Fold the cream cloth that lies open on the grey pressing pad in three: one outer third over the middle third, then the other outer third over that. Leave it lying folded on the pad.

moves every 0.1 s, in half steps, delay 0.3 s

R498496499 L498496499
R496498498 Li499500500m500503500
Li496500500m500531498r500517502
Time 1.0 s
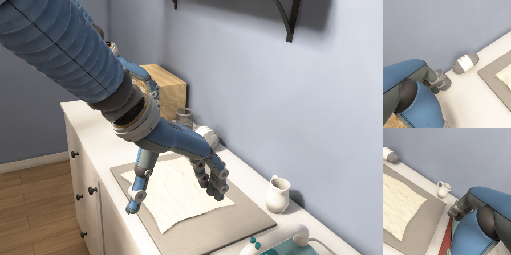C526 R494616399500600500586500550154t526483696i537667699m507668700r478668694e442487292 L447631556500600500414500450154t526517696i537333698m507332700r478331694e351484506

Li493500499m501570477r500566490
Li491500499m503586440r502594454
L496498500m503563432r504581417
Lm503528451r504538425
Lr502508458
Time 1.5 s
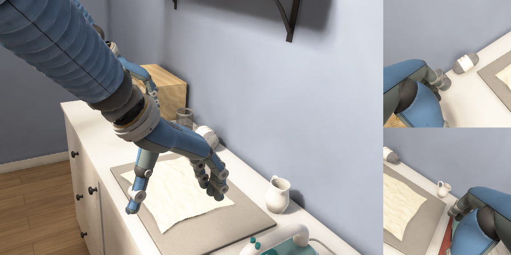C526 R493616399500600500586500550154t526483696i537667699m507668700r478668694e442487292 L447631556500600500414500450132t526517696i532334698m508385688r478376692e351484506

Lm500502490
L498498499m500500493r500500497
Lm500500494
R498496499
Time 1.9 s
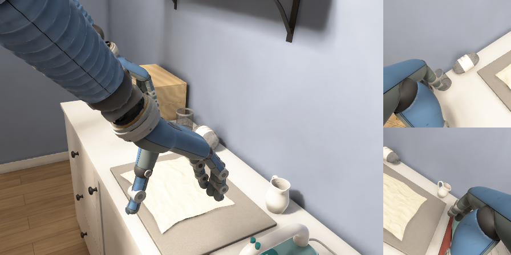C526 R493616399500600500586500550154t526483696i537667699m507668700r478668694e442487292 L447631556500600500414500450110t527518696i527333697m511430625r482435608e351484506

Ri498500500m500487500r500496501
Ri494500500m500452491r500461500
Ri491500499m502416458r501414474
Ri492500499m503421434r503407433
Ri496501499m501453433r504439422
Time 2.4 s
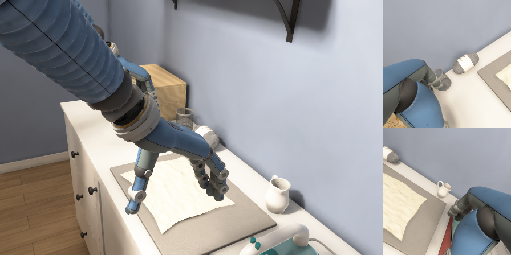C526 R494616399500600500586500550154t526483696i537667698m507665700r478668694e442487292 L447631556500600500414500450110t527518696i527333697m511430620r482435607e351484506

Ri497503499m500485461r503479444
Rm501497485
Rm501499495r500499490
Rr500501494
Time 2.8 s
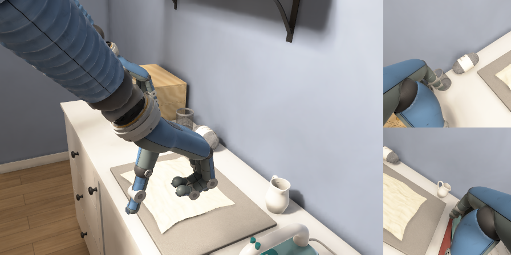C526 R494616399500600500586500550109t526482696i528663699m509571629r481565624e442487292 L447631556500600500414500450110t527518696i527333697m511430620r482435607e351484506

hold
hold
hold
hold
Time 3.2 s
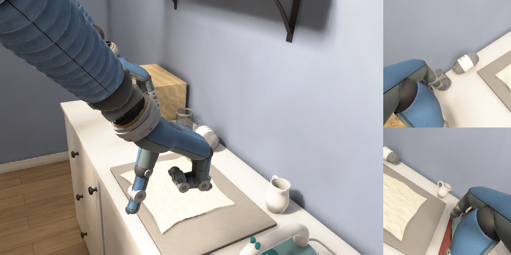C526 R494616399500600500586500550110t526482696i527666698m510570620r482564608e442487292 L447631556500600500414500450110t527518696i527333697m511430620r482435607e351484506

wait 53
R495496511t500504501i500489502 L495494496t500496501i500512502
R493496521t500511502i500481502 L493492490498500499500t500488502i500519502
R491494540498500499500i500483501 L491486481497498497500i500517501
R489494554t500514500i500488500 L487484475495498496500t500486500i500513500
R489492574497498497500t500511500i500488500 L485480465493498495500t500489500i500513500
R489490589t500510499i500487500 L483478460492498494500t500490499i500514500
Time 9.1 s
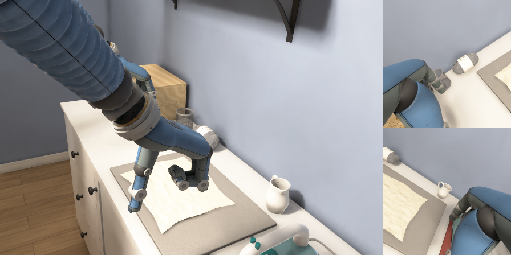C526 R493616401500600500587500550092t527492698i527649700m510570620r482564607e442486295 L447630555500600499414500450091t527507698i527351700m511430620r482435607e351484506

R489492609497498497500t500512500i500487500 L481476448489498495500t500488500i500513500
R492492623t500512500i500488500e520498633 L479478438487496494500t500488500i500513500
R496494634497498497500t500513500i500488500e521506640 L481478430486496492500t500488500i500512500
R500496638t500511500i500488500e519514640 L482482427486496492500t500489500i500512500
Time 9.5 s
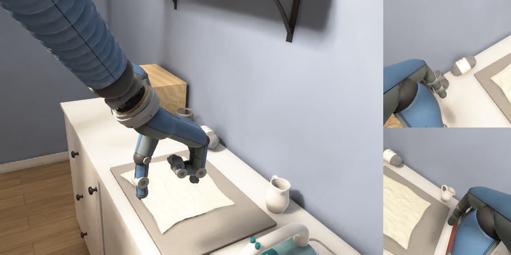C526 R492615413501600498586501551071t527505698i527634700m510570620r482564607e444483309 L445628549503600496414501448069t527494698i527367699m511430620r482435607e347480505

R505498638499498497500t500511500i500488500e517522639 L485488426486496492500t500489500i500511500
R509500637500498496500t500511500i501489500 L487496426485498494500t500489500i500511500
R516504636500498496500t500510500i501489500 L491504426485498494500t500490500i501511500
R519506635500496496500t500510500i500495500 L494510425485498494500t500490500i500504500
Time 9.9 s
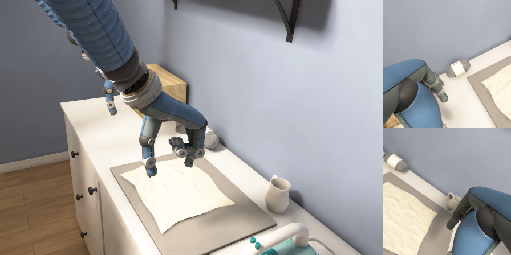C526 R492615434501600495586502551049t527520698i527619700m510569620r482564607e445483330 L443625538508599490416502446048t527480698i527382700m511430619r482435606e341476504

R523510635500498496500t500511500i500496500 L497518427485496494500t500489500i500504500
R524514633500498496500t500512500i500497500 L499526428486496492500t500488500
R527518632501498494500t500503499i500495499r500500499 L501532428486496492500t500494499i501508499m500500499r500500499
R525522631t501510498i502485497m500500496r500501496 L503536434486496492500t500498500i500501500m500499500r500501500
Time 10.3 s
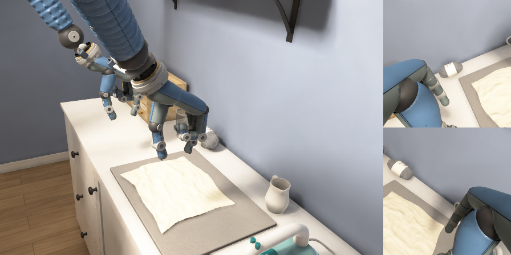C526 R495616455502600492585502552032t527533698i528611700m511569620r482564607e447488350 L442626527512598484417501445031t527467698i528390700m511430619r482435606e340476504

R523528631501498494500t500501500i500499500m500501500r500501500 L504540436486498492500t500495499i500505499r500500499
R521532630501498494500t501511499i501493499m500500498r500500498 L505544439486498492500t501485497i501512497m500500496r500499496
R519540626501498494500t499498501i498507502m500501503r500499502 L507548440484496491500t500500501i499500500m500500501r500499500
R512546626501498494500t500503500i500498500m500500501r500499500 L510550443484496491500t500495499i500504499m500500498r500500499
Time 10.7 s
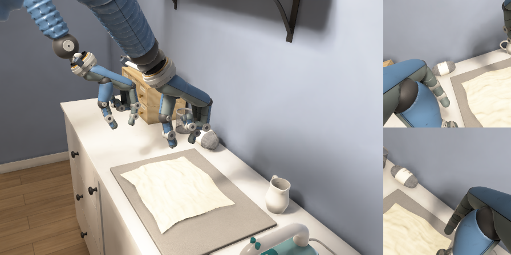C526 R499620475503599490585503553017t527542697i529601698m511570617r482565604e448498368 L443632517517596478418501442022t527460698i528394699m511430619r482436606e341479507

R506554621501498494500t499496501i499506501m500500502r500500502 L509552445484496491500t499507502i498491502m500500503r500501503
R501562616501498494500m500500501 L510554448486496492500i499494501
R493572610 L513556451486496492500
R486580605501498494500 L514558454486496492500
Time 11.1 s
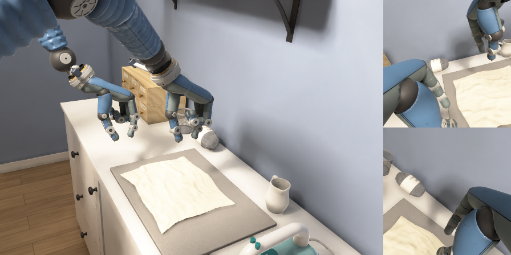C526 R501627495504599488585503553017t527544697i528604699m511570619r482564606e447513386 L444640508522593471419501441014t527454697i529398698m511430618r482435605e345486514

R480590594501498492500 L515560456486496492500
R475596585501496492500 L515560461486496492500
R475596567 L515558467488498493500
R477594551501498494500 L512554473488498493500
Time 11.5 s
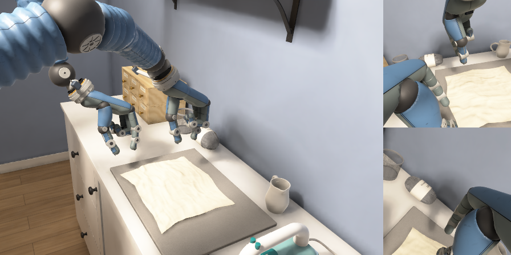C526 R499639512505599486584504554021t527542698i528608700m511570620r482565607e443531402 L447649501526590465421500439021t526458698i528392700m511430620r482436606e350496521

R482584531 L511548481490498493500
R486574518 L508542486492498494500
R490558507502498495500 L505532493493498495500
R496542500 L502524495495498496500
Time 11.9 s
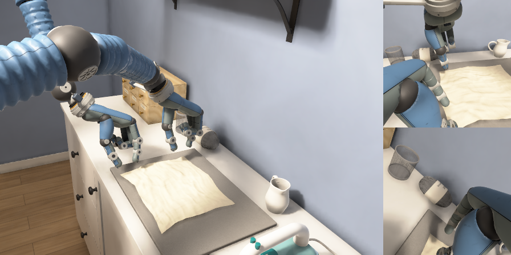C526 R496654522507599484584503555021t527542698i528608700m511570620r482565607e437547412 L449658496530587460422499438021t526458698i528392700m511430620r482436606e353508529

R500524496
R498510495501500498500
R498502495
hold
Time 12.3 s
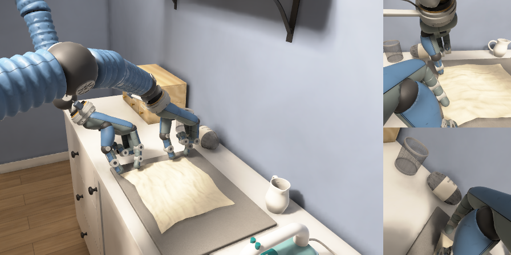C526 R495662524509598485583501555021t527542698i528608700m511570620r482565607e435552414 L450662496532585458422498437021t526458698i528392700m511430620r482436606e354514532

hold
hold
hold
hold
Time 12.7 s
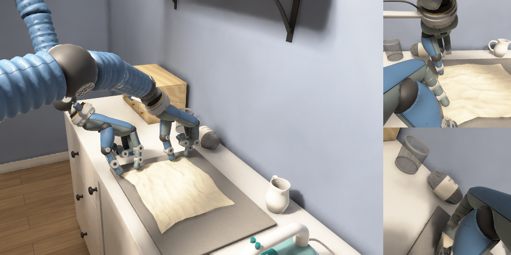C526 R495663524509598485583501555021t527542698i528608700m511570620r482565607e435553415 L450663496533585458422498437021t526458698i528392700m511430620r482436606e353515533

L500496496
L499494493
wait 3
L499496497
hold
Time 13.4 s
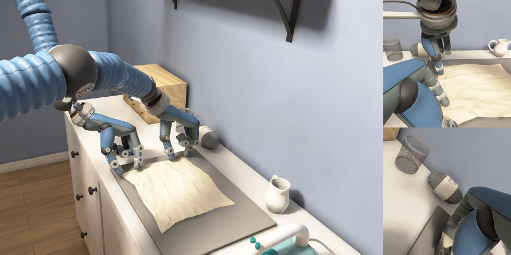C526 R495663524509598485583501555021t527542698i528608700m511570620r482565607e435554415 L450663495533585458422498437021t526458698i528392700m511430620r482436606e354515533

hold
R499498493 L501498498
R500502491 L503504497
R501506487502500501500 L504510495
R500508489 L505512493
R500506489 L503510493
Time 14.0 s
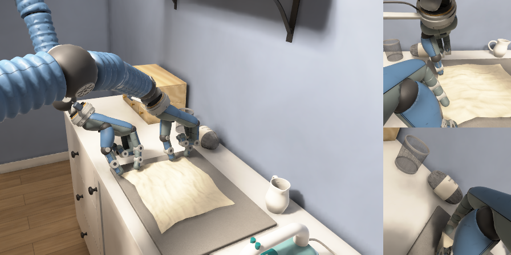C526 R495663524509598485583501555021t527542698i528608700m511570620r482565607e435554414 L450663495532585458422498437021t526458698i528392700m511430620r482436606e354515533

R500506491 L502506495
R499504493i499501500 L502504495
R499502493 L502506495
hold
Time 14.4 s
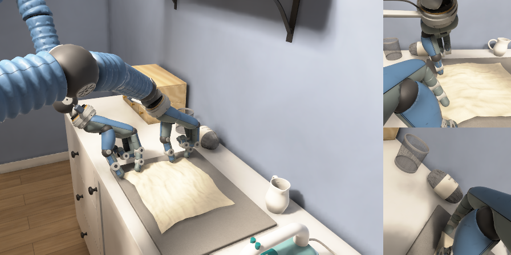C526 R495664523509599486583501555021t527542698i528607700m511570620r482565607e436553414 L451665495532585458422498437021t526458698i528392700m511430620r482436606e355517533

hold
R496500494
Ri499502501
hold
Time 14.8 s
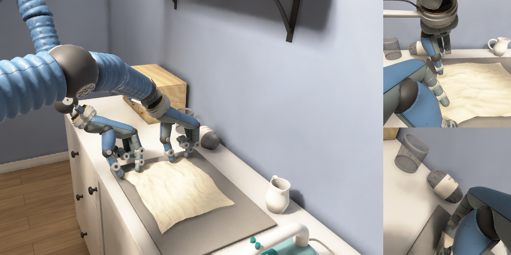C526 R495665523509599486583500555021t527542698i528607699m511570620r482565607e436554414 L451665495532585457422498437021t527458698i528393700m511430620r482436606e355517533

hold
Li500499501
Rt500505500i501495500 Lt499494500i500503501
R495502491500500500500i501494500 L501504498i500504500
R493502490501500498500t500505500i501494500 L504504500i500506500
R490502489t500504500i501493499 L505504502t499495500i501506500
R488502488t500504500i501493499 L507504503t499494500i501506500
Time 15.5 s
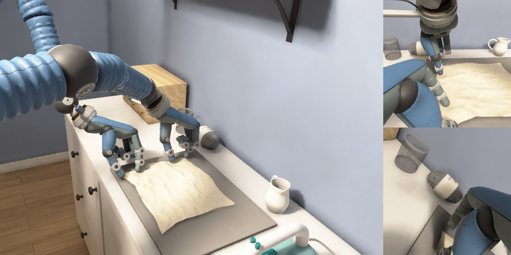C526 R495664523509599486583500555019t527544698i528607700m511570620r482565607e436553414 L452665495533585458422498437019t527457698i528394700m511430620r482436606e356517533

R488502488i501493499 L507504505i501506500
R488500488t499503500i500495500 L507504505503500499500t498493499i500506500
R487502490t499503500i500496500 L508502506t498492499i500506500
R487502490i500495500 L508504506i501506500
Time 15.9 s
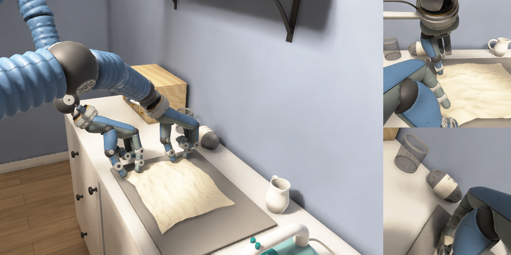C526 R495665522510599487583499555009t527550698i529600700m511570620r482565607e436551413 L453665495532585457422498437012t528453699i529401700m511430620r482436606e356518533

R487502490t500504500i501494500 L507504505t498494499i501506500
R488504488t500504500i501494500 L507504505t498494499i501506500
R488504488t500504500i501493499 L508504506t497493499i500506500
R488504488t500504500i501492499 L508504506i500506500
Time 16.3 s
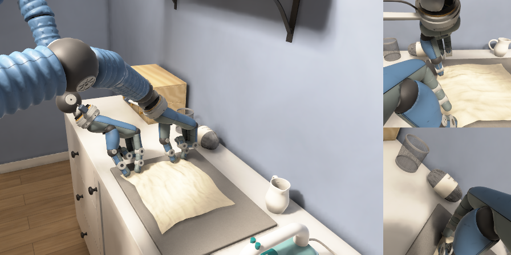C526 R494664521510599487583499555005t526553698i529598700m511570620r482565607e437550413 L454665496532585458422498437003t529448699i529407700m511430620r482436606e356518533

R485504489t500504500i501492499 L508502506t497494499i501506499
R487502490t500504500 L507504505t497494500i501506499
Rt500504500i501493499
Rt500504500 Lt497494500
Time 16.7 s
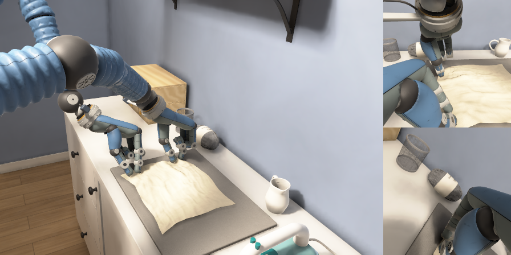C526 R492664521511599487583498555000t526558698i530591701m511570620r482565607e437548412 L455665497532585457422498437000t529444698i530415701m511430620r482436606e356518533

Rt500504500i501494499 Lt497491499
Rt500505500i501494499 Lt497490499
Rt500506500 Lt497489498
R495504496t501510497i502489497m500500498r500500499 Lt497486495i501508497m500500499r500500499
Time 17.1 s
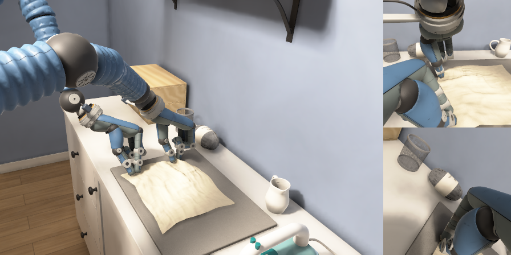C526 R492664520510599487583499555000t527561698i530587701m511570620r482565607e437547412 L456665498532585457422498438000t530442700i531418700m511430620r482436606e356518533

Rt502522492i504477492m500499495r500500495 Lt499475491i504520493m500500495r500500496
Rt503533487i506465486 Lt500466486i506531487m500501495r500500495
Rt503534487m500499495r500500495 Lt500466487i505531487m500501495r500500495
R493502495m500500495r500500495 Li505531487m500500495r500500495
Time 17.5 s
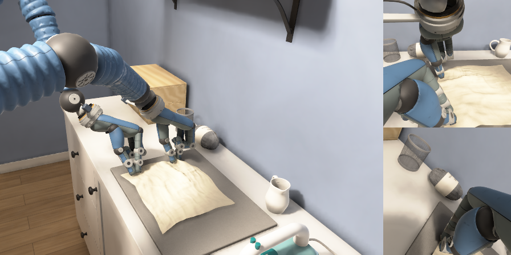C526 R491664520510599486583499555000t527562699i530587701m511570619r482565606e437548412 L456665498532585457422498437000t530438700i531417700m511430619r482436606e356518533

R497494492504500506500m500500495 L502492496509500504500m500500495r500500495
R500482489511500514500m500500495r500501496 L503478493517500510500t500465486m500500495r500499495
R506472481522500520500m500500495r500501496 L509464484527502518500m500500495r500499496e572414377
R514460473533500525500m500500495r500501496 L515454476535502524500m500500495r500499496e583396336
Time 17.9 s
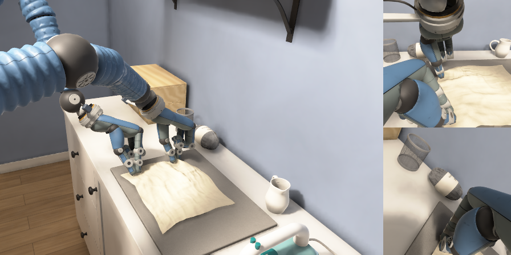C526 R492664520510599486583499555000t527562699i531585701m511569612r482565599e437548412 L456665498532585458422498437000t530438699i531419700m511431612r482436599e357518532

R516454468538502528500m500500495r500501496 L517450471540504529500m500500495r500499496e587398309
R517456466540502529500m500501496r500501496 L519454467539504530500m500499496r500499497e584412290
R517460466539502526500r500502497 L519458467537504530500r500498498e577430281
R519468467535500524500m500502498 L519464467534502526500t497497499i499496501m500499503r500499502e572450278
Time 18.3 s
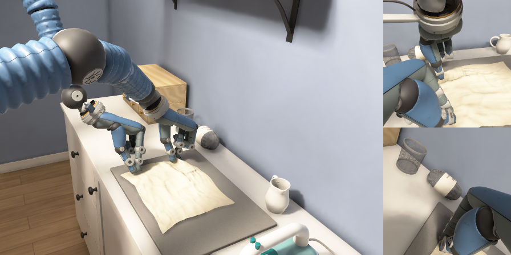C526 R492662519501600496583501555000t527562699i532585701m511569606r482566594e446540402 L457661497524592468422499438000t529438699i531419700m511431606r482434594e367503513

R516472468532500523500m500502498r500502499 L521468468533502523500t497498498i499495501m500500509r500501508e564470277
R516474468529500519500 L519472467530502520500i500495501m500500512r500502510e557488278
R511480474521502516500 L516478474524502515500t499496498i501502499m500500509r500502509e543502324
Lt500495499m500500502r500500502e529510386
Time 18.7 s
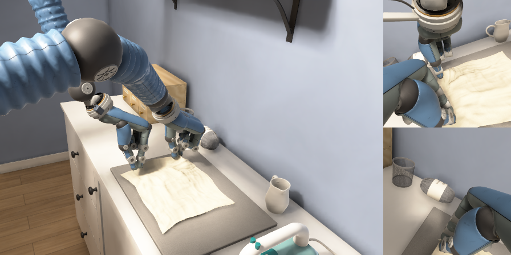C526 R494656515488598516583501555000t527562699i532584701m511571602r482568591e456536388 L459656493510598485421499439000t528437699i531416700m511430605r482433593e376493481

Lt501487496i502513496m500500498r500499499
Lt500490497i501509497m500500495r500500495
Rt502532488i504469487 Lt500497499i501503499m500500495r500499496
Rt501526491i503476491m500501499r499501499 Lt500498499i501502499m500500495r500499496
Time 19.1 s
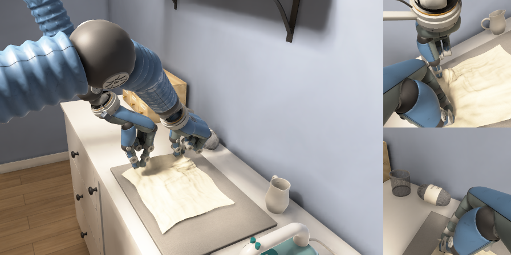C526 R496653512480594527583502555000t527562699i532584701m511572601r482569590e461536381 L462654490502600497420499440000t527436698i531414701m511430614r482435602e380491460

Rt500519494i501482494m500501498r499501498 Li501502499r500499497
Rt500518494i501484494m500500499 Lt500498499i500502499m500500499r500500499
Rr500499500 Lm500500501r500500501
Rt502520494i503483494m500499501 L496498500m500500502
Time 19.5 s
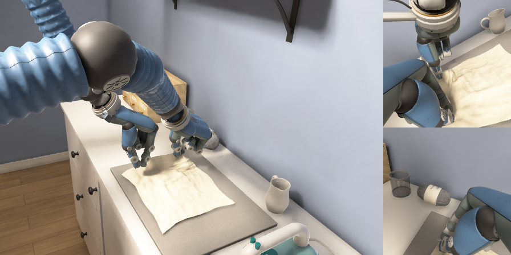C526 R496654512479594527584503555000t528562699i532584701m511572601r481569590e461536381 L462654490502600497420500440000t526436698i531414701m511430609r482434597e380491459

L495498502
hold
Ri502485495m500500501 Lm500500501
Rr500500501
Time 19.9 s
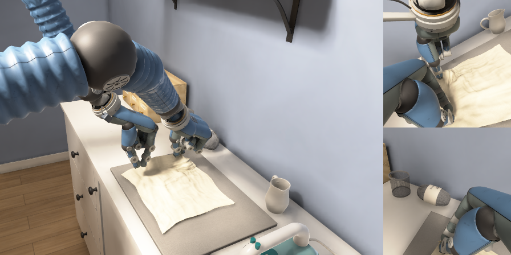C526 R496654512479594527584502555000t526560700i531582700m511572600r481569589e461536381 L461654490502600497420500440000t526436697i531414700m511430609r482433597e380491459

hold
hold
hold
L496496500t500500499i500501500m500500501r500501501
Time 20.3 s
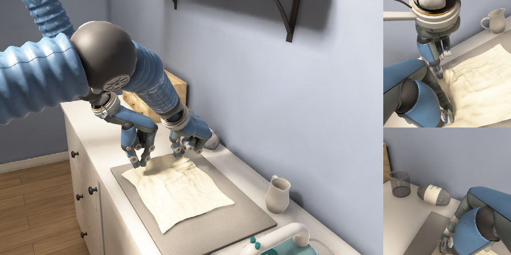C526 R496654512480594527584502555000t526560699i531583700m511572601r481569590e461536381 L461654490502600497420500440000t526436697i531414700m511430610r482433597e380491460

L490496502t500510500i499491501m500500504r500501504e508510512
L484498506t500521501i498482501m500500508r500502508e504508521
L480498511499498502500t500523501i497474501m500500509r500501508e503506528
L474502515501498503500i498484499e502508529
L470504518501496503500t500506500e504508526
L466512518i499500499r500500501e507514525
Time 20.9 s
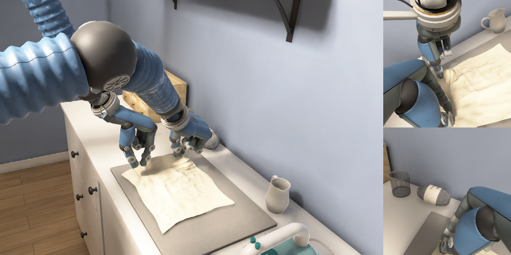C526 R496654512479594527584502555000t526560699i531583700m511572601r481569590e461536381 L460654491502600497420500440007t526449698i530402701m511430616r482435603e379491462

L466520518501496503500e511518525
L471526516501496503500
L480530511
L489530506501496503500t500499500
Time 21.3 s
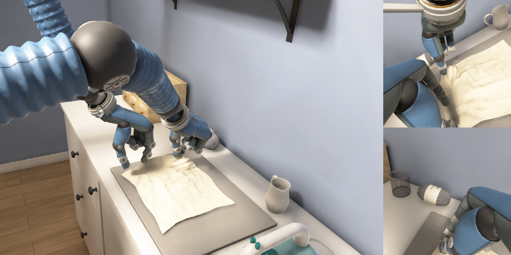C526 R496654512479594527584502555000t526560699i531583700m511572601r481569590e461536381 L456655494501600498421499438024t526460698i528390700m511430620r482435606e379491466

L493528501e525534509
L496522500e521530512
L498514499502498501500e516526518
R495496496 L498508499e513520515
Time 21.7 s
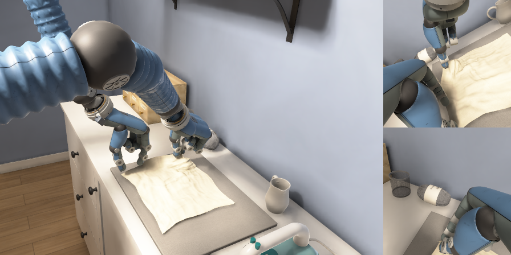C526 R496654512480594527584502555000t526560699i531583700m511572601r481569590e461536381 L453660495499600498422498437023t526459698i528390700m511430620r482435607e381494469

Le511516509
Li500501500
hold
hold
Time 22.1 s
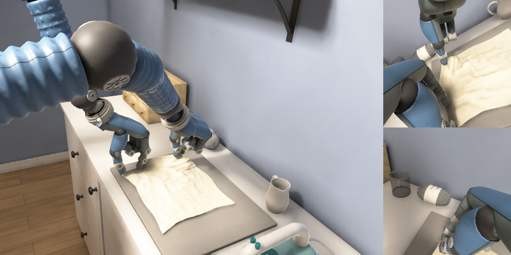C526 R496654512480594527584502555000t526560699i531583700m511572601r481569590e461535381 L453663496499600499423498436023t526459698i528390700m511430620r482435607e382496472

hold
L496502498i500501500
L496508498
L496510498503502499500
L498510499
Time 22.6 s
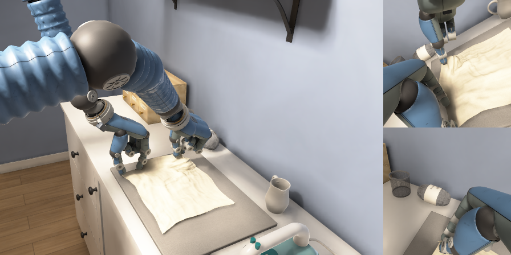C526 R496654512480594527584502555000t526560699i531583700m511572601r481569590e461535381 L453663496499600499423498436022t526459698i528391700m511430620r482435607e382496472

L498508499
L498506499500500500500
L496506498
hold
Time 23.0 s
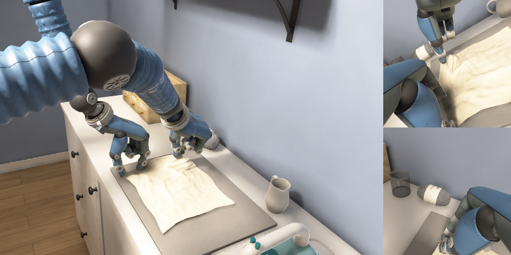C526 R496654512480594527584502555000t526560699i531583700m511572601r481569590e461535381 L453664496499600500423499437022t526459698i528392700m511430620r482435607e382497473

hold
Lt500495500i500506500
L498504499500500500500
L499504502t500495500i501506500
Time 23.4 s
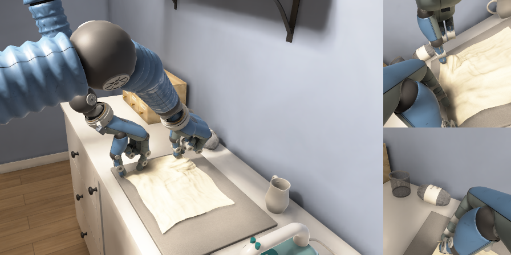C526 R496654512480594527584502555000t526560699i531583700m511572601r481569590e461536381 L453665496500600500423500437022t526459698i528392700m511430620r482435607e382497474

L501504503t500496500i501508500
L503504503t500496500
L503504503t500496500i501507500
L503506503t500496500i501508499
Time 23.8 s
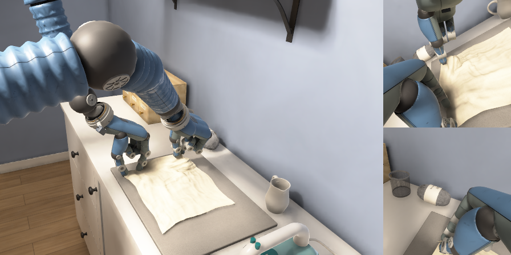C526 R496654512479594527584502555000t526560699i531583700m511572601r481569590e461536381 L454665496501600500423501436015t527454698i528396701m511430620r482435607e383498474

L504504502t500496500i501508499
L504504502t500496500i501507500
L504504502t500495500i501506500
L504504502t499495500i501507500
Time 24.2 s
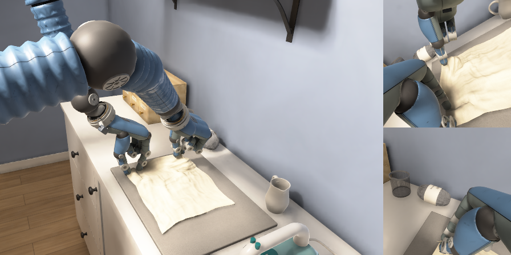C526 R496654512480594527584502555000t526560699i531583700m511572601r481569590e461535381 L455665498501600500423501436005t527448698i529405701m511430620r482435607e383498474

L504504502t499495500i501507500
L505504502t500495500i501507500
L505504502t500495500i501507499
L503502503t500495500
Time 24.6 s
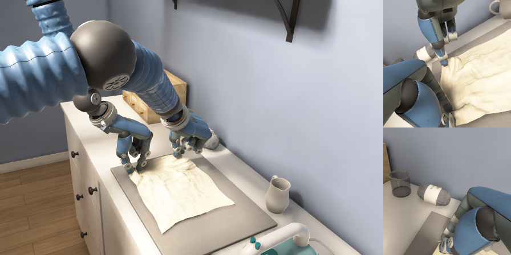C526 R496654512480594527584502555000t526560699i531583700m511572601r481569590e461535381 L456665499500600500423500436000t526443698i530412701m511430620r482435607e383499474

L501502503t501493499
Lt502487496i502511496m500500498r500500498
Lt503475491i504523491m500501495r500500495
Lt504465487i506532486m500501495
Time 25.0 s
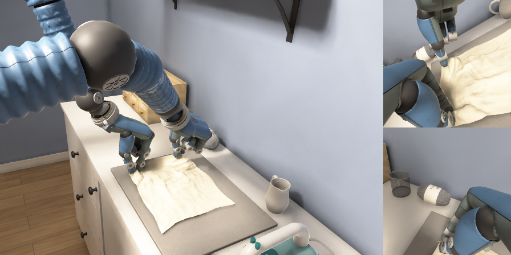C526 R496654512480594527584502555000t526560699i531583700m511572601r481569590e461536381 L457665499499600499423499437000t526442699i531417700m511430620r482435607e384499473

Lm500501495r500500495
L498502499m500500495r500500495
Lm500500495
Lm500500495r500499496
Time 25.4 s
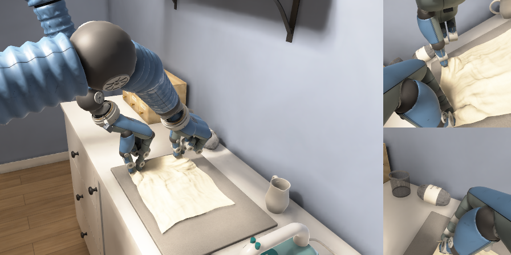C526 R496654512479594527584502555000t526560699i531583700m511572601r481569590e461536381 L457665499499600499423499437000t526442699i531419700m511431615r482435602e384499473

Lm500500495r500499496
L498496499m500500495r500499496
L500488496508500506500m500500495r500499496e516508448
L503480493515502511500m500499496r500499497e525508395
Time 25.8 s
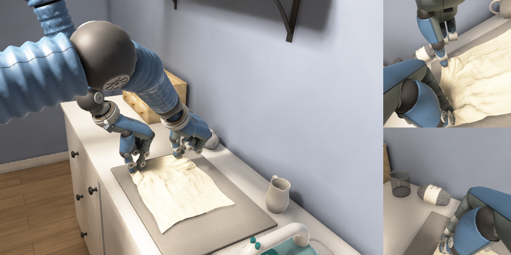C526 R496654512480594527584502555000t526560699i531583700m511572601r481569590e461536381 L457665499499600499423499437000t526441699i531418700m511431608r482434596e384499473

L506472487521502516500r500498497e529512351
L510468483525502518500m500498498e526514363
L512470479527502518500m500498498r499498498e519516401
L515470476528504521500e516518444
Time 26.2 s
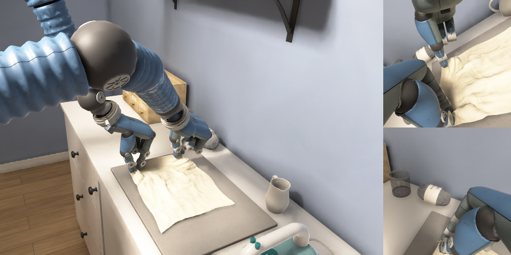C526 R496654512479594527584503555000t526560699i531583700m511572601r481569590e461536381 L458664499496600503423499437000t526440699i531418700m511430603r482433592e384498469

L516472470534504526500e516524483
R496498498501500498500 L519470462537504530500e521534516
R496498498 L521470452540504533500e530548537
L517474457535504531500e533552539
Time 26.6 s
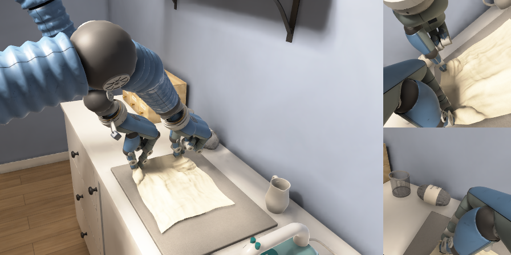C526 R496654512479594527584503555000t526560699i531583700m511572601r481569590e461535381 L460658497485597519422501438000t525440699i531418700m511428601r481431590e387499450

L511482470523502521500e529546533
hold
hold
hold
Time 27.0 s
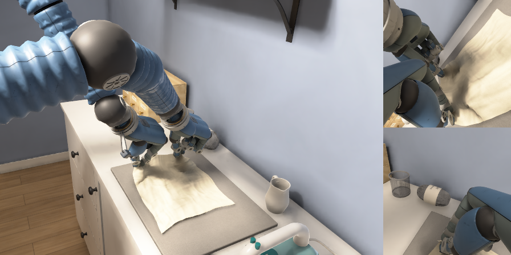C526 R496654512480594527584502555000t526560699i531583700m511572601r481569590e461535381 L463654492471588538421500439000t525440699i531418700m511428601r481431590e390504453

hold
hold
R505492483513500510500 L507492484513502510500e523540512
R514486469527500518500 L518488469526504520500e538570508
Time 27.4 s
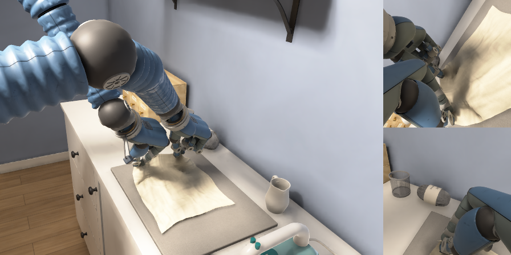C526 R496654512480594527583502555000t526560699i531583700m511572601r481569590e461535381 L463654491470587540421500439000t525440699i531418700m511428601r481431590e390505454

R525484452539500526500t502522493i503483494 L528488451538504528500e554602502
R527486444544500530500t503525492i504480493 L534490443541504531500e563628506
R525492443544500530500t503528490i504477491 L532494442541504531500e562644514
R521498448542500529500t503531489i504474490e560606384 L528498447538504528500e559656520
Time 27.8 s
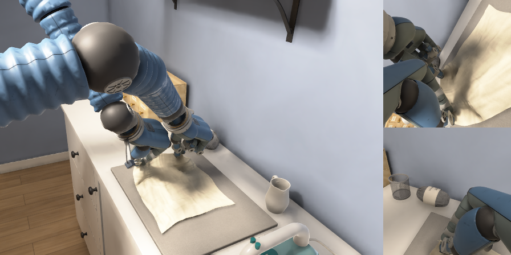C526 R498652510474590536583502555000t526560699i531583700m511572601r481569590e465537373 L465652489464580548420500440000t525440699i531418700m511428601r481431590e394510454

R517502457539502526500t503535487i504470487e554644377 L522504455533504523500e548650519
R514504463534502522500t504536486i506468486e548676372 L518506464523502517500e536626514
R516506463531502518500e535704371 L514506469513502510500e526600511
R519508462529502517500e516716380 L513506471508502506500e518584508
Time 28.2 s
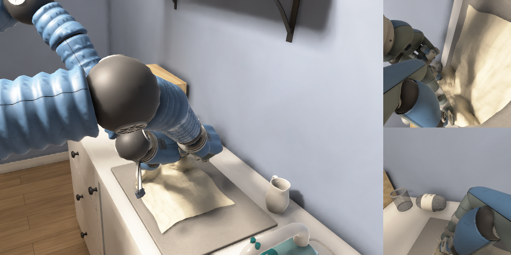C526 R502651503461575553583503556000t527561699i533583700m511572601r481569590e474547357 L470651481454563563419500442000t525440698i531417700m511428601r481431590e402530456

R520512461529502517500e497722394 L515508472e514574502
R520516461529504517500e479722410 L516512470502504501500e513572501
R523522458528504517500e464710427 L518516469e511574500
R527528455522504514500e459680445 L520522465500504500500e511584500
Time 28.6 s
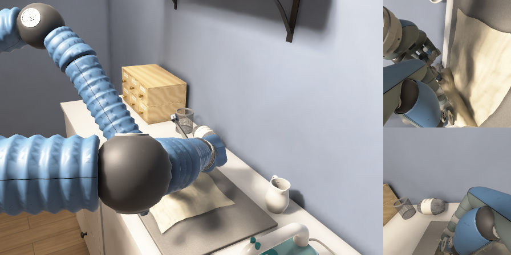C526 R505652499455563564583502556000t526561699i531583700m511572601r481569590e479572339 L472652477452556568418499443000t525440698i531417700m511428601r481431590e405541457

R528532451e461644461 L522530460e512600499
R525534452 L526534457500504500500e511616496
R525534454e475570487 L526536457e507626490
R520522461e479560488 L522534460501502498500e503626488
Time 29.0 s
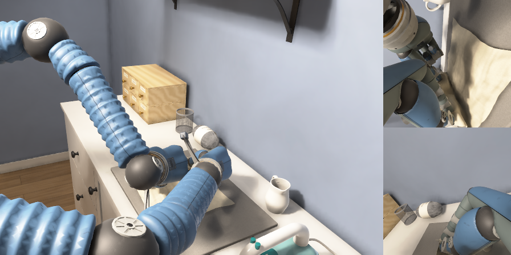C526 R509656493451552570583502556000t526561699i531583700m511572601r481569590e475596329 L476655471453556568417499444000t525440698i531417700m511428601r481431590e406551458

R516512468 L517530466e497616488
R510502476 L510522478e497590488
Rt504531489i505473489m500500499r500500499
Rt503524492i504479492m500501498r500501498
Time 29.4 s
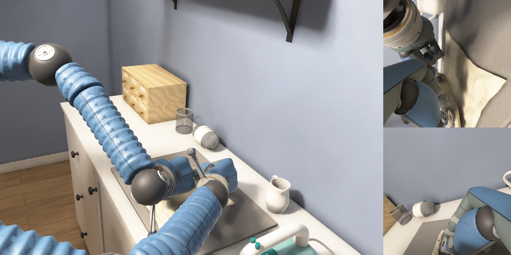C526 R513660487451550572583502555000t526561699i531583700m511572601r481569590e472605324 L481661464453556569417499444000t525440698i531417700m511428601r481431590e407567457

Rt502520494i503484494
R497496501m501500500r500501500
R497496501m500500501r500500501 L496498500
Rt502519494i502483494
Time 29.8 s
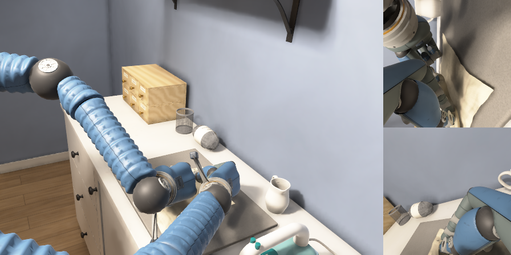C526 R514660485451550572583502555000t526561699i531583700m511573600r481569589e471606323 L482662463454556569417500445000t525440698i531417700m511428601r481431590e407573458

Rm500500501r500499501
R499496497t502511496i501491497m500499504r501498504 L497496497t504477491i504521491m500501504r501501503e500524485
R502496495t502494499i499508500m500497511r501496510 L500496491t502499497i499494500m500501509r501502508e500534480
R507496490t501482499i497519500m500499511r500499511 L502498486t501516500i497480500m500502515r501505512e495546482
R510496487499500497500t501480499i497524499m500498513r500497513 L502500481t501520501i496475501m500499512r500502510e494556480
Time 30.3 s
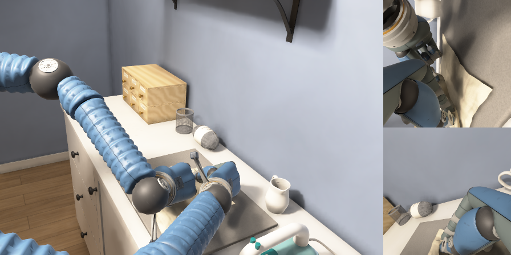C526 R514661485451550572583502555000t525562699i530585701m511573601r481569590e471606323 L481662463454556569417500445000t525440698i531417700m511428601r481431590e407573458

R515498487492500494500t500484500i498518500m500497507r500499508 L503498479493500495500t501520501i497478500m500500504r500501509e495542496
R517500486483500488500t500494500m500499506r500498505 L499496478485500489500t500508500i499490499m499500504r500500506
R522498486475498482500i500502500m500501503 L498490475477500483500i500498499
R524494486468498479500 L499486473468500479500t500499500
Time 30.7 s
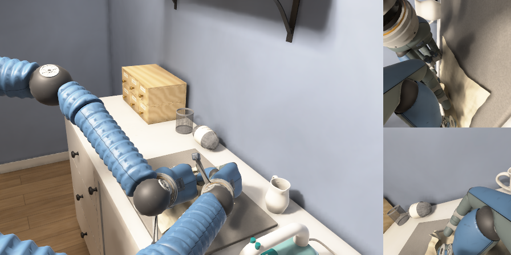C526 R516661484451550572583502555016t526545698i528604700m511570615r481565604e471606322 L483662461454556569417499445016t526454698i528397701m511429616r482435602e406577457

R524484486461498474500 L498480471462500477500m500500502
R523476488458498472500 L499474473459498475500
R518464493455498469500 L494466480456498472500
R511454500455500469500 L490458489456498472500
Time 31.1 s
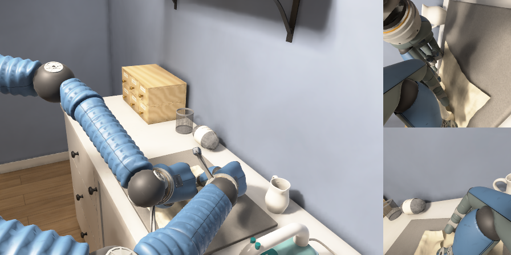C526 R519662481455562565583502556022t526542698i528608700m511570619r481564606e474598323 L483662456460568562416500445022t527459698i528391700m510430619r482435607e406577464

R502450510453500468500 L485452504454498471500e464490626
R495452517455500469500 L481452513455498473500
R491462516465500476500 L482464516465498480500
hold
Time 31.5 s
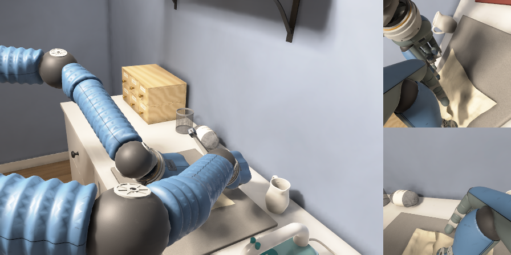C526 R523658480467582547583502555022t526542698i528608700m511570619r481564606e479571331 L483658452473587542416501445022t527458698i528391700m511430620r482435607e401572485

hold
hold
R496498498498498499500 L499496497
hold
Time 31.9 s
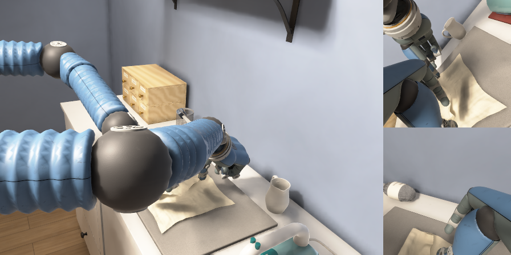C526 R523654481476591534584502555022t526542698i528608700m511570619r481564606e479560339 L482655453482594529416500445022t527458698i528391700m511430620r482435607e396571499

hold
hold
hold
R496496500 L497498501
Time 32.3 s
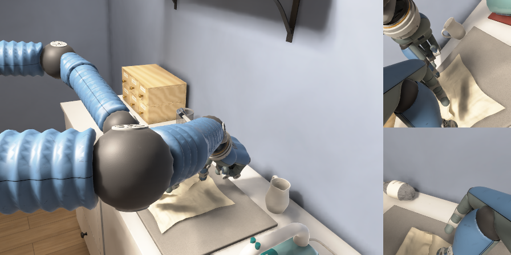C526 R523655481476591533583502555022t526542698i528608700m511570619r481564606e479560339 L482654453481594528417500445022t527458698i528391700m511430620r482435607e396571498

L497498501
L497498503
hold
hold
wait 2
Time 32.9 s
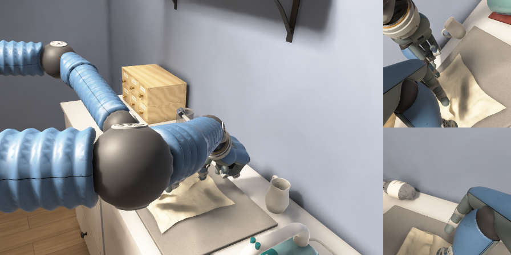C526 R523655481476591533583502555022t526542698i528608700m511570619r481564606e479560339 L482655453481594529417500445022t527458698i528391700m511430620r482435607e396571498

R473494525486500492500 L486496522485500494500
R451494552475500482500 L474496543471500487500
R427496581463498475500 L464502567458498481500
R416500596457498470500 L456510579452498481500e392546651
R417510594453498468500 L461520573454498484500e395554629
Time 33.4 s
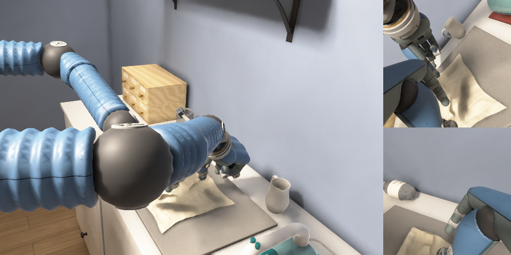C526 R522655481477592531583502555022t526542698i528608700m511570619r481564606e478558344 L482655454482595526417499445022t527458698i528391700m511430620r482435607e393572504

R426516583457500468500 L467528560464498488500
R442524562469500475500 L477532538476498494500
R460528541 L481530518
R479528519492500492500 L479524493
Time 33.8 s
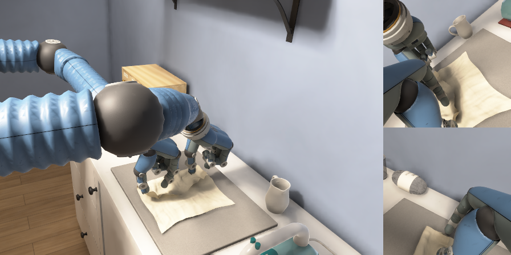C526 R511656494490599510583503556022t526542698i528608700m511570619r481564606e470551368 L477657464491600504417495445022t527458698i528391700m511430620r482435607e378578525

R490526502 L473516473
R500516489 L461510459e503518493
R510506478 L454502447e507518490
R517498471 L448500440e511516485
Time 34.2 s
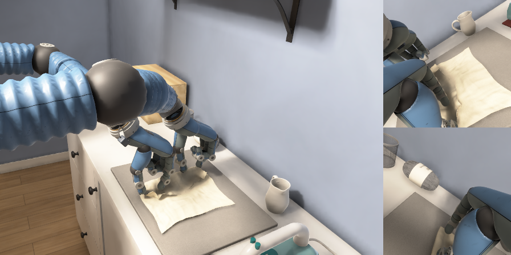C526 R506661500498600499584502555022t526542698i528608700m511570619r481564606e465552379 L474662466493600496417492445022t527458698i528391700m511430620r482435607e373581529

R522494466 L447498437e511516485
R523482468 L452496441
R525468469 L461492450
R526456466 L477478457500500500500
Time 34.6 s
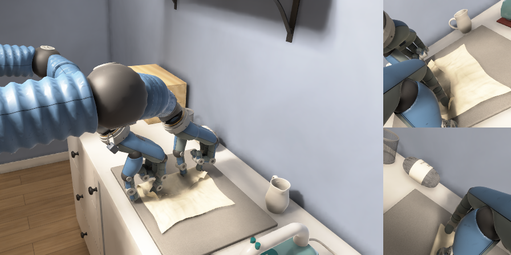C526 R507663498499600499583502555022t526542698i528608700m511570619r481564606e466552378 L468663460494600496417493445022t527458698i528391700m511430620r482435607e373583529

R530450456 L495462461501498498500
R543456434503504503500 L530456456503492499500
R556464413507510505500 L560460448503486497500e562488429
R567476394508516506500 L586470439503482497500e574496406
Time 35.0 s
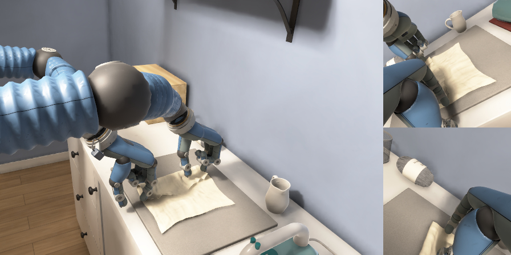C526 R512659493499600499583501555022t526542698i528608700m511570619r481564606e469548372 L462662451495600496417493445022t527458698i528391700m511430620r482435607e376583526

R573490384510518507500 L597480438503478497500e579498391
R573500384510520507500 L601492440504476495500e576502383
R569512388512518507500 L599502443505476493500e567508383
R558528403510518507500 L587516451503478493500
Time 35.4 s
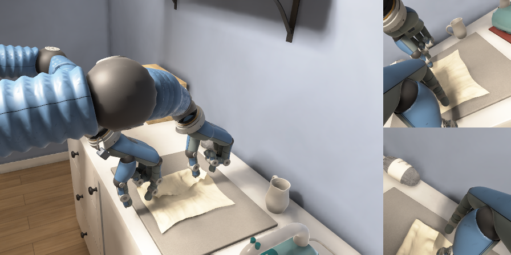C526 R520654481497600503586501551022t526542698i528608700m511570619r481564606e473545358 L471656444496600497421495439022t527458698i528391700m511430620r482435607e386581514

R548538421508516506500 L571530464503482493500
R530544448505512504500 L547536477503486493500
R518540469504510502500 L526536490501490492500
R506528485 L511526496
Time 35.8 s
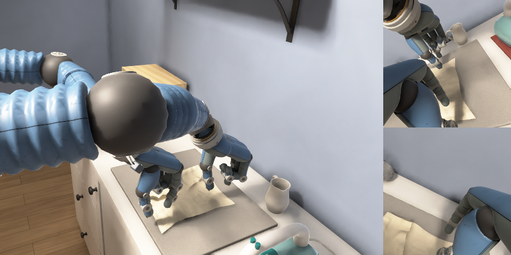C526 R530655466495599509590501543022t526542698i528608700m511570619r481564606e476546346 L485657436496600498428496430022t527458698i528391700m511430620r482435607e394581500

L502514501501496494500
hold
hold
hold
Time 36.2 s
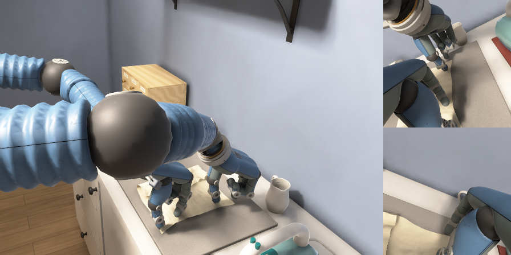C526 R534663460493599512592502538022t526542698i528608700m511570619r481564606e478550341 L491663433498600500433499426022t527458698i528391700m511430620r482435607e397584492

hold
hold
R496496500
hold
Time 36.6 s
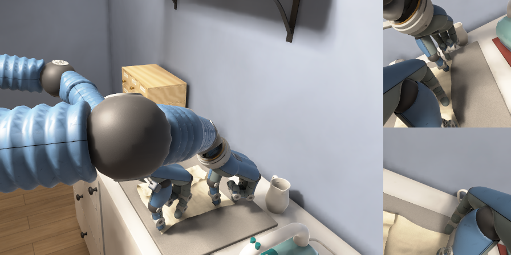C526 R535663459493599512593501538022t526542698i528608700m511570619r481564606e478550341 L491663433500600500434500425022t527458698i528391700m511430620r482435607e397584492

R491494500
R491492500
hold
R496494500
hold
L497496501
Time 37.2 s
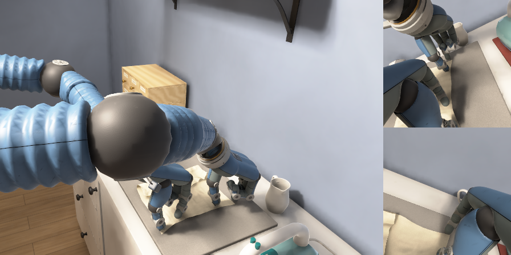C526 R534663459494599512593501538022t526542698i528608700m511570619r481564606e478550341 L491663433500600500434500425022t527458698i528391700m511430620r482435607e397584492

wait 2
R497504503 L493500501499502502500
R498510504 L491504500497502501500
R498514505 L491506500
R498512504 L493506501
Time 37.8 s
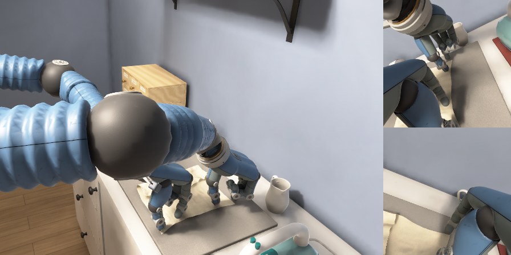C526 R534663460494599512593501538022t526542698i528608700m511570619r481564606e478550341 L491663434500600500434500425022t527458698i528391700m511430620r482435607e397584492

R497508503 Li500501500
R495506502 L496502500
hold
hold
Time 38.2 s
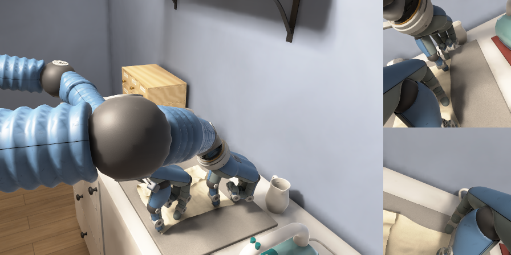C526 R534665460493599512593501538022t526541698i528608700m511570619r481564606e478551342 L491664433499600499433499426022t527458698i528391700m511430620r482435607e397585493

Rt501501500 L497500501499500502500
Ri499499500 Li500502500
Li499502500
L496502500
R496504498 L496504500
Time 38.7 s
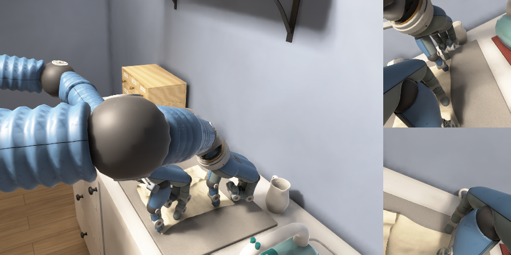C526 R534665460493599512593501538022t526541698i528608700m511570619r481564606e478551342 L491664433500600499433499426022t527458698i528391700m511430620r482435607e397585493

R496504498500502500500
Rt502501499 Li500502500
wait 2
R494502499i499501500
R494502499t499500501
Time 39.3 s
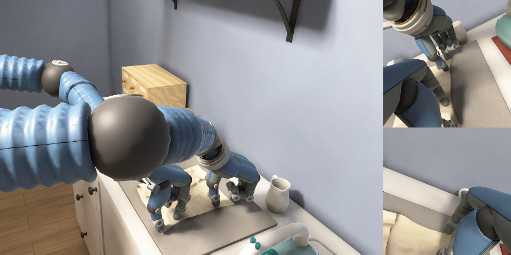C526 R534665460493599512593502537021t526542698i528607700m511570619r481564606e478551342 L491665434499600499433499426021t527458698i528392700m511430620r482435607e397585493

hold
hold
Rt499499500i499502500
R494502499500500500500t499505500i500496500 L496502500t500496500i501506500
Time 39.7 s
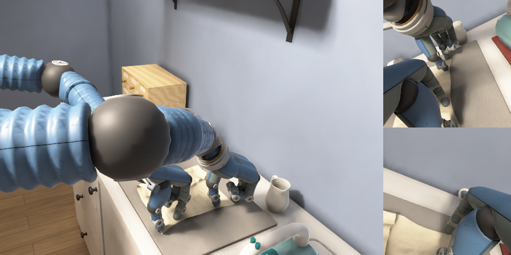C526 R534665460494599513593501537020t527543698i528607700m511570619r481564606e478551342 L491665434500600499433499426021t527458698i528393700m511430620r482435607e397585493

R490502498501500498500 L498502504500500500500
R488502497 L500504504t500496500i501506500
R487502494t500506500i501495500 L502504505t500496500i501508499
R489504495t500505500 L502504505
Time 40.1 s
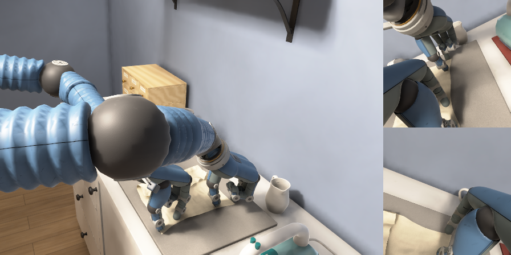C526 R534665460494599513593501537017t527544698i528605700m511570619r481564606e478551342 L491664434500600499433499426018t527456698i528394701m511430620r482435607e397585493

R489504495t500505500i501496500 L502502505t500497500i501507500
R488504497t500505500i500496500 L502502505t500497500
R486504496t500505500i500496500 L504504506t499496500i500506500
R487502494t500505500i500496500 L503504508i501507499
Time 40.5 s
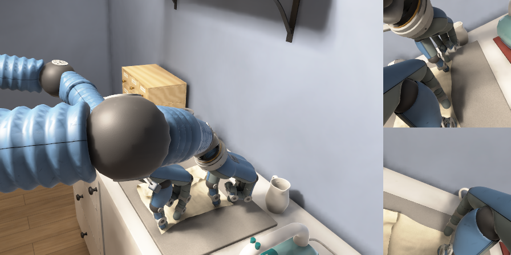C526 R533665460494599513593501537010t527549698i529601700m511570619r481564606e478551341 L492665435500600500433500426012t527452698i529400700m511430620r482435607e397584493

R487502494t500505500i501495500 L503504508t500496500i501507499
R487502494t500505500i501495500 L504502506t500496500i501506500
R486504496t499505500i500495500 L504502506t500496500i501505500
R488504497t499505500i500495500 L504502506t500496500i501505500
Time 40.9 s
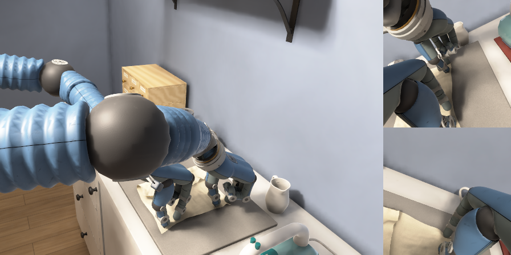C526 R531665459494599513593501537001t527556698i529596700m511570619r481564606e478550340 L493665436500600500433500426004t526448698i529407700m511430620r482435607e397584493

R488504497t499505500i500495500 L504502506t500496500i501505500
R489504495t500505500i501495500 L504502506t500496500i501505500
Rt500505500i501495500 L502502505t500496500i501505500
Rt500505500i501495500 Lt500496500i501504499
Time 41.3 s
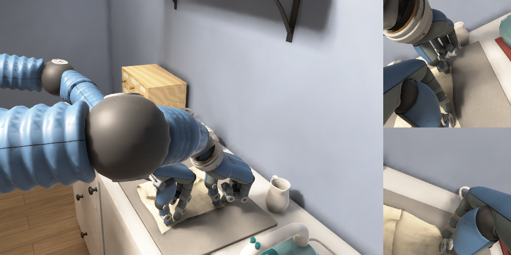C526 R530665459494599513593501537000t527561698i530590700m511570619r481564606e478550340 L494665437500600499433499426000t527443698i530413700m511430620r482435607e397584493

Rt500505499i501494499 Lt500495500
Rt499502499i500497499 Lt500494500
R496504498t501513496i502487496m500500498r500500498 Lt500493500i500501500
Rt502523491i504477491m500499495r500500495 Lt500492499
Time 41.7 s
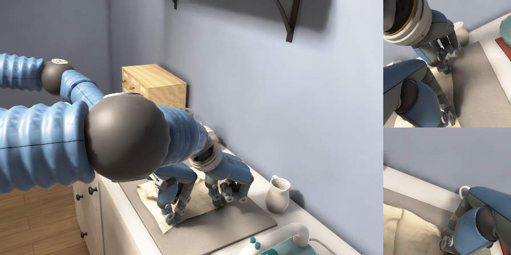C526 R529665459494599513593501537000t527565699i530587701m511570619r481564606e478550339 L494665438499600499433499426000t526440698i531418700m511430620r482435607e397584494

Rt503533487i506468486m500499495 Lt500491499
Rt503532487m500499495r500500495 Lt501486495i501511496m500500498r500500498
Ri505469487m500500495r500500495 L497504503503500499500t503475491i504523492m500501495r500500495
Rm500500495 Lt504466486i506532486
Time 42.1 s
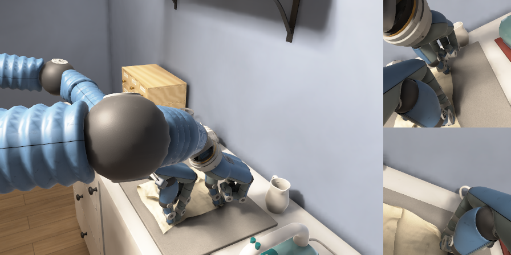C526 R529665458494599513593501537000t527566698i531585701m511569615r481565602e478550339 L495664437499600499433498426000t526438699i531416701m511430620r482435607e397584494

R497494501493498495500m500500495r500501496 L496494505498502495500m500501495r500500495
R495484507484496493500m500500495r500501496 L491484509490504487500t504466487m500500495r500500495
R488472517471494487500m500500495r500501496 L486472518481506479500m500500495
R482460527460492482500m500501495r500501496 L479462523472508470500m500500495r500499496
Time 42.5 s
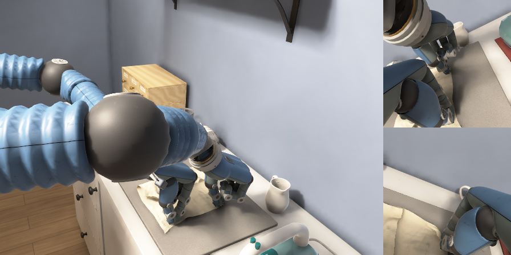C526 R529665458494599513593501537000t527566698i531585701m511569609r481565597e478549340 L495665437500600499433499426000t525436699i531418700m511431615r482435602e397584494

R472454538452492479500r500501497 L471458531465508465500m501500495r500499496e419532624
R467452545449492477500m500502497r500502497 L469458536462510463500m501500495r500499496e403540630
R465458550449492477500m500502498r500502498 L466462542460510463500t502499499i500499500m500500495r500499496e388550630
R464462552450492476500r500502499 L467466545459510464500i500498500m500499502r500499502e377552625
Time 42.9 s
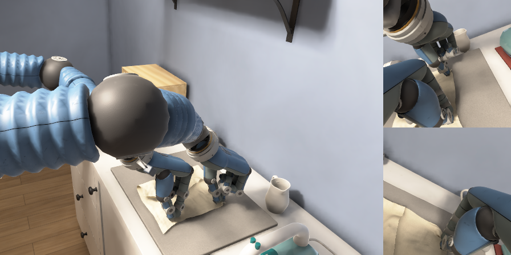C526 R528661461501600496592500540000t527567698i531585701m511570603r481566592e475544352 L493660440513598488430500429000t525435699i531417700m511431608r482434596e389585508

R468472543459494480500 L470474537466508472500i500499500m499500508r500501507
R476480529t500503498i500495498m500499503r500499503 L479482523478504481500t504477492i504522492m500499507r500501506
Rt500502499i500497499m500499504 Lt504474491i504525490m500499496r500499496
R496494500t500502498m500499505r500499504 Lt503483494i503516494m500500495r500499496
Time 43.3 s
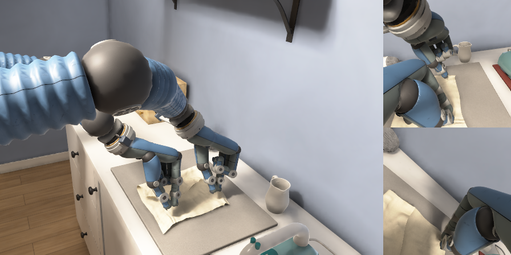C526 R524655466513595471590501544000t527567698i531585701m511572601r481569590e467540373 L490655445530590468426500432000t525436698i530414701m511430608r482434596e372592527

Rt501508497i502492498m500501497r500502497 L499498497t502493498i501506498m500500495r500499496
Rt500502498i501497499r500501496 Lt502498499i501501500m500500495r500499496
R496496498t500502499i501498499m500500499r500500499 Lt501499499i500501500m500499497r499498497
Rm500499504r500498504 Lm500500502r500500501
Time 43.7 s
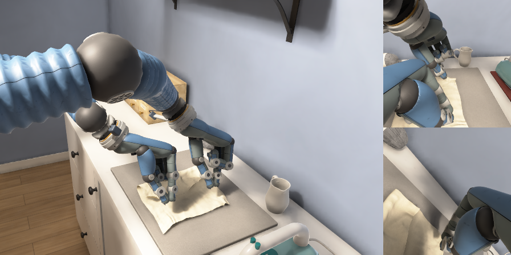C526 R523654468516592466590501544000t526564698i531585701m511571605r481568593e464540378 L489654446533587463426500433000t525435698i531416700m511430606r482433594e368594531

Rm500499506r500498506 Lm500500505r500501504
R499496497m500500505 L500496496m500500505r500502505
Rr500499503 Lm500500503
Rm500500502 Lm500500502
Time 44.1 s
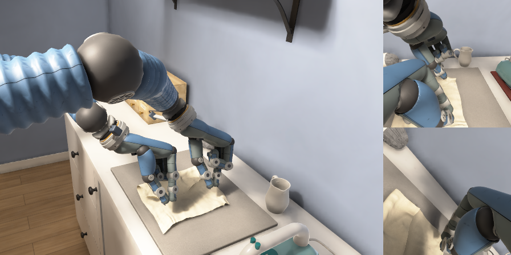C526 R523654468516593466590501544000t526564697i531586700m511571605r481567593e464540378 L489654446533587463426500433000t525437698i531415701m511429605r481433593e368594531

L497498497r500500501
L497498497m500500501
Rm500500501
Li501501499
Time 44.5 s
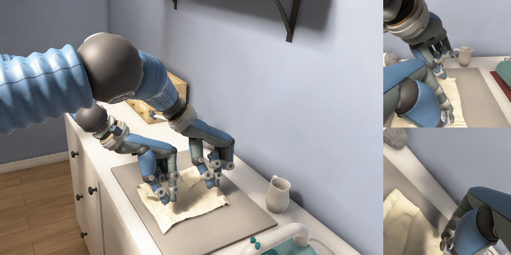C526 R523654468516593466590501544000t526564697i531586700m511571609r481566597e464540378 L489654446533587463426500433000t525437698i531415701m511429609r481434597e368594530

Rt500501499i500499500 Lt501498499i500500499
R499496497504500502500t499481504i497519504m500499503r500500503 L494496493503500503500t500518504i498480504m500500503r500501502
R500494496507500503500t499446505i496552504m500499507r500499506 L491496485508498508500t499554504i496444503m500501507r500501506
R502494495513502506500t501430501i497570498m499500509r500499508 L485492476513498515500t501571501i497423497m500500509r500501508
R503492493518504508500t501436494r500499507 L480492465520496520500t502560496m500500507r500501507
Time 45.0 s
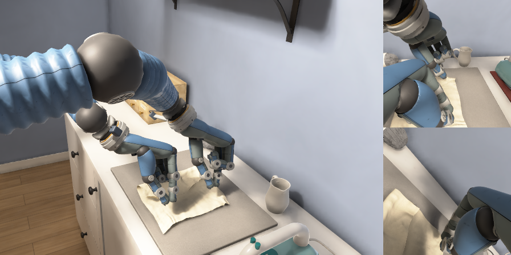C526 R523654468516593466590501544000t526563697i531587701m511571610r481566597e464540377 L489654446533587463426500433000t525437697i531414700m511429610r481434597e368594530

R507492490524504511500i499535492 L476490455525494527500t502537493e577462429
R507492488527506512500t500480495 L473490447530492531500t501516496i500484495e587460412
R504494486530506516500t500483495 L471492441533492534500i500487495
R505492489530506516500t500487496 L469490441535492535500i500488496
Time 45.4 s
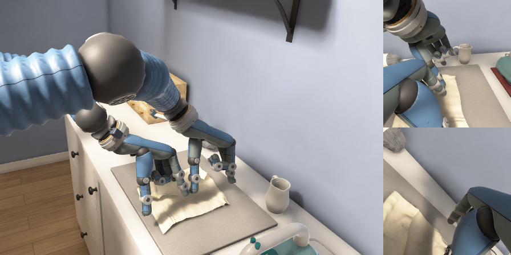C526 R524654468514595472590500543090t527497700i528656701m510570619r481565606e467539372 L486654442527591469427499432096t526509699i527344701m511430619r481436606e375589525

R505492489528506515500t500491497 L469490442533494534500t500499500i500490496
R506494492525506513500t500500501 L470490449530494531500i500495498
R503494493521504512500t500504502 L474492460524496524500i500501500
R502494496516504507500t500506502i500499500 L480494471518498519500e538470434
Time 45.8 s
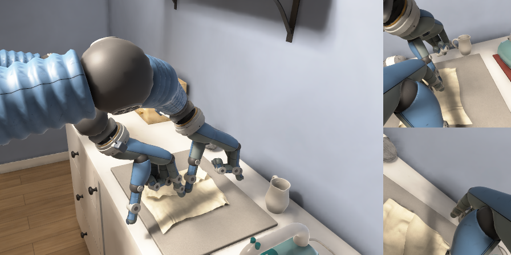C526 R525653467506599486591500541115t526478695i527668697m510570619r481565607e471539361 L482654435513598485431498428111t527519696i527333697m511430619r481436606e389583509

R498494499511502505500i500499501 L486496483i500498499e526474457
L491496491506500507500e512486477
L495496498e507492488
Le502500495
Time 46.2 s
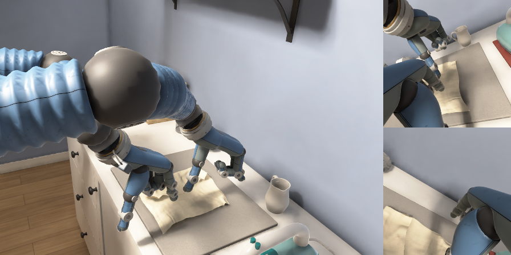C526 R526653467500600497592501539112t526481696i527667697m510570619r481565607e473540356 L478653430501600497433498426108t527518696i527337699m511430619r481436606e395579499

hold
hold
hold
R496498498
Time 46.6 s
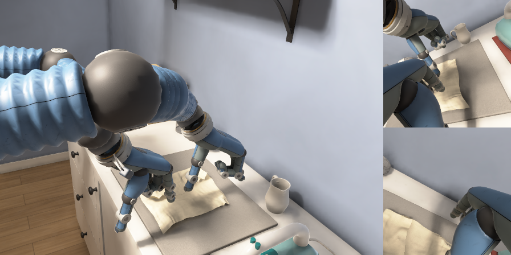C526 R526653467499600499592501539111t526482696i527667698m510570619r481565607e473540354 L477653429498600500433498426107t527518696i527339699m511430619r481436606e397576497

R496500498
L497498503
hold
hold
hold
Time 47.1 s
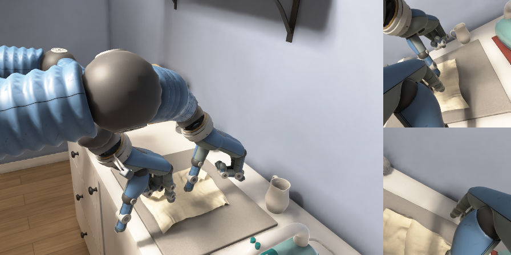C526 R526653467499600499592501538111t526482696i527667698m510570619r481565607e474540354 L477653429498600499433498426107t527518696i527339699m511430619r481436606e397576497

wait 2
Li500494498m500500501
Li504494498m499499518
Li509494499m498482550
Li510495499m498435573
Li510495499m501415560
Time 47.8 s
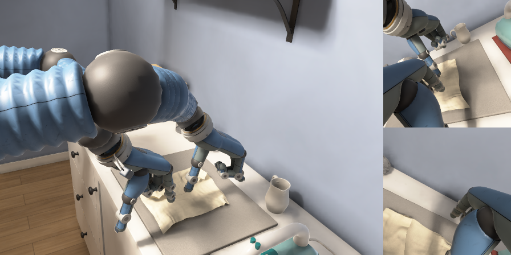C526 R526653467499600499592501539111t526482696i527667698m510570619r481565607e474540354 L477653429498600499433498426108t527518696i527338699m511430620r481436606e396576497

Lm502430528
Li504496499m502464503
Lm501481499
hold
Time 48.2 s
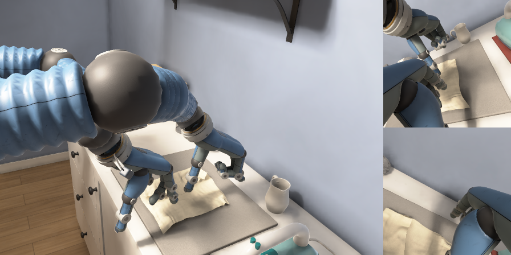C526 R526653467499600499592501539111t526482696i527667698m510570619r481565607e474540354 L477653429498600499433498426143t527518696i539336700m509360699r481436606e396576497

hold
hold
Ri502501500m500500507
Ri507501500m499505532
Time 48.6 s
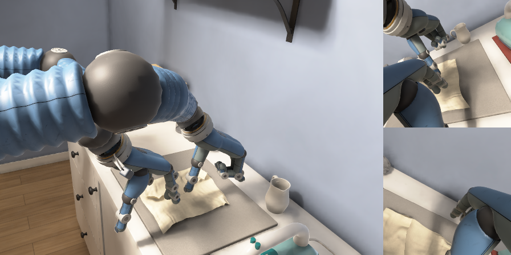C526 R526653467499600499592501539111t526482696i527667698m510570619r481565607e474540354 L477653429498600499433498426154t527518696i542333699m511334699r481436606e396576497

Ri511501501m498539566
Ri510500501m500575569
Ri508500500m502589545
hold
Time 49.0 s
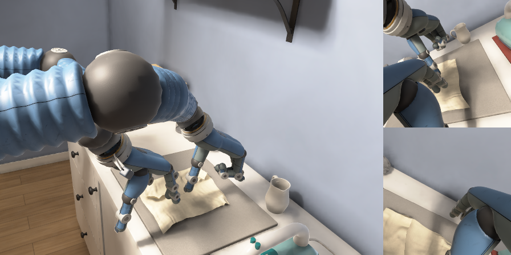C526 R526653467499600499592501539114t526482696i533667698m509576654r481565607e474540354 L477653429498600499433498426154t527518696i542333699m511332699r481436606e396576497

Ri503500500m502530501
hold
hold
hold
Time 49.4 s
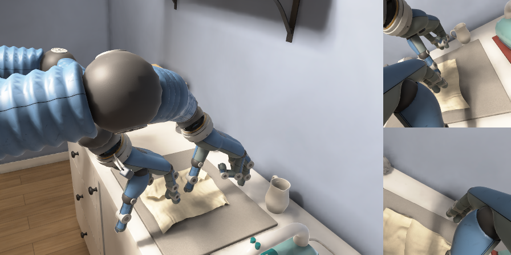C526 R526653467499600499592501539154t526482696i541662700m511665700r481565607e474540354 L477653429498600499433498426154t527518696i542333699m511332699r481436606e396576497

hold
R498498499t500509502i500499500m500497500 L497496501t500491502i500502501m500503500
Rt500518502i500491500m500489500 L499496502t500482502i500511501m500512500
R499498497t500518502i500490500m500488500 L502496501t500482502i500511501m500513500
R500496496t500512500m500488500 L504496500t500487500i500512500m500513500
R501496494t500511500i500492499m500488500 L504498500t500489500i500511500m500513501
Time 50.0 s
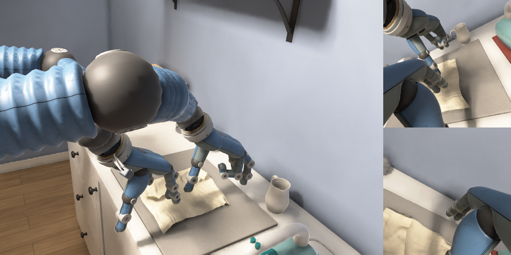C526 R526653467499600499592501539151t526487697i541661701m511666699r481565607e474540354 L477653429498600499433498426154t527513697i542334699m511333699r481436606e397576497

R503496493t500511499i500490499m500488500 L506498501t500488500i500511500m500513500
R504498491t500513500i500489500m500488500 L508498501t500485500i500511500m500512500
R504498491t500511500i500488500m500488500 L512498503t500488500i500511500m500512500
R505498489t500511500i500487500m500488500 L512498503t500490500i500511500m500512500
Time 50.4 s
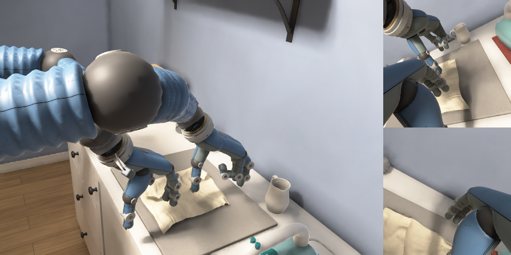C526 R526653466499600499592501539123t527503698i541652700m511652699r481565607e474540353 L478653429498600499433498426121t527496698i542349700m511349699r481436606e397576496

R505498489t500509500i500488500m500488500 L512500503t500492500i500511500m500512500
R507498490t500509500i500488500m500488500 L512500503t500492500i500511500m500512500
R506500492t500508500i500488500m500488500 L512502503t500492500i500512500m500512500
R506500492t500508500i500488500m500488500 L514502504t500492500i500512500m500512500
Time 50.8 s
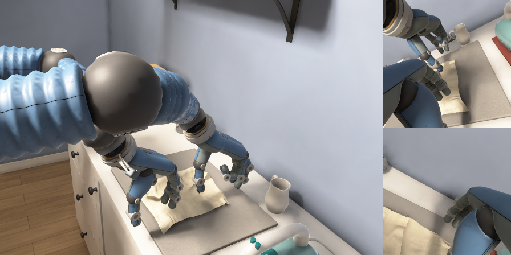C526 R527654464499600499592501539089t526520698i541633700m511635699r481565607e474540352 L480653430497600499433498426087t527479698i541365700m511367700r481436606e397576495

R506502492t500508500i500488500m500488500 L512502503t500492500i500512500m500512500
R506502492t500509500i500488500m500488500 L512502503t500491500i500513500m500512500
R506502492t500509500i500495500m500495500e505524504 L511502505t500491500i500506500m500505500
R504502491t500509500i500495500m500495500 L511502505501498498500t500492500i500506500m500504500
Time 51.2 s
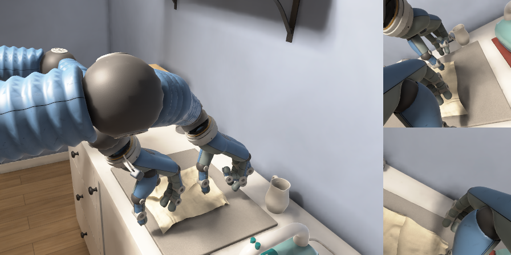C526 R529654463499600499592501539064t526529698i541619700m511620699r481565607e474541351 L482654430497600499433498426063t527470698i541380700m511382700r481436606e398576494

R504504491t500501500m500498500r500500499 L511502505t500497500i500503500
R504506491t501509498i500492499m500493499r500500496 L512504503
R504506491t500502500i500498500m500499500r500500499 L512504503t500493498i500506499m500505499r500499497
R505506493t501512498i500495499m500495499r500500498 L509506504t500499500i500501500m500501500r500499500
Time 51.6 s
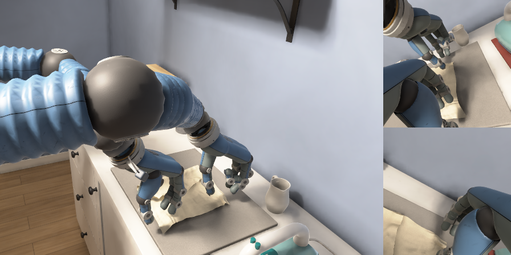C526 R530655462499600499592501539044t527540698i541610700m511611699r481565607e475542350 L485655430497600500433498426044t527460698i541390700m511390700r481436606e398576494

R505506493t499498501i500503501m500501501r500500502 L509504504r500500501
R504506495i500502500r500500502 L509506504
R502508495 L509506504
R502508495m500501500 L509508504
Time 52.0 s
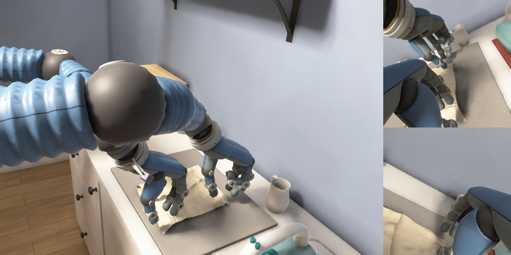C526 R531656460499600499592501539036t527545697i541605699m511607699r481565605e475543349 L487656431497600500434498425036t527456697i541395700m511394699r481435605e398576493

R500508496t500499500 L507508503e501516492
R500508496 L507508503e498518495
R499510497498500499500 L505510502
R501510498 L505510504
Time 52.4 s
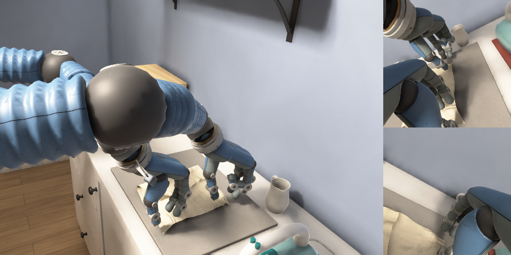C526 R532658460499600499592501539039t526542698i541607699m511607700r481565606e475544349 L488658431498600500434498425040t527458698i541393700m511393700r481436607e398577492

R498510499 L503512503
R498510499 L503510503
R498508499 L501508503
R498506499 L499506502
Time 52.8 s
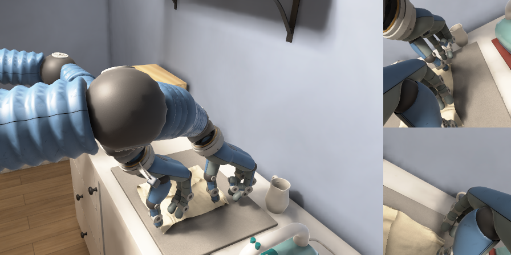C526 R533660459499600498592501539040t526542698i541607699m511608700r481565606e476545350 L490660432497600500434498425040t527458698i541393700m511393700r481436607e398579491

R498504499 L497506501
R498502499 L497504501
L497502501
L497500501
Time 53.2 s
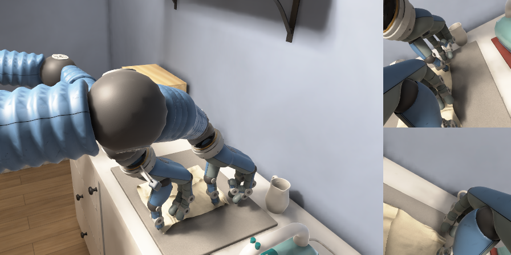C526 R533662459499600498592501539040t526542698i541607699m511608700r481565606e476545350 L491661432498600500433498425040t527458698i541393700m511393700r481436607e398579491

R496498500
hold
hold
hold
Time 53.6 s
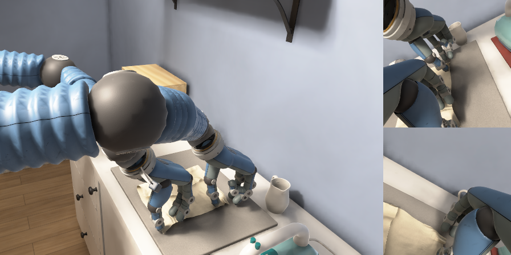C526 R533663459499600498592501539040t526542698i541607699m511608700r481565606e476546350 L491662432498600500433498425040t527458698i541393700m511393700r481436607e398580491

hold
hold
hold
R497494501
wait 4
R496500500 L497500501
R496506498501502498500 L496506500499500497500
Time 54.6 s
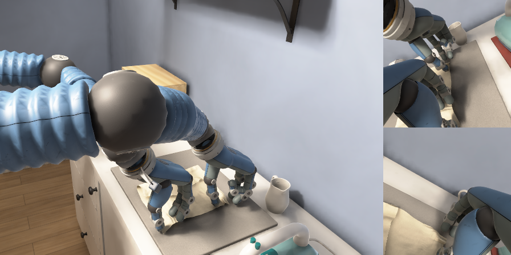C526 R533663459499600498592501539040t526542698i541607699m511608700r481565606e476546350 L491663432498600500433498425040t527458698i541393700m511393700r481436607e398580491

R496510498 L496510498
R496512498 L496510498
R496508500 L498508499
R496504500500500500500 L497506501
L496504500
L496504500
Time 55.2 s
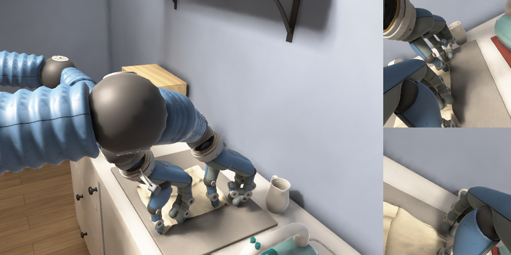C526 R533664459500600499593501538040t526542698i541607699m511608700r481565606e476547350 L491664432499600499434499425040t527458698i541393700m511393700r481436607e398581491

Li501499500
hold
Ri500501500 L496504500499502502500i501498500
Lt499500500
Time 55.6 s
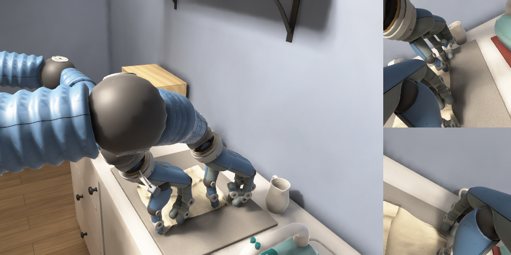C526 R533665459500600499593501538040t526542698i541607699m511608700r481565606e476547350 L491665432500600500434500425040t527458698i541393700m511393700r481436607e398581491

Ri501501501
Lm501499500
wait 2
Li500498501
R496502498 L496502498
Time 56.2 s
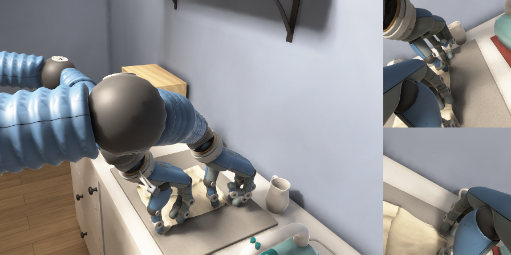C526 R533665459500600499593500538040t526542698i542608700m511608700r481565606e476547350 L491665432499600500433499426040t527458698i542393699m511392699r481436607e398581491

hold
R496504498i499500500
hold
Ri499499499
Li501497501
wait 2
Rt500504500i500496500m500495500 L497502501t500494500i500504500m499505500
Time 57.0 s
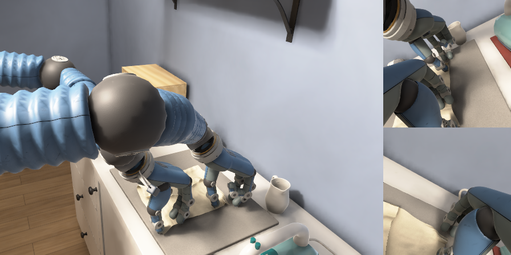C526 R533665459500600499593500538040t526542698i541608700m511608700r481565606e476547350 L491665432499600500433500426040t526458698i541393700m512392699r481436607e398581491

R493504497 L500502504i500505500
R491504496m500495500 L502502505i500506500m500505500
R489504495t500505500i500496500m500495500 L502502505t500495500i500506500m500505500
R487504494t500505500m500495500 L502502505t500496500i500506500m500505500
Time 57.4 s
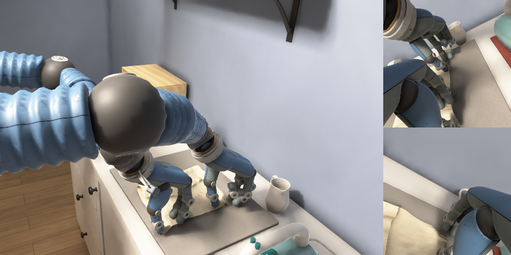C526 R533665459500600499593501538037t526543698i541606699m511605700r481565606e476547351 L491665432500600500433500426036t526456698i542394700m511394700r481436607e398581491

R487504494i500496500m500495500 L502502505t500496500i500506500m500505500
R487504494t500505500i500496500m500495500 L504502506t500495500i500507500m500505500
R487502494t500504500i500496500m500495500 L503504508t500495500i500507500m500505500
R487504494t500504500i500496500m500495500 L503504508t500495500i500507500m500505500
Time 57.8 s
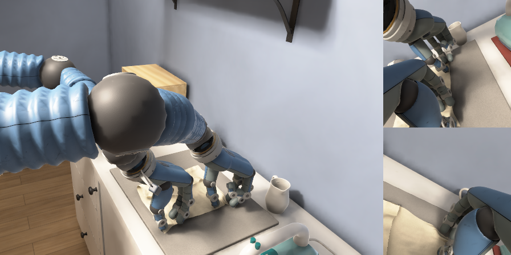C526 R532665459499600499593501538028t526547698i541602699m511600700r481565606e476547350 L492665433499600500433500426025t526450698i542399700m511400700r481436607e398581491

R487504494t500504500i500496500m500495500 L502502505t500495500i500507500m500505500
R487504494t500504500i500496500m500495500 L502502505t500495500i500507500m500505500
R487502494t500504500i500496500m500495500 L502502505t500495500i500507499m500505500
R486502496t500504500i500496500m500494500 L502504505t500495500i500508499m500505500
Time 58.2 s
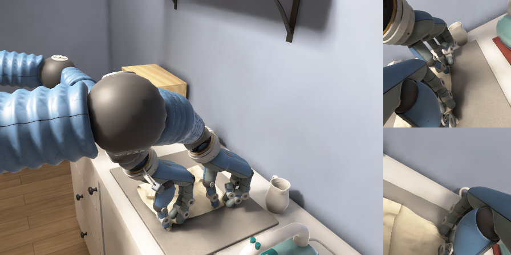C526 R531665458500600499593501538016t526553698i541597699m511593700r481565606e476546349 L493665435499600500433499426011t527444698i541408700m511407700r481436607e398580492

R486504496t500503500i500495500m500494500 L504502506t500495500i500507499m500505500
R486504496t499503500i500495500m500494500 L502502505t500494500i500501500m500505500
Rt500503501i500495500m500495500 Lt500494500m500506500
Rt500503501i500494500 Lt500493499m500505500
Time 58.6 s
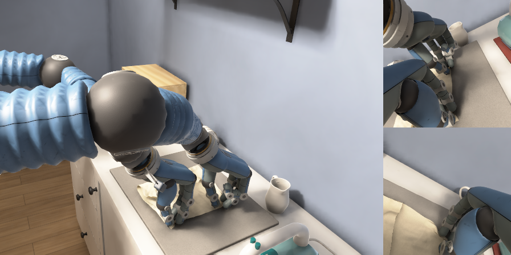C526 R530665458500600499593501538005t527558698i541592700m511586700r481565606e476546349 L494665436499600500433499426000t527439699i542416700m511413700r481436607e398580492

Rt500504500i500494499 Lt501489497i499506499m500504498r500500499
Rt499505500i500494500 Lt502477492i498513497m499510495r500500495
Rt499505500i500494500 L497504501t503467487i496517494m498514492
Rt500505500 Lt503466487i496515494m498516492r500500495
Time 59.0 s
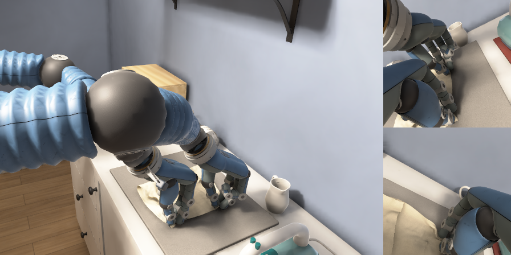C526 R529665457500600499593500538000t527562698i542587700m511581700r481565606e476545348 L495664436499600499433499426000t526437700i542416700m511417701r481436607e398580492

Rt500504499m500497499 Lr500500495
Rt501516495i498492497m499492496r500500497 Lt504467487
Rt503527490i496487495m498487493r500500495 Lr500499495
Rt503533487i496486494m498485492 Lr500499496
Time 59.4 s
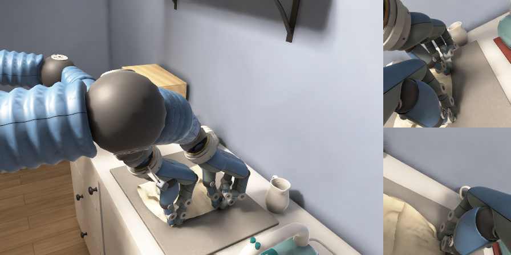C526 R529665457500600499593501538000t527564699i542581700m511582701r481565606e476545348 L495665436499600499433498426000t526435699i541422699m511417700r481435601e398580492

R496498500495498498500t504531487r500500495 L494496504498500495500r500499496
R494486504485496494500r500500495 L492484508492502488500r500499496
R487474514473494488500 L487472514483506479500r500499496
R481464524462494483500r500501496 L480462522474508471500r500498497
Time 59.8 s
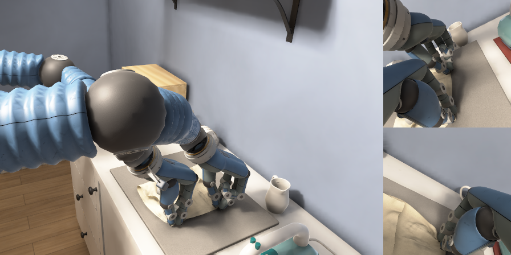C526 R529665457500600499593501538000t526567698i542579700m510580700r481565602e476545349 L495665436499600499433498426000t526435699i541422699m511417700r481435596e398580492

R473456536454492480500r500501496 L474456530465510465500r500498498e424528628
R467454545451492478500r500501496 L467458536462510463500r500498499e407538636
R466460548450492476500r500501496 L464462541460510463500e391548638
R464464552450492476500r500501497 L465466544459510464500e382552629
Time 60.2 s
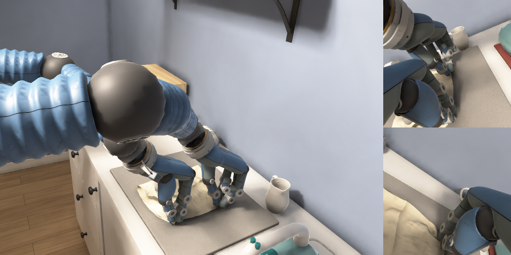C526 R528662458505599486592501540000t526567698i542580700m511580700r481565596e472541360 L494661438509599491431500428000t526435699i541421699m511417700r481433591e391581506

R467472545459494480500r500502498 L470472537465508469500
R476480529472496485500t500498500i500504500m500504500 L478482525
Rr500499506 L486488511
Rr500498510
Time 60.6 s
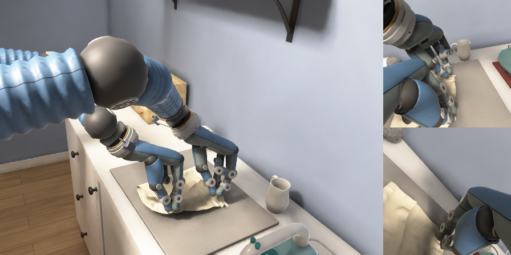C526 R524656464517591462590501544000t526567698i542580700m511580700r481567592e463540381 L491656443527592471427500432000t526435699i541421699m511417700r481431590e375588526

Rt501506498i499498499m500499499r500498508 L498496495
Rt501509497i498496498m500497498r500501496
Rt500505499i499497499m500498499r500501496 L499498497
Rt500501500i500499500m500501500r500501496
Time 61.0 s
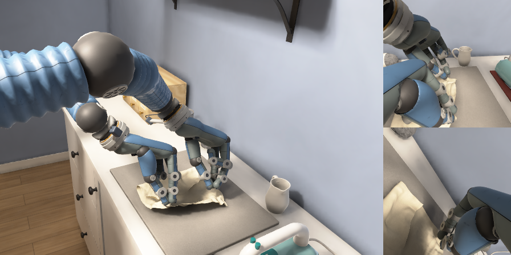C526 R522654467522586454590501544000t527566698i542584700m511583699r481566596e459541386 L489654445533587464426500433000t526435699i541421699m511417700r481431590e370589530

R498496499
Rt500500499i500500499r500499503 L498496499
Ri500499499r500499505
Rm500499500r500499506
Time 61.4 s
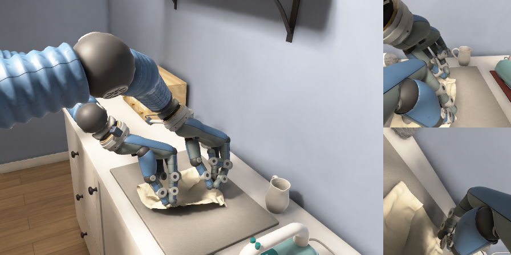C526 R522654467522586454589501545000t527567698i542584700m511584699r481567595e459541386 L489654445533587464426500433000t526435699i541421699m511417700r481431590e370589530

Rt500502500r500500503
R501496494504498502500t500498500i499502500m500503500r500500502
R504496486509498504500t500489501i500509500m501511500r500499504
R510496478516496509500t500483501i501512501m500512500r500499506
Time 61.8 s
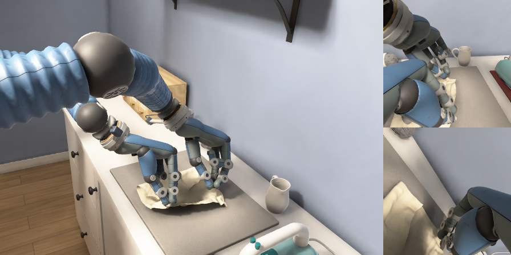C526 R523654467522586454590501545000t527566697i542584699m511584699r481565600e459541386 L489654445532587464426500433000t526435699i541421699m511417700r481431590e370589530

R516496470523496512500t500484501i500516501m500515501
R521500463531494518500
R526504457536494522500m500506500
R526514457541492525500
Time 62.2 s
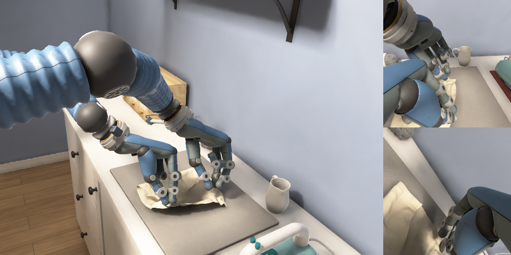C526 R523654465521588458589501546014t527554698i543594700m511594699r482564605e463539380 L489654445533587464426500433000t526435699i541421699m511417700r481431590e370589530

R522524460543492526500
R516530470541492525500i500500499
R509530480537494521500e538556405
R504524486529496517500
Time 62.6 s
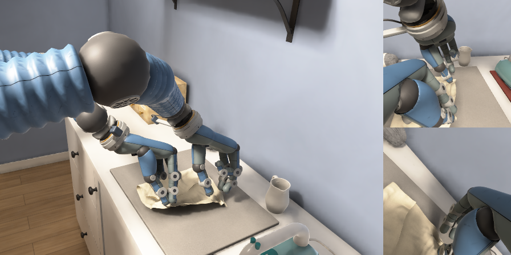C526 R527656461512596476587502550028t527548698i542602700m511602699r481565607e471538361 L489654445533587464426500433000t526435699i541421699m511417700r481431590e370589530

R501520492523498512500
hold
R499504497
R496500498504500502500
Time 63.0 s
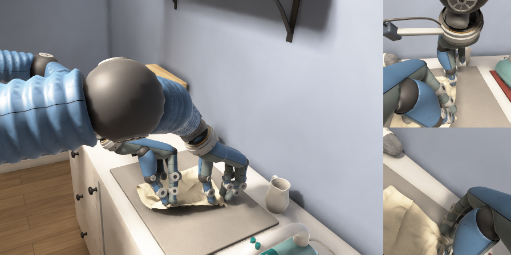C526 R528662459502600494585502553028t527548698i542602699m511602699r481565607e476544346 L489654445532587464426500433000t526435699i541421699m511417700r481431590e370589530

hold
hold
hold
hold
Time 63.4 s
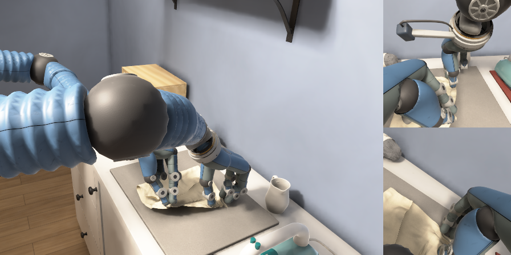C526 R528663458499600499584501554028t527548698i542602699m511602699r481565607e477545344 L489654445532587464426500433000t526435699i541421699m511417700r481431590e370589530

R496502500498500499500
R496508500
R494508499497500501500
R496504500
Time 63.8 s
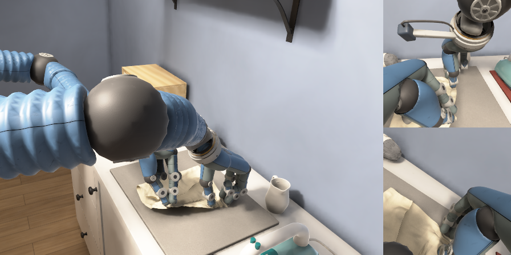C526 R528663458499600499584501553028t527548698i542602699m511602699r481565607e477545343 L489654445532587464426500433000t526435699i541421699m511417700r481431590e370589530

R496500500
R496500500
R496502498
hold
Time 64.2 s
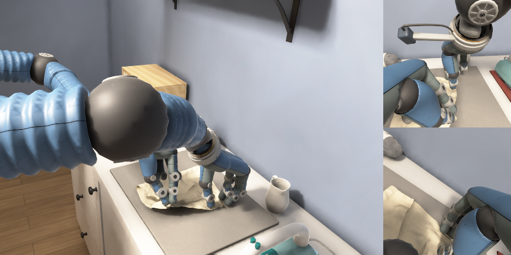C526 R528664458499600498584502553028t527548698i542602699m511602699r481565607e477546344 L489654445532587464426500433000t526435699i541421699m511417700r481431590e370589530

Ri500499501
R496500498498500499500
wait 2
R496502498i500501500
hold
R496504498
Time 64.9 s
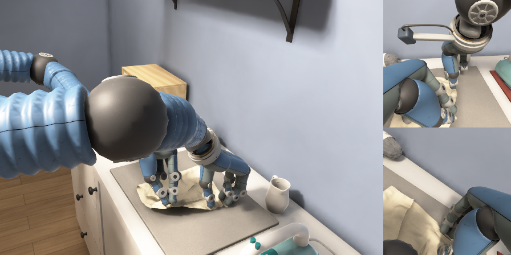C526 R528664458499600498584502553028t527548698i542601700m511602699r481565607e477546345 L489654445532587464426500433000t526435699i541421699m511417700r481431590e370589530

hold
hold
Ri500502500
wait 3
Rt500506499i500497500m500495500
R493504497
Rt500506500i500496500
R489504495i500495500m500495500
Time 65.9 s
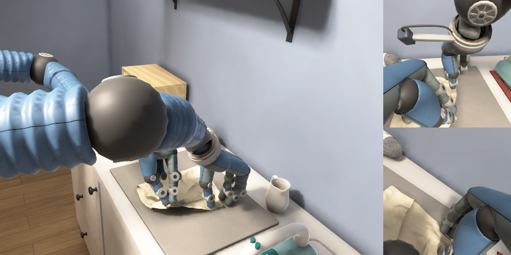C526 R528664458499600498584502554026t527549698i542601699m511601699r481565607e477546345 L489654445532587464426500433000t526435699i541421699m511417700r481431590e370589530

R488504493t500503500i500501500m500495500
R488504493t500504500i500501500m500495500
R488506493t499504500m500495500
Rt499504500m500495500
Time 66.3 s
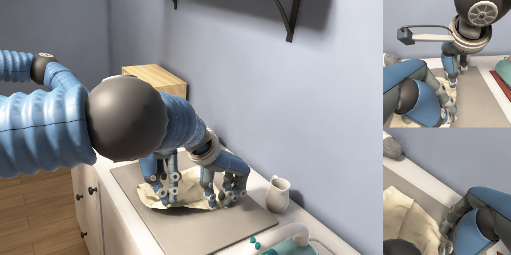C526 R528664458499600499585501553017t527554698i542599700m511595700r481565607e477546344 L489654445532587464426500433000t526435699i541421699m511417700r481431590e370589530

R490506493t500504500m500495500
R488506493t500504500m500495500
Rt500504500m500495500
R488506493t500504500m500495500
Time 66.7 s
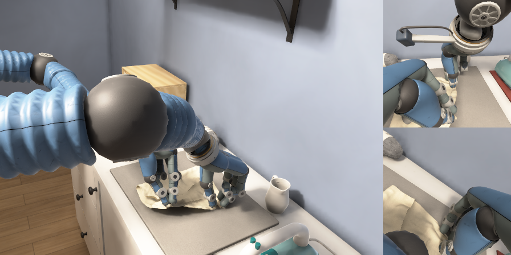C526 R527664458500600499585501553010t526559698i542602700m511588700r481565607e477546344 L489654445532587464426500433000t526435699i541421699m511417700r481431590e370589530

R488506493t500504500m500495500
R488506493t500504500
R487506494t500504500
Rt500505499
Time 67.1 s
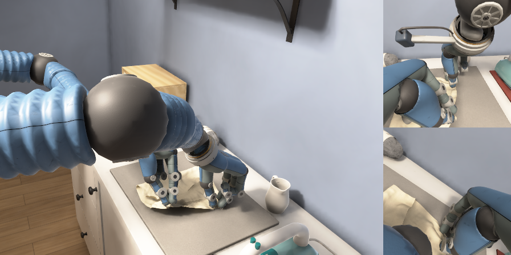C526 R526664457500600499585501553003t527563698i542602700m511583700r481565607e477545343 L489654445532587464426500433000t526435699i541421699m511417700r481431590e370589530

R491506496t500510497i499493499m500494497r500500498
Rt502520492i498488497m499488494r500500495
Rt503530488i498483495m498484492
Rr500500495
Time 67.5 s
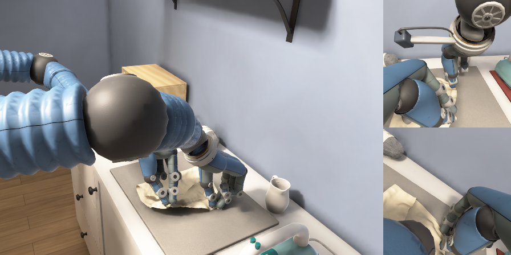C526 R526664457500600499585501553000t527566698i542602700m511582701r481565607e477545343 L489654445532587464426500433000t526435699i541421699m511417700r481431590e370589530

Rm498484492r500500495
Rt501523490
Rr500501496
R495492502496500498500r500501496
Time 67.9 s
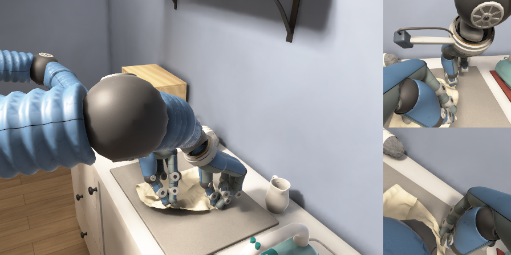C526 R525665457499600498584502554000t529573696i541591697m511581700r482565600e477545343 L489654445532587464426500433000t526435699i541421699m511417700r481431590e370589530

R492484503490500493500r500501496
R487474510480500487500r500501496
R481464518469500480500r500501497
R475458531461500474500r500502497
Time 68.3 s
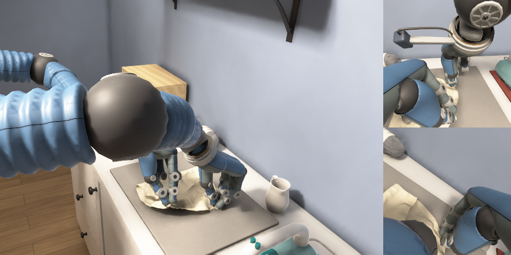C526 R525664457500600497584502554000t530573696i541591697m511581700r481566594e476545344 L489654445532587464426500433000t526435699i541421699m511417700r481431590e370589530

R470458539454500471500r500502498
R466460546452498470500
R464462552452498470500r500501499
R467468545458498472500t500522490m498489492
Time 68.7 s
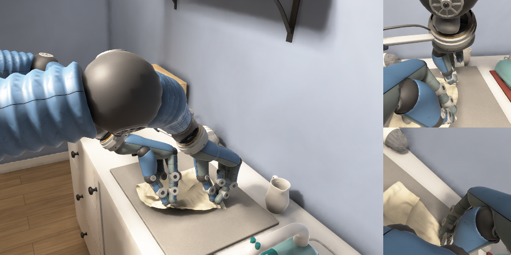C526 R524660459511597480585501553000t530573696i541591697m511581700r481568591e472539358 L489654445532587464426500433000t526435699i541421699m511417700r481431590e370589530

R475478531471498481500
Rt500520491i499494498m499490493r500501499
R494492504t500512494i499498499m500493496r500501497
Rt500506497i500501500m500496498r500501496
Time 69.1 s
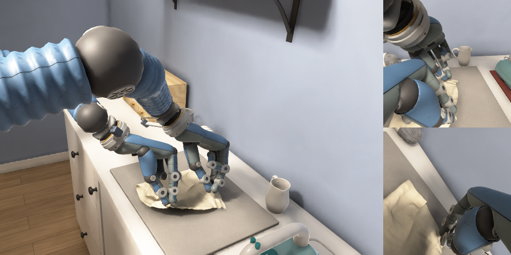C526 R520655465524588459585502553000t529574696i541591698m510581699r481569590e462537379 L489654445532587464426499433000t526435699i541421699m511417700r481431590e370589530

Rt499499499i500504501m499499499r500501497
Rt499494501i501506502m499502501r499502498 L499498497
Rt499494501r500499504
Rm500502501r500498506
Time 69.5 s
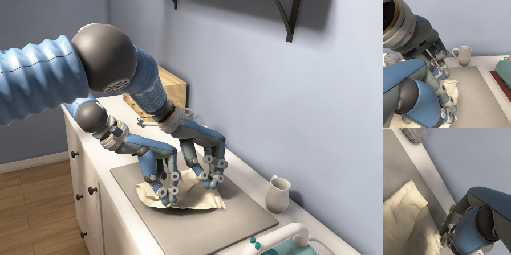C526 R519654465526586457584502554000t530574695i541593698m510582699r481570587e461537381 L489654445532587464426500433000t526435699i541421699m511417700r481431590e370589530

Rt499501500i500499500m500500499r500497508
Rt498496501i500496500m501502500r500496517
hold
Ri500496500m501501501
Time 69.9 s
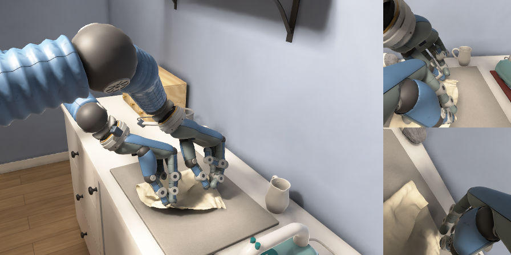C526 R519654465526586457584502554000t529568696i542598700m509584700r481568591e461537381 L489654445532587464426500433000t526435699i541421699m511417700r481431590e370589530

Rt499499501i500496500
Ri500496500
Ri500495500
R500498496t499501500i500495500m501499499 L499498497
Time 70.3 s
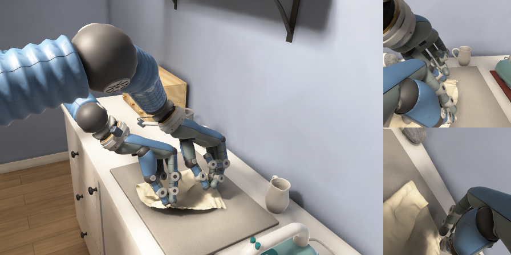C526 R519654465526586457584502554000t527565697i542593700m510585700r481565606e461537381 L489654445532587464426500433000t526435699i541421699m511417700r481431590e370589530

R507500488511502505500i500495500 L506504485510498511500
R519504478523502512500i499499499m500499499 L517512471522494520500
R531508465535502520500t501512496i498495498m499493497r500500497 L526520457532492532500
R541514457541502525500t502523492i497491496m499489495r500500495e563526377 L531526450538490537500e615462367
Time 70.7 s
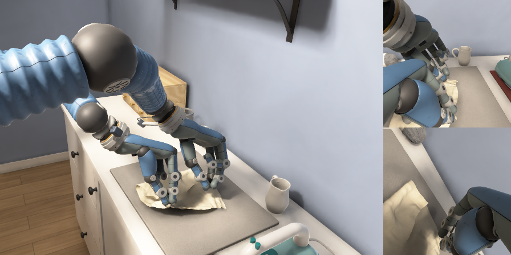C526 R520654465526587457584502554000t527565698i542587700m511584699r481565606e461537381 L489654445532588464426499433000t526435699i541421699m511417700r481431590e371589529

R542522455544502528500t503526490i498488496m499487494 L529530454540490537500
R537526460546500529500t502518493i499492497m499491496r500500495 L524530460540492537500
R528528466544500528500t501510496i500496499m499495498r500500495 L517526471536492533500
R520528474543500526500t501504498i500499500m499498499 L511520481529492528500
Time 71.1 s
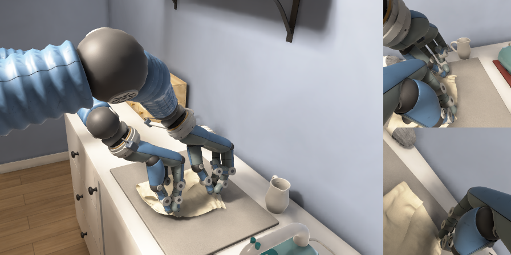C526 R524657461515595474585501553000t527569697i541585699m511583699r481565602e470537364 L493659440517597481430498429000t526435699i541421699m511417700r481431590e386583513

R512524483533502519500t500498500i500502501m499501501r500501496 L505510489520494520500
R506520492r500501496
R505514502m500500501r500502497
R509506509t501509497i499496498m500495498r500501500
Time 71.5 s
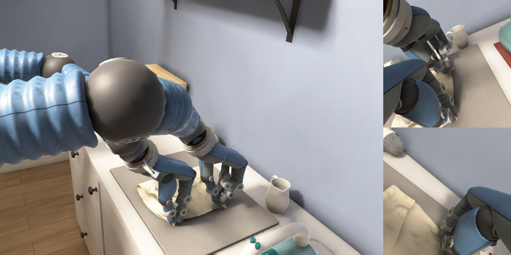C526 R528662458501600495584501553000t527567697i542585699m510583699r481565597e476543346 L495664437500600497433498426000t526435699i541421699m511417700r481431590e397579494

R517506512t502521492i498491496m500491495r500501501
R527504514t503527489i498488495m499488493r500501499
R531498518t502526490m499488494r500501497
R534494522i497489496r500501496
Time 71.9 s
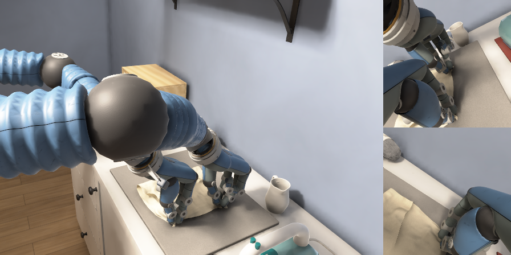C526 R529664459499600499585501553000t527568696i541585699m510581699r481567595e477546345 L495664437498600499433498425000t526435699i541421699m511417700r481431590e398579492

R534494522r500501497
R532494521 L496496500
R525492518t502513494i499496497m500497496r500499502
R519486513t500489501i501515502m501514500r500498508
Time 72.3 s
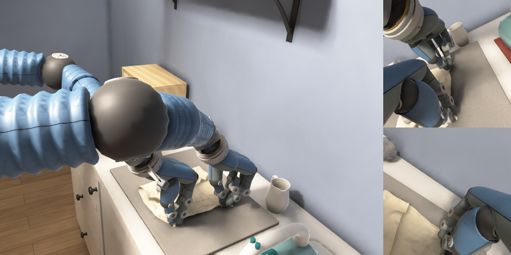C526 R535664462498600499585502553000t527570696i541585699m510581699r481568591e476548349 L495664436498600499433499426000t526435699i541421699m511417700r481431590e398579492

R510476507t499473502i501521501m501523501r501495512
R499472502t499472503m501520502r501497511
R490472498t499478501i500513499m501517501r500499508
R482476492i500506500m500509500
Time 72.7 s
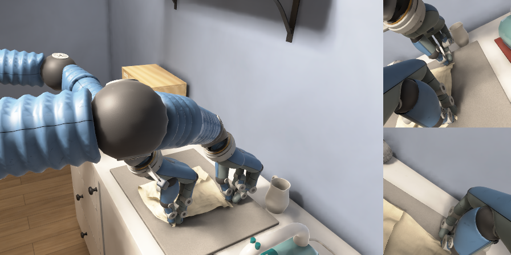C526 R539664464498600499585502553000t528568696i541592699m510588698r481566596e476549351 L495664437498600499433499425000t526435699i541421699m511417700r481431590e398579492

R475486487
R472492483r500500501e504508491 L497498501
R472498483
R471502483
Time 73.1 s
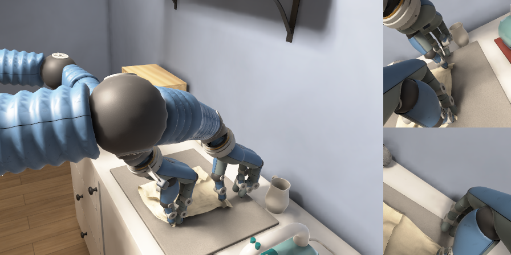C526 R537660463499600500585501553043t526541698i542609700m511610699r482564606e476546350 L495664436498600499433499426000t526435699i541421699m511417700r481431590e398579492

R473506486
R476506485
R481506489
R486506492
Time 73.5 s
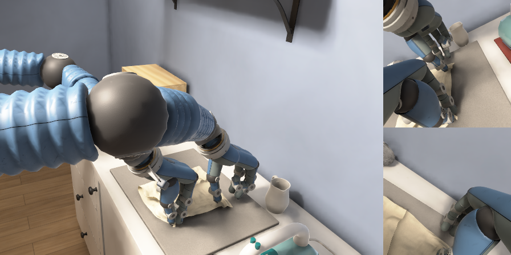C526 R534660461500600500585500553044t526540698i542610700m511610699r482564606e476545346 L495664436498600499433498426000t526435699i541421699m511417700r481431590e398579492

hold
hold
hold
hold
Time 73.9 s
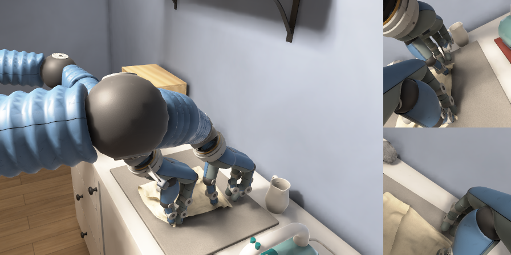C526 R532662459500600500585500553044t526540698i542610700m511610699r482564606e476545345 L495664436498600499433498426000t526435699i541421699m511417700r481431590e398579492

hold
hold
R495496502
R493496501
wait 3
R491498496498504499500 L496496500505500493500
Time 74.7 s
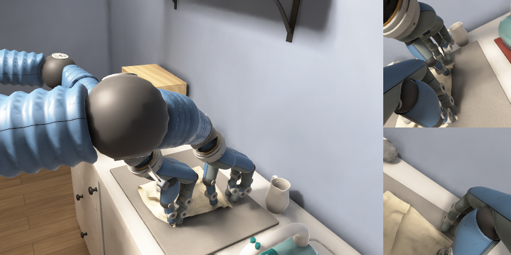C526 R531662459499600500585501553044t526540698i542610700m511610699r482564606e476545345 L495664436498600499433498426000t526435699i541421699m511417700r481431590e398579492

R485500494498506499500 L495494498509500489500
R482504492 L493494497513500486500
R482504492498504499500 L493494497515500485500
R486504492 L493496497
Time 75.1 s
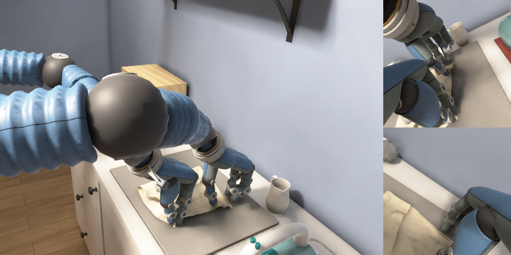C526 R531662459499600499585501552044t526540698i542610700m511610699r482564606e476545345 L495664437500600500433500425000t526435699i541421699m511417700r481431590e398579492

hold
R495498498
hold
hold
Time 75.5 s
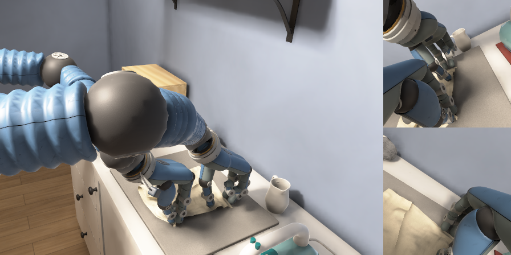C526 R529663458500600499586501550044t526540698i542610700m511610699r482564606e476545345 L495663436507600507434509426000t526435699i541421699m511417700r481431590e399578491

R496498500
R497502501
R497506501
R497506501
R496506500 L497496501
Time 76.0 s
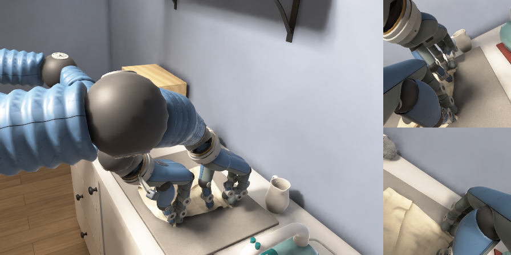C526 R529664458499600498586501550044t526540698i542610700m511610699r482564606e476545345 L495663436507599508434511426000t526435699i541421699m511417700r481431590e399578491

R496506500
Ri500501500
hold
hold
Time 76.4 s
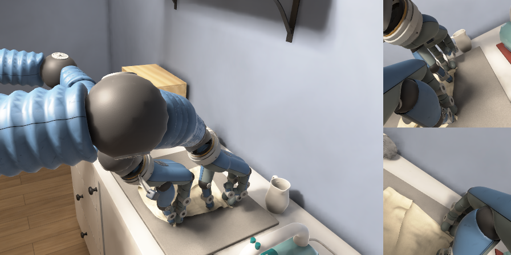C526 R529664458500600499587501550044t526540698i542609700m511610699r482564606e476545346 L495663436507599508434511426000t526435699i541421699m511417700r481431590e399578491

R494504499t500504500i500496500m500495500
R491504496
R487504494
R485504494t500503500i501500500m500495500
R484504493t500503500
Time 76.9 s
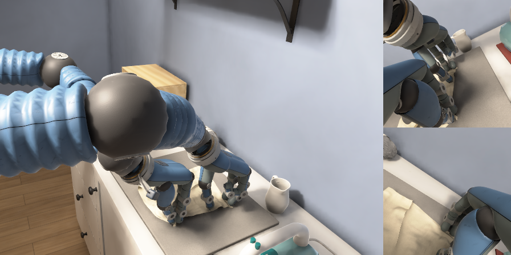C526 R529664458500600499587500550040t526541698i541608700m511608699r482564606e476545346 L495663436507599508434510426000t526435699i541421699m511417700r481431590e399578491

R484504493m500495500
R484504493t500503500i499499500m500495500
R485504494t500503500m500495500
R485504494t500503500m500495500
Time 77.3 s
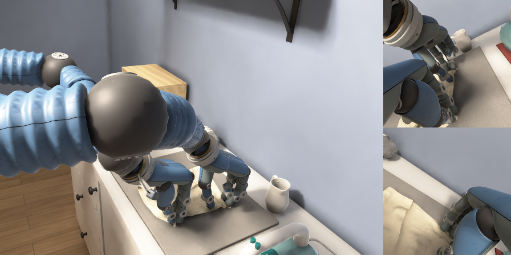C526 R528664457500600499587500550034t527546698i542609700m511602699r482564606e476545345 L495663436507599508434510426000t526435699i541421699m511417700r481431590e399578491

R486504492t500503500m500495500
R486504492t500503500m500495500
R486504492m500495500
R486504492t499503501m500495500
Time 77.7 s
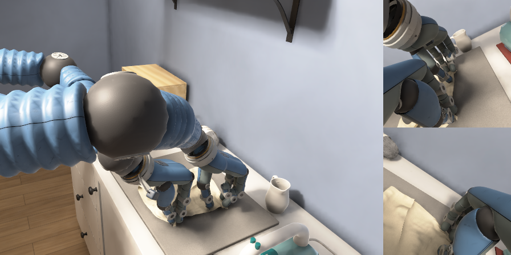C526 R527664457500600500587500550029t527549698i542610700m511597700r482564606e477545344 L495663436507599508434510426000t526435699i541421699m511417700r481431590e399578491

R486504492m500495500
R486504492t500504500m500495500
Rt500505500m500495500
Rt500505500m500495500
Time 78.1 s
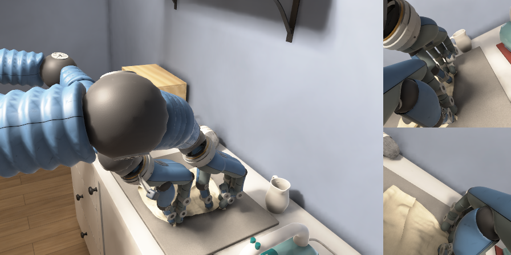C526 R526664456500600500587500550022t527552698i541610700m511590700r482564606e477544343 L495663436507599508434510426000t526435699i541421699m511417700r481431590e399578490

Rm500495500
Rt500505500m500495500
Rt500505500
Rt500505500
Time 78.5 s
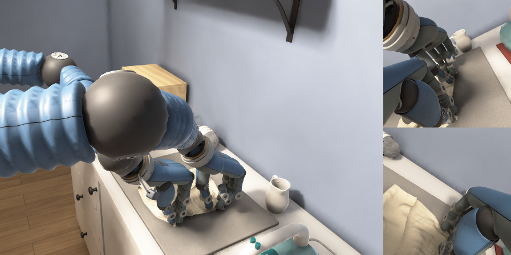C526 R525664456500600499587500550014t527557698i541609700m511584700r482564606e477544343 L495663436507599508434510426000t526435699i541421699m511417700r481431590e399578490

Rt500506499
Rt500507499
hold
Rt499505500
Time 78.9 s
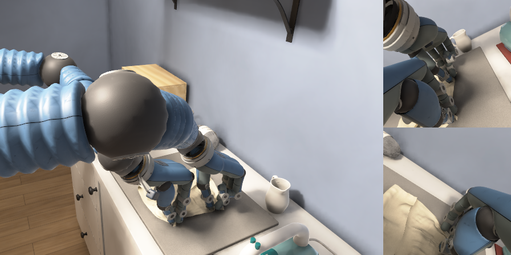C526 R525664456500600499587501550008t527561699i541609700m511580700r482564606e477544343 L495663436507599508434511426000t526435699i541421699m511417700r481431590e399578490

Rt499503499
Rt501512496i500492499m500494497r500500498
R496504498499500502500t502523491i499486497m499489494r500500495
R495502496503500503500t503529488i498483496m498485492
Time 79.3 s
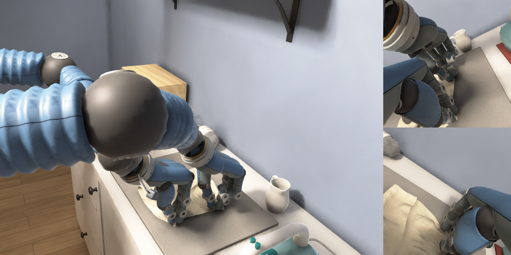C526 R525664456500600499587500550003t527565699i541609700m511581700r482564606e477544343 L495663436507599508434510426000t526435699i541421699m511417700r481431590e399578490

R495500496505500504500r500500495
R495498496505500504500r500500495
Rt499517492
R496498500r500501496
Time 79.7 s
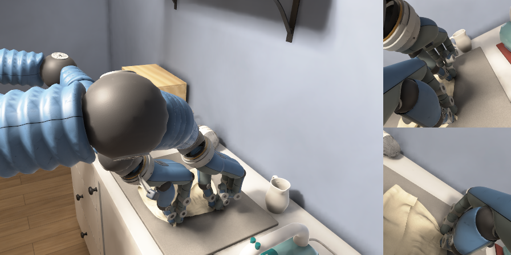C526 R525665456499600499587501550000t530573696i541596698m511581700r482564602e477544343 L495663436507599508434510426000t526435699i541421699m511417700r481431590e399578490

Rr500501496
R497500501r500501496
Rr500501496
Rr500501497
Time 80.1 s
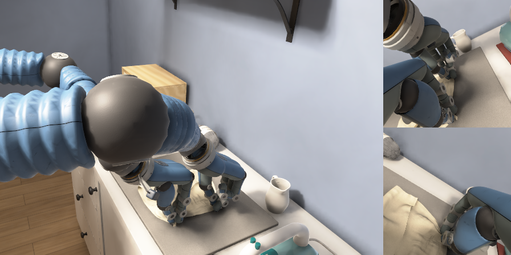C526 R524665455498600502587501550000t531579694i541597698m510575697r482565596e477544341 L495663436507599508434511426000t526435699i541421699m511417700r481431590e399578491

Rr500502497
Rr500502498
Rr500502499
hold
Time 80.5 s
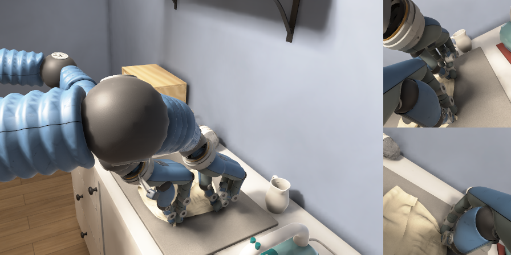C526 R524665455497600502586501550000t531579694i540597698m510575697r482566592e477545341 L495663436507599508434511426000t526435699i541421699m511417700r481431590e399578491

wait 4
R493488506488498493500 L494494504494504493500e493514516
R489476510478498486500 L490488507490506487500
R486468516471498483500 L486484511484508482500
R485466520469498482500 L485478515482508481500
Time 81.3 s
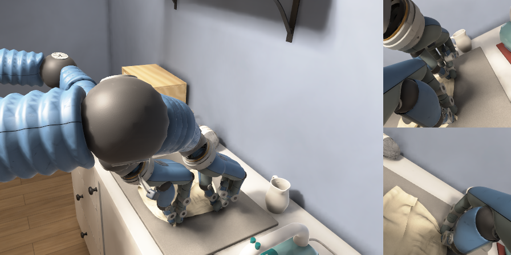C526 R524665455498600502586501550000t531579694i540597698m510575697r482569590e477545341 L495663436507599508434511426000t526435699i541421699m511417700r481431590e399578491

R484470517471498483500 L485478515480508480500
R486474516474498484500 L485478515480508480500
R486476518476498485500 L484478517480508480500
R484478521476498485500 L483478519480508480500
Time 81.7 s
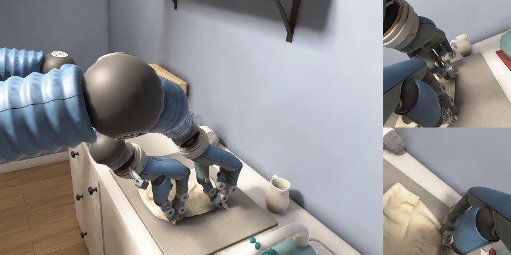C526 R523662457506599488586501551000t531580694i541598698m510575697r482569590e475540350 L494661438516599500432511428000t526435699i541421699m511417700r481431590e395579499

R481478524476498485500t499515493m500496495 L481478522479508482500e449520571
R480478526476500485500 L481480524479508482500e445526570
R480478526476500485500t498510496i500496499m500498497r499502497 L481482524479508482500
R480482526476498485500t497502498i501500500m500501500r499501496 L479484523479508482500
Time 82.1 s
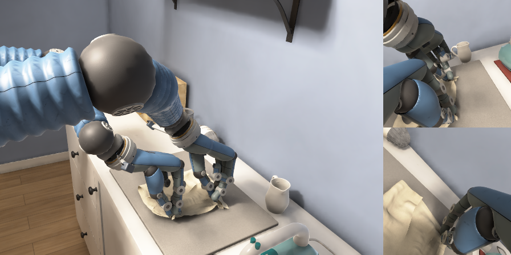C526 R522658459514596474586501552000t531580694i541598698m510575697r482569590e469536363 L492658440528595488430512430000t526435699i541421699m511417700r481431590e387581513

R480482526476498485500t497496501i501503501m500503502r500501496 L479484523479508482500
R481484524478498486500t496489502i501506501m500506503r500501497 L481484522481508483500
R483488519483498490500t496488503i500506501m500506503r500500502 L486488518486506487500
R489492510r500499506
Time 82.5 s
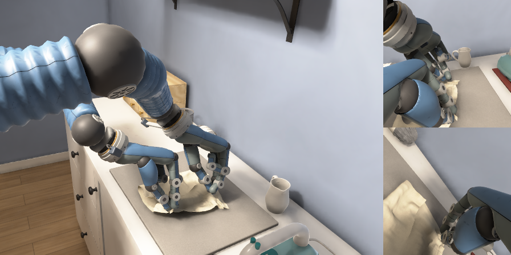C526 R520655462521590463586501552000t531580693i542600699m510577697r481570587e464535375 L490655443536591477428511432000t526435699i541421699m511417700r481431590e378584524

Rt496488503i500497500m500507503r501495520
Rt497490503
hold
Rt499498501i500496501
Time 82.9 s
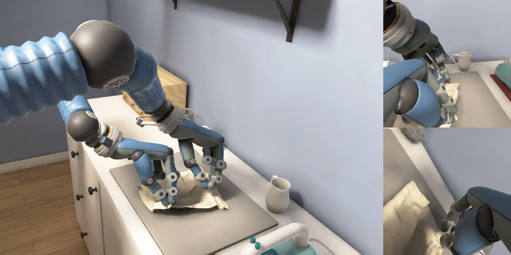C526 R518654465525586456585502552000t530570695i542605700m510582699r481567594e461536382 L489654445540587470427511433000t526434699i541421699m511417700r481431590e372586529

hold
Rt499497500i500495500
R499496497i500493499m501500500 L499496497
R501496498i500493500
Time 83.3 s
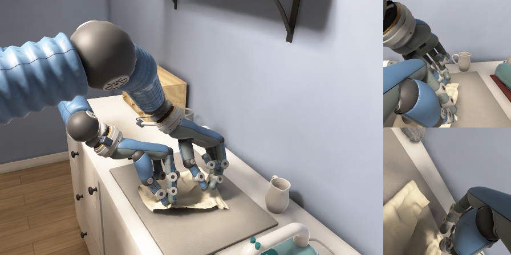C526 R518654464525586456585502552002t528564697i542599700m510585700r482565606e461536382 L489654445540587470427511433000t526434699i541421699m511417700r481431590e372586529

Rt499498501i500494500m501499500
Rt499498501i500495500
Ri500494499
Ri500494500
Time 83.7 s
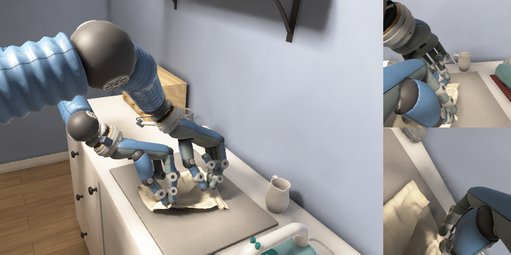C526 R519654464525586456585502552001t527561698i542592700m511585700r482565606e461536382 L489654445540587470427511433000t526434699i541421699m511417700r481431590e372586529

Rt501506498i499498499m500498498
Rt502517495i498494498m500493496r500500496
R502498495504500502500t503527490i497490495m499488493r500500495 L501498494503498503500
R509500491509500504500t503527490i497489495m499488494 L506502487508496508500
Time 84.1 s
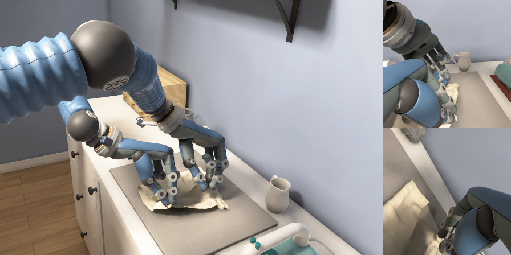C526 R519654464525586456585502552000t526560698i542586700m511584700r482565606e461536382 L489654445540587471427511433000t526434699i541421699m511417700r481431590e372586529

R515502487516500507500t502519493i498492497m499491496r500500495 L512506479514494513500
R521504483520500509500t501511496i499496499m499495498r500500495 L514510473519494517500e556486442
R521504481523498512500t500504498i500499500m499498499 L515510472521492518500
R521506481523498512500t499497500i501502500m499501500r500501496 L514512473521492518500
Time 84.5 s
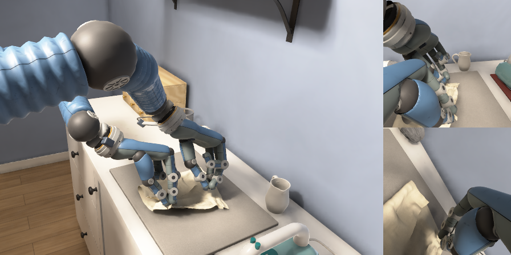C526 R519654464525587458585501552000t527568696i541584698m511581698r482565602e461536381 L489654444538588472427511432000t526435699i541421699m511417700r481431590e373585528

R521506481524500515500t500496501i501503501m500502501r500501496 L513512475521492518500
R521508483522500514500m500502501 L513512475521492518500
R521510481522500514500r499502499 L512512477520492520500
R521512483522500514500t500509497i499495498m499496498r499501502 L512514479520492520500
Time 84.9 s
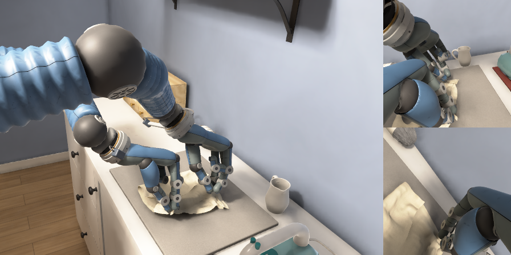C526 R523656462519593470585500553000t527565696i541586699m510582698r482566595e467535369 L492657440530594484429511430000t526435699i541421699m511417700r481431590e384582516

R519514482522500514500t502521492i498489496m499491495e529538439 L510514483520492520500
R516514483525500513500t502526490i497487495m499488494r500501499 L509514484521494518500
R516518483526500516500t502517493i498492497m500492496r500501496 L508514486521492518500
R514522482531502518500t501509496i499496498m500496498 L509514489521490518500
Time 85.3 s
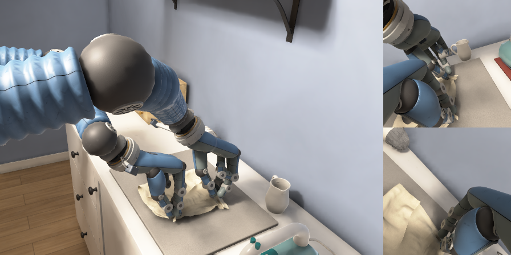C526 R526658460512597479585501553000t527567696i541585699m510582699r481567595e470537362 L493660438521598494431510429000t526435699i541421699m511417700r481431590e390580508

R514522484529502517500t500502499i500499500m500499500r500501496 L506510492517490516500
R509520489t499496501i501503501m500502501r500501496
R506516496t499495501i501503501m500503501r500502498 L499498497
R508508508t500501500i500500499m500498500r500499503
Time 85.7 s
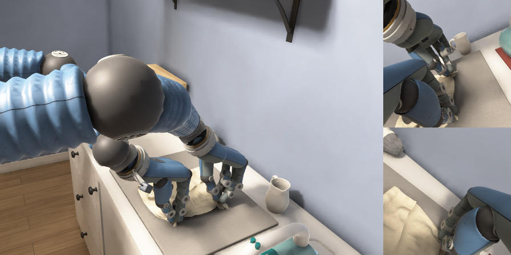C526 R528662458502600495585501553000t527568695i541585699m510581698r481568591e475542348 L495663436509599506433511426000t526435699i541421699m511417700r481431590e398578492

R512504512t501513496i498493498m500494498r500498505
R520504515t502524491i497488496m499488495
R528500517t502524491i497489496m499488494r500501500 Le500514496
R531496518r500501498
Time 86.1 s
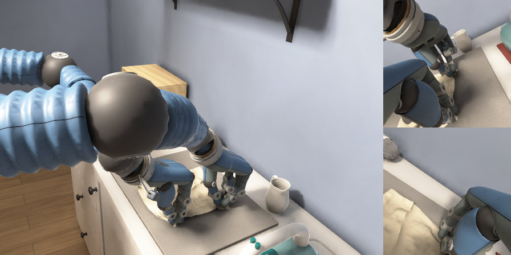C526 R530664459500600500585500553000t527566696i542586699m510581698r481568591e476545345 L495663436507599508434511426000t526435699i541421699m511417700r481431590e399577490

R533494519
R531494520i498490495m501489494r500501498
R525490518
R518486514
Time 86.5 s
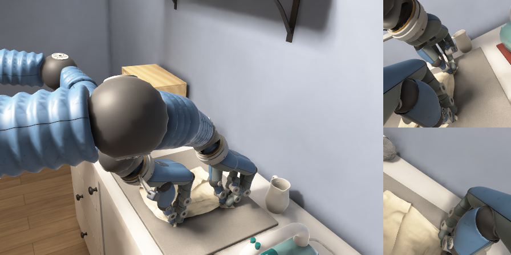C526 R535665461499600499585501553000t527569696i541584699m509579698r481568591e476547349 L495663436507599508434511426000t526435699i541421699m511417700r481431590e399578490

R508474512t502522491i498489496
R494462515
R476450520
R458442525
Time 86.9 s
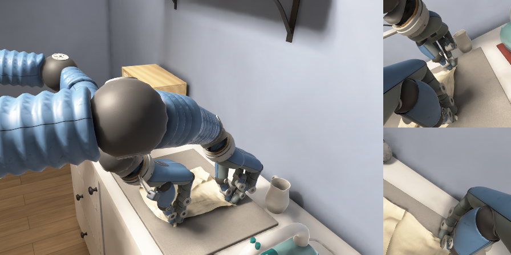C526 R539663464499600499585501553000t528569696i541584698m512580698r481569590e476548351 L495663436507599508434511426000t526435699i541421699m511417700r481431590e399579490

R447442531
R440448537
R441462535
R452474529
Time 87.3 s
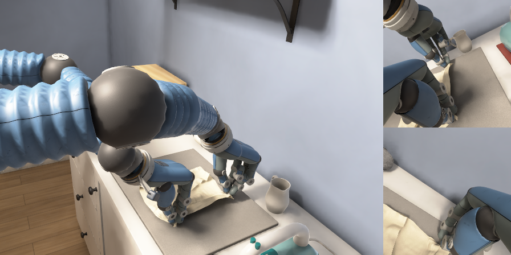C526 R535656467500600500585500553000t528569696i542584699m512580698r481569590e475543352 L495663436507599508434511426000t526435699i541421699m511417700r481431590e399579490

R465484520e496510518
hold
Rt501520492i497491496m498492495r500501498
Rt501513495i498494498m498495497r500501496
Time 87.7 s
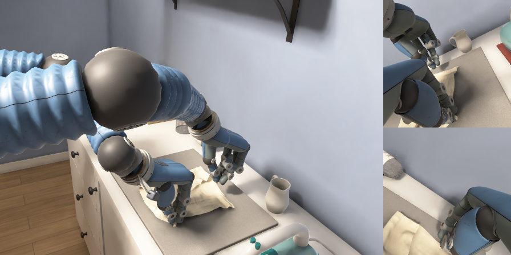C526 R527651472500600500585500553000t528569696i542584699m512580698r481569590e473539355 L495663436507599508434511426000t526435699i541421699m511417700r481431590e399579490

Rt500506497i499498499m498499498r500501496
Rt500499499i500501500m499502500r500501497
Rt499494501i501503501m500504502r500501499
Rr500499504
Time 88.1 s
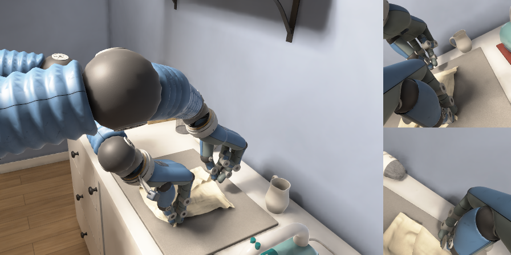C526 R526651472500600500585500553000t528569696i541585699m510581698r481570587e473540355 L495663436507599508434511426000t526435699i541421699m511417700r481431590e399579490

Rr500498507
R495498502t500503499i500498499m500498499r500497508 L495496502
Rt501515495i498492497m500492496r500498506
Rt503526490i497487495m499487493r500500501
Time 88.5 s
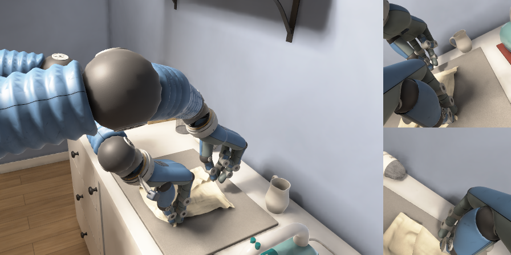C526 R526651473500600500585500553000t527564696i542588700m510584700r481569590e473540355 L495663436507599508434511426000t526435699i541421699m511417700r481431590e399579490

Rr500501498
Rt502516494i498493497m499492496r500501496
Rt501508497i499496499m500496498r500501496
Rt500502499i500499500m501500500r500501496
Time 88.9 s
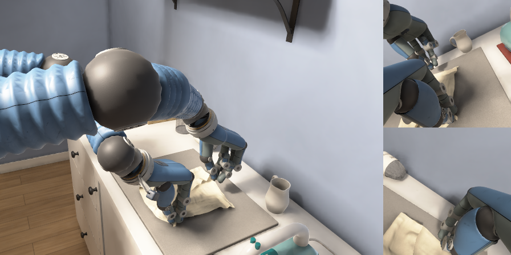C526 R526651473500600500585500553000t527570695i542584698m509581698r481567594e473540355 L495663436507599508434511426000t526435699i541421699m511417700r481431590e399578490

Rt499498500i500502500m500501500r500501497
Rt499491502i502513504m500506502r500500499
Rt499472506i503536507m500519505r500491519
Rt496443506i501553505m500552507r499502567
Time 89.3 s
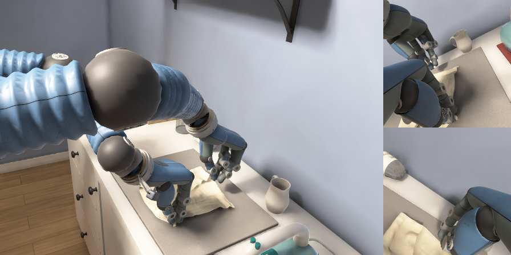C526 R526651473500600500585500553000t527568695i542585699m510582699r481569589e473540355 L495663436507599508434511426000t526435699i541421699m511417700r481431590e399578490

Rt501434502i497555499m498568503r497552601
Rt501443496i496543494m497563497r494598583
Rt502466494i494530493m497536495r497589539
Rt500483495i496515495m499515496r501547505
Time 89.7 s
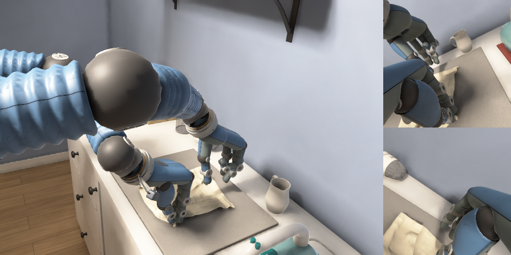C526 R526651473500600500585500553091t525517702i543638705m509630706r481568656e473540355 L495663436507599508434511426000t526435699i541421699m511417700r481431590e399578490

Rt500493498m500506498r501521497
Rr501514498
Rt500500501
Rt500515502i500497499m500494499r500493499
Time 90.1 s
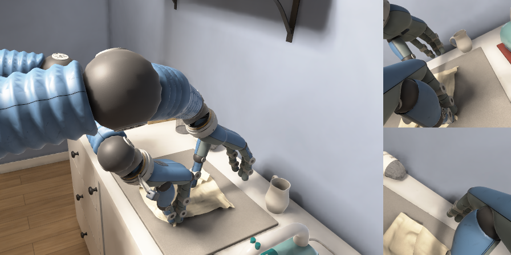C526 R526651473500600500585500553154t527483696i538664700m506666701r478656696e473540355 L495663436507599508434511426000t526435699i541421699m511417700r481431590e399578490

R496496498t500514502i500492499m500488499r500489500
R497498497t500517502i500490500r500489500
R495498496t500514500i500490499m500488500r500488500
R496500494t500512500i500488500m500487500r500488500
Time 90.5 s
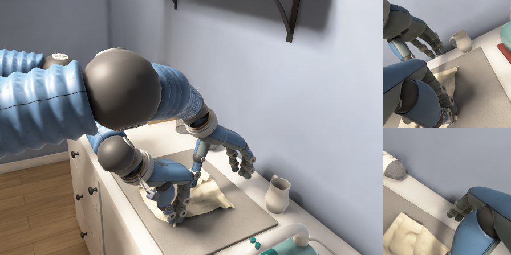C526 R526651473500600500585500553147t527489697i537660700m507664700r478662694e473540355 L495663436507599508434511426000t526435699i541421699m511417700r481431590e399578490

R497500492t500512500i500488500m500487501r500489500
R498502490t500513500i500487500m500488500r500488500
R499502488t500512500i500488500m500488500r500488500
R499504487t500509500i500488500m500488500r500488500
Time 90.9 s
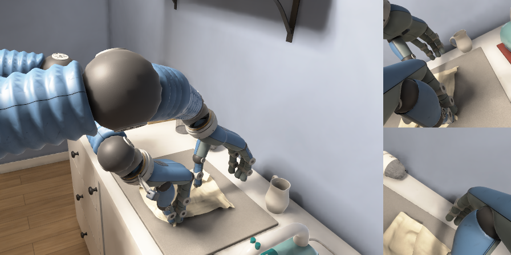C526 R526652472500600500585500553110t527508698i537643700m507646699r478646694e473540354 L495663436507599508434511426000t526435699i541421699m511417700r481431590e399578490

R500504485t500509500i500488500m500488500r500488500
R500504485t500509500i500488500m500488500r500488500
R500504485500502500500t500508500i500488500m500488500r500488500
R499502487t500508500i500488500m500488500r500488500
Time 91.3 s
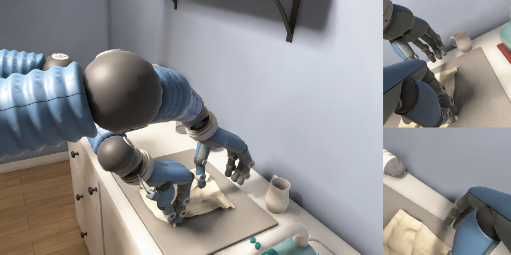C526 R526653470500600500585500553082t527521698i537628700m507631700r478631694e474540353 L495663436507599508434511426000t526435699i541421699m511417700r481431590e399578490

R499502487t500509500i500490500m500488500r500488500
R501502487t500509500i500495500m500495500r500495500
R501504487498500499500t500508500i500497500m500495500r500495500
R501504487t500503500m500497500
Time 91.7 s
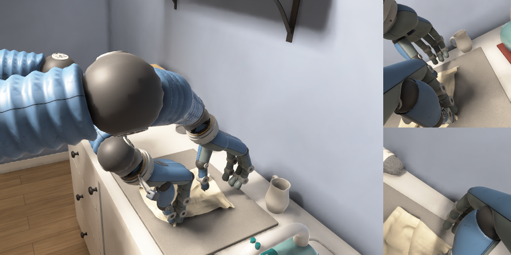C526 R527654468500600500585500552060t527530698i537614700m507618700r478617694e474540352 L495663436507599508434511426000t526435699i541421699m511417700r481431590e399578490

R500506485t500499500m500499500
R500504485498502499500t500506498i500495499m500498499
R502504486t500502500i500499500m500499500
R501504487t500507499i500497500m500498500
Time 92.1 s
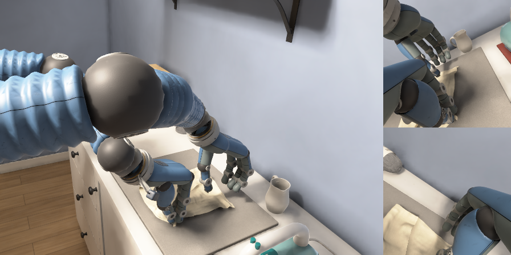C526 R528655466500600499585500552047t527538698i537610700m507611700r478611694e474540350 L495663436507599508434511426000t526435699i541421699m511417700r481431590e399578490

R501506487t501510498i500496499m500497499
R501506487t500499500i500502500m500500501
R501506487m500501500
R501506487
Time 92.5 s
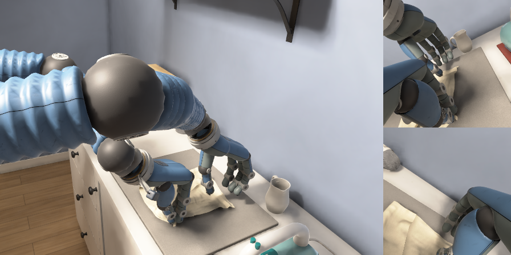C526 R528656464500600499586500552037t527544697i537606699m507609699r478610694e475541349 L495663436507599508434511426000t526435699i541421699m511417700r481431590e399578490

R499508488
R499508488498502499500
R500508489
R500508489
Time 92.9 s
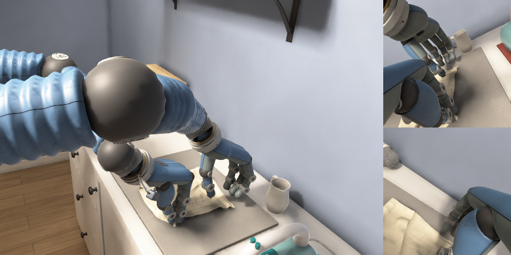C526 R529657462500600499586501552043t527541697i537609699m507610699r478610694e475541348 L495663436507599508434511426000t526435699i541421699m511417700r481431590e399578490

R500508489
R500508489
R500508491
R499508493
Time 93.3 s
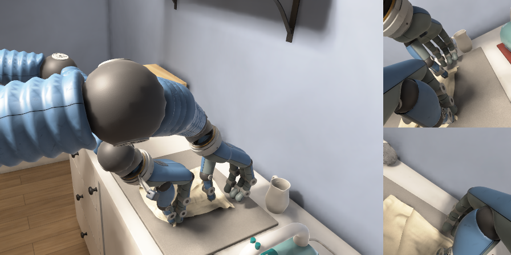C526 R530659460500600498586501551043t527541697i537610699m507610699r478610694e475542348 L495663436507599508434511426000t526435699i541421699m511417700r481431590e399578490

R498506495
R498504495
R497502497
R497500497
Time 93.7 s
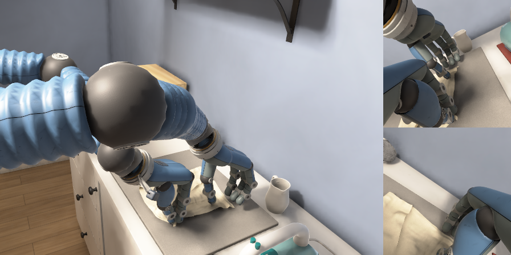C526 R530661459500600498586501551043t527541697i537610699m507610699r478610694e476542347 L495663436507599508434511426000t526435699i541421699m511417700r481431590e399578490

hold
R498498499
hold
hold
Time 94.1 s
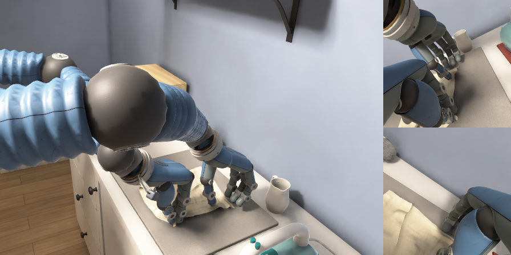C526 R530662458500600498586501551043t527541697i537610699m507610699r478610694e476543347 L495663436507599508434511426000t526435699i541421699m511417700r481431590e399578490

R487502494499502502500t500499500r500501500
R479504488
R479504488
R486502492498502499500
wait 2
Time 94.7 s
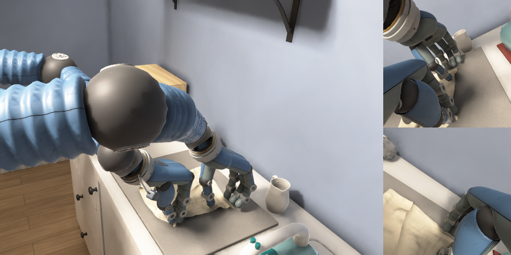C526 R529663457500600498587501550044t527540697i537610699m507610699r478611694e476543346 L495663436507599508434511426000t526435699i541421699m511417700r481431590e399578490

hold
R496496498500500500500
hold
R496496498
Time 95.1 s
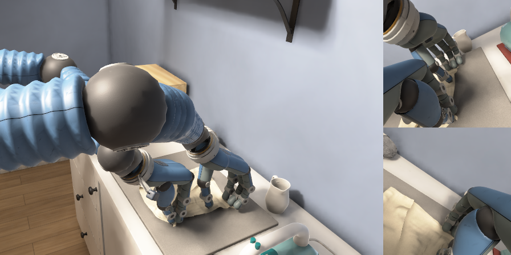C526 R528663457500600497587501550044t527540697i537610699m507610699r478611694e476542346 L495663436507599508434511426000t526435699i541421699m511417700r481431590e399578490

R496502500
R496508500
R496510500
R497510501
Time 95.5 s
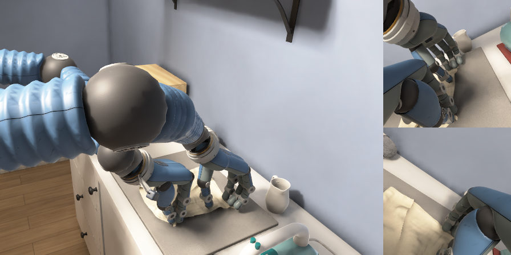C526 R528663457500600498587501550044t527540697i537610699m507610699r478611694e476542346 L495663436507599508434511426000t526435699i541421699m511417700r481431590e399578490

R497506501
R496506498
Ri500502501
hold
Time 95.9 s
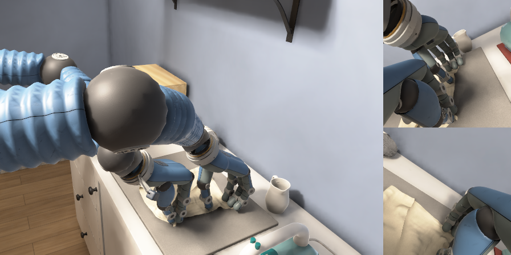C526 R528664457500600498587501550044t527540697i537609699m507610699r478611694e476543346 L495663436507599508434511426000t526435699i541421699m511417700r481431590e399578490

Ri500503501
hold
Ri500504501
hold
Ri500505501
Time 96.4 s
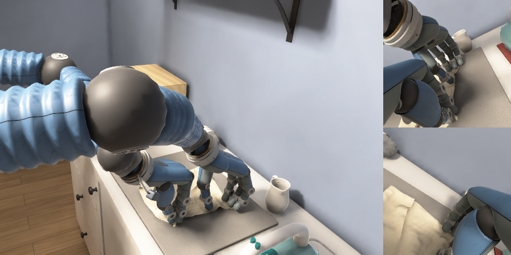C526 R528665457500600498587500550043t527540697i537608699m507610699r478611694e476544346 L495663436507599508434511426000t526435699i541421699m511417700r481431590e399578490

hold
Rt500503500i500497500m500496500r500495500
R493504497498500499500i500496500
R489504495m500496500r500495500
R485504494t500503500i500495500m500496500r500495500
R484504493i500499500m500496501r500495500
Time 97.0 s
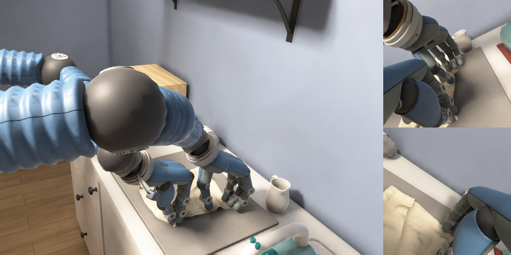C526 R528665457501600498587500550041t527541697i537608700m507608699r478609694e476544346 L495663436507599508434511426000t526435699i541421699m511417700r481431590e399579490

R484504493t500503501m500496501r500495500
R484504493t500503501i500501500m500495500r500495500
R485504494t500503500m500494499r500495500
R485504494t500504500m500494500r500495500
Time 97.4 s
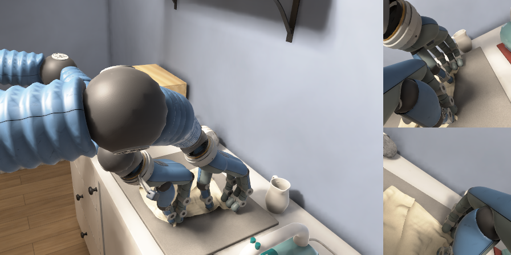C526 R527664456502600499587499549035t527544697i537607700m507603700r478603694e476543345 L495663436507599508434511426000t526435699i541421699m511417700r481431590e399578490

R485504494t499504500m500495500r500495500
R484506493m500495500r500495500
R484506493t500504500m500494500r500495500
R484504493t500504500m500495500r500495500
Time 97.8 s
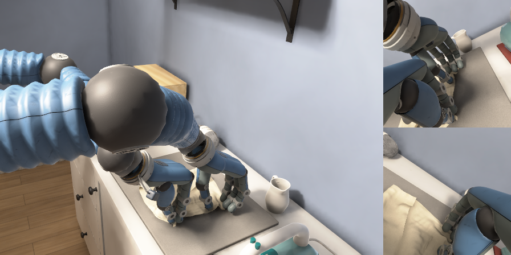C526 R526664456502600499587499550028t527549698i537609700m507597700r478597694e476542345 L495663436507599508434511426000t526435699i541421699m511417700r481431590e399578490

R485504494t500504500m500495500r500495500
R485506494t500504500m500494500r500495500
Rt500504500r500495500
Rt500504500m500494500r500495500
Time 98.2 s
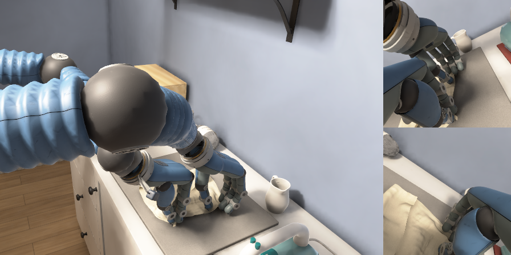C526 R525664455502600499587499549020t527554698i537610700m507590700r478590694e476542344 L495663436507599508434511426000t526435699i541421699m511417700r481431590e399578490

Rt500504500m500494499r500494500
R493504497t500504500
Rt500504500m500497500
Rt500504500
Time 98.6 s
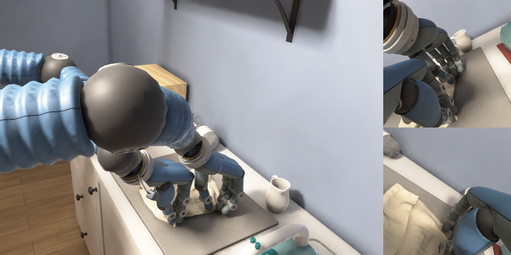C526 R524664455502600499587499549012t527558698i537610700m507584700r478584694e476542344 L495663436507599508434511426000t526435699i541421699m511417700r481431590e399578490

Rt500505500
hold
Rt499505500
Rr500504500
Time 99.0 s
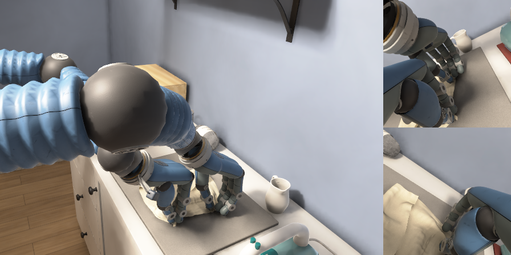C526 R524664455502600499587499550006t527563698i537610700m507580700r478581694e476542343 L495663436507599508434511426000t526435699i541421699m511417700r481431590e399578490

Rt500506498i500494499m500498499r500507500
R496502498501500498500t500502498i500492499m500501499r500508500
R500500500502500496500t500495499i500489499m500508499r500509500
R501500503t499489500i500489500m500513500r500509500
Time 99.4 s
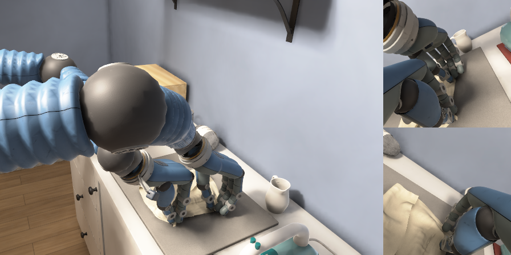C526 R524664454501600498587500550004t527566699i537609700m507581700r478581694e476542343 L495663436507599508434511426000t526435699i541421699m511417700r481431590e399578490

R501500503t499488500i500491500m500513500
R501502503t499489501i500494500m500507500
R497500501t499492501i500496500
Rt500494501
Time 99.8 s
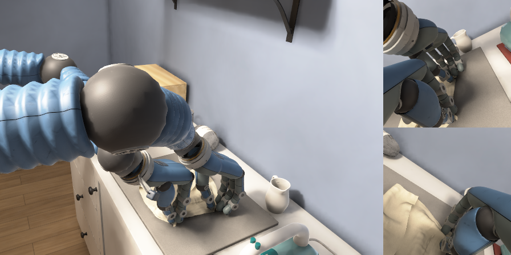C526 R524665455503600499587498549004t527563697i537599700m507588699r478592694e476542343 L495663436507599508434511426000t526435699i541421699m511417700r481431590e399578490

hold
Ri500499499
hold
R496500500i500501499
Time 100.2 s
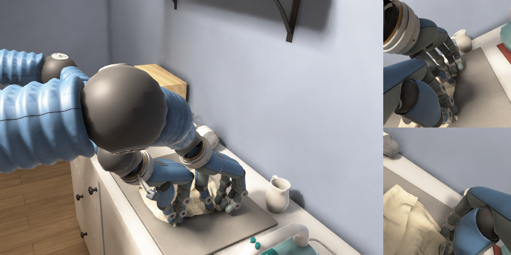C526 R525664455503600499587498549014t526554698i537594700m507595699r478596694e476542344 L495663436507599508434511426000t526435699i541421699m511417700r481431590e399578490

Ri500502500
Rt500498501
Rt500501500r500494500
Rt501506499i500498500m500499500
Rt501510497i500496499m500498499
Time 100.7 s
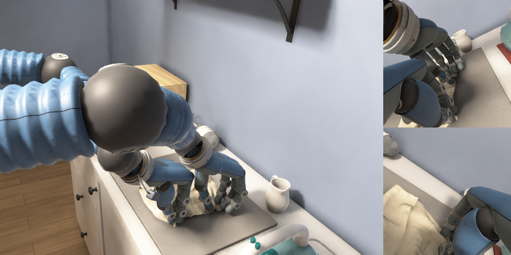C526 R525664455502600499587498549016t526553698i537594699m507595699r478596694e476542344 L495663436507599508434511426000t526435699i541421699m511417700r481431590e399578490

Rt501509498
Rt500504499
hold
Rt500498500i500500501r500499500
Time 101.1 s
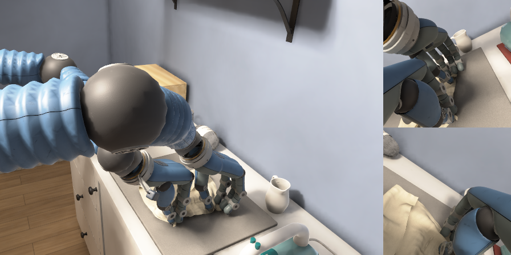C526 R525665455502600499587498549008t527559696i537592699m507593699r478590694e476542344 L495663436507599508434511426000t526435699i541421699m511417700r481431590e399578490

Rt500498501i500501501m500500501
R497494501t500497501
R497488501t500497501i500503500m500501501r500503500
R499484502t500490501i500509500m500507500r500511500
R503480503498498504500t500483501i500516500m500515500r500514499
R505480504498498505500i500514501r500512499
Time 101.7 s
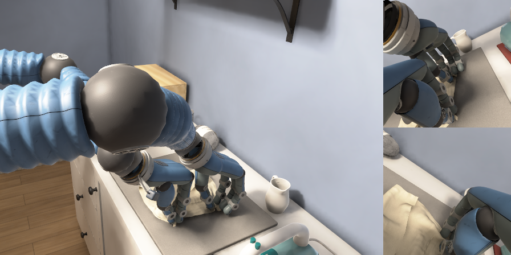C526 R525665455503600499587498549007t527559697i537591699m507593699r478589694e476542344 L495663436507599508434511426000t526435699i541421699m511417700r481431590e399578490

R508484506r500511500
R508488508
R508492508
R508494508
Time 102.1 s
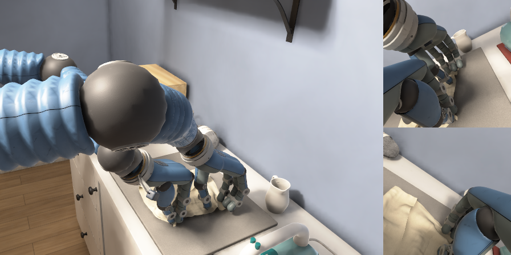C526 R526663455501600498587500550038t527543698i537607700m507607699r478603693e476541344 L495663436507599508434511426000t526435699i541421699m511417700r481431590e399578490

R505496504
R503498503
hold
hold
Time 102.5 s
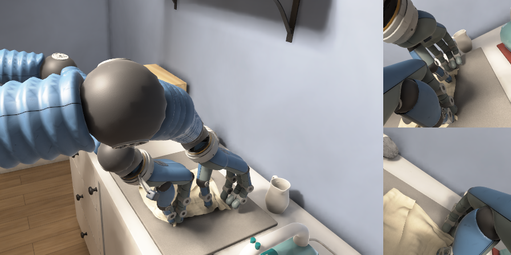C526 R527662456500600498586501550040t527542698i537608700m507608699r478609693e476541345 L495663436507599508434511426000t526435699i541421699m511417700r481431590e399578490

hold
hold
R496498500
R496506500
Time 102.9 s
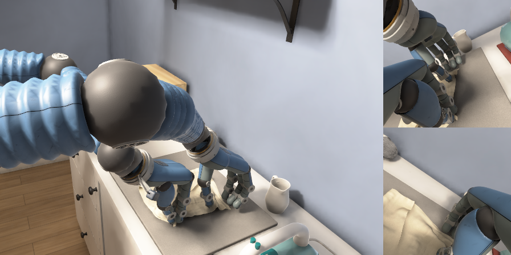C526 R528662457500600498586501550040t527542698i537608700m507608699r478609693e476541346 L495663436507599508434511426000t526435699i541421699m511417700r481431590e399578490

R496514500
R496516498
R496510498
R496504498
R496502498
R496504498
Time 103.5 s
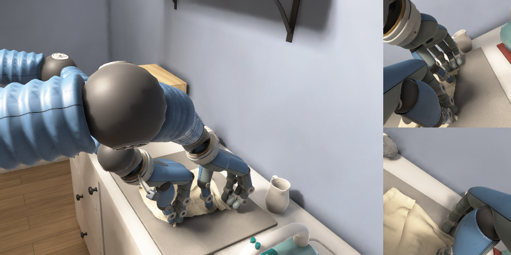C526 R528664457500600498586501550040t527542698i537608700m507608699r478609693e476542346 L495663436507599508434511426000t526435699i541421699m511417700r481431590e399578490

hold
hold
Rt500508500i500492500m500493500r500493500
R493504497t500513500i500488500m500488500r500488500
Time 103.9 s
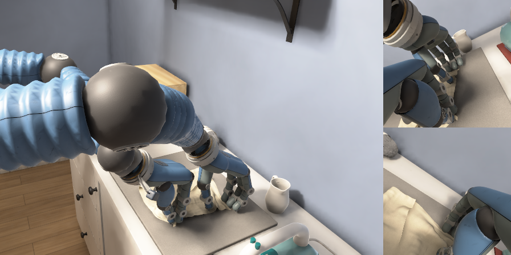C526 R528664457500600498586501550040t527542698i537607700m507608699r478609693e476543346 L495663436507599508434511426000t526435699i541421699m511417700r481431590e399578490

R489504495m500488500r500488500
R485504494t501509498i500494498m500498499r500494500
R485504494497500501500t502520494i500488496m501495498r500494500
R487504494t502521493i500488496m501495498
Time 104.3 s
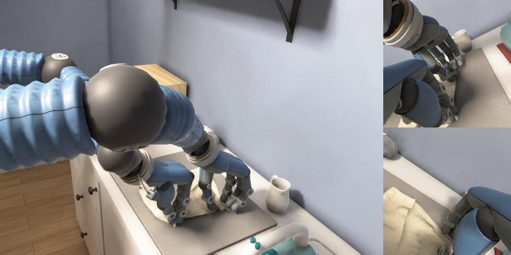C526 R528665457501600499586500550021t527551698i537598700m507598700r478598694e476543346 L495663436507599508434511426000t526435699i541421699m511417700r481431590e399578490

R489500495t502523493i499487497m501493498
R487500494t501515495
R487500494t501511496r500498500
R487502494t501507498i500492498r500497500
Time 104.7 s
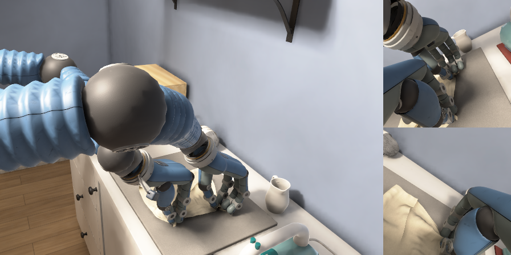C526 R527665456500600498586501550000t528566694i537590697m508593698r478593694e476542346 L495663436507599508434511426000t526435699i541421699m511417700r481431590e399578490

R489502495t501502500i500494499m499500501
R491504496t501498501i500497499m499501501
Rt501496502i500498500m499501502r500498500
Rt500495502i500499500
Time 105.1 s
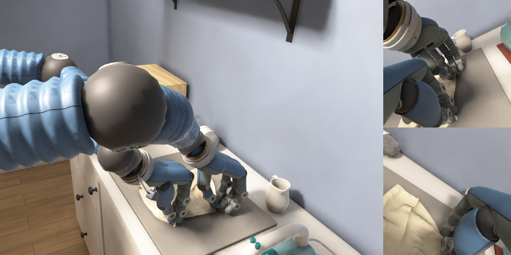C526 R526665455500600498587500550000t527568694i537590699m508591697r478590694e476542345 L495663436507599508434511426000t526435699i541421699m511417700r481431590e399578490

Rt500495502m500501501
Rr500499500
Rt500497501r500499500
Ri500500501
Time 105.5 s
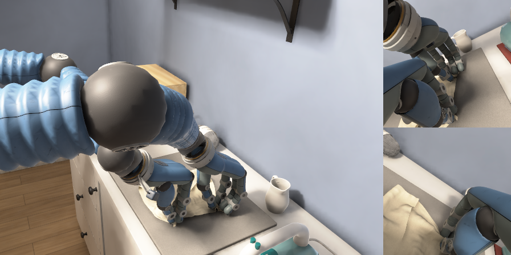C526 R525665455500600498587500550001t527563696i537590699m507592699r478588694e476542345 L495663436507599508434511426000t526435699i541421699m511417700r481431590e399578490

Rt500497501
R493504497t501507498i500496499m500498500
R491504496t502519494i500490496m501494498r500499500
R489504495t503527490i500485494m501492497
R487502494
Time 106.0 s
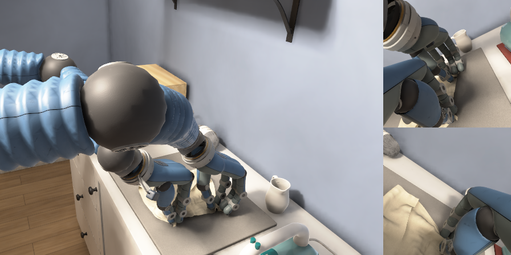C526 R525665455500600499587500550004t527561697i537589700m507592699r478587694e476542344 L495663436507599508434511426000t526435699i541421699m511417700r481431590e399578490

R486502496i499485494m500496498r500499500
R486502496m500497499
hold
Rr500499500
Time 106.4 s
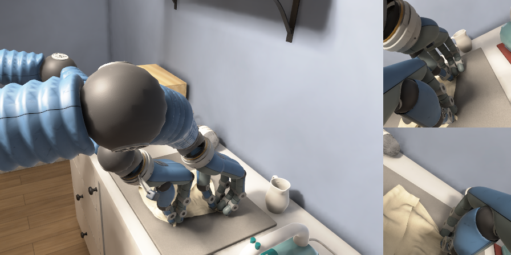C526 R525665455500600499587500550000t527567695i537589699m508586697r478586694e476541344 L495663436507599508434511426000t526435699i541421699m511417700r481431590e399578490

hold
Rt503521491
Ri499484494
Rt503521492
hold
R495504498
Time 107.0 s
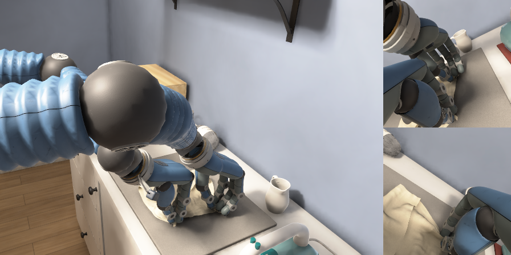C526 R524665454500600498586501550000t526568695i536589699m508585697r478585694e476541344 L495663436507599508434511426000t526435699i541421699m511417700r481431590e399578490

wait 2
R493492501490500498500 L494492504494504493500
R489480506482498492500 L490488507488508488500
R484468517470498484500 L484478517479512478500
R479458528461498479500 L477468527472512470500
R472454538457498474500 L472462534465514465500
R469456545453496473500i500483494 L467462540463514464500e409530637
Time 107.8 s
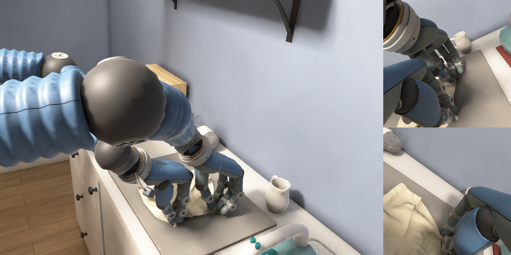C526 R523664454502600494586502550000t526568695i536589699m508585697r478585694e475540346 L494663436511599505433511427000t526435699i541421699m511417700r481431590e398578493

R465460550453496473500 L464464543461514465500e393542639
R465464550455496473500 L465470544462514468500
R471472540468498479500t503522491m500496499r500499500 L472476534471510476500
R481482524480498487500
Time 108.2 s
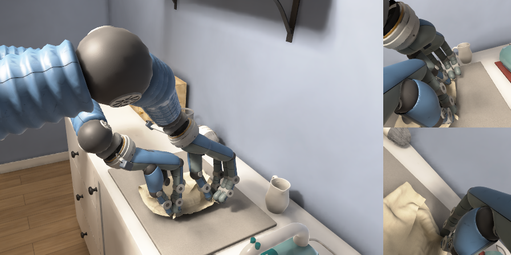C526 R521658459516594470586502551000t527568696i537589699m508585697r478585694e467534368 L491657441530594485429512430000t526434699i541421699m511417700r481431590e384581517

R490490509
hold
L500498496500500500500
hold
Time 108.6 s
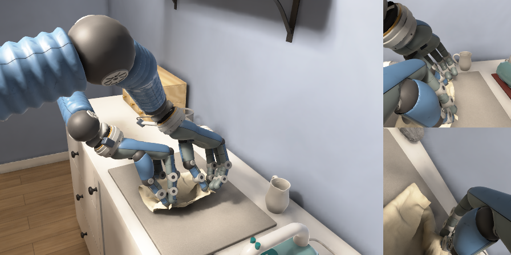C526 R518654463524587457586502552000t527568695i537589699m507585697r478584694e461533380 L489654445539588472427511432000t526434699i541421699m511417700r481431590e374585528

hold
hold
hold
R500496496
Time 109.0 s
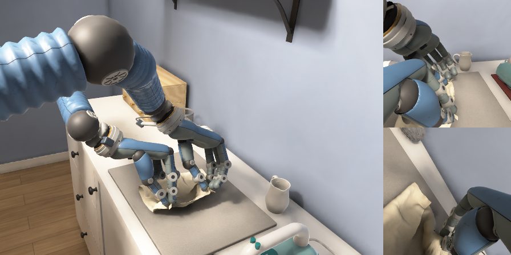C526 R518654463524587457585502552000t527568695i537589699m507585697r478584694e460534382 L489654445539588472427511432000t526434699i541421699m511417700r481431590e373585528

hold
hold
L499498497
hold
hold
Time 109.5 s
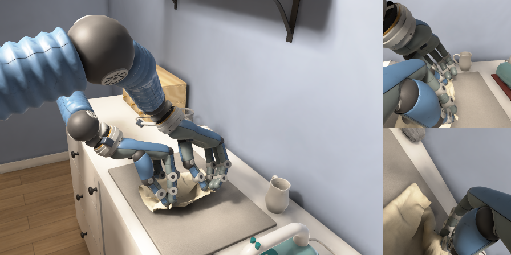C526 R518654463524587457585502552000t527568695i537589699m507585697r478584694e460533381 L489654445539588472427511432000t526434699i541421699m511417700r481431590e373585528

R487492514486500492500 L488492512490504489500
R478488530474498484500 L479486528477508479500
R466486548462498477500 L469486545467512470500
R459486558458496472500 L462486555461514465500e359568586
R454490560461496474500 L459494558459516464500e347578579
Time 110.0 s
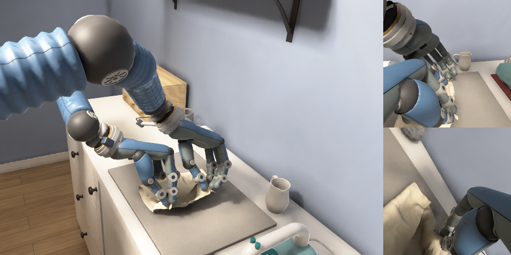C526 R518654463525585455585502552000t527568695i537589699m507585697r478584694e458534385 L489653444540586470427511433000t526434699i541421699m511417700r481431590e370587531

R454494559470496478500 L459500558458516466500e342586566
R456500555482496486500 L460508557458516466500e343590549
R460504552 L460514557460514467500
R460512550e465572544 L460522557469512476500
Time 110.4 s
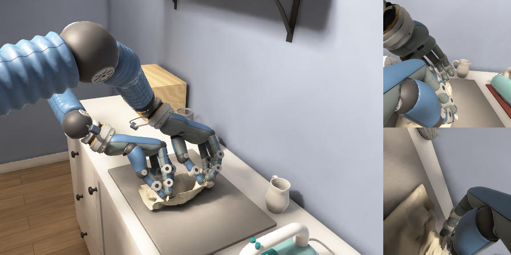C526 R513652471535571439585503552000t527568695i537589700m507585697r478584694e445542403 L485651452551571452424511436000t526434699i541421699m511417700r481431590e348596544

R462520551e472580534 L459528554482510486500
R462526551500496500500e469584536 L461530553492508494500
R463528549e464586537 L467530551496508498500
R464528547e462588536 L467530549500508500500
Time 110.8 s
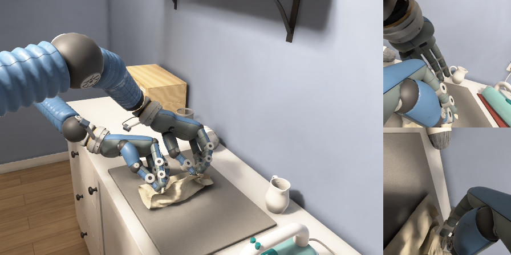C526 R507652479539565435585502553000t527568695i537589700m507585697r478584694e439550411 L479652459556552435421511440000t526434699i541421700m511417701r481431590e328607549

R462528547e459588534 L469528545500508500500e470496509
R467526540e458586530 L472524542e465496511
R472524534e460580526 L476518535e471498507
R482516521e470562519 L481510522e479502502
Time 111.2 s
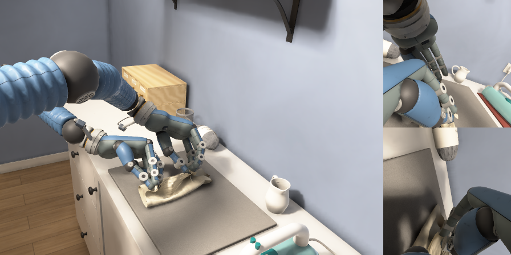C526 R502657488539565435584503554000t527568695i537589700m507585697r478584694e434561416 L474657467554550432418511444000t526434698i541421700m511417701r481431590e319607551

hold
hold
hold
hold
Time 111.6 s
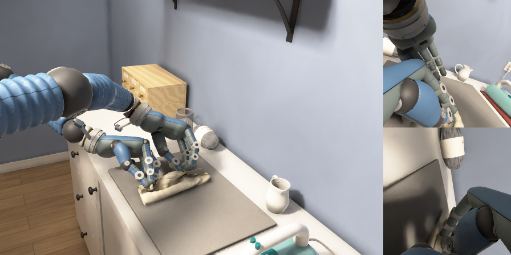C526 R498661494540565435584503554000t527568695i537589700m507585697r478584694e430569419 L470660473552550431417511445000t526434698i541421700m511416701r481431590e315607552

hold
hold
L499496497
hold
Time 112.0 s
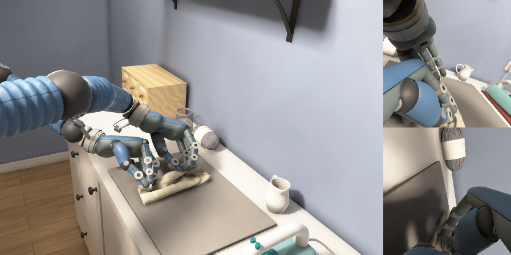C526 R498661494540565436584502555000t527568695i537589700m507585697r478584694e430569418 L470660473552550431417511445000t526434698i541421700m511416701r481431590e315607552

R498496495
hold
hold
hold
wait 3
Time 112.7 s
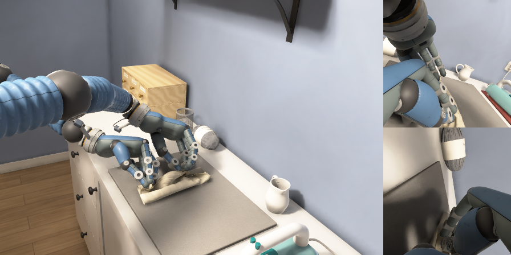C526 R498661494540565436584502554000t527568695i537589700m507585697r478584694e430569418 L470660473552550431417511445000t526434698i541421700m511416701r481431590e315607552

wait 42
R496496500502500501500t503520492i499484494m500498499 L497498503502500501500t503471488i497511496m499515492
R491498505504500502500t501507497i499494497m500505501r499508501 L492498508504500502500t502487494i499500499m500503495r500502505
R489498510507500503500t500486501i499510500m500517502r500510499 L488500512507498505500t501510498i502484500m500485499r500502508
R489496515510500507500t499475502i499517500m500516501r500517500 L484500512510498507500t501518500i501473500m500483499r500505512
R492494518516500509500t500472503i500520500m500517501r501511499 L479498513516498509500t501522501i501482498m500478500r500503511
R495492522520500513500i500512501m500510501r500513501 L475496513522498514500t499520501i499483499m500484500r500501508
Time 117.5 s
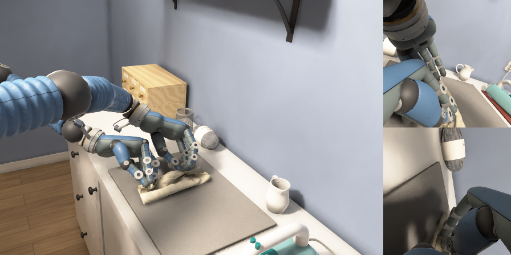C526 R497661495540566436584502554000t527568695i537590699m507587698r478588694e430569419 L470660474552550431417511445000t526433698i541420700m511415700r481433593e314606553

R494492524529500517500t500489501r500509500 L474490515529498519500t499510500i499493500m500487500
R495490526534498522500t500493501 L471486516533498523500m500491501r500499502
R496484524538498523500i500499500 L472480514539498526500
R499476522540500524500t501497500 L473474512541498527500
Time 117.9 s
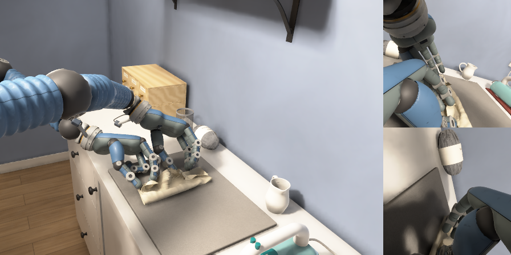C526 R496661499536573441584502554039t526543698i537609700m507607699r478604694e432567417 L466661476551558436418511444035t527456698i542396699m511394698r481436605e316598555

R502466514541500525500t501502500 L479466504540498529500m500502500e566386503
R506458507541502527500t500504500 L484460497540498529500m500504500
R510456493541502527500 L493458486542498529500m500504500
R514456484539502526500t500503500 L501460478540498529500m500503500
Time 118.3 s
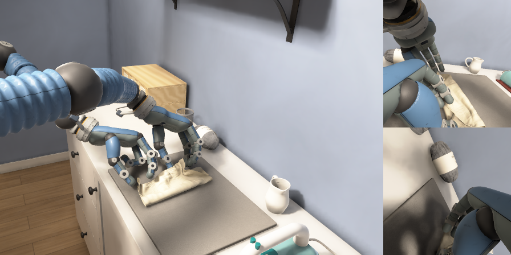C526 R495661503528584454584502555045t526537698i537608700m507608700r478609693e439562412 L463660479546572448418511444043t526458698i541392700m511387699r481435606e320585558

R512466483529502519500 L503468479530500522500
L502480486
R501488494508500508500
hold
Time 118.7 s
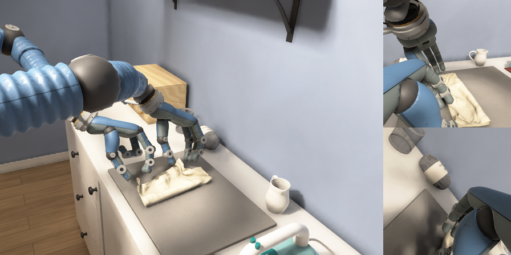C526 R496656505517595473584501555041t526541698i537608700m507608700r478609693e452554399 L461655479536586464418511444041t526458698i541392700m511391699r481435607e332570556

L498496499502500501500
hold
hold
hold
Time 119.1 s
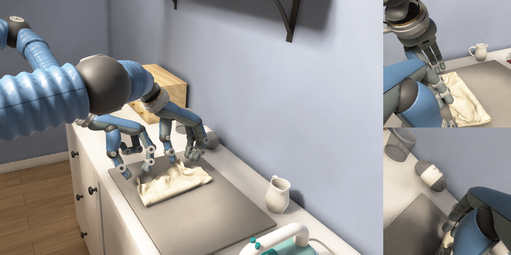C526 R496654505511597480583502555040t527542698i537608700m507608700r478609693e457553393 L461653478531591471417511445040t526458698i541392700m511392699r481435607e338564554

hold
hold
R512498483512498507500 L514494493510498511500t500496500i500505500m500504500
R526502470526498516500 L530492487523494523500
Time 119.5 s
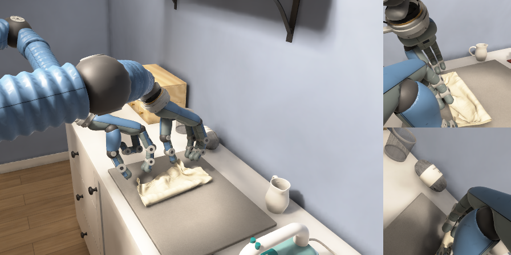C526 R497654504511597480584502555040t527542698i537608700m507608700r478609693e457552392 L461653478531591472417511445040t526458698i541392700m511392699r481435607e339564554

R542508455532498521500 L550490481531494533500i500505500m500504500e633430426
R549518447532500523500e566540394 L562492477538494538500t500497500i500504500m500504500e646428407
R545528452523500517500 L564498480538496538500t500497500m500504500
R538534464 L559504485537498536500t500497500
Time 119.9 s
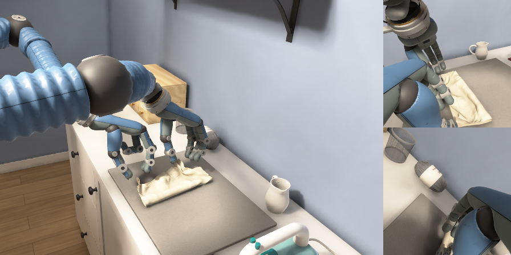C526 R498654504509598484583502555040t527542698i537608700m507608700r478609693e460552389 L462653478528593475417509444034t526456698i541396700m511395699r481435607e343561552

R527536479 L549514489527500527500t500501500m500499500
R518536488 L540520494517500516500t500496499i500503499m500502499r500500499
R516528498 L528530497507500510500t500498500i500501500m500501500r500501500
R519518506 L519536502503500503500t500496499i500502499r500500499
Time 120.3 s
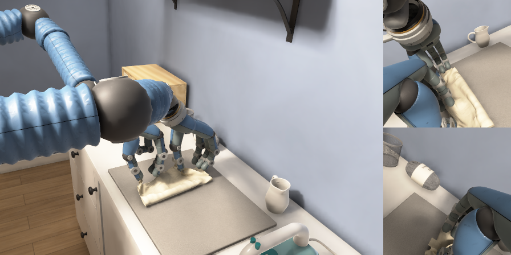C526 R505658498499600498583502556040t527542698i537608700m507608700r478609693e469556374 L470654477508599493418503443027t527452698i541400700m511400699r481435607e364550538

R525510518 L508536497t501490498i499505499m500504499r500500496
R532502523 L494530493t500500501i500499501m501499501r500500501
R538498528 L478520481t500499500i500501500m500501500r501500500e504528500
R540496529 L461510470t499505502i501496501m500497501r500500503
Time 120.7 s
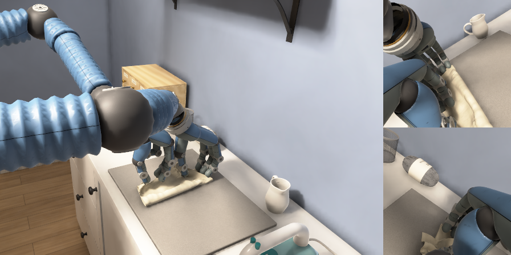C526 R508663497498600498583502556040t527542698i537608700m507608700r478609693e469560373 L475658476499600499418499443023t527450697i541401699m511401699r481436606e373550530

R542496529 L447504461r500500501
R540496529 L439500455
R537494525 L435500454t500501500
R532490521 L437498455
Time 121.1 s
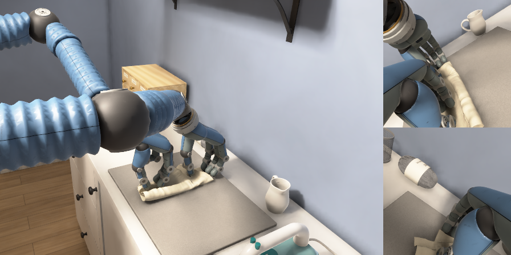C526 R514664501498600498583503556040t527542698i537608700m507608700r478609693e466563378 L474663475499600500418499443020t527447697i541403699m511401699r482435606e374552529

R525480513 L441496456e503504497
R515470505 L449490462e503506497
R509452489 L459472473
R506438472 L471452487
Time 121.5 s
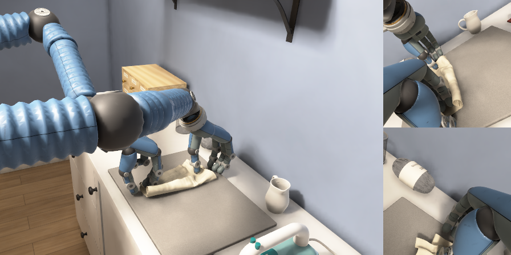C526 R520663506498600497583503556040t527542698i537608700m507608700r478609693e462566386 L463663467501600500418501443024t526450698i542400700m511400700r482436607e374552529

R505430450 L482436505
R506430437 L489432519
R502450446 L495448522
hold
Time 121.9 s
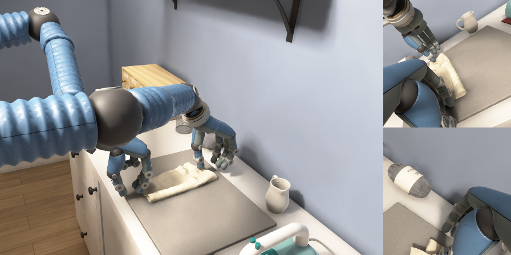C526 R522657505499600498583502556040t527542698i537608700m507608700r478609693e465561381 L457659464501600500418501443024t526450698i542400700m511400700r482436607e373549530

hold
R498494495
L498494499
hold
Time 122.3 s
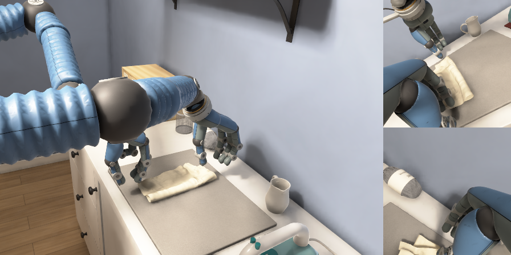C526 R523650498500600499583500556040t527542698i537608700m507608700r478609693e468556374 L456652466500600500418500443024t526450698i542400700m511400700r482436607e370545532

hold
R497496497
hold
hold
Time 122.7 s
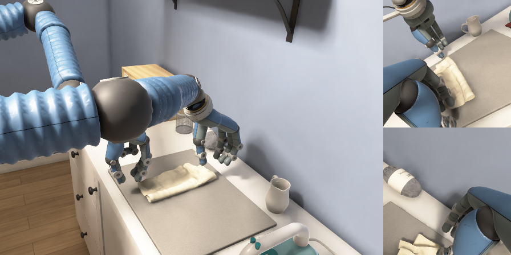C526 R523650498499600499583502556040t527542698i537608700m507608700r478609693e468556374 L457652467499600500418499443024t526450698i542400700m511400700r482436607e369544532

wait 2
R498486495t500496500i500503500m500504500r500504500 L496488500t500504500i500496500m500496500
R499476488t500488500i500512500m500512500r500512500 L494480504t500513500i500487500m500488500
R498460479t500480500i500519500m500518500r500516500 L491468511500502500500t500521500i500480500m500480500e479492517
R498448471502502501500m500516500r500515500 L487458519t500524500i500478500m500478500e474488519
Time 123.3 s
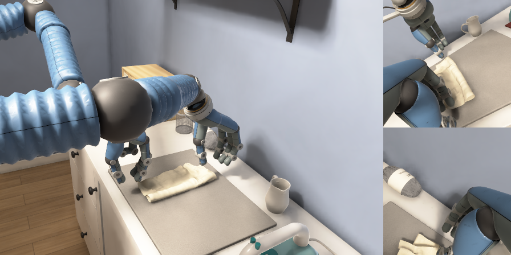C526 R523650498499600498583502556040t527542698i537608700m507608700r478609693e468556374 L457652467499600500418499443024t526450698i542400700m511400700r482436607e369544532

R495436456m500509500r500509500e514480464 L483448529500504500500i500484500m500483500e461484529
R495428443500504500500e517472453 L479442543m500491500
R491424422 L474436559500504500500
R490422404499504502500 L471432570
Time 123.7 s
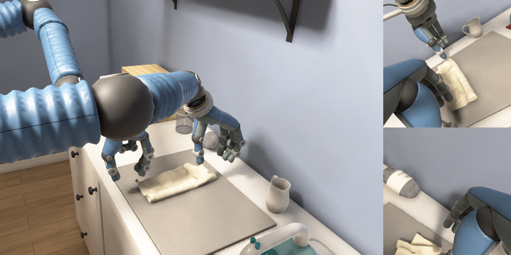C526 R523645495499600499583501556077t526523698i537626700m507626700r478626693e470552369 L455647469500600500417500444069t526473698i542378700m511378700r482436607e366541535

R488426388499504502500 L466434581500504500500
R486430378 L466436588500504500500e405480552
R485440371498504504500 L463444593e403488551
R485446371498504504500 L465448594500504500500e403494547
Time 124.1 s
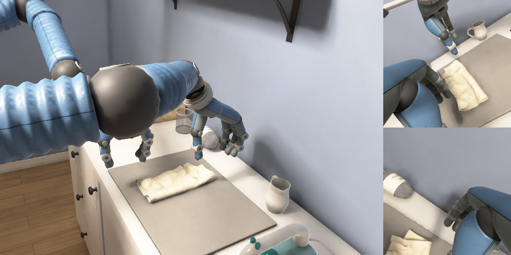C526 R522634484501600500584499554080t526522698i537627700m507628700r478628693e474544355 L452638478500600500416500446080t526478698i542373700m511372700r482436607e354536542

R487456376 L467456590e410498541
R487462387497504503500 L470462583502504501500e419502534
R486470402 L473470571
R489476416496504505500 L477476562502502501500
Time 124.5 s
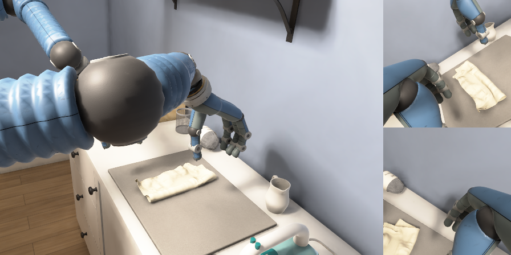C526 R520625465501600502585498552080t526522698i537627700m507628700r478628693e476537335 L447630492500600499415500448080t526478698i542373700m511372700r482436607e338534550

R490482434 L481482548
R494488449 L486486536
R495490467 L490490522
hold
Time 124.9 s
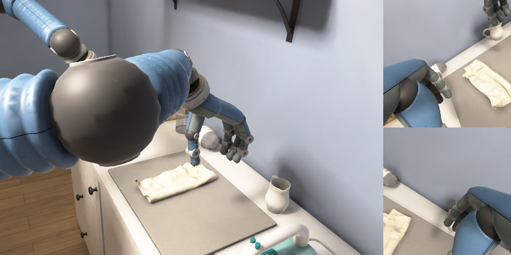C526 R518620451501600501586498551080t526522698i537627700m507628700r478628693e476535322 L443625503500600499414500450080t526478698i542373700m511372700r482436607e327534554

hold
hold
hold
hold
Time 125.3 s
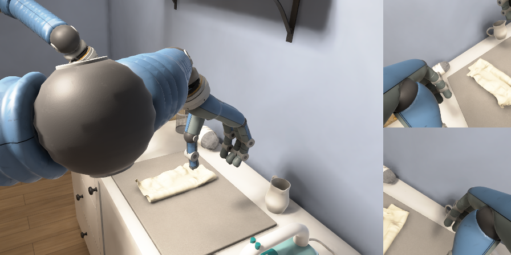C526 R518619446500600501586500550080t526522698i537627700m507628700r478628693e475534319 L442624507500600500414500450080t526478698i542373700m511372700r482436607e324534555

R490500498t500512500i500491500m500491500r500492500 L506498501498502499500t500488500i500509500m500508500
R478504499t500516500i500488500m500488500r500488500 L518502504t500485500i500512500m500512500
R463510499t500515500i500487500m500488500r500488500 L535506509494500499500t500486500i500512500m500512500
R451516502501498498500t500511500i500488500m500488500r500488500e504514511 L552510512492500499500t500490500i500512500m500512500
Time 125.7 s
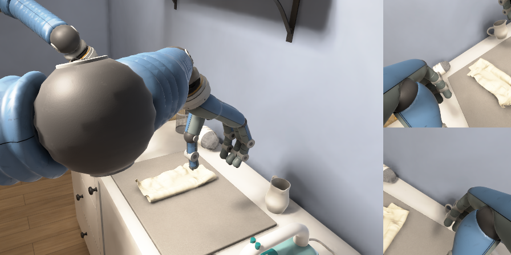C526 R518619445499600500586501550080t526522698i537627700m507628700r478628693e475534319 L441624507500600500414500449079t526478698i542373700m511372700r482436607e324534555

R435524508t500502499i500497499m500499499r500493500e505516518 L568514515490498498500t500500499i500502500m500501500
R425532517500496500500t501511498i500492499m500496499r500494500 L583518515488498497500t501490498i499506499m500505498r500500497
R413544529t500499500i500499500m500499500 L599526513486498496500t500498500i500503500m500504500r500499500e567538486
R408554540499496502500t500509498i500493499m500495499 L613532513484498493500t500499501m500504500r500500501
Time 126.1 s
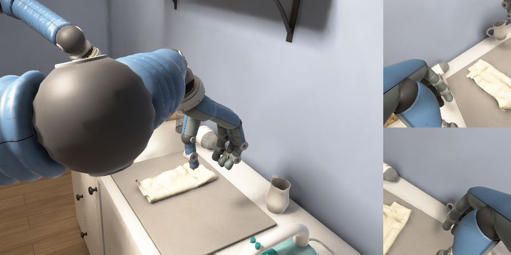C526 R513621446500600500586500551046t527539698i537611700m507612700r478613694e476534319 L447626508500600497413498450048t526462698i542389700m511387700r482436607e328535554

R409562554t499498501i500500501m500498501 L622538506482498492500t499501501m500503501r500500502
R412568562499496502500t500504499i500497499m500499500e506532586 L626544503483498490500t500491499i499505499m500503499r500500498
R419572569499496502500t501512498i500493499m500497500e504538594 L622548495483498490500t500499500i500501500m500501500r500500499
R425576572499496502500t500498501i500501500m500499500e502546599 L619556487483498490500i500499500r500500501
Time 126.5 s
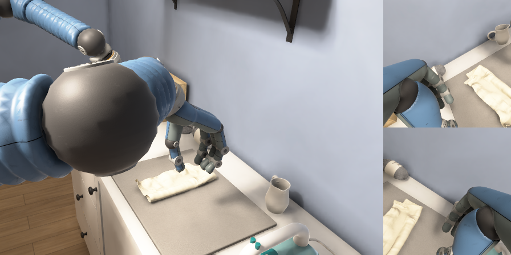C526 R502627449500600500586500552040t527543697i537608699m507610699r478609694e476536322 L460629510499600490414494450041t527458698i542392700m511391699r482435606e335538552

R435580574499496502500e499552600 L616564481483498490500r500500501
R440582572499496502500e497556597 L609572476483496490500r500500501
R450582568500496500500 L592576475484496491500
R459576558502496501500 L574578476487496490500
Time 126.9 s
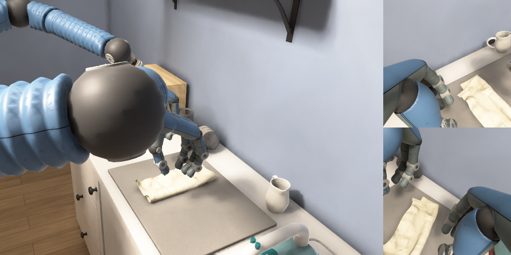C526 R488640461499600499585501553031t527549697i537604699m507608699r478609694e477541339 L481638509501598478414490451039t526457698i542393700m511392699r482435606e351547546

R469570545503496499500t500499500 L553574480489496491500
R477560533 L534568482491496491500
R486548522 L519556487492498492500
R489538515 L511544490494498493500
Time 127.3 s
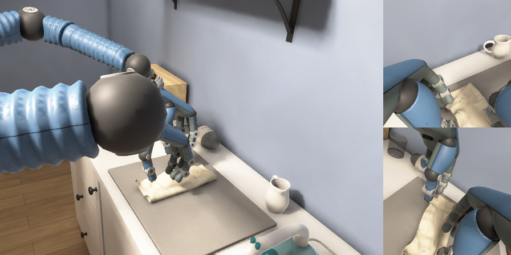C526 R482651470499600498584502555039t526543698i537607700m507608699r478609694e476547350 L494648506502595470414487451040t526458698i542392700m511392699r482435607e360555542

R494530508e499538517 L503532493
R497522503 L502522496
R498516499 L497516497
R499510497 L499512497
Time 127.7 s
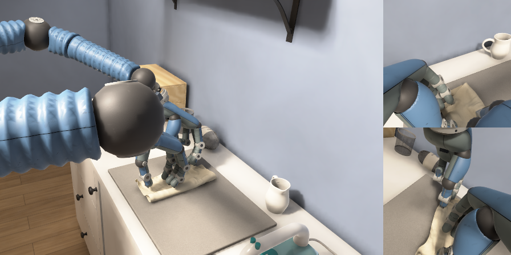C526 R478661476499600499583502556040t526542698i537607700m507608699r478609694e475552356 L499659504506594465414487451040t526458698i542392700m511392699r482435607e363563540

R499504497 L502506496e511522490
L507502499e516524488
L516498503500500500500
L524498506
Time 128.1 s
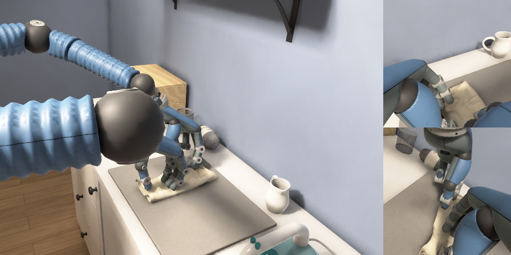C526 R478664476499600499583501556040t526542698i537607700m507608699r478609694e475555356 L500662503507593465414488451040t526458698i542392700m511392699r482435607e363564540

L530498507
L534494508
L533496506
L530496507
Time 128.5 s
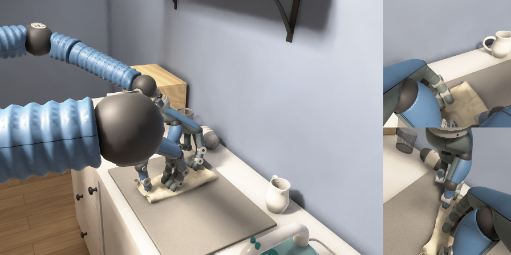C526 R478664476499600499583501556040t526542698i537608700m507608699r478609694e475556356 L502662504507593465414487451040t526458698i542392700m511393699r482435607e364566539

L524492506
R499496497 L515488505
R499490497 L507476503
R499482497 L498466504
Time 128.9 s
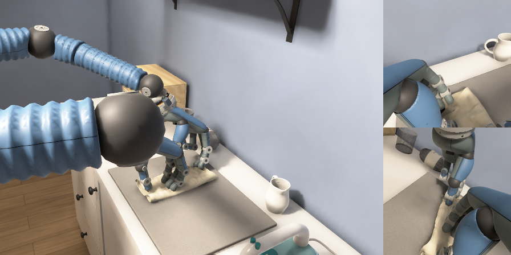C526 R478664476499600499583501556040t526542698i537608700m507608699r478609694e475555356 L507662506506593464414487451040t526458698i542392700m511392699r482435607e369567535

L497466501
R498486499
hold
hold
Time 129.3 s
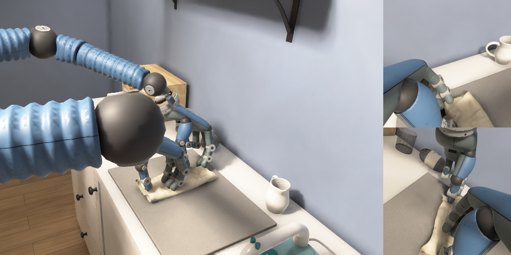C526 R478663476499600499583501556040t526542698i537608700m507608699r478609694e475555356 L509660507507593465414487451040t526458698i542392700m511392699r482435607e369566535

hold
hold
R504460486t500496500i500504500m500504500r500504500 L481462503506500501500t500504500i500496500m500496500
R509426474500502500500t500488500i500512500m500512500r500512500 L465430509513500501500t500513500i500488500m500487500
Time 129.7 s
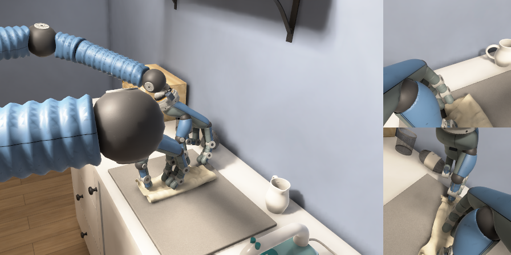C526 R478662476499600499583501556040t526542698i537608700m507608699r478609694e475554356 L509658507507593465414488451040t526458698i542392700m511392699r482435607e369565535

R520396459t500481500i500520500m500519500r500516500 L443404516518500504500t500519500i500481500m500481500
R525388443500504500500t500484500i500516500r500516500e507444440 L427400518520502504500t500516500
R533396431r500509500 L413410523521502507500e455434528
R538404423500504500500 L406418524521502507500e447444531
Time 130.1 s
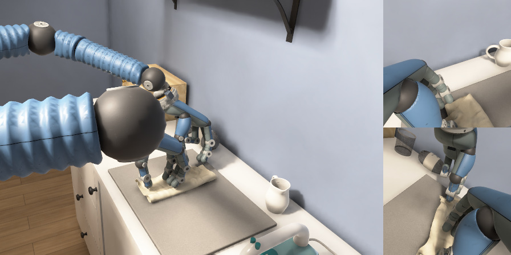C526 R480656474499600500583501555055t526535698i537615700m507616699r478616694e475549352 L507653508507594468414489450055t526466698i542384700m511384699r482435607e366559538

R545410417 L401426526521502507500m500499500
R545416413497504501500 L396432526520504509500
R548418407497504501500 L394434527520504509500
R548424405497506501500 L392436527520504509500
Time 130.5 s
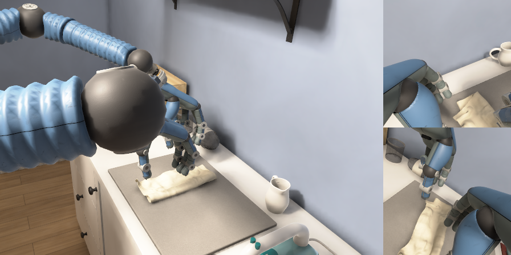C526 R484642466500600500584500554079t526522698i537628700m507628699r478628694e476542343 L496640511506597478414494449079t526478698i542373700m511373699r482435607e358550542

R545432408e495480412 L397444525518502508500
R543440416498504499500e495490421 L404450523517502510500
R537452427 L419460519514502508500
R532460438498504499500 L432466516512502507500
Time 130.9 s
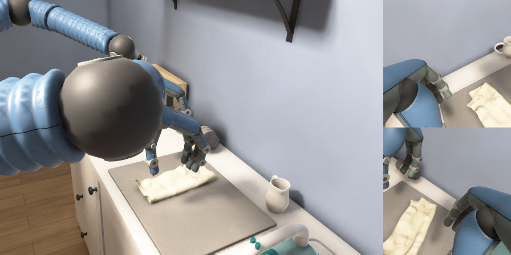C526 R492629451500600500585500552080t526522698i537628700m507628699r478628694e476534324 L478630517504599490414499449080t526478698i542372700m511372699r482435607e343539549

R524470450 L446474513509502509500
R516476463 L457480509
R511484476 L471486507504500506500
hold
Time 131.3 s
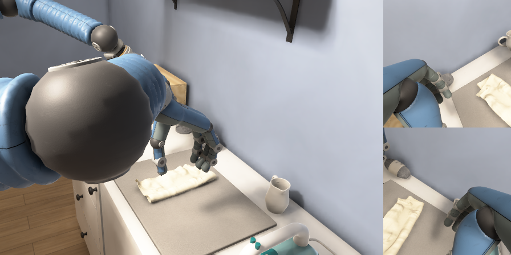C526 R497622441500600501586499551080t526522698i537628700m507628699r478628694e475533314 L467624520503600497413501450080t526479698i542372700m511372699r482435607e336535551

hold
L496498498
hold
hold
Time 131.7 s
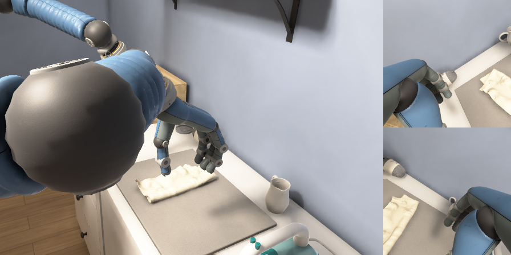C526 R500619437500600500587500550080t526522698i537628700m507628699r478628694e474532310 L462622522500600500413500450080t526479698i542372700m511372699r482435607e333533552

R491502505t500508500i500496500m500496500r500496500 L504502495498500499500t500495500i500504500m500504500
R486508511t500515500i500488500m500488500r500488500 L514508493t500487500i500512500m500512500
R476520524500498500500t500515500i500488500m500488500r500488500 L527516488494500499500i500512500e533528495
R471530535t500512500i500488500m500488500r500488500 L538524484492500499500t500489500i500512500m500512500e543530491
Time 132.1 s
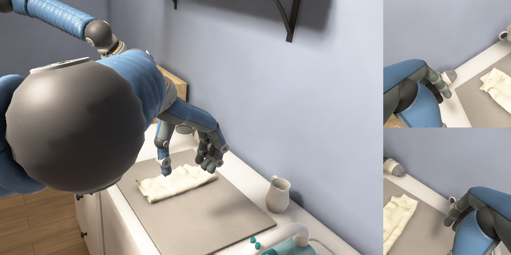C526 R500620437500600500587500550078t526523698i537627700m507627699r478628694e474532310 L462622522500600500413500450079t526478698i542373700m511373699r482435607e333533551

R466540548t500499500i500499500m500499500r500494500 L550532476488498497500t500491500i500505500m500510500
R460550561500496500500t501506498i500496499m500498499r500495500 L559540469485498495500t500492500i500505500m500505500
R452560573t500502500i500497500m500497500e512532593 L571550459483498495500t500497500i500505500m500504500
R448570584500496500500r500496500e511542603 L579558454481498494500t500502500i500501500m501500500
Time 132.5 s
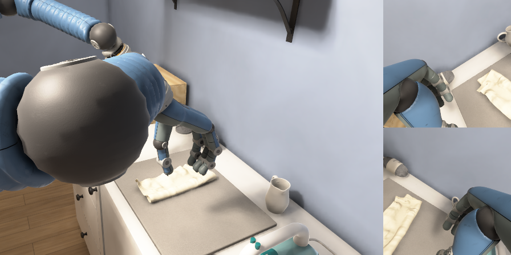C526 R496624442500600500586500551049t526538698i537613700m507614700r478613694e475533316 L467625520500600496413498450050t526464698i542387700m511388699r482435607e338536550

R447578590502496501500t500501501i500497501m500496501 L583566447479498493500t500495499i500503499m500504499r500500498
R448582593502494501500t500503499i500498500m500499500 L583572445478498490500t500498500i500501500m500501500r500501500
R451588592t501515497i500492499m500496499 L579578445478498490500t501493499i500504500m500502500r500500498
R453590586502494501500t500504499i500497499m500498499e497562606 L573582449478498490500t501489498i499507499m500505499r500500496
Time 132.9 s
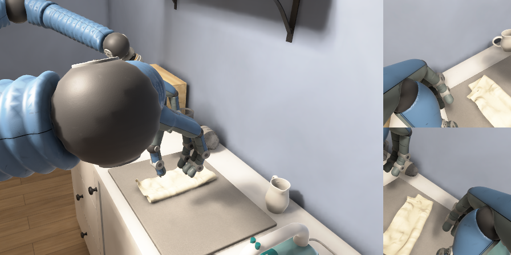C526 R489634454500600499585501552044t527541698i537611700m507611700r478609694e476537330 L479634513501599486414493450044t526461698i542390700m511391699r482435606e348542547

R459588578t500508499i500495499m500497500e496566594 L561584455480498491500t500501500i500501500m500499500r500500501
R465584565503496499500t499492502i500503501m500500501e494568583 L549582463482496492500i500498501
R471576551503496499500 L534576471484496491500i500496501m500497501
R479566537 L522568479488496493500i500498500e520570489
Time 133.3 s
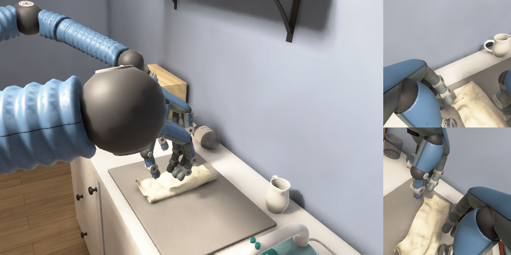C526 R482648467499600498584502554032t527549697i537605699m507608699r478608694e476545346 L491647505503597474414489451029t527451697i541396699m511395699r482436603e358552543

R485554524t500497500 L512554488490498493500
R489542515 L505542493
R495524507
R497512501 L499512497
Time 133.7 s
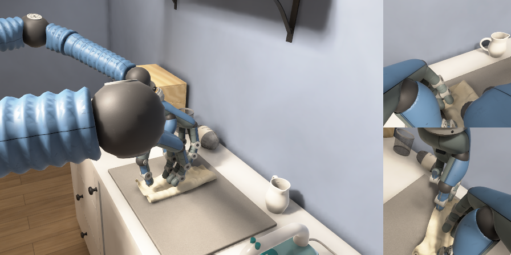C526 R479659475499600498583502556039t526543698i537608700m507608700r478608694e475552355 L496658501506594467414488450040t526458698i541392700m511392699r482436607e361561541

L497502497499498497500
L497498497
hold
L499496497500500500500
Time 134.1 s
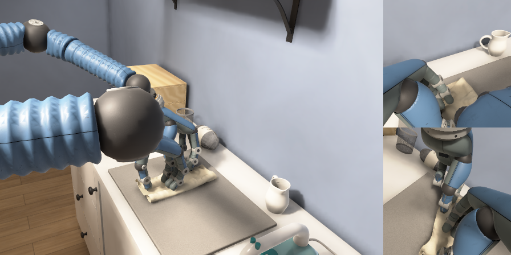C526 R478663476499600499583502556040t526542698i537608700m507608700r478608694e475554357 L496661500507593465414488450040t526458698i541392700m511392699r482436607e361564541

hold
L499496497
hold
hold
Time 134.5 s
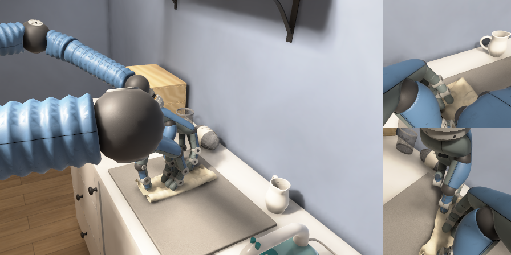C526 R478663476499600499583501556040t526542698i537608700m507608700r478608694e475554356 L496661500507593465414488450040t526458698i541392700m511392699r482436607e361564542

hold
L497498497
R498498499 L497500497
R498500499 L498502495
hold
R499500497 L500502496
R499500497 L500502496
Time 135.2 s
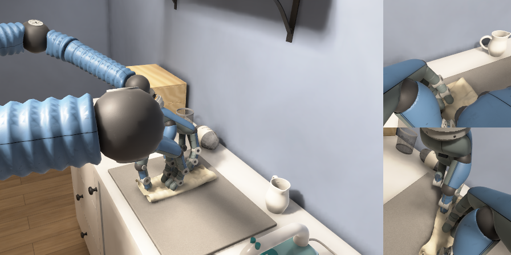C526 R478663476499600499583501556040t526542698i537608700m507608700r478608694e475554357 L496662500507593465414488450040t526458698i541392700m511392699r482436607e361564542

R497502497 L500504496
L503504497
R497502497 L508504501
R499502497 L514504504
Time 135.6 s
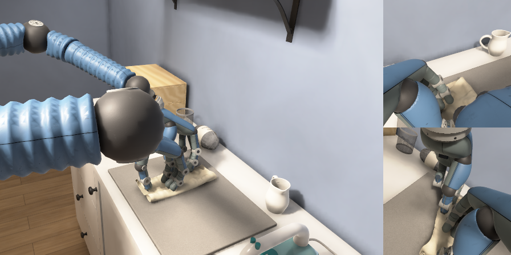C526 R478664476499600499583501556040t526542698i537608700m507608700r478608694e475554357 L497662500507593465414488450040t526458698i541392700m511392699r482436607e361564541

L519504506m500498501
L522504510m500496501
L524504511m500495502
L526504511m500494502
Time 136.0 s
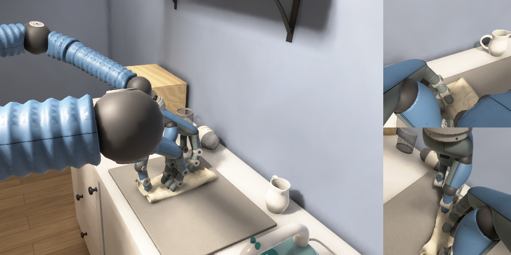C526 R478664476499600499583501556040t526542698i537608700m507608700r478608694e475555357 L498663501507593465414488450038t526458698i541392700m511396698r482436607e363565540

Ri501499499 L527502514m500493503
L527504514m500492503
L527504514m500491504
R497500497 L525504513m501489504
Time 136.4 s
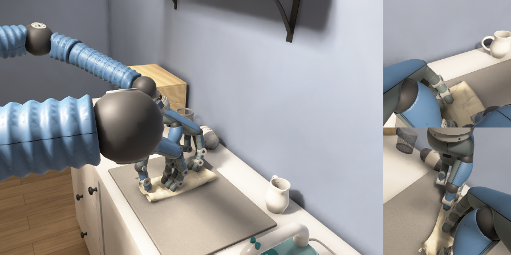C526 R478664476499600499583501556040t526542698i537608700m507608700r478608694e475555357 L502663503507593465414488450038t526458698i541393699m511397698r482436607e365566538

L522504514m501487505
Ri499499500 L517504512m501486505
L511504509m500485505
Rm499499499 Lm500484505
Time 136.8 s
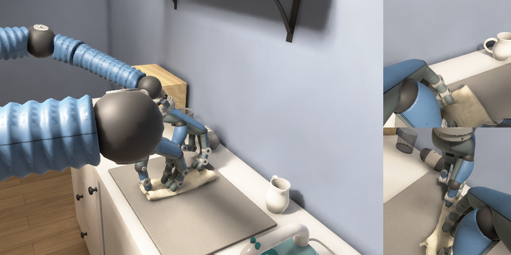C526 R478664476499600499583501556040t526542698i538608699m507609700r478608694e475555357 L506663505507593465414487450037t526458698i541392700m511398697r482436607e368567536

Lm500483505
Ri500499500 Lm501482506
Lm501482506
Ri500498500m501500500 Lm501481506
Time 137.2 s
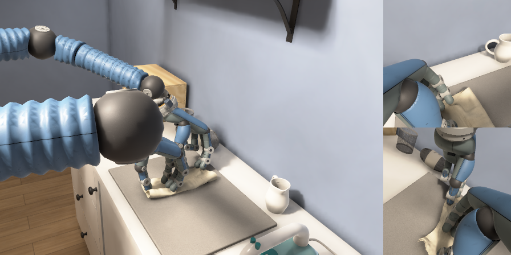C526 R478664476499600499583501556040t526542698i537608699m507608699r478608694e475555357 L508663506507593465414488450038t526458698i541392700m511397698r482436607e369567535

Lm501481506
L499506502m501480506
Ri500497500
Lm500480505
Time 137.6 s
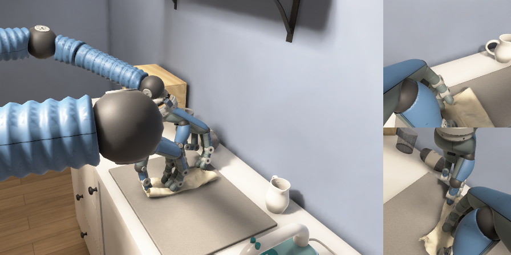C526 R478664476499600499583501556040t526542698i537609700m507608699r478608694e475555357 L508663506508593465414488450038t526458698i541392700m511395699r482436607e369567535

Lm500479505
Rt500498500m500501500r500501500 Lt500501500i500499500m500478505
R497494497t500490500i500506499m500510500r500510500 L497500501t500510500i500491500m500469504
R498484495t500482500i500517499m500518500r500515500 L497490501502500501500t500518500i500482500m500462502
R501468492t500482500i500522499m500518500r500516500 L492474503505500502500t500518500i500482500m500458501
R505448489i500518499r500512500 L487458501507502503500m499466499
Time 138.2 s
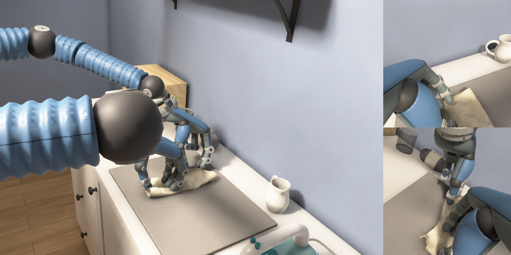C526 R478664476500600500583501556041t526542698i537609700m507608699r478608694e475555357 L508663506508593465414488450040t526458698i541392700m511393699r482436607e369567535

R511430481500502500500i500505500e503466473 L475436502510502502500m499481499
R514416469i500498500e505464465 L463414504512502503500m500505499
R521404452500504500500 L444400513515502505500m501522500
R530396437i500497500 L424398519519502506500m501524500
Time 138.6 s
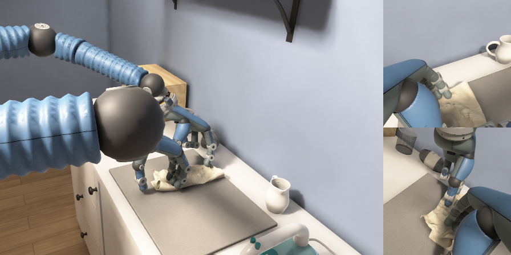C526 R479661475499600499583501556080t526523698i537631699m507627699r478626694e475553356 L508661507507594467414489450088t526476698i542373700m511351701r482436607e369564535

R541394422500504500500 L407400527521502507500m500517500
R548398412499504502500e505454404 L395406530523502508500e437434533
R553404405499504502500e502460396 L387412533523502508500
R555408400499504502500e499468393 L382420535522502510500
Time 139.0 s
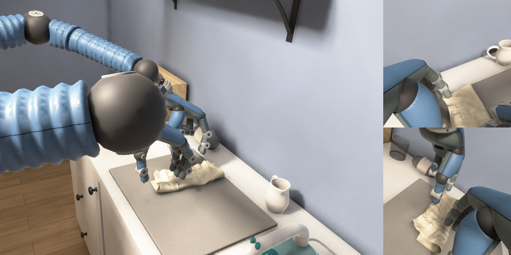C526 R482646468500600500584500554081t526522698i537628699m507628699r478629694e476542344 L499646509506597476414493449082t526478698i542373700m511367700r482436607e361551541

R555418400497504501500e496472400 L382430535520502509500
R551428404497504501500e494476405 L389438534517502510500
R547440414498504499500e493484422 L400450528516502509500
R539450426e492490433 L414458526513502510500
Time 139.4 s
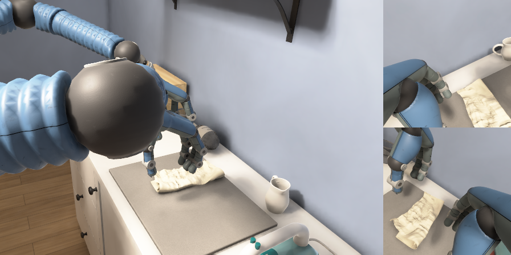C526 R490632454499600501585500553080t526522698i537628699m507628699r478629694e476536326 L483633515505599488414498449080t526478698i542373700m511372700r482436607e347541547

R533462440 L430468519511502509500
R525470454497502501500 L444476517509502509500
R516478468 L463484510
L477490507
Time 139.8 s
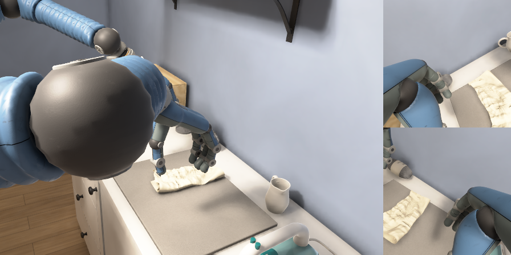C526 R496623443500600501586500552080t526522698i537628699m507628699r478629694e475534316 L470626519504600496414501449080t526478698i542373700m511372700r482436607e338536550

R502494490498502499500
L494496499501500503500
hold
hold
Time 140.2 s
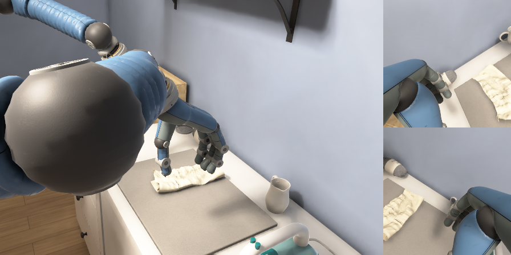C526 R500620437499600500586501551080t526522698i537628699m507628699r478629694e474532310 L462623522501600500413501450080t526478698i542373700m511372700r482436607e333534552

Rt500501500r500499500
R497498507t500509500i500491500m500491500r500491500
R496502520t500512500i500488500m500489500r500488500
R495506537t500512500i500488500m500489500r500488500
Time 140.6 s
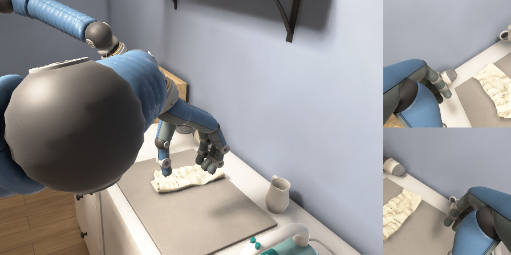C526 R500620437500600500586501550080t526522698i537628699m507628699r478629694e474532310 L462623522500600500414500450080t526478698i542373700m511372700r482436607e333533552

R492512553t500510500i500489500m500489500r500488500
R489520569t500509500i500496500m500490500r500495500
R486530581t500507500i500496500m500496500r500495500e511522594
R482542595t500502500i500496500m500497500r500497500e511532610
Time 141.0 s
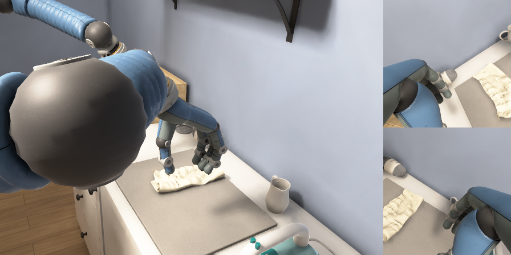C526 R500620439499600500586501550059t526532698i537616699m507618699r478618694e474532312 L462623522500600500414500450080t526478698i542373700m511372700r482436607e333533552

R480554605t500499500i500500501m500500501
R476566610t501505499i500497500m500497500
R474576609503500499500t500502500i500499500m500499500
R474586604t501507499i500495499m500498499
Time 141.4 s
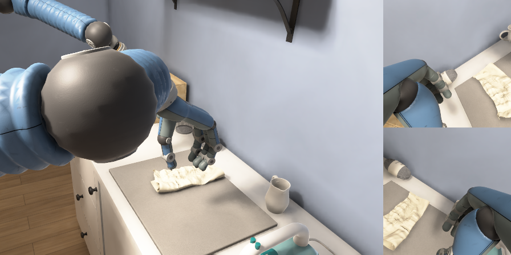C526 R498625451499600499586502550044t526540698i537610699m507610699r478610694e475533325 L462623522500600500414500450080t526478698i542373700m511372700r482436607e334533552

R475592596t500498500i500499500m499500500e493566610
R478592580t500499500e492572597
R478590565
R483580547i500501500 L500496496
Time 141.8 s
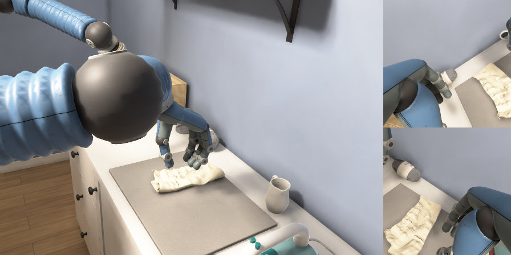C526 R495638469498600498586503550037t527544697i537607699m507607699r478609694e475541348 L462623522500600500414500450080t526478698i542373700m511372700r482436607e334533552

R485572533m501500500
R491558520
R493546510503500499500
R497536503
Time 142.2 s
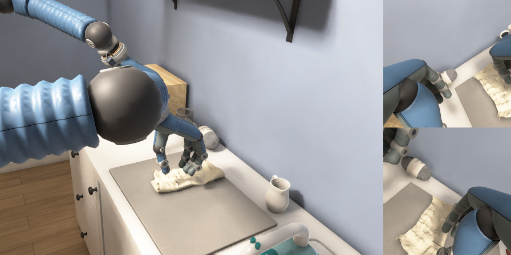C526 R492650479498600498586503550039t527542697i537607700m506608699r478609694e474547357 L462623522500600500414500450080t526478698i542373700m511372700r482436607e334533552

R498528499
R498520495
R499514488
R497508481
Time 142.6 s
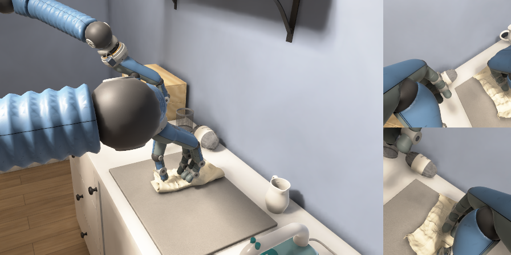C526 R491659482499600499586502550040t527542698i537608700m507608699r478609694e473553361 L462623522500600500414500450080t526478698i542373700m511372700r482436607e334533551

R497504472e506518485
R495500467e508512477
R495498463
R495498463
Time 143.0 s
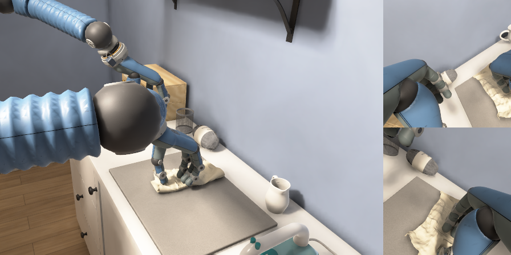C526 R491662481499600499586501550040t527542698i537608700m507608699r478609694e474554361 L462623522500600500413500450080t526478698i542373700m511372700r482436607e334533551

R495498463
R494502469
R494504473
R486504478
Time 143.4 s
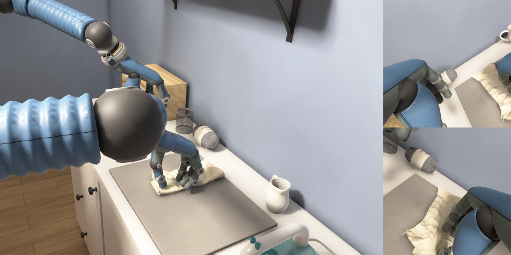C526 R490662476499600500586501550040t527542698i537608700m507608699r478609694e475554355 L462623522500600500413500450080t526478698i542373700m511372700r482436607e334533551

R477502479
R467498477
R459498473
R456498472e502508495
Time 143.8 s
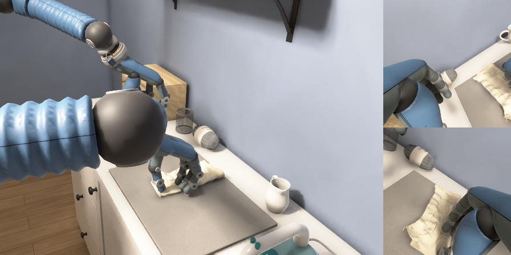C526 R489663472499600500586501550040t527542698i537608700m507608699r478609694e476554352 L462623522500600500413500450080t526478698i542373700m511372700r482436607e334533552

R456498472
R458498472
R459498475
R464498478
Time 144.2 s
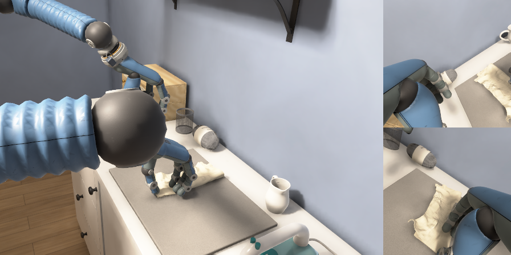C526 R484663469499600500586501550040t527542698i537608700m507608699r478609694e476553351 L462623522500600500413500450080t526478698i542373700m511372700r482436607e334533552

R472496483
R481492487
R489486491
R494472493
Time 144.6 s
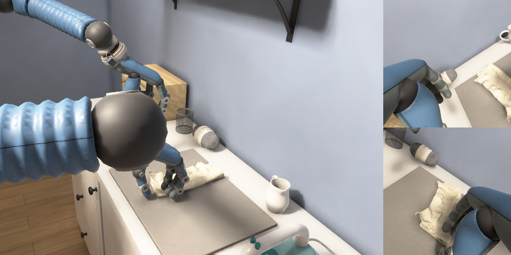C526 R478663466500600500586500550040t527542698i537608700m507608699r478609694e477553349 L462623522500600500413500450080t526478698i542373700m511372700r482436607e334533552

R498460495
R500462496
hold
hold
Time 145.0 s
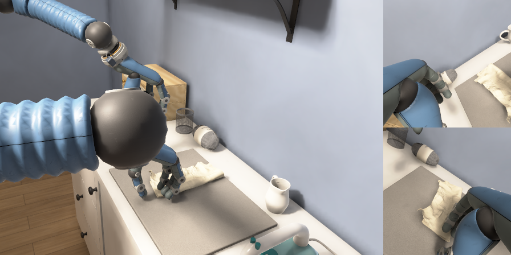C526 R476662464499600499586501550040t527542698i537608700m507608699r478609694e477551349 L462623522500600500414500450080t526478698i542373700m511372700r482436607e334533552

hold
hold
hold
hold
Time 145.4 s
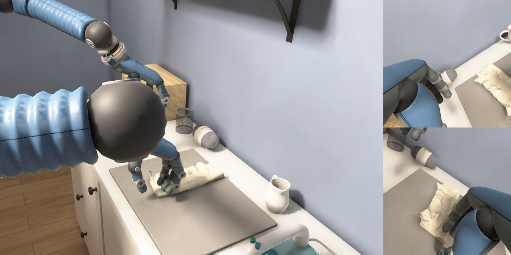C526 R476658464499600499586501550040t527542698i537608700m507608699r478609694e477548348 L462623522500600500414500450080t526478698i542373700m511372700r482436607e334533552

hold
R502498496
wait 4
R506460487t500490500i500509500m500509500r500509500e501490483
R512424477t500482500i500518500m500518500r500515500e500472470
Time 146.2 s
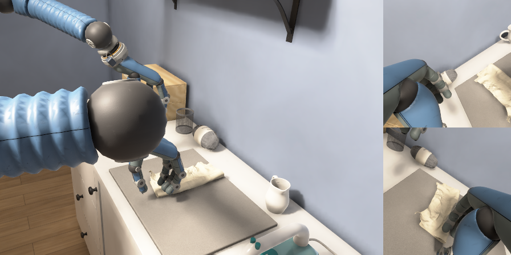C526 R476658464499600499586501550040t527542698i537608700m507608699r478609694e477548348 L462623522500600500413500450080t526478698i542373700m511372700r482436607e334533552

R527394464t500481500i500518500m500519500r500515500
R534386452500500500500i500512500r500512500
R546390441
R551398435500500500500e498458416
R558408429
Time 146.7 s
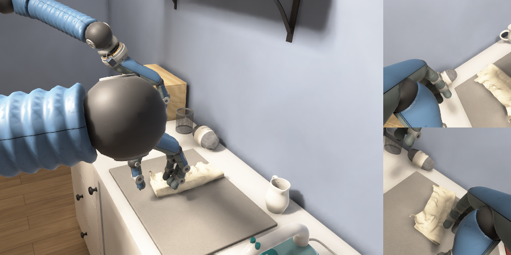C526 R479648461499600500586501550075t527525698i537625700m507626699r478623694e477542341 L462623522500600500413500450080t526478698i542373700m511372700r482436607e334533552

R564414425
R564424425
R558432429
R549444439
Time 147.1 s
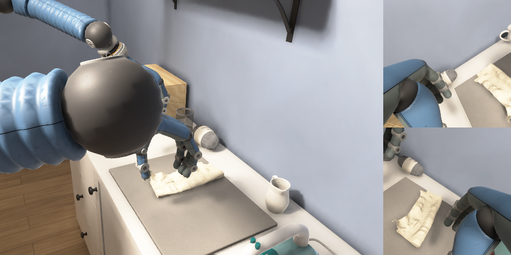C526 R485634453500600500586500550080t527522698i537628700m507628699r478628694e476536330 L462623522500600500413500450080t526478698i542373700m511372700r482436607e334533552

R542456449e496498450
R533466460
R525474469
R513484480
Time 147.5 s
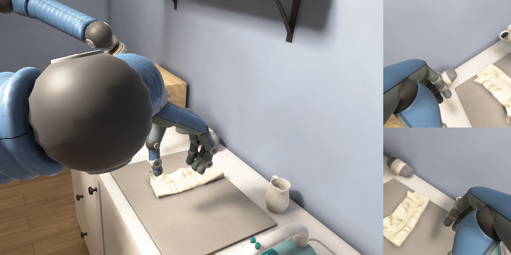C526 R495623441499600500586501550080t527522698i537628700m507628699r478628694e474532314 L462623522500600500413500450080t526478698i542373700m511372700r482436607e333534552

R507490488
hold
hold
R498496499501500498500
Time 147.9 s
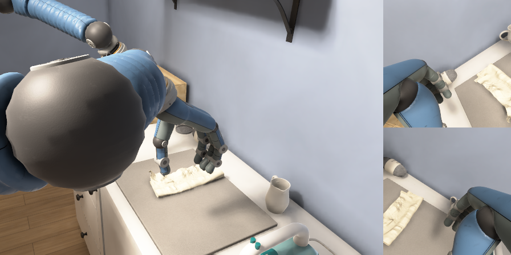C526 R499619437499600500586501550080t527522698i537628700m507628699r478628694e474532310 L462623522500600500413500450080t526478698i542373700m511372700r482436607e334533551

hold
hold
hold
hold
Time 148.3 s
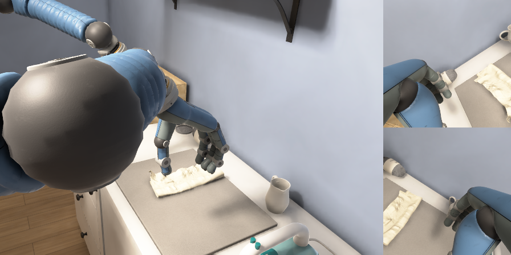C526 R500619437500600500586500550080t527522698i537628700m507628699r478628694e474532310 L462623522500600500413500450080t526478698i542373700m511372700r482436607e334533551

hold
hold
R496498498
hold
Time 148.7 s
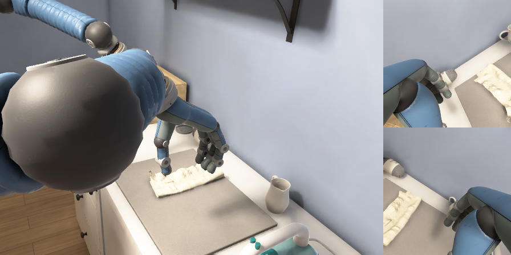C526 R500619437500600500586500550080t527522698i537628700m507628699r478628694e474532310 L462623522500600500413500450080t526478698i542373700m511372700r482436607e334533552

hold
hold
hold
hold
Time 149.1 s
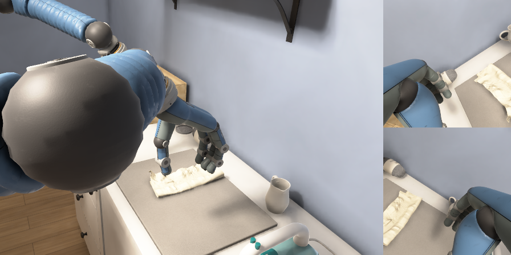C526 R500619437500600500586500550080t527522698i537628700m507628699r478628694e474532310 L462623522500600500414500450080t526478698i542373700m511372700r482436607e334533551

done
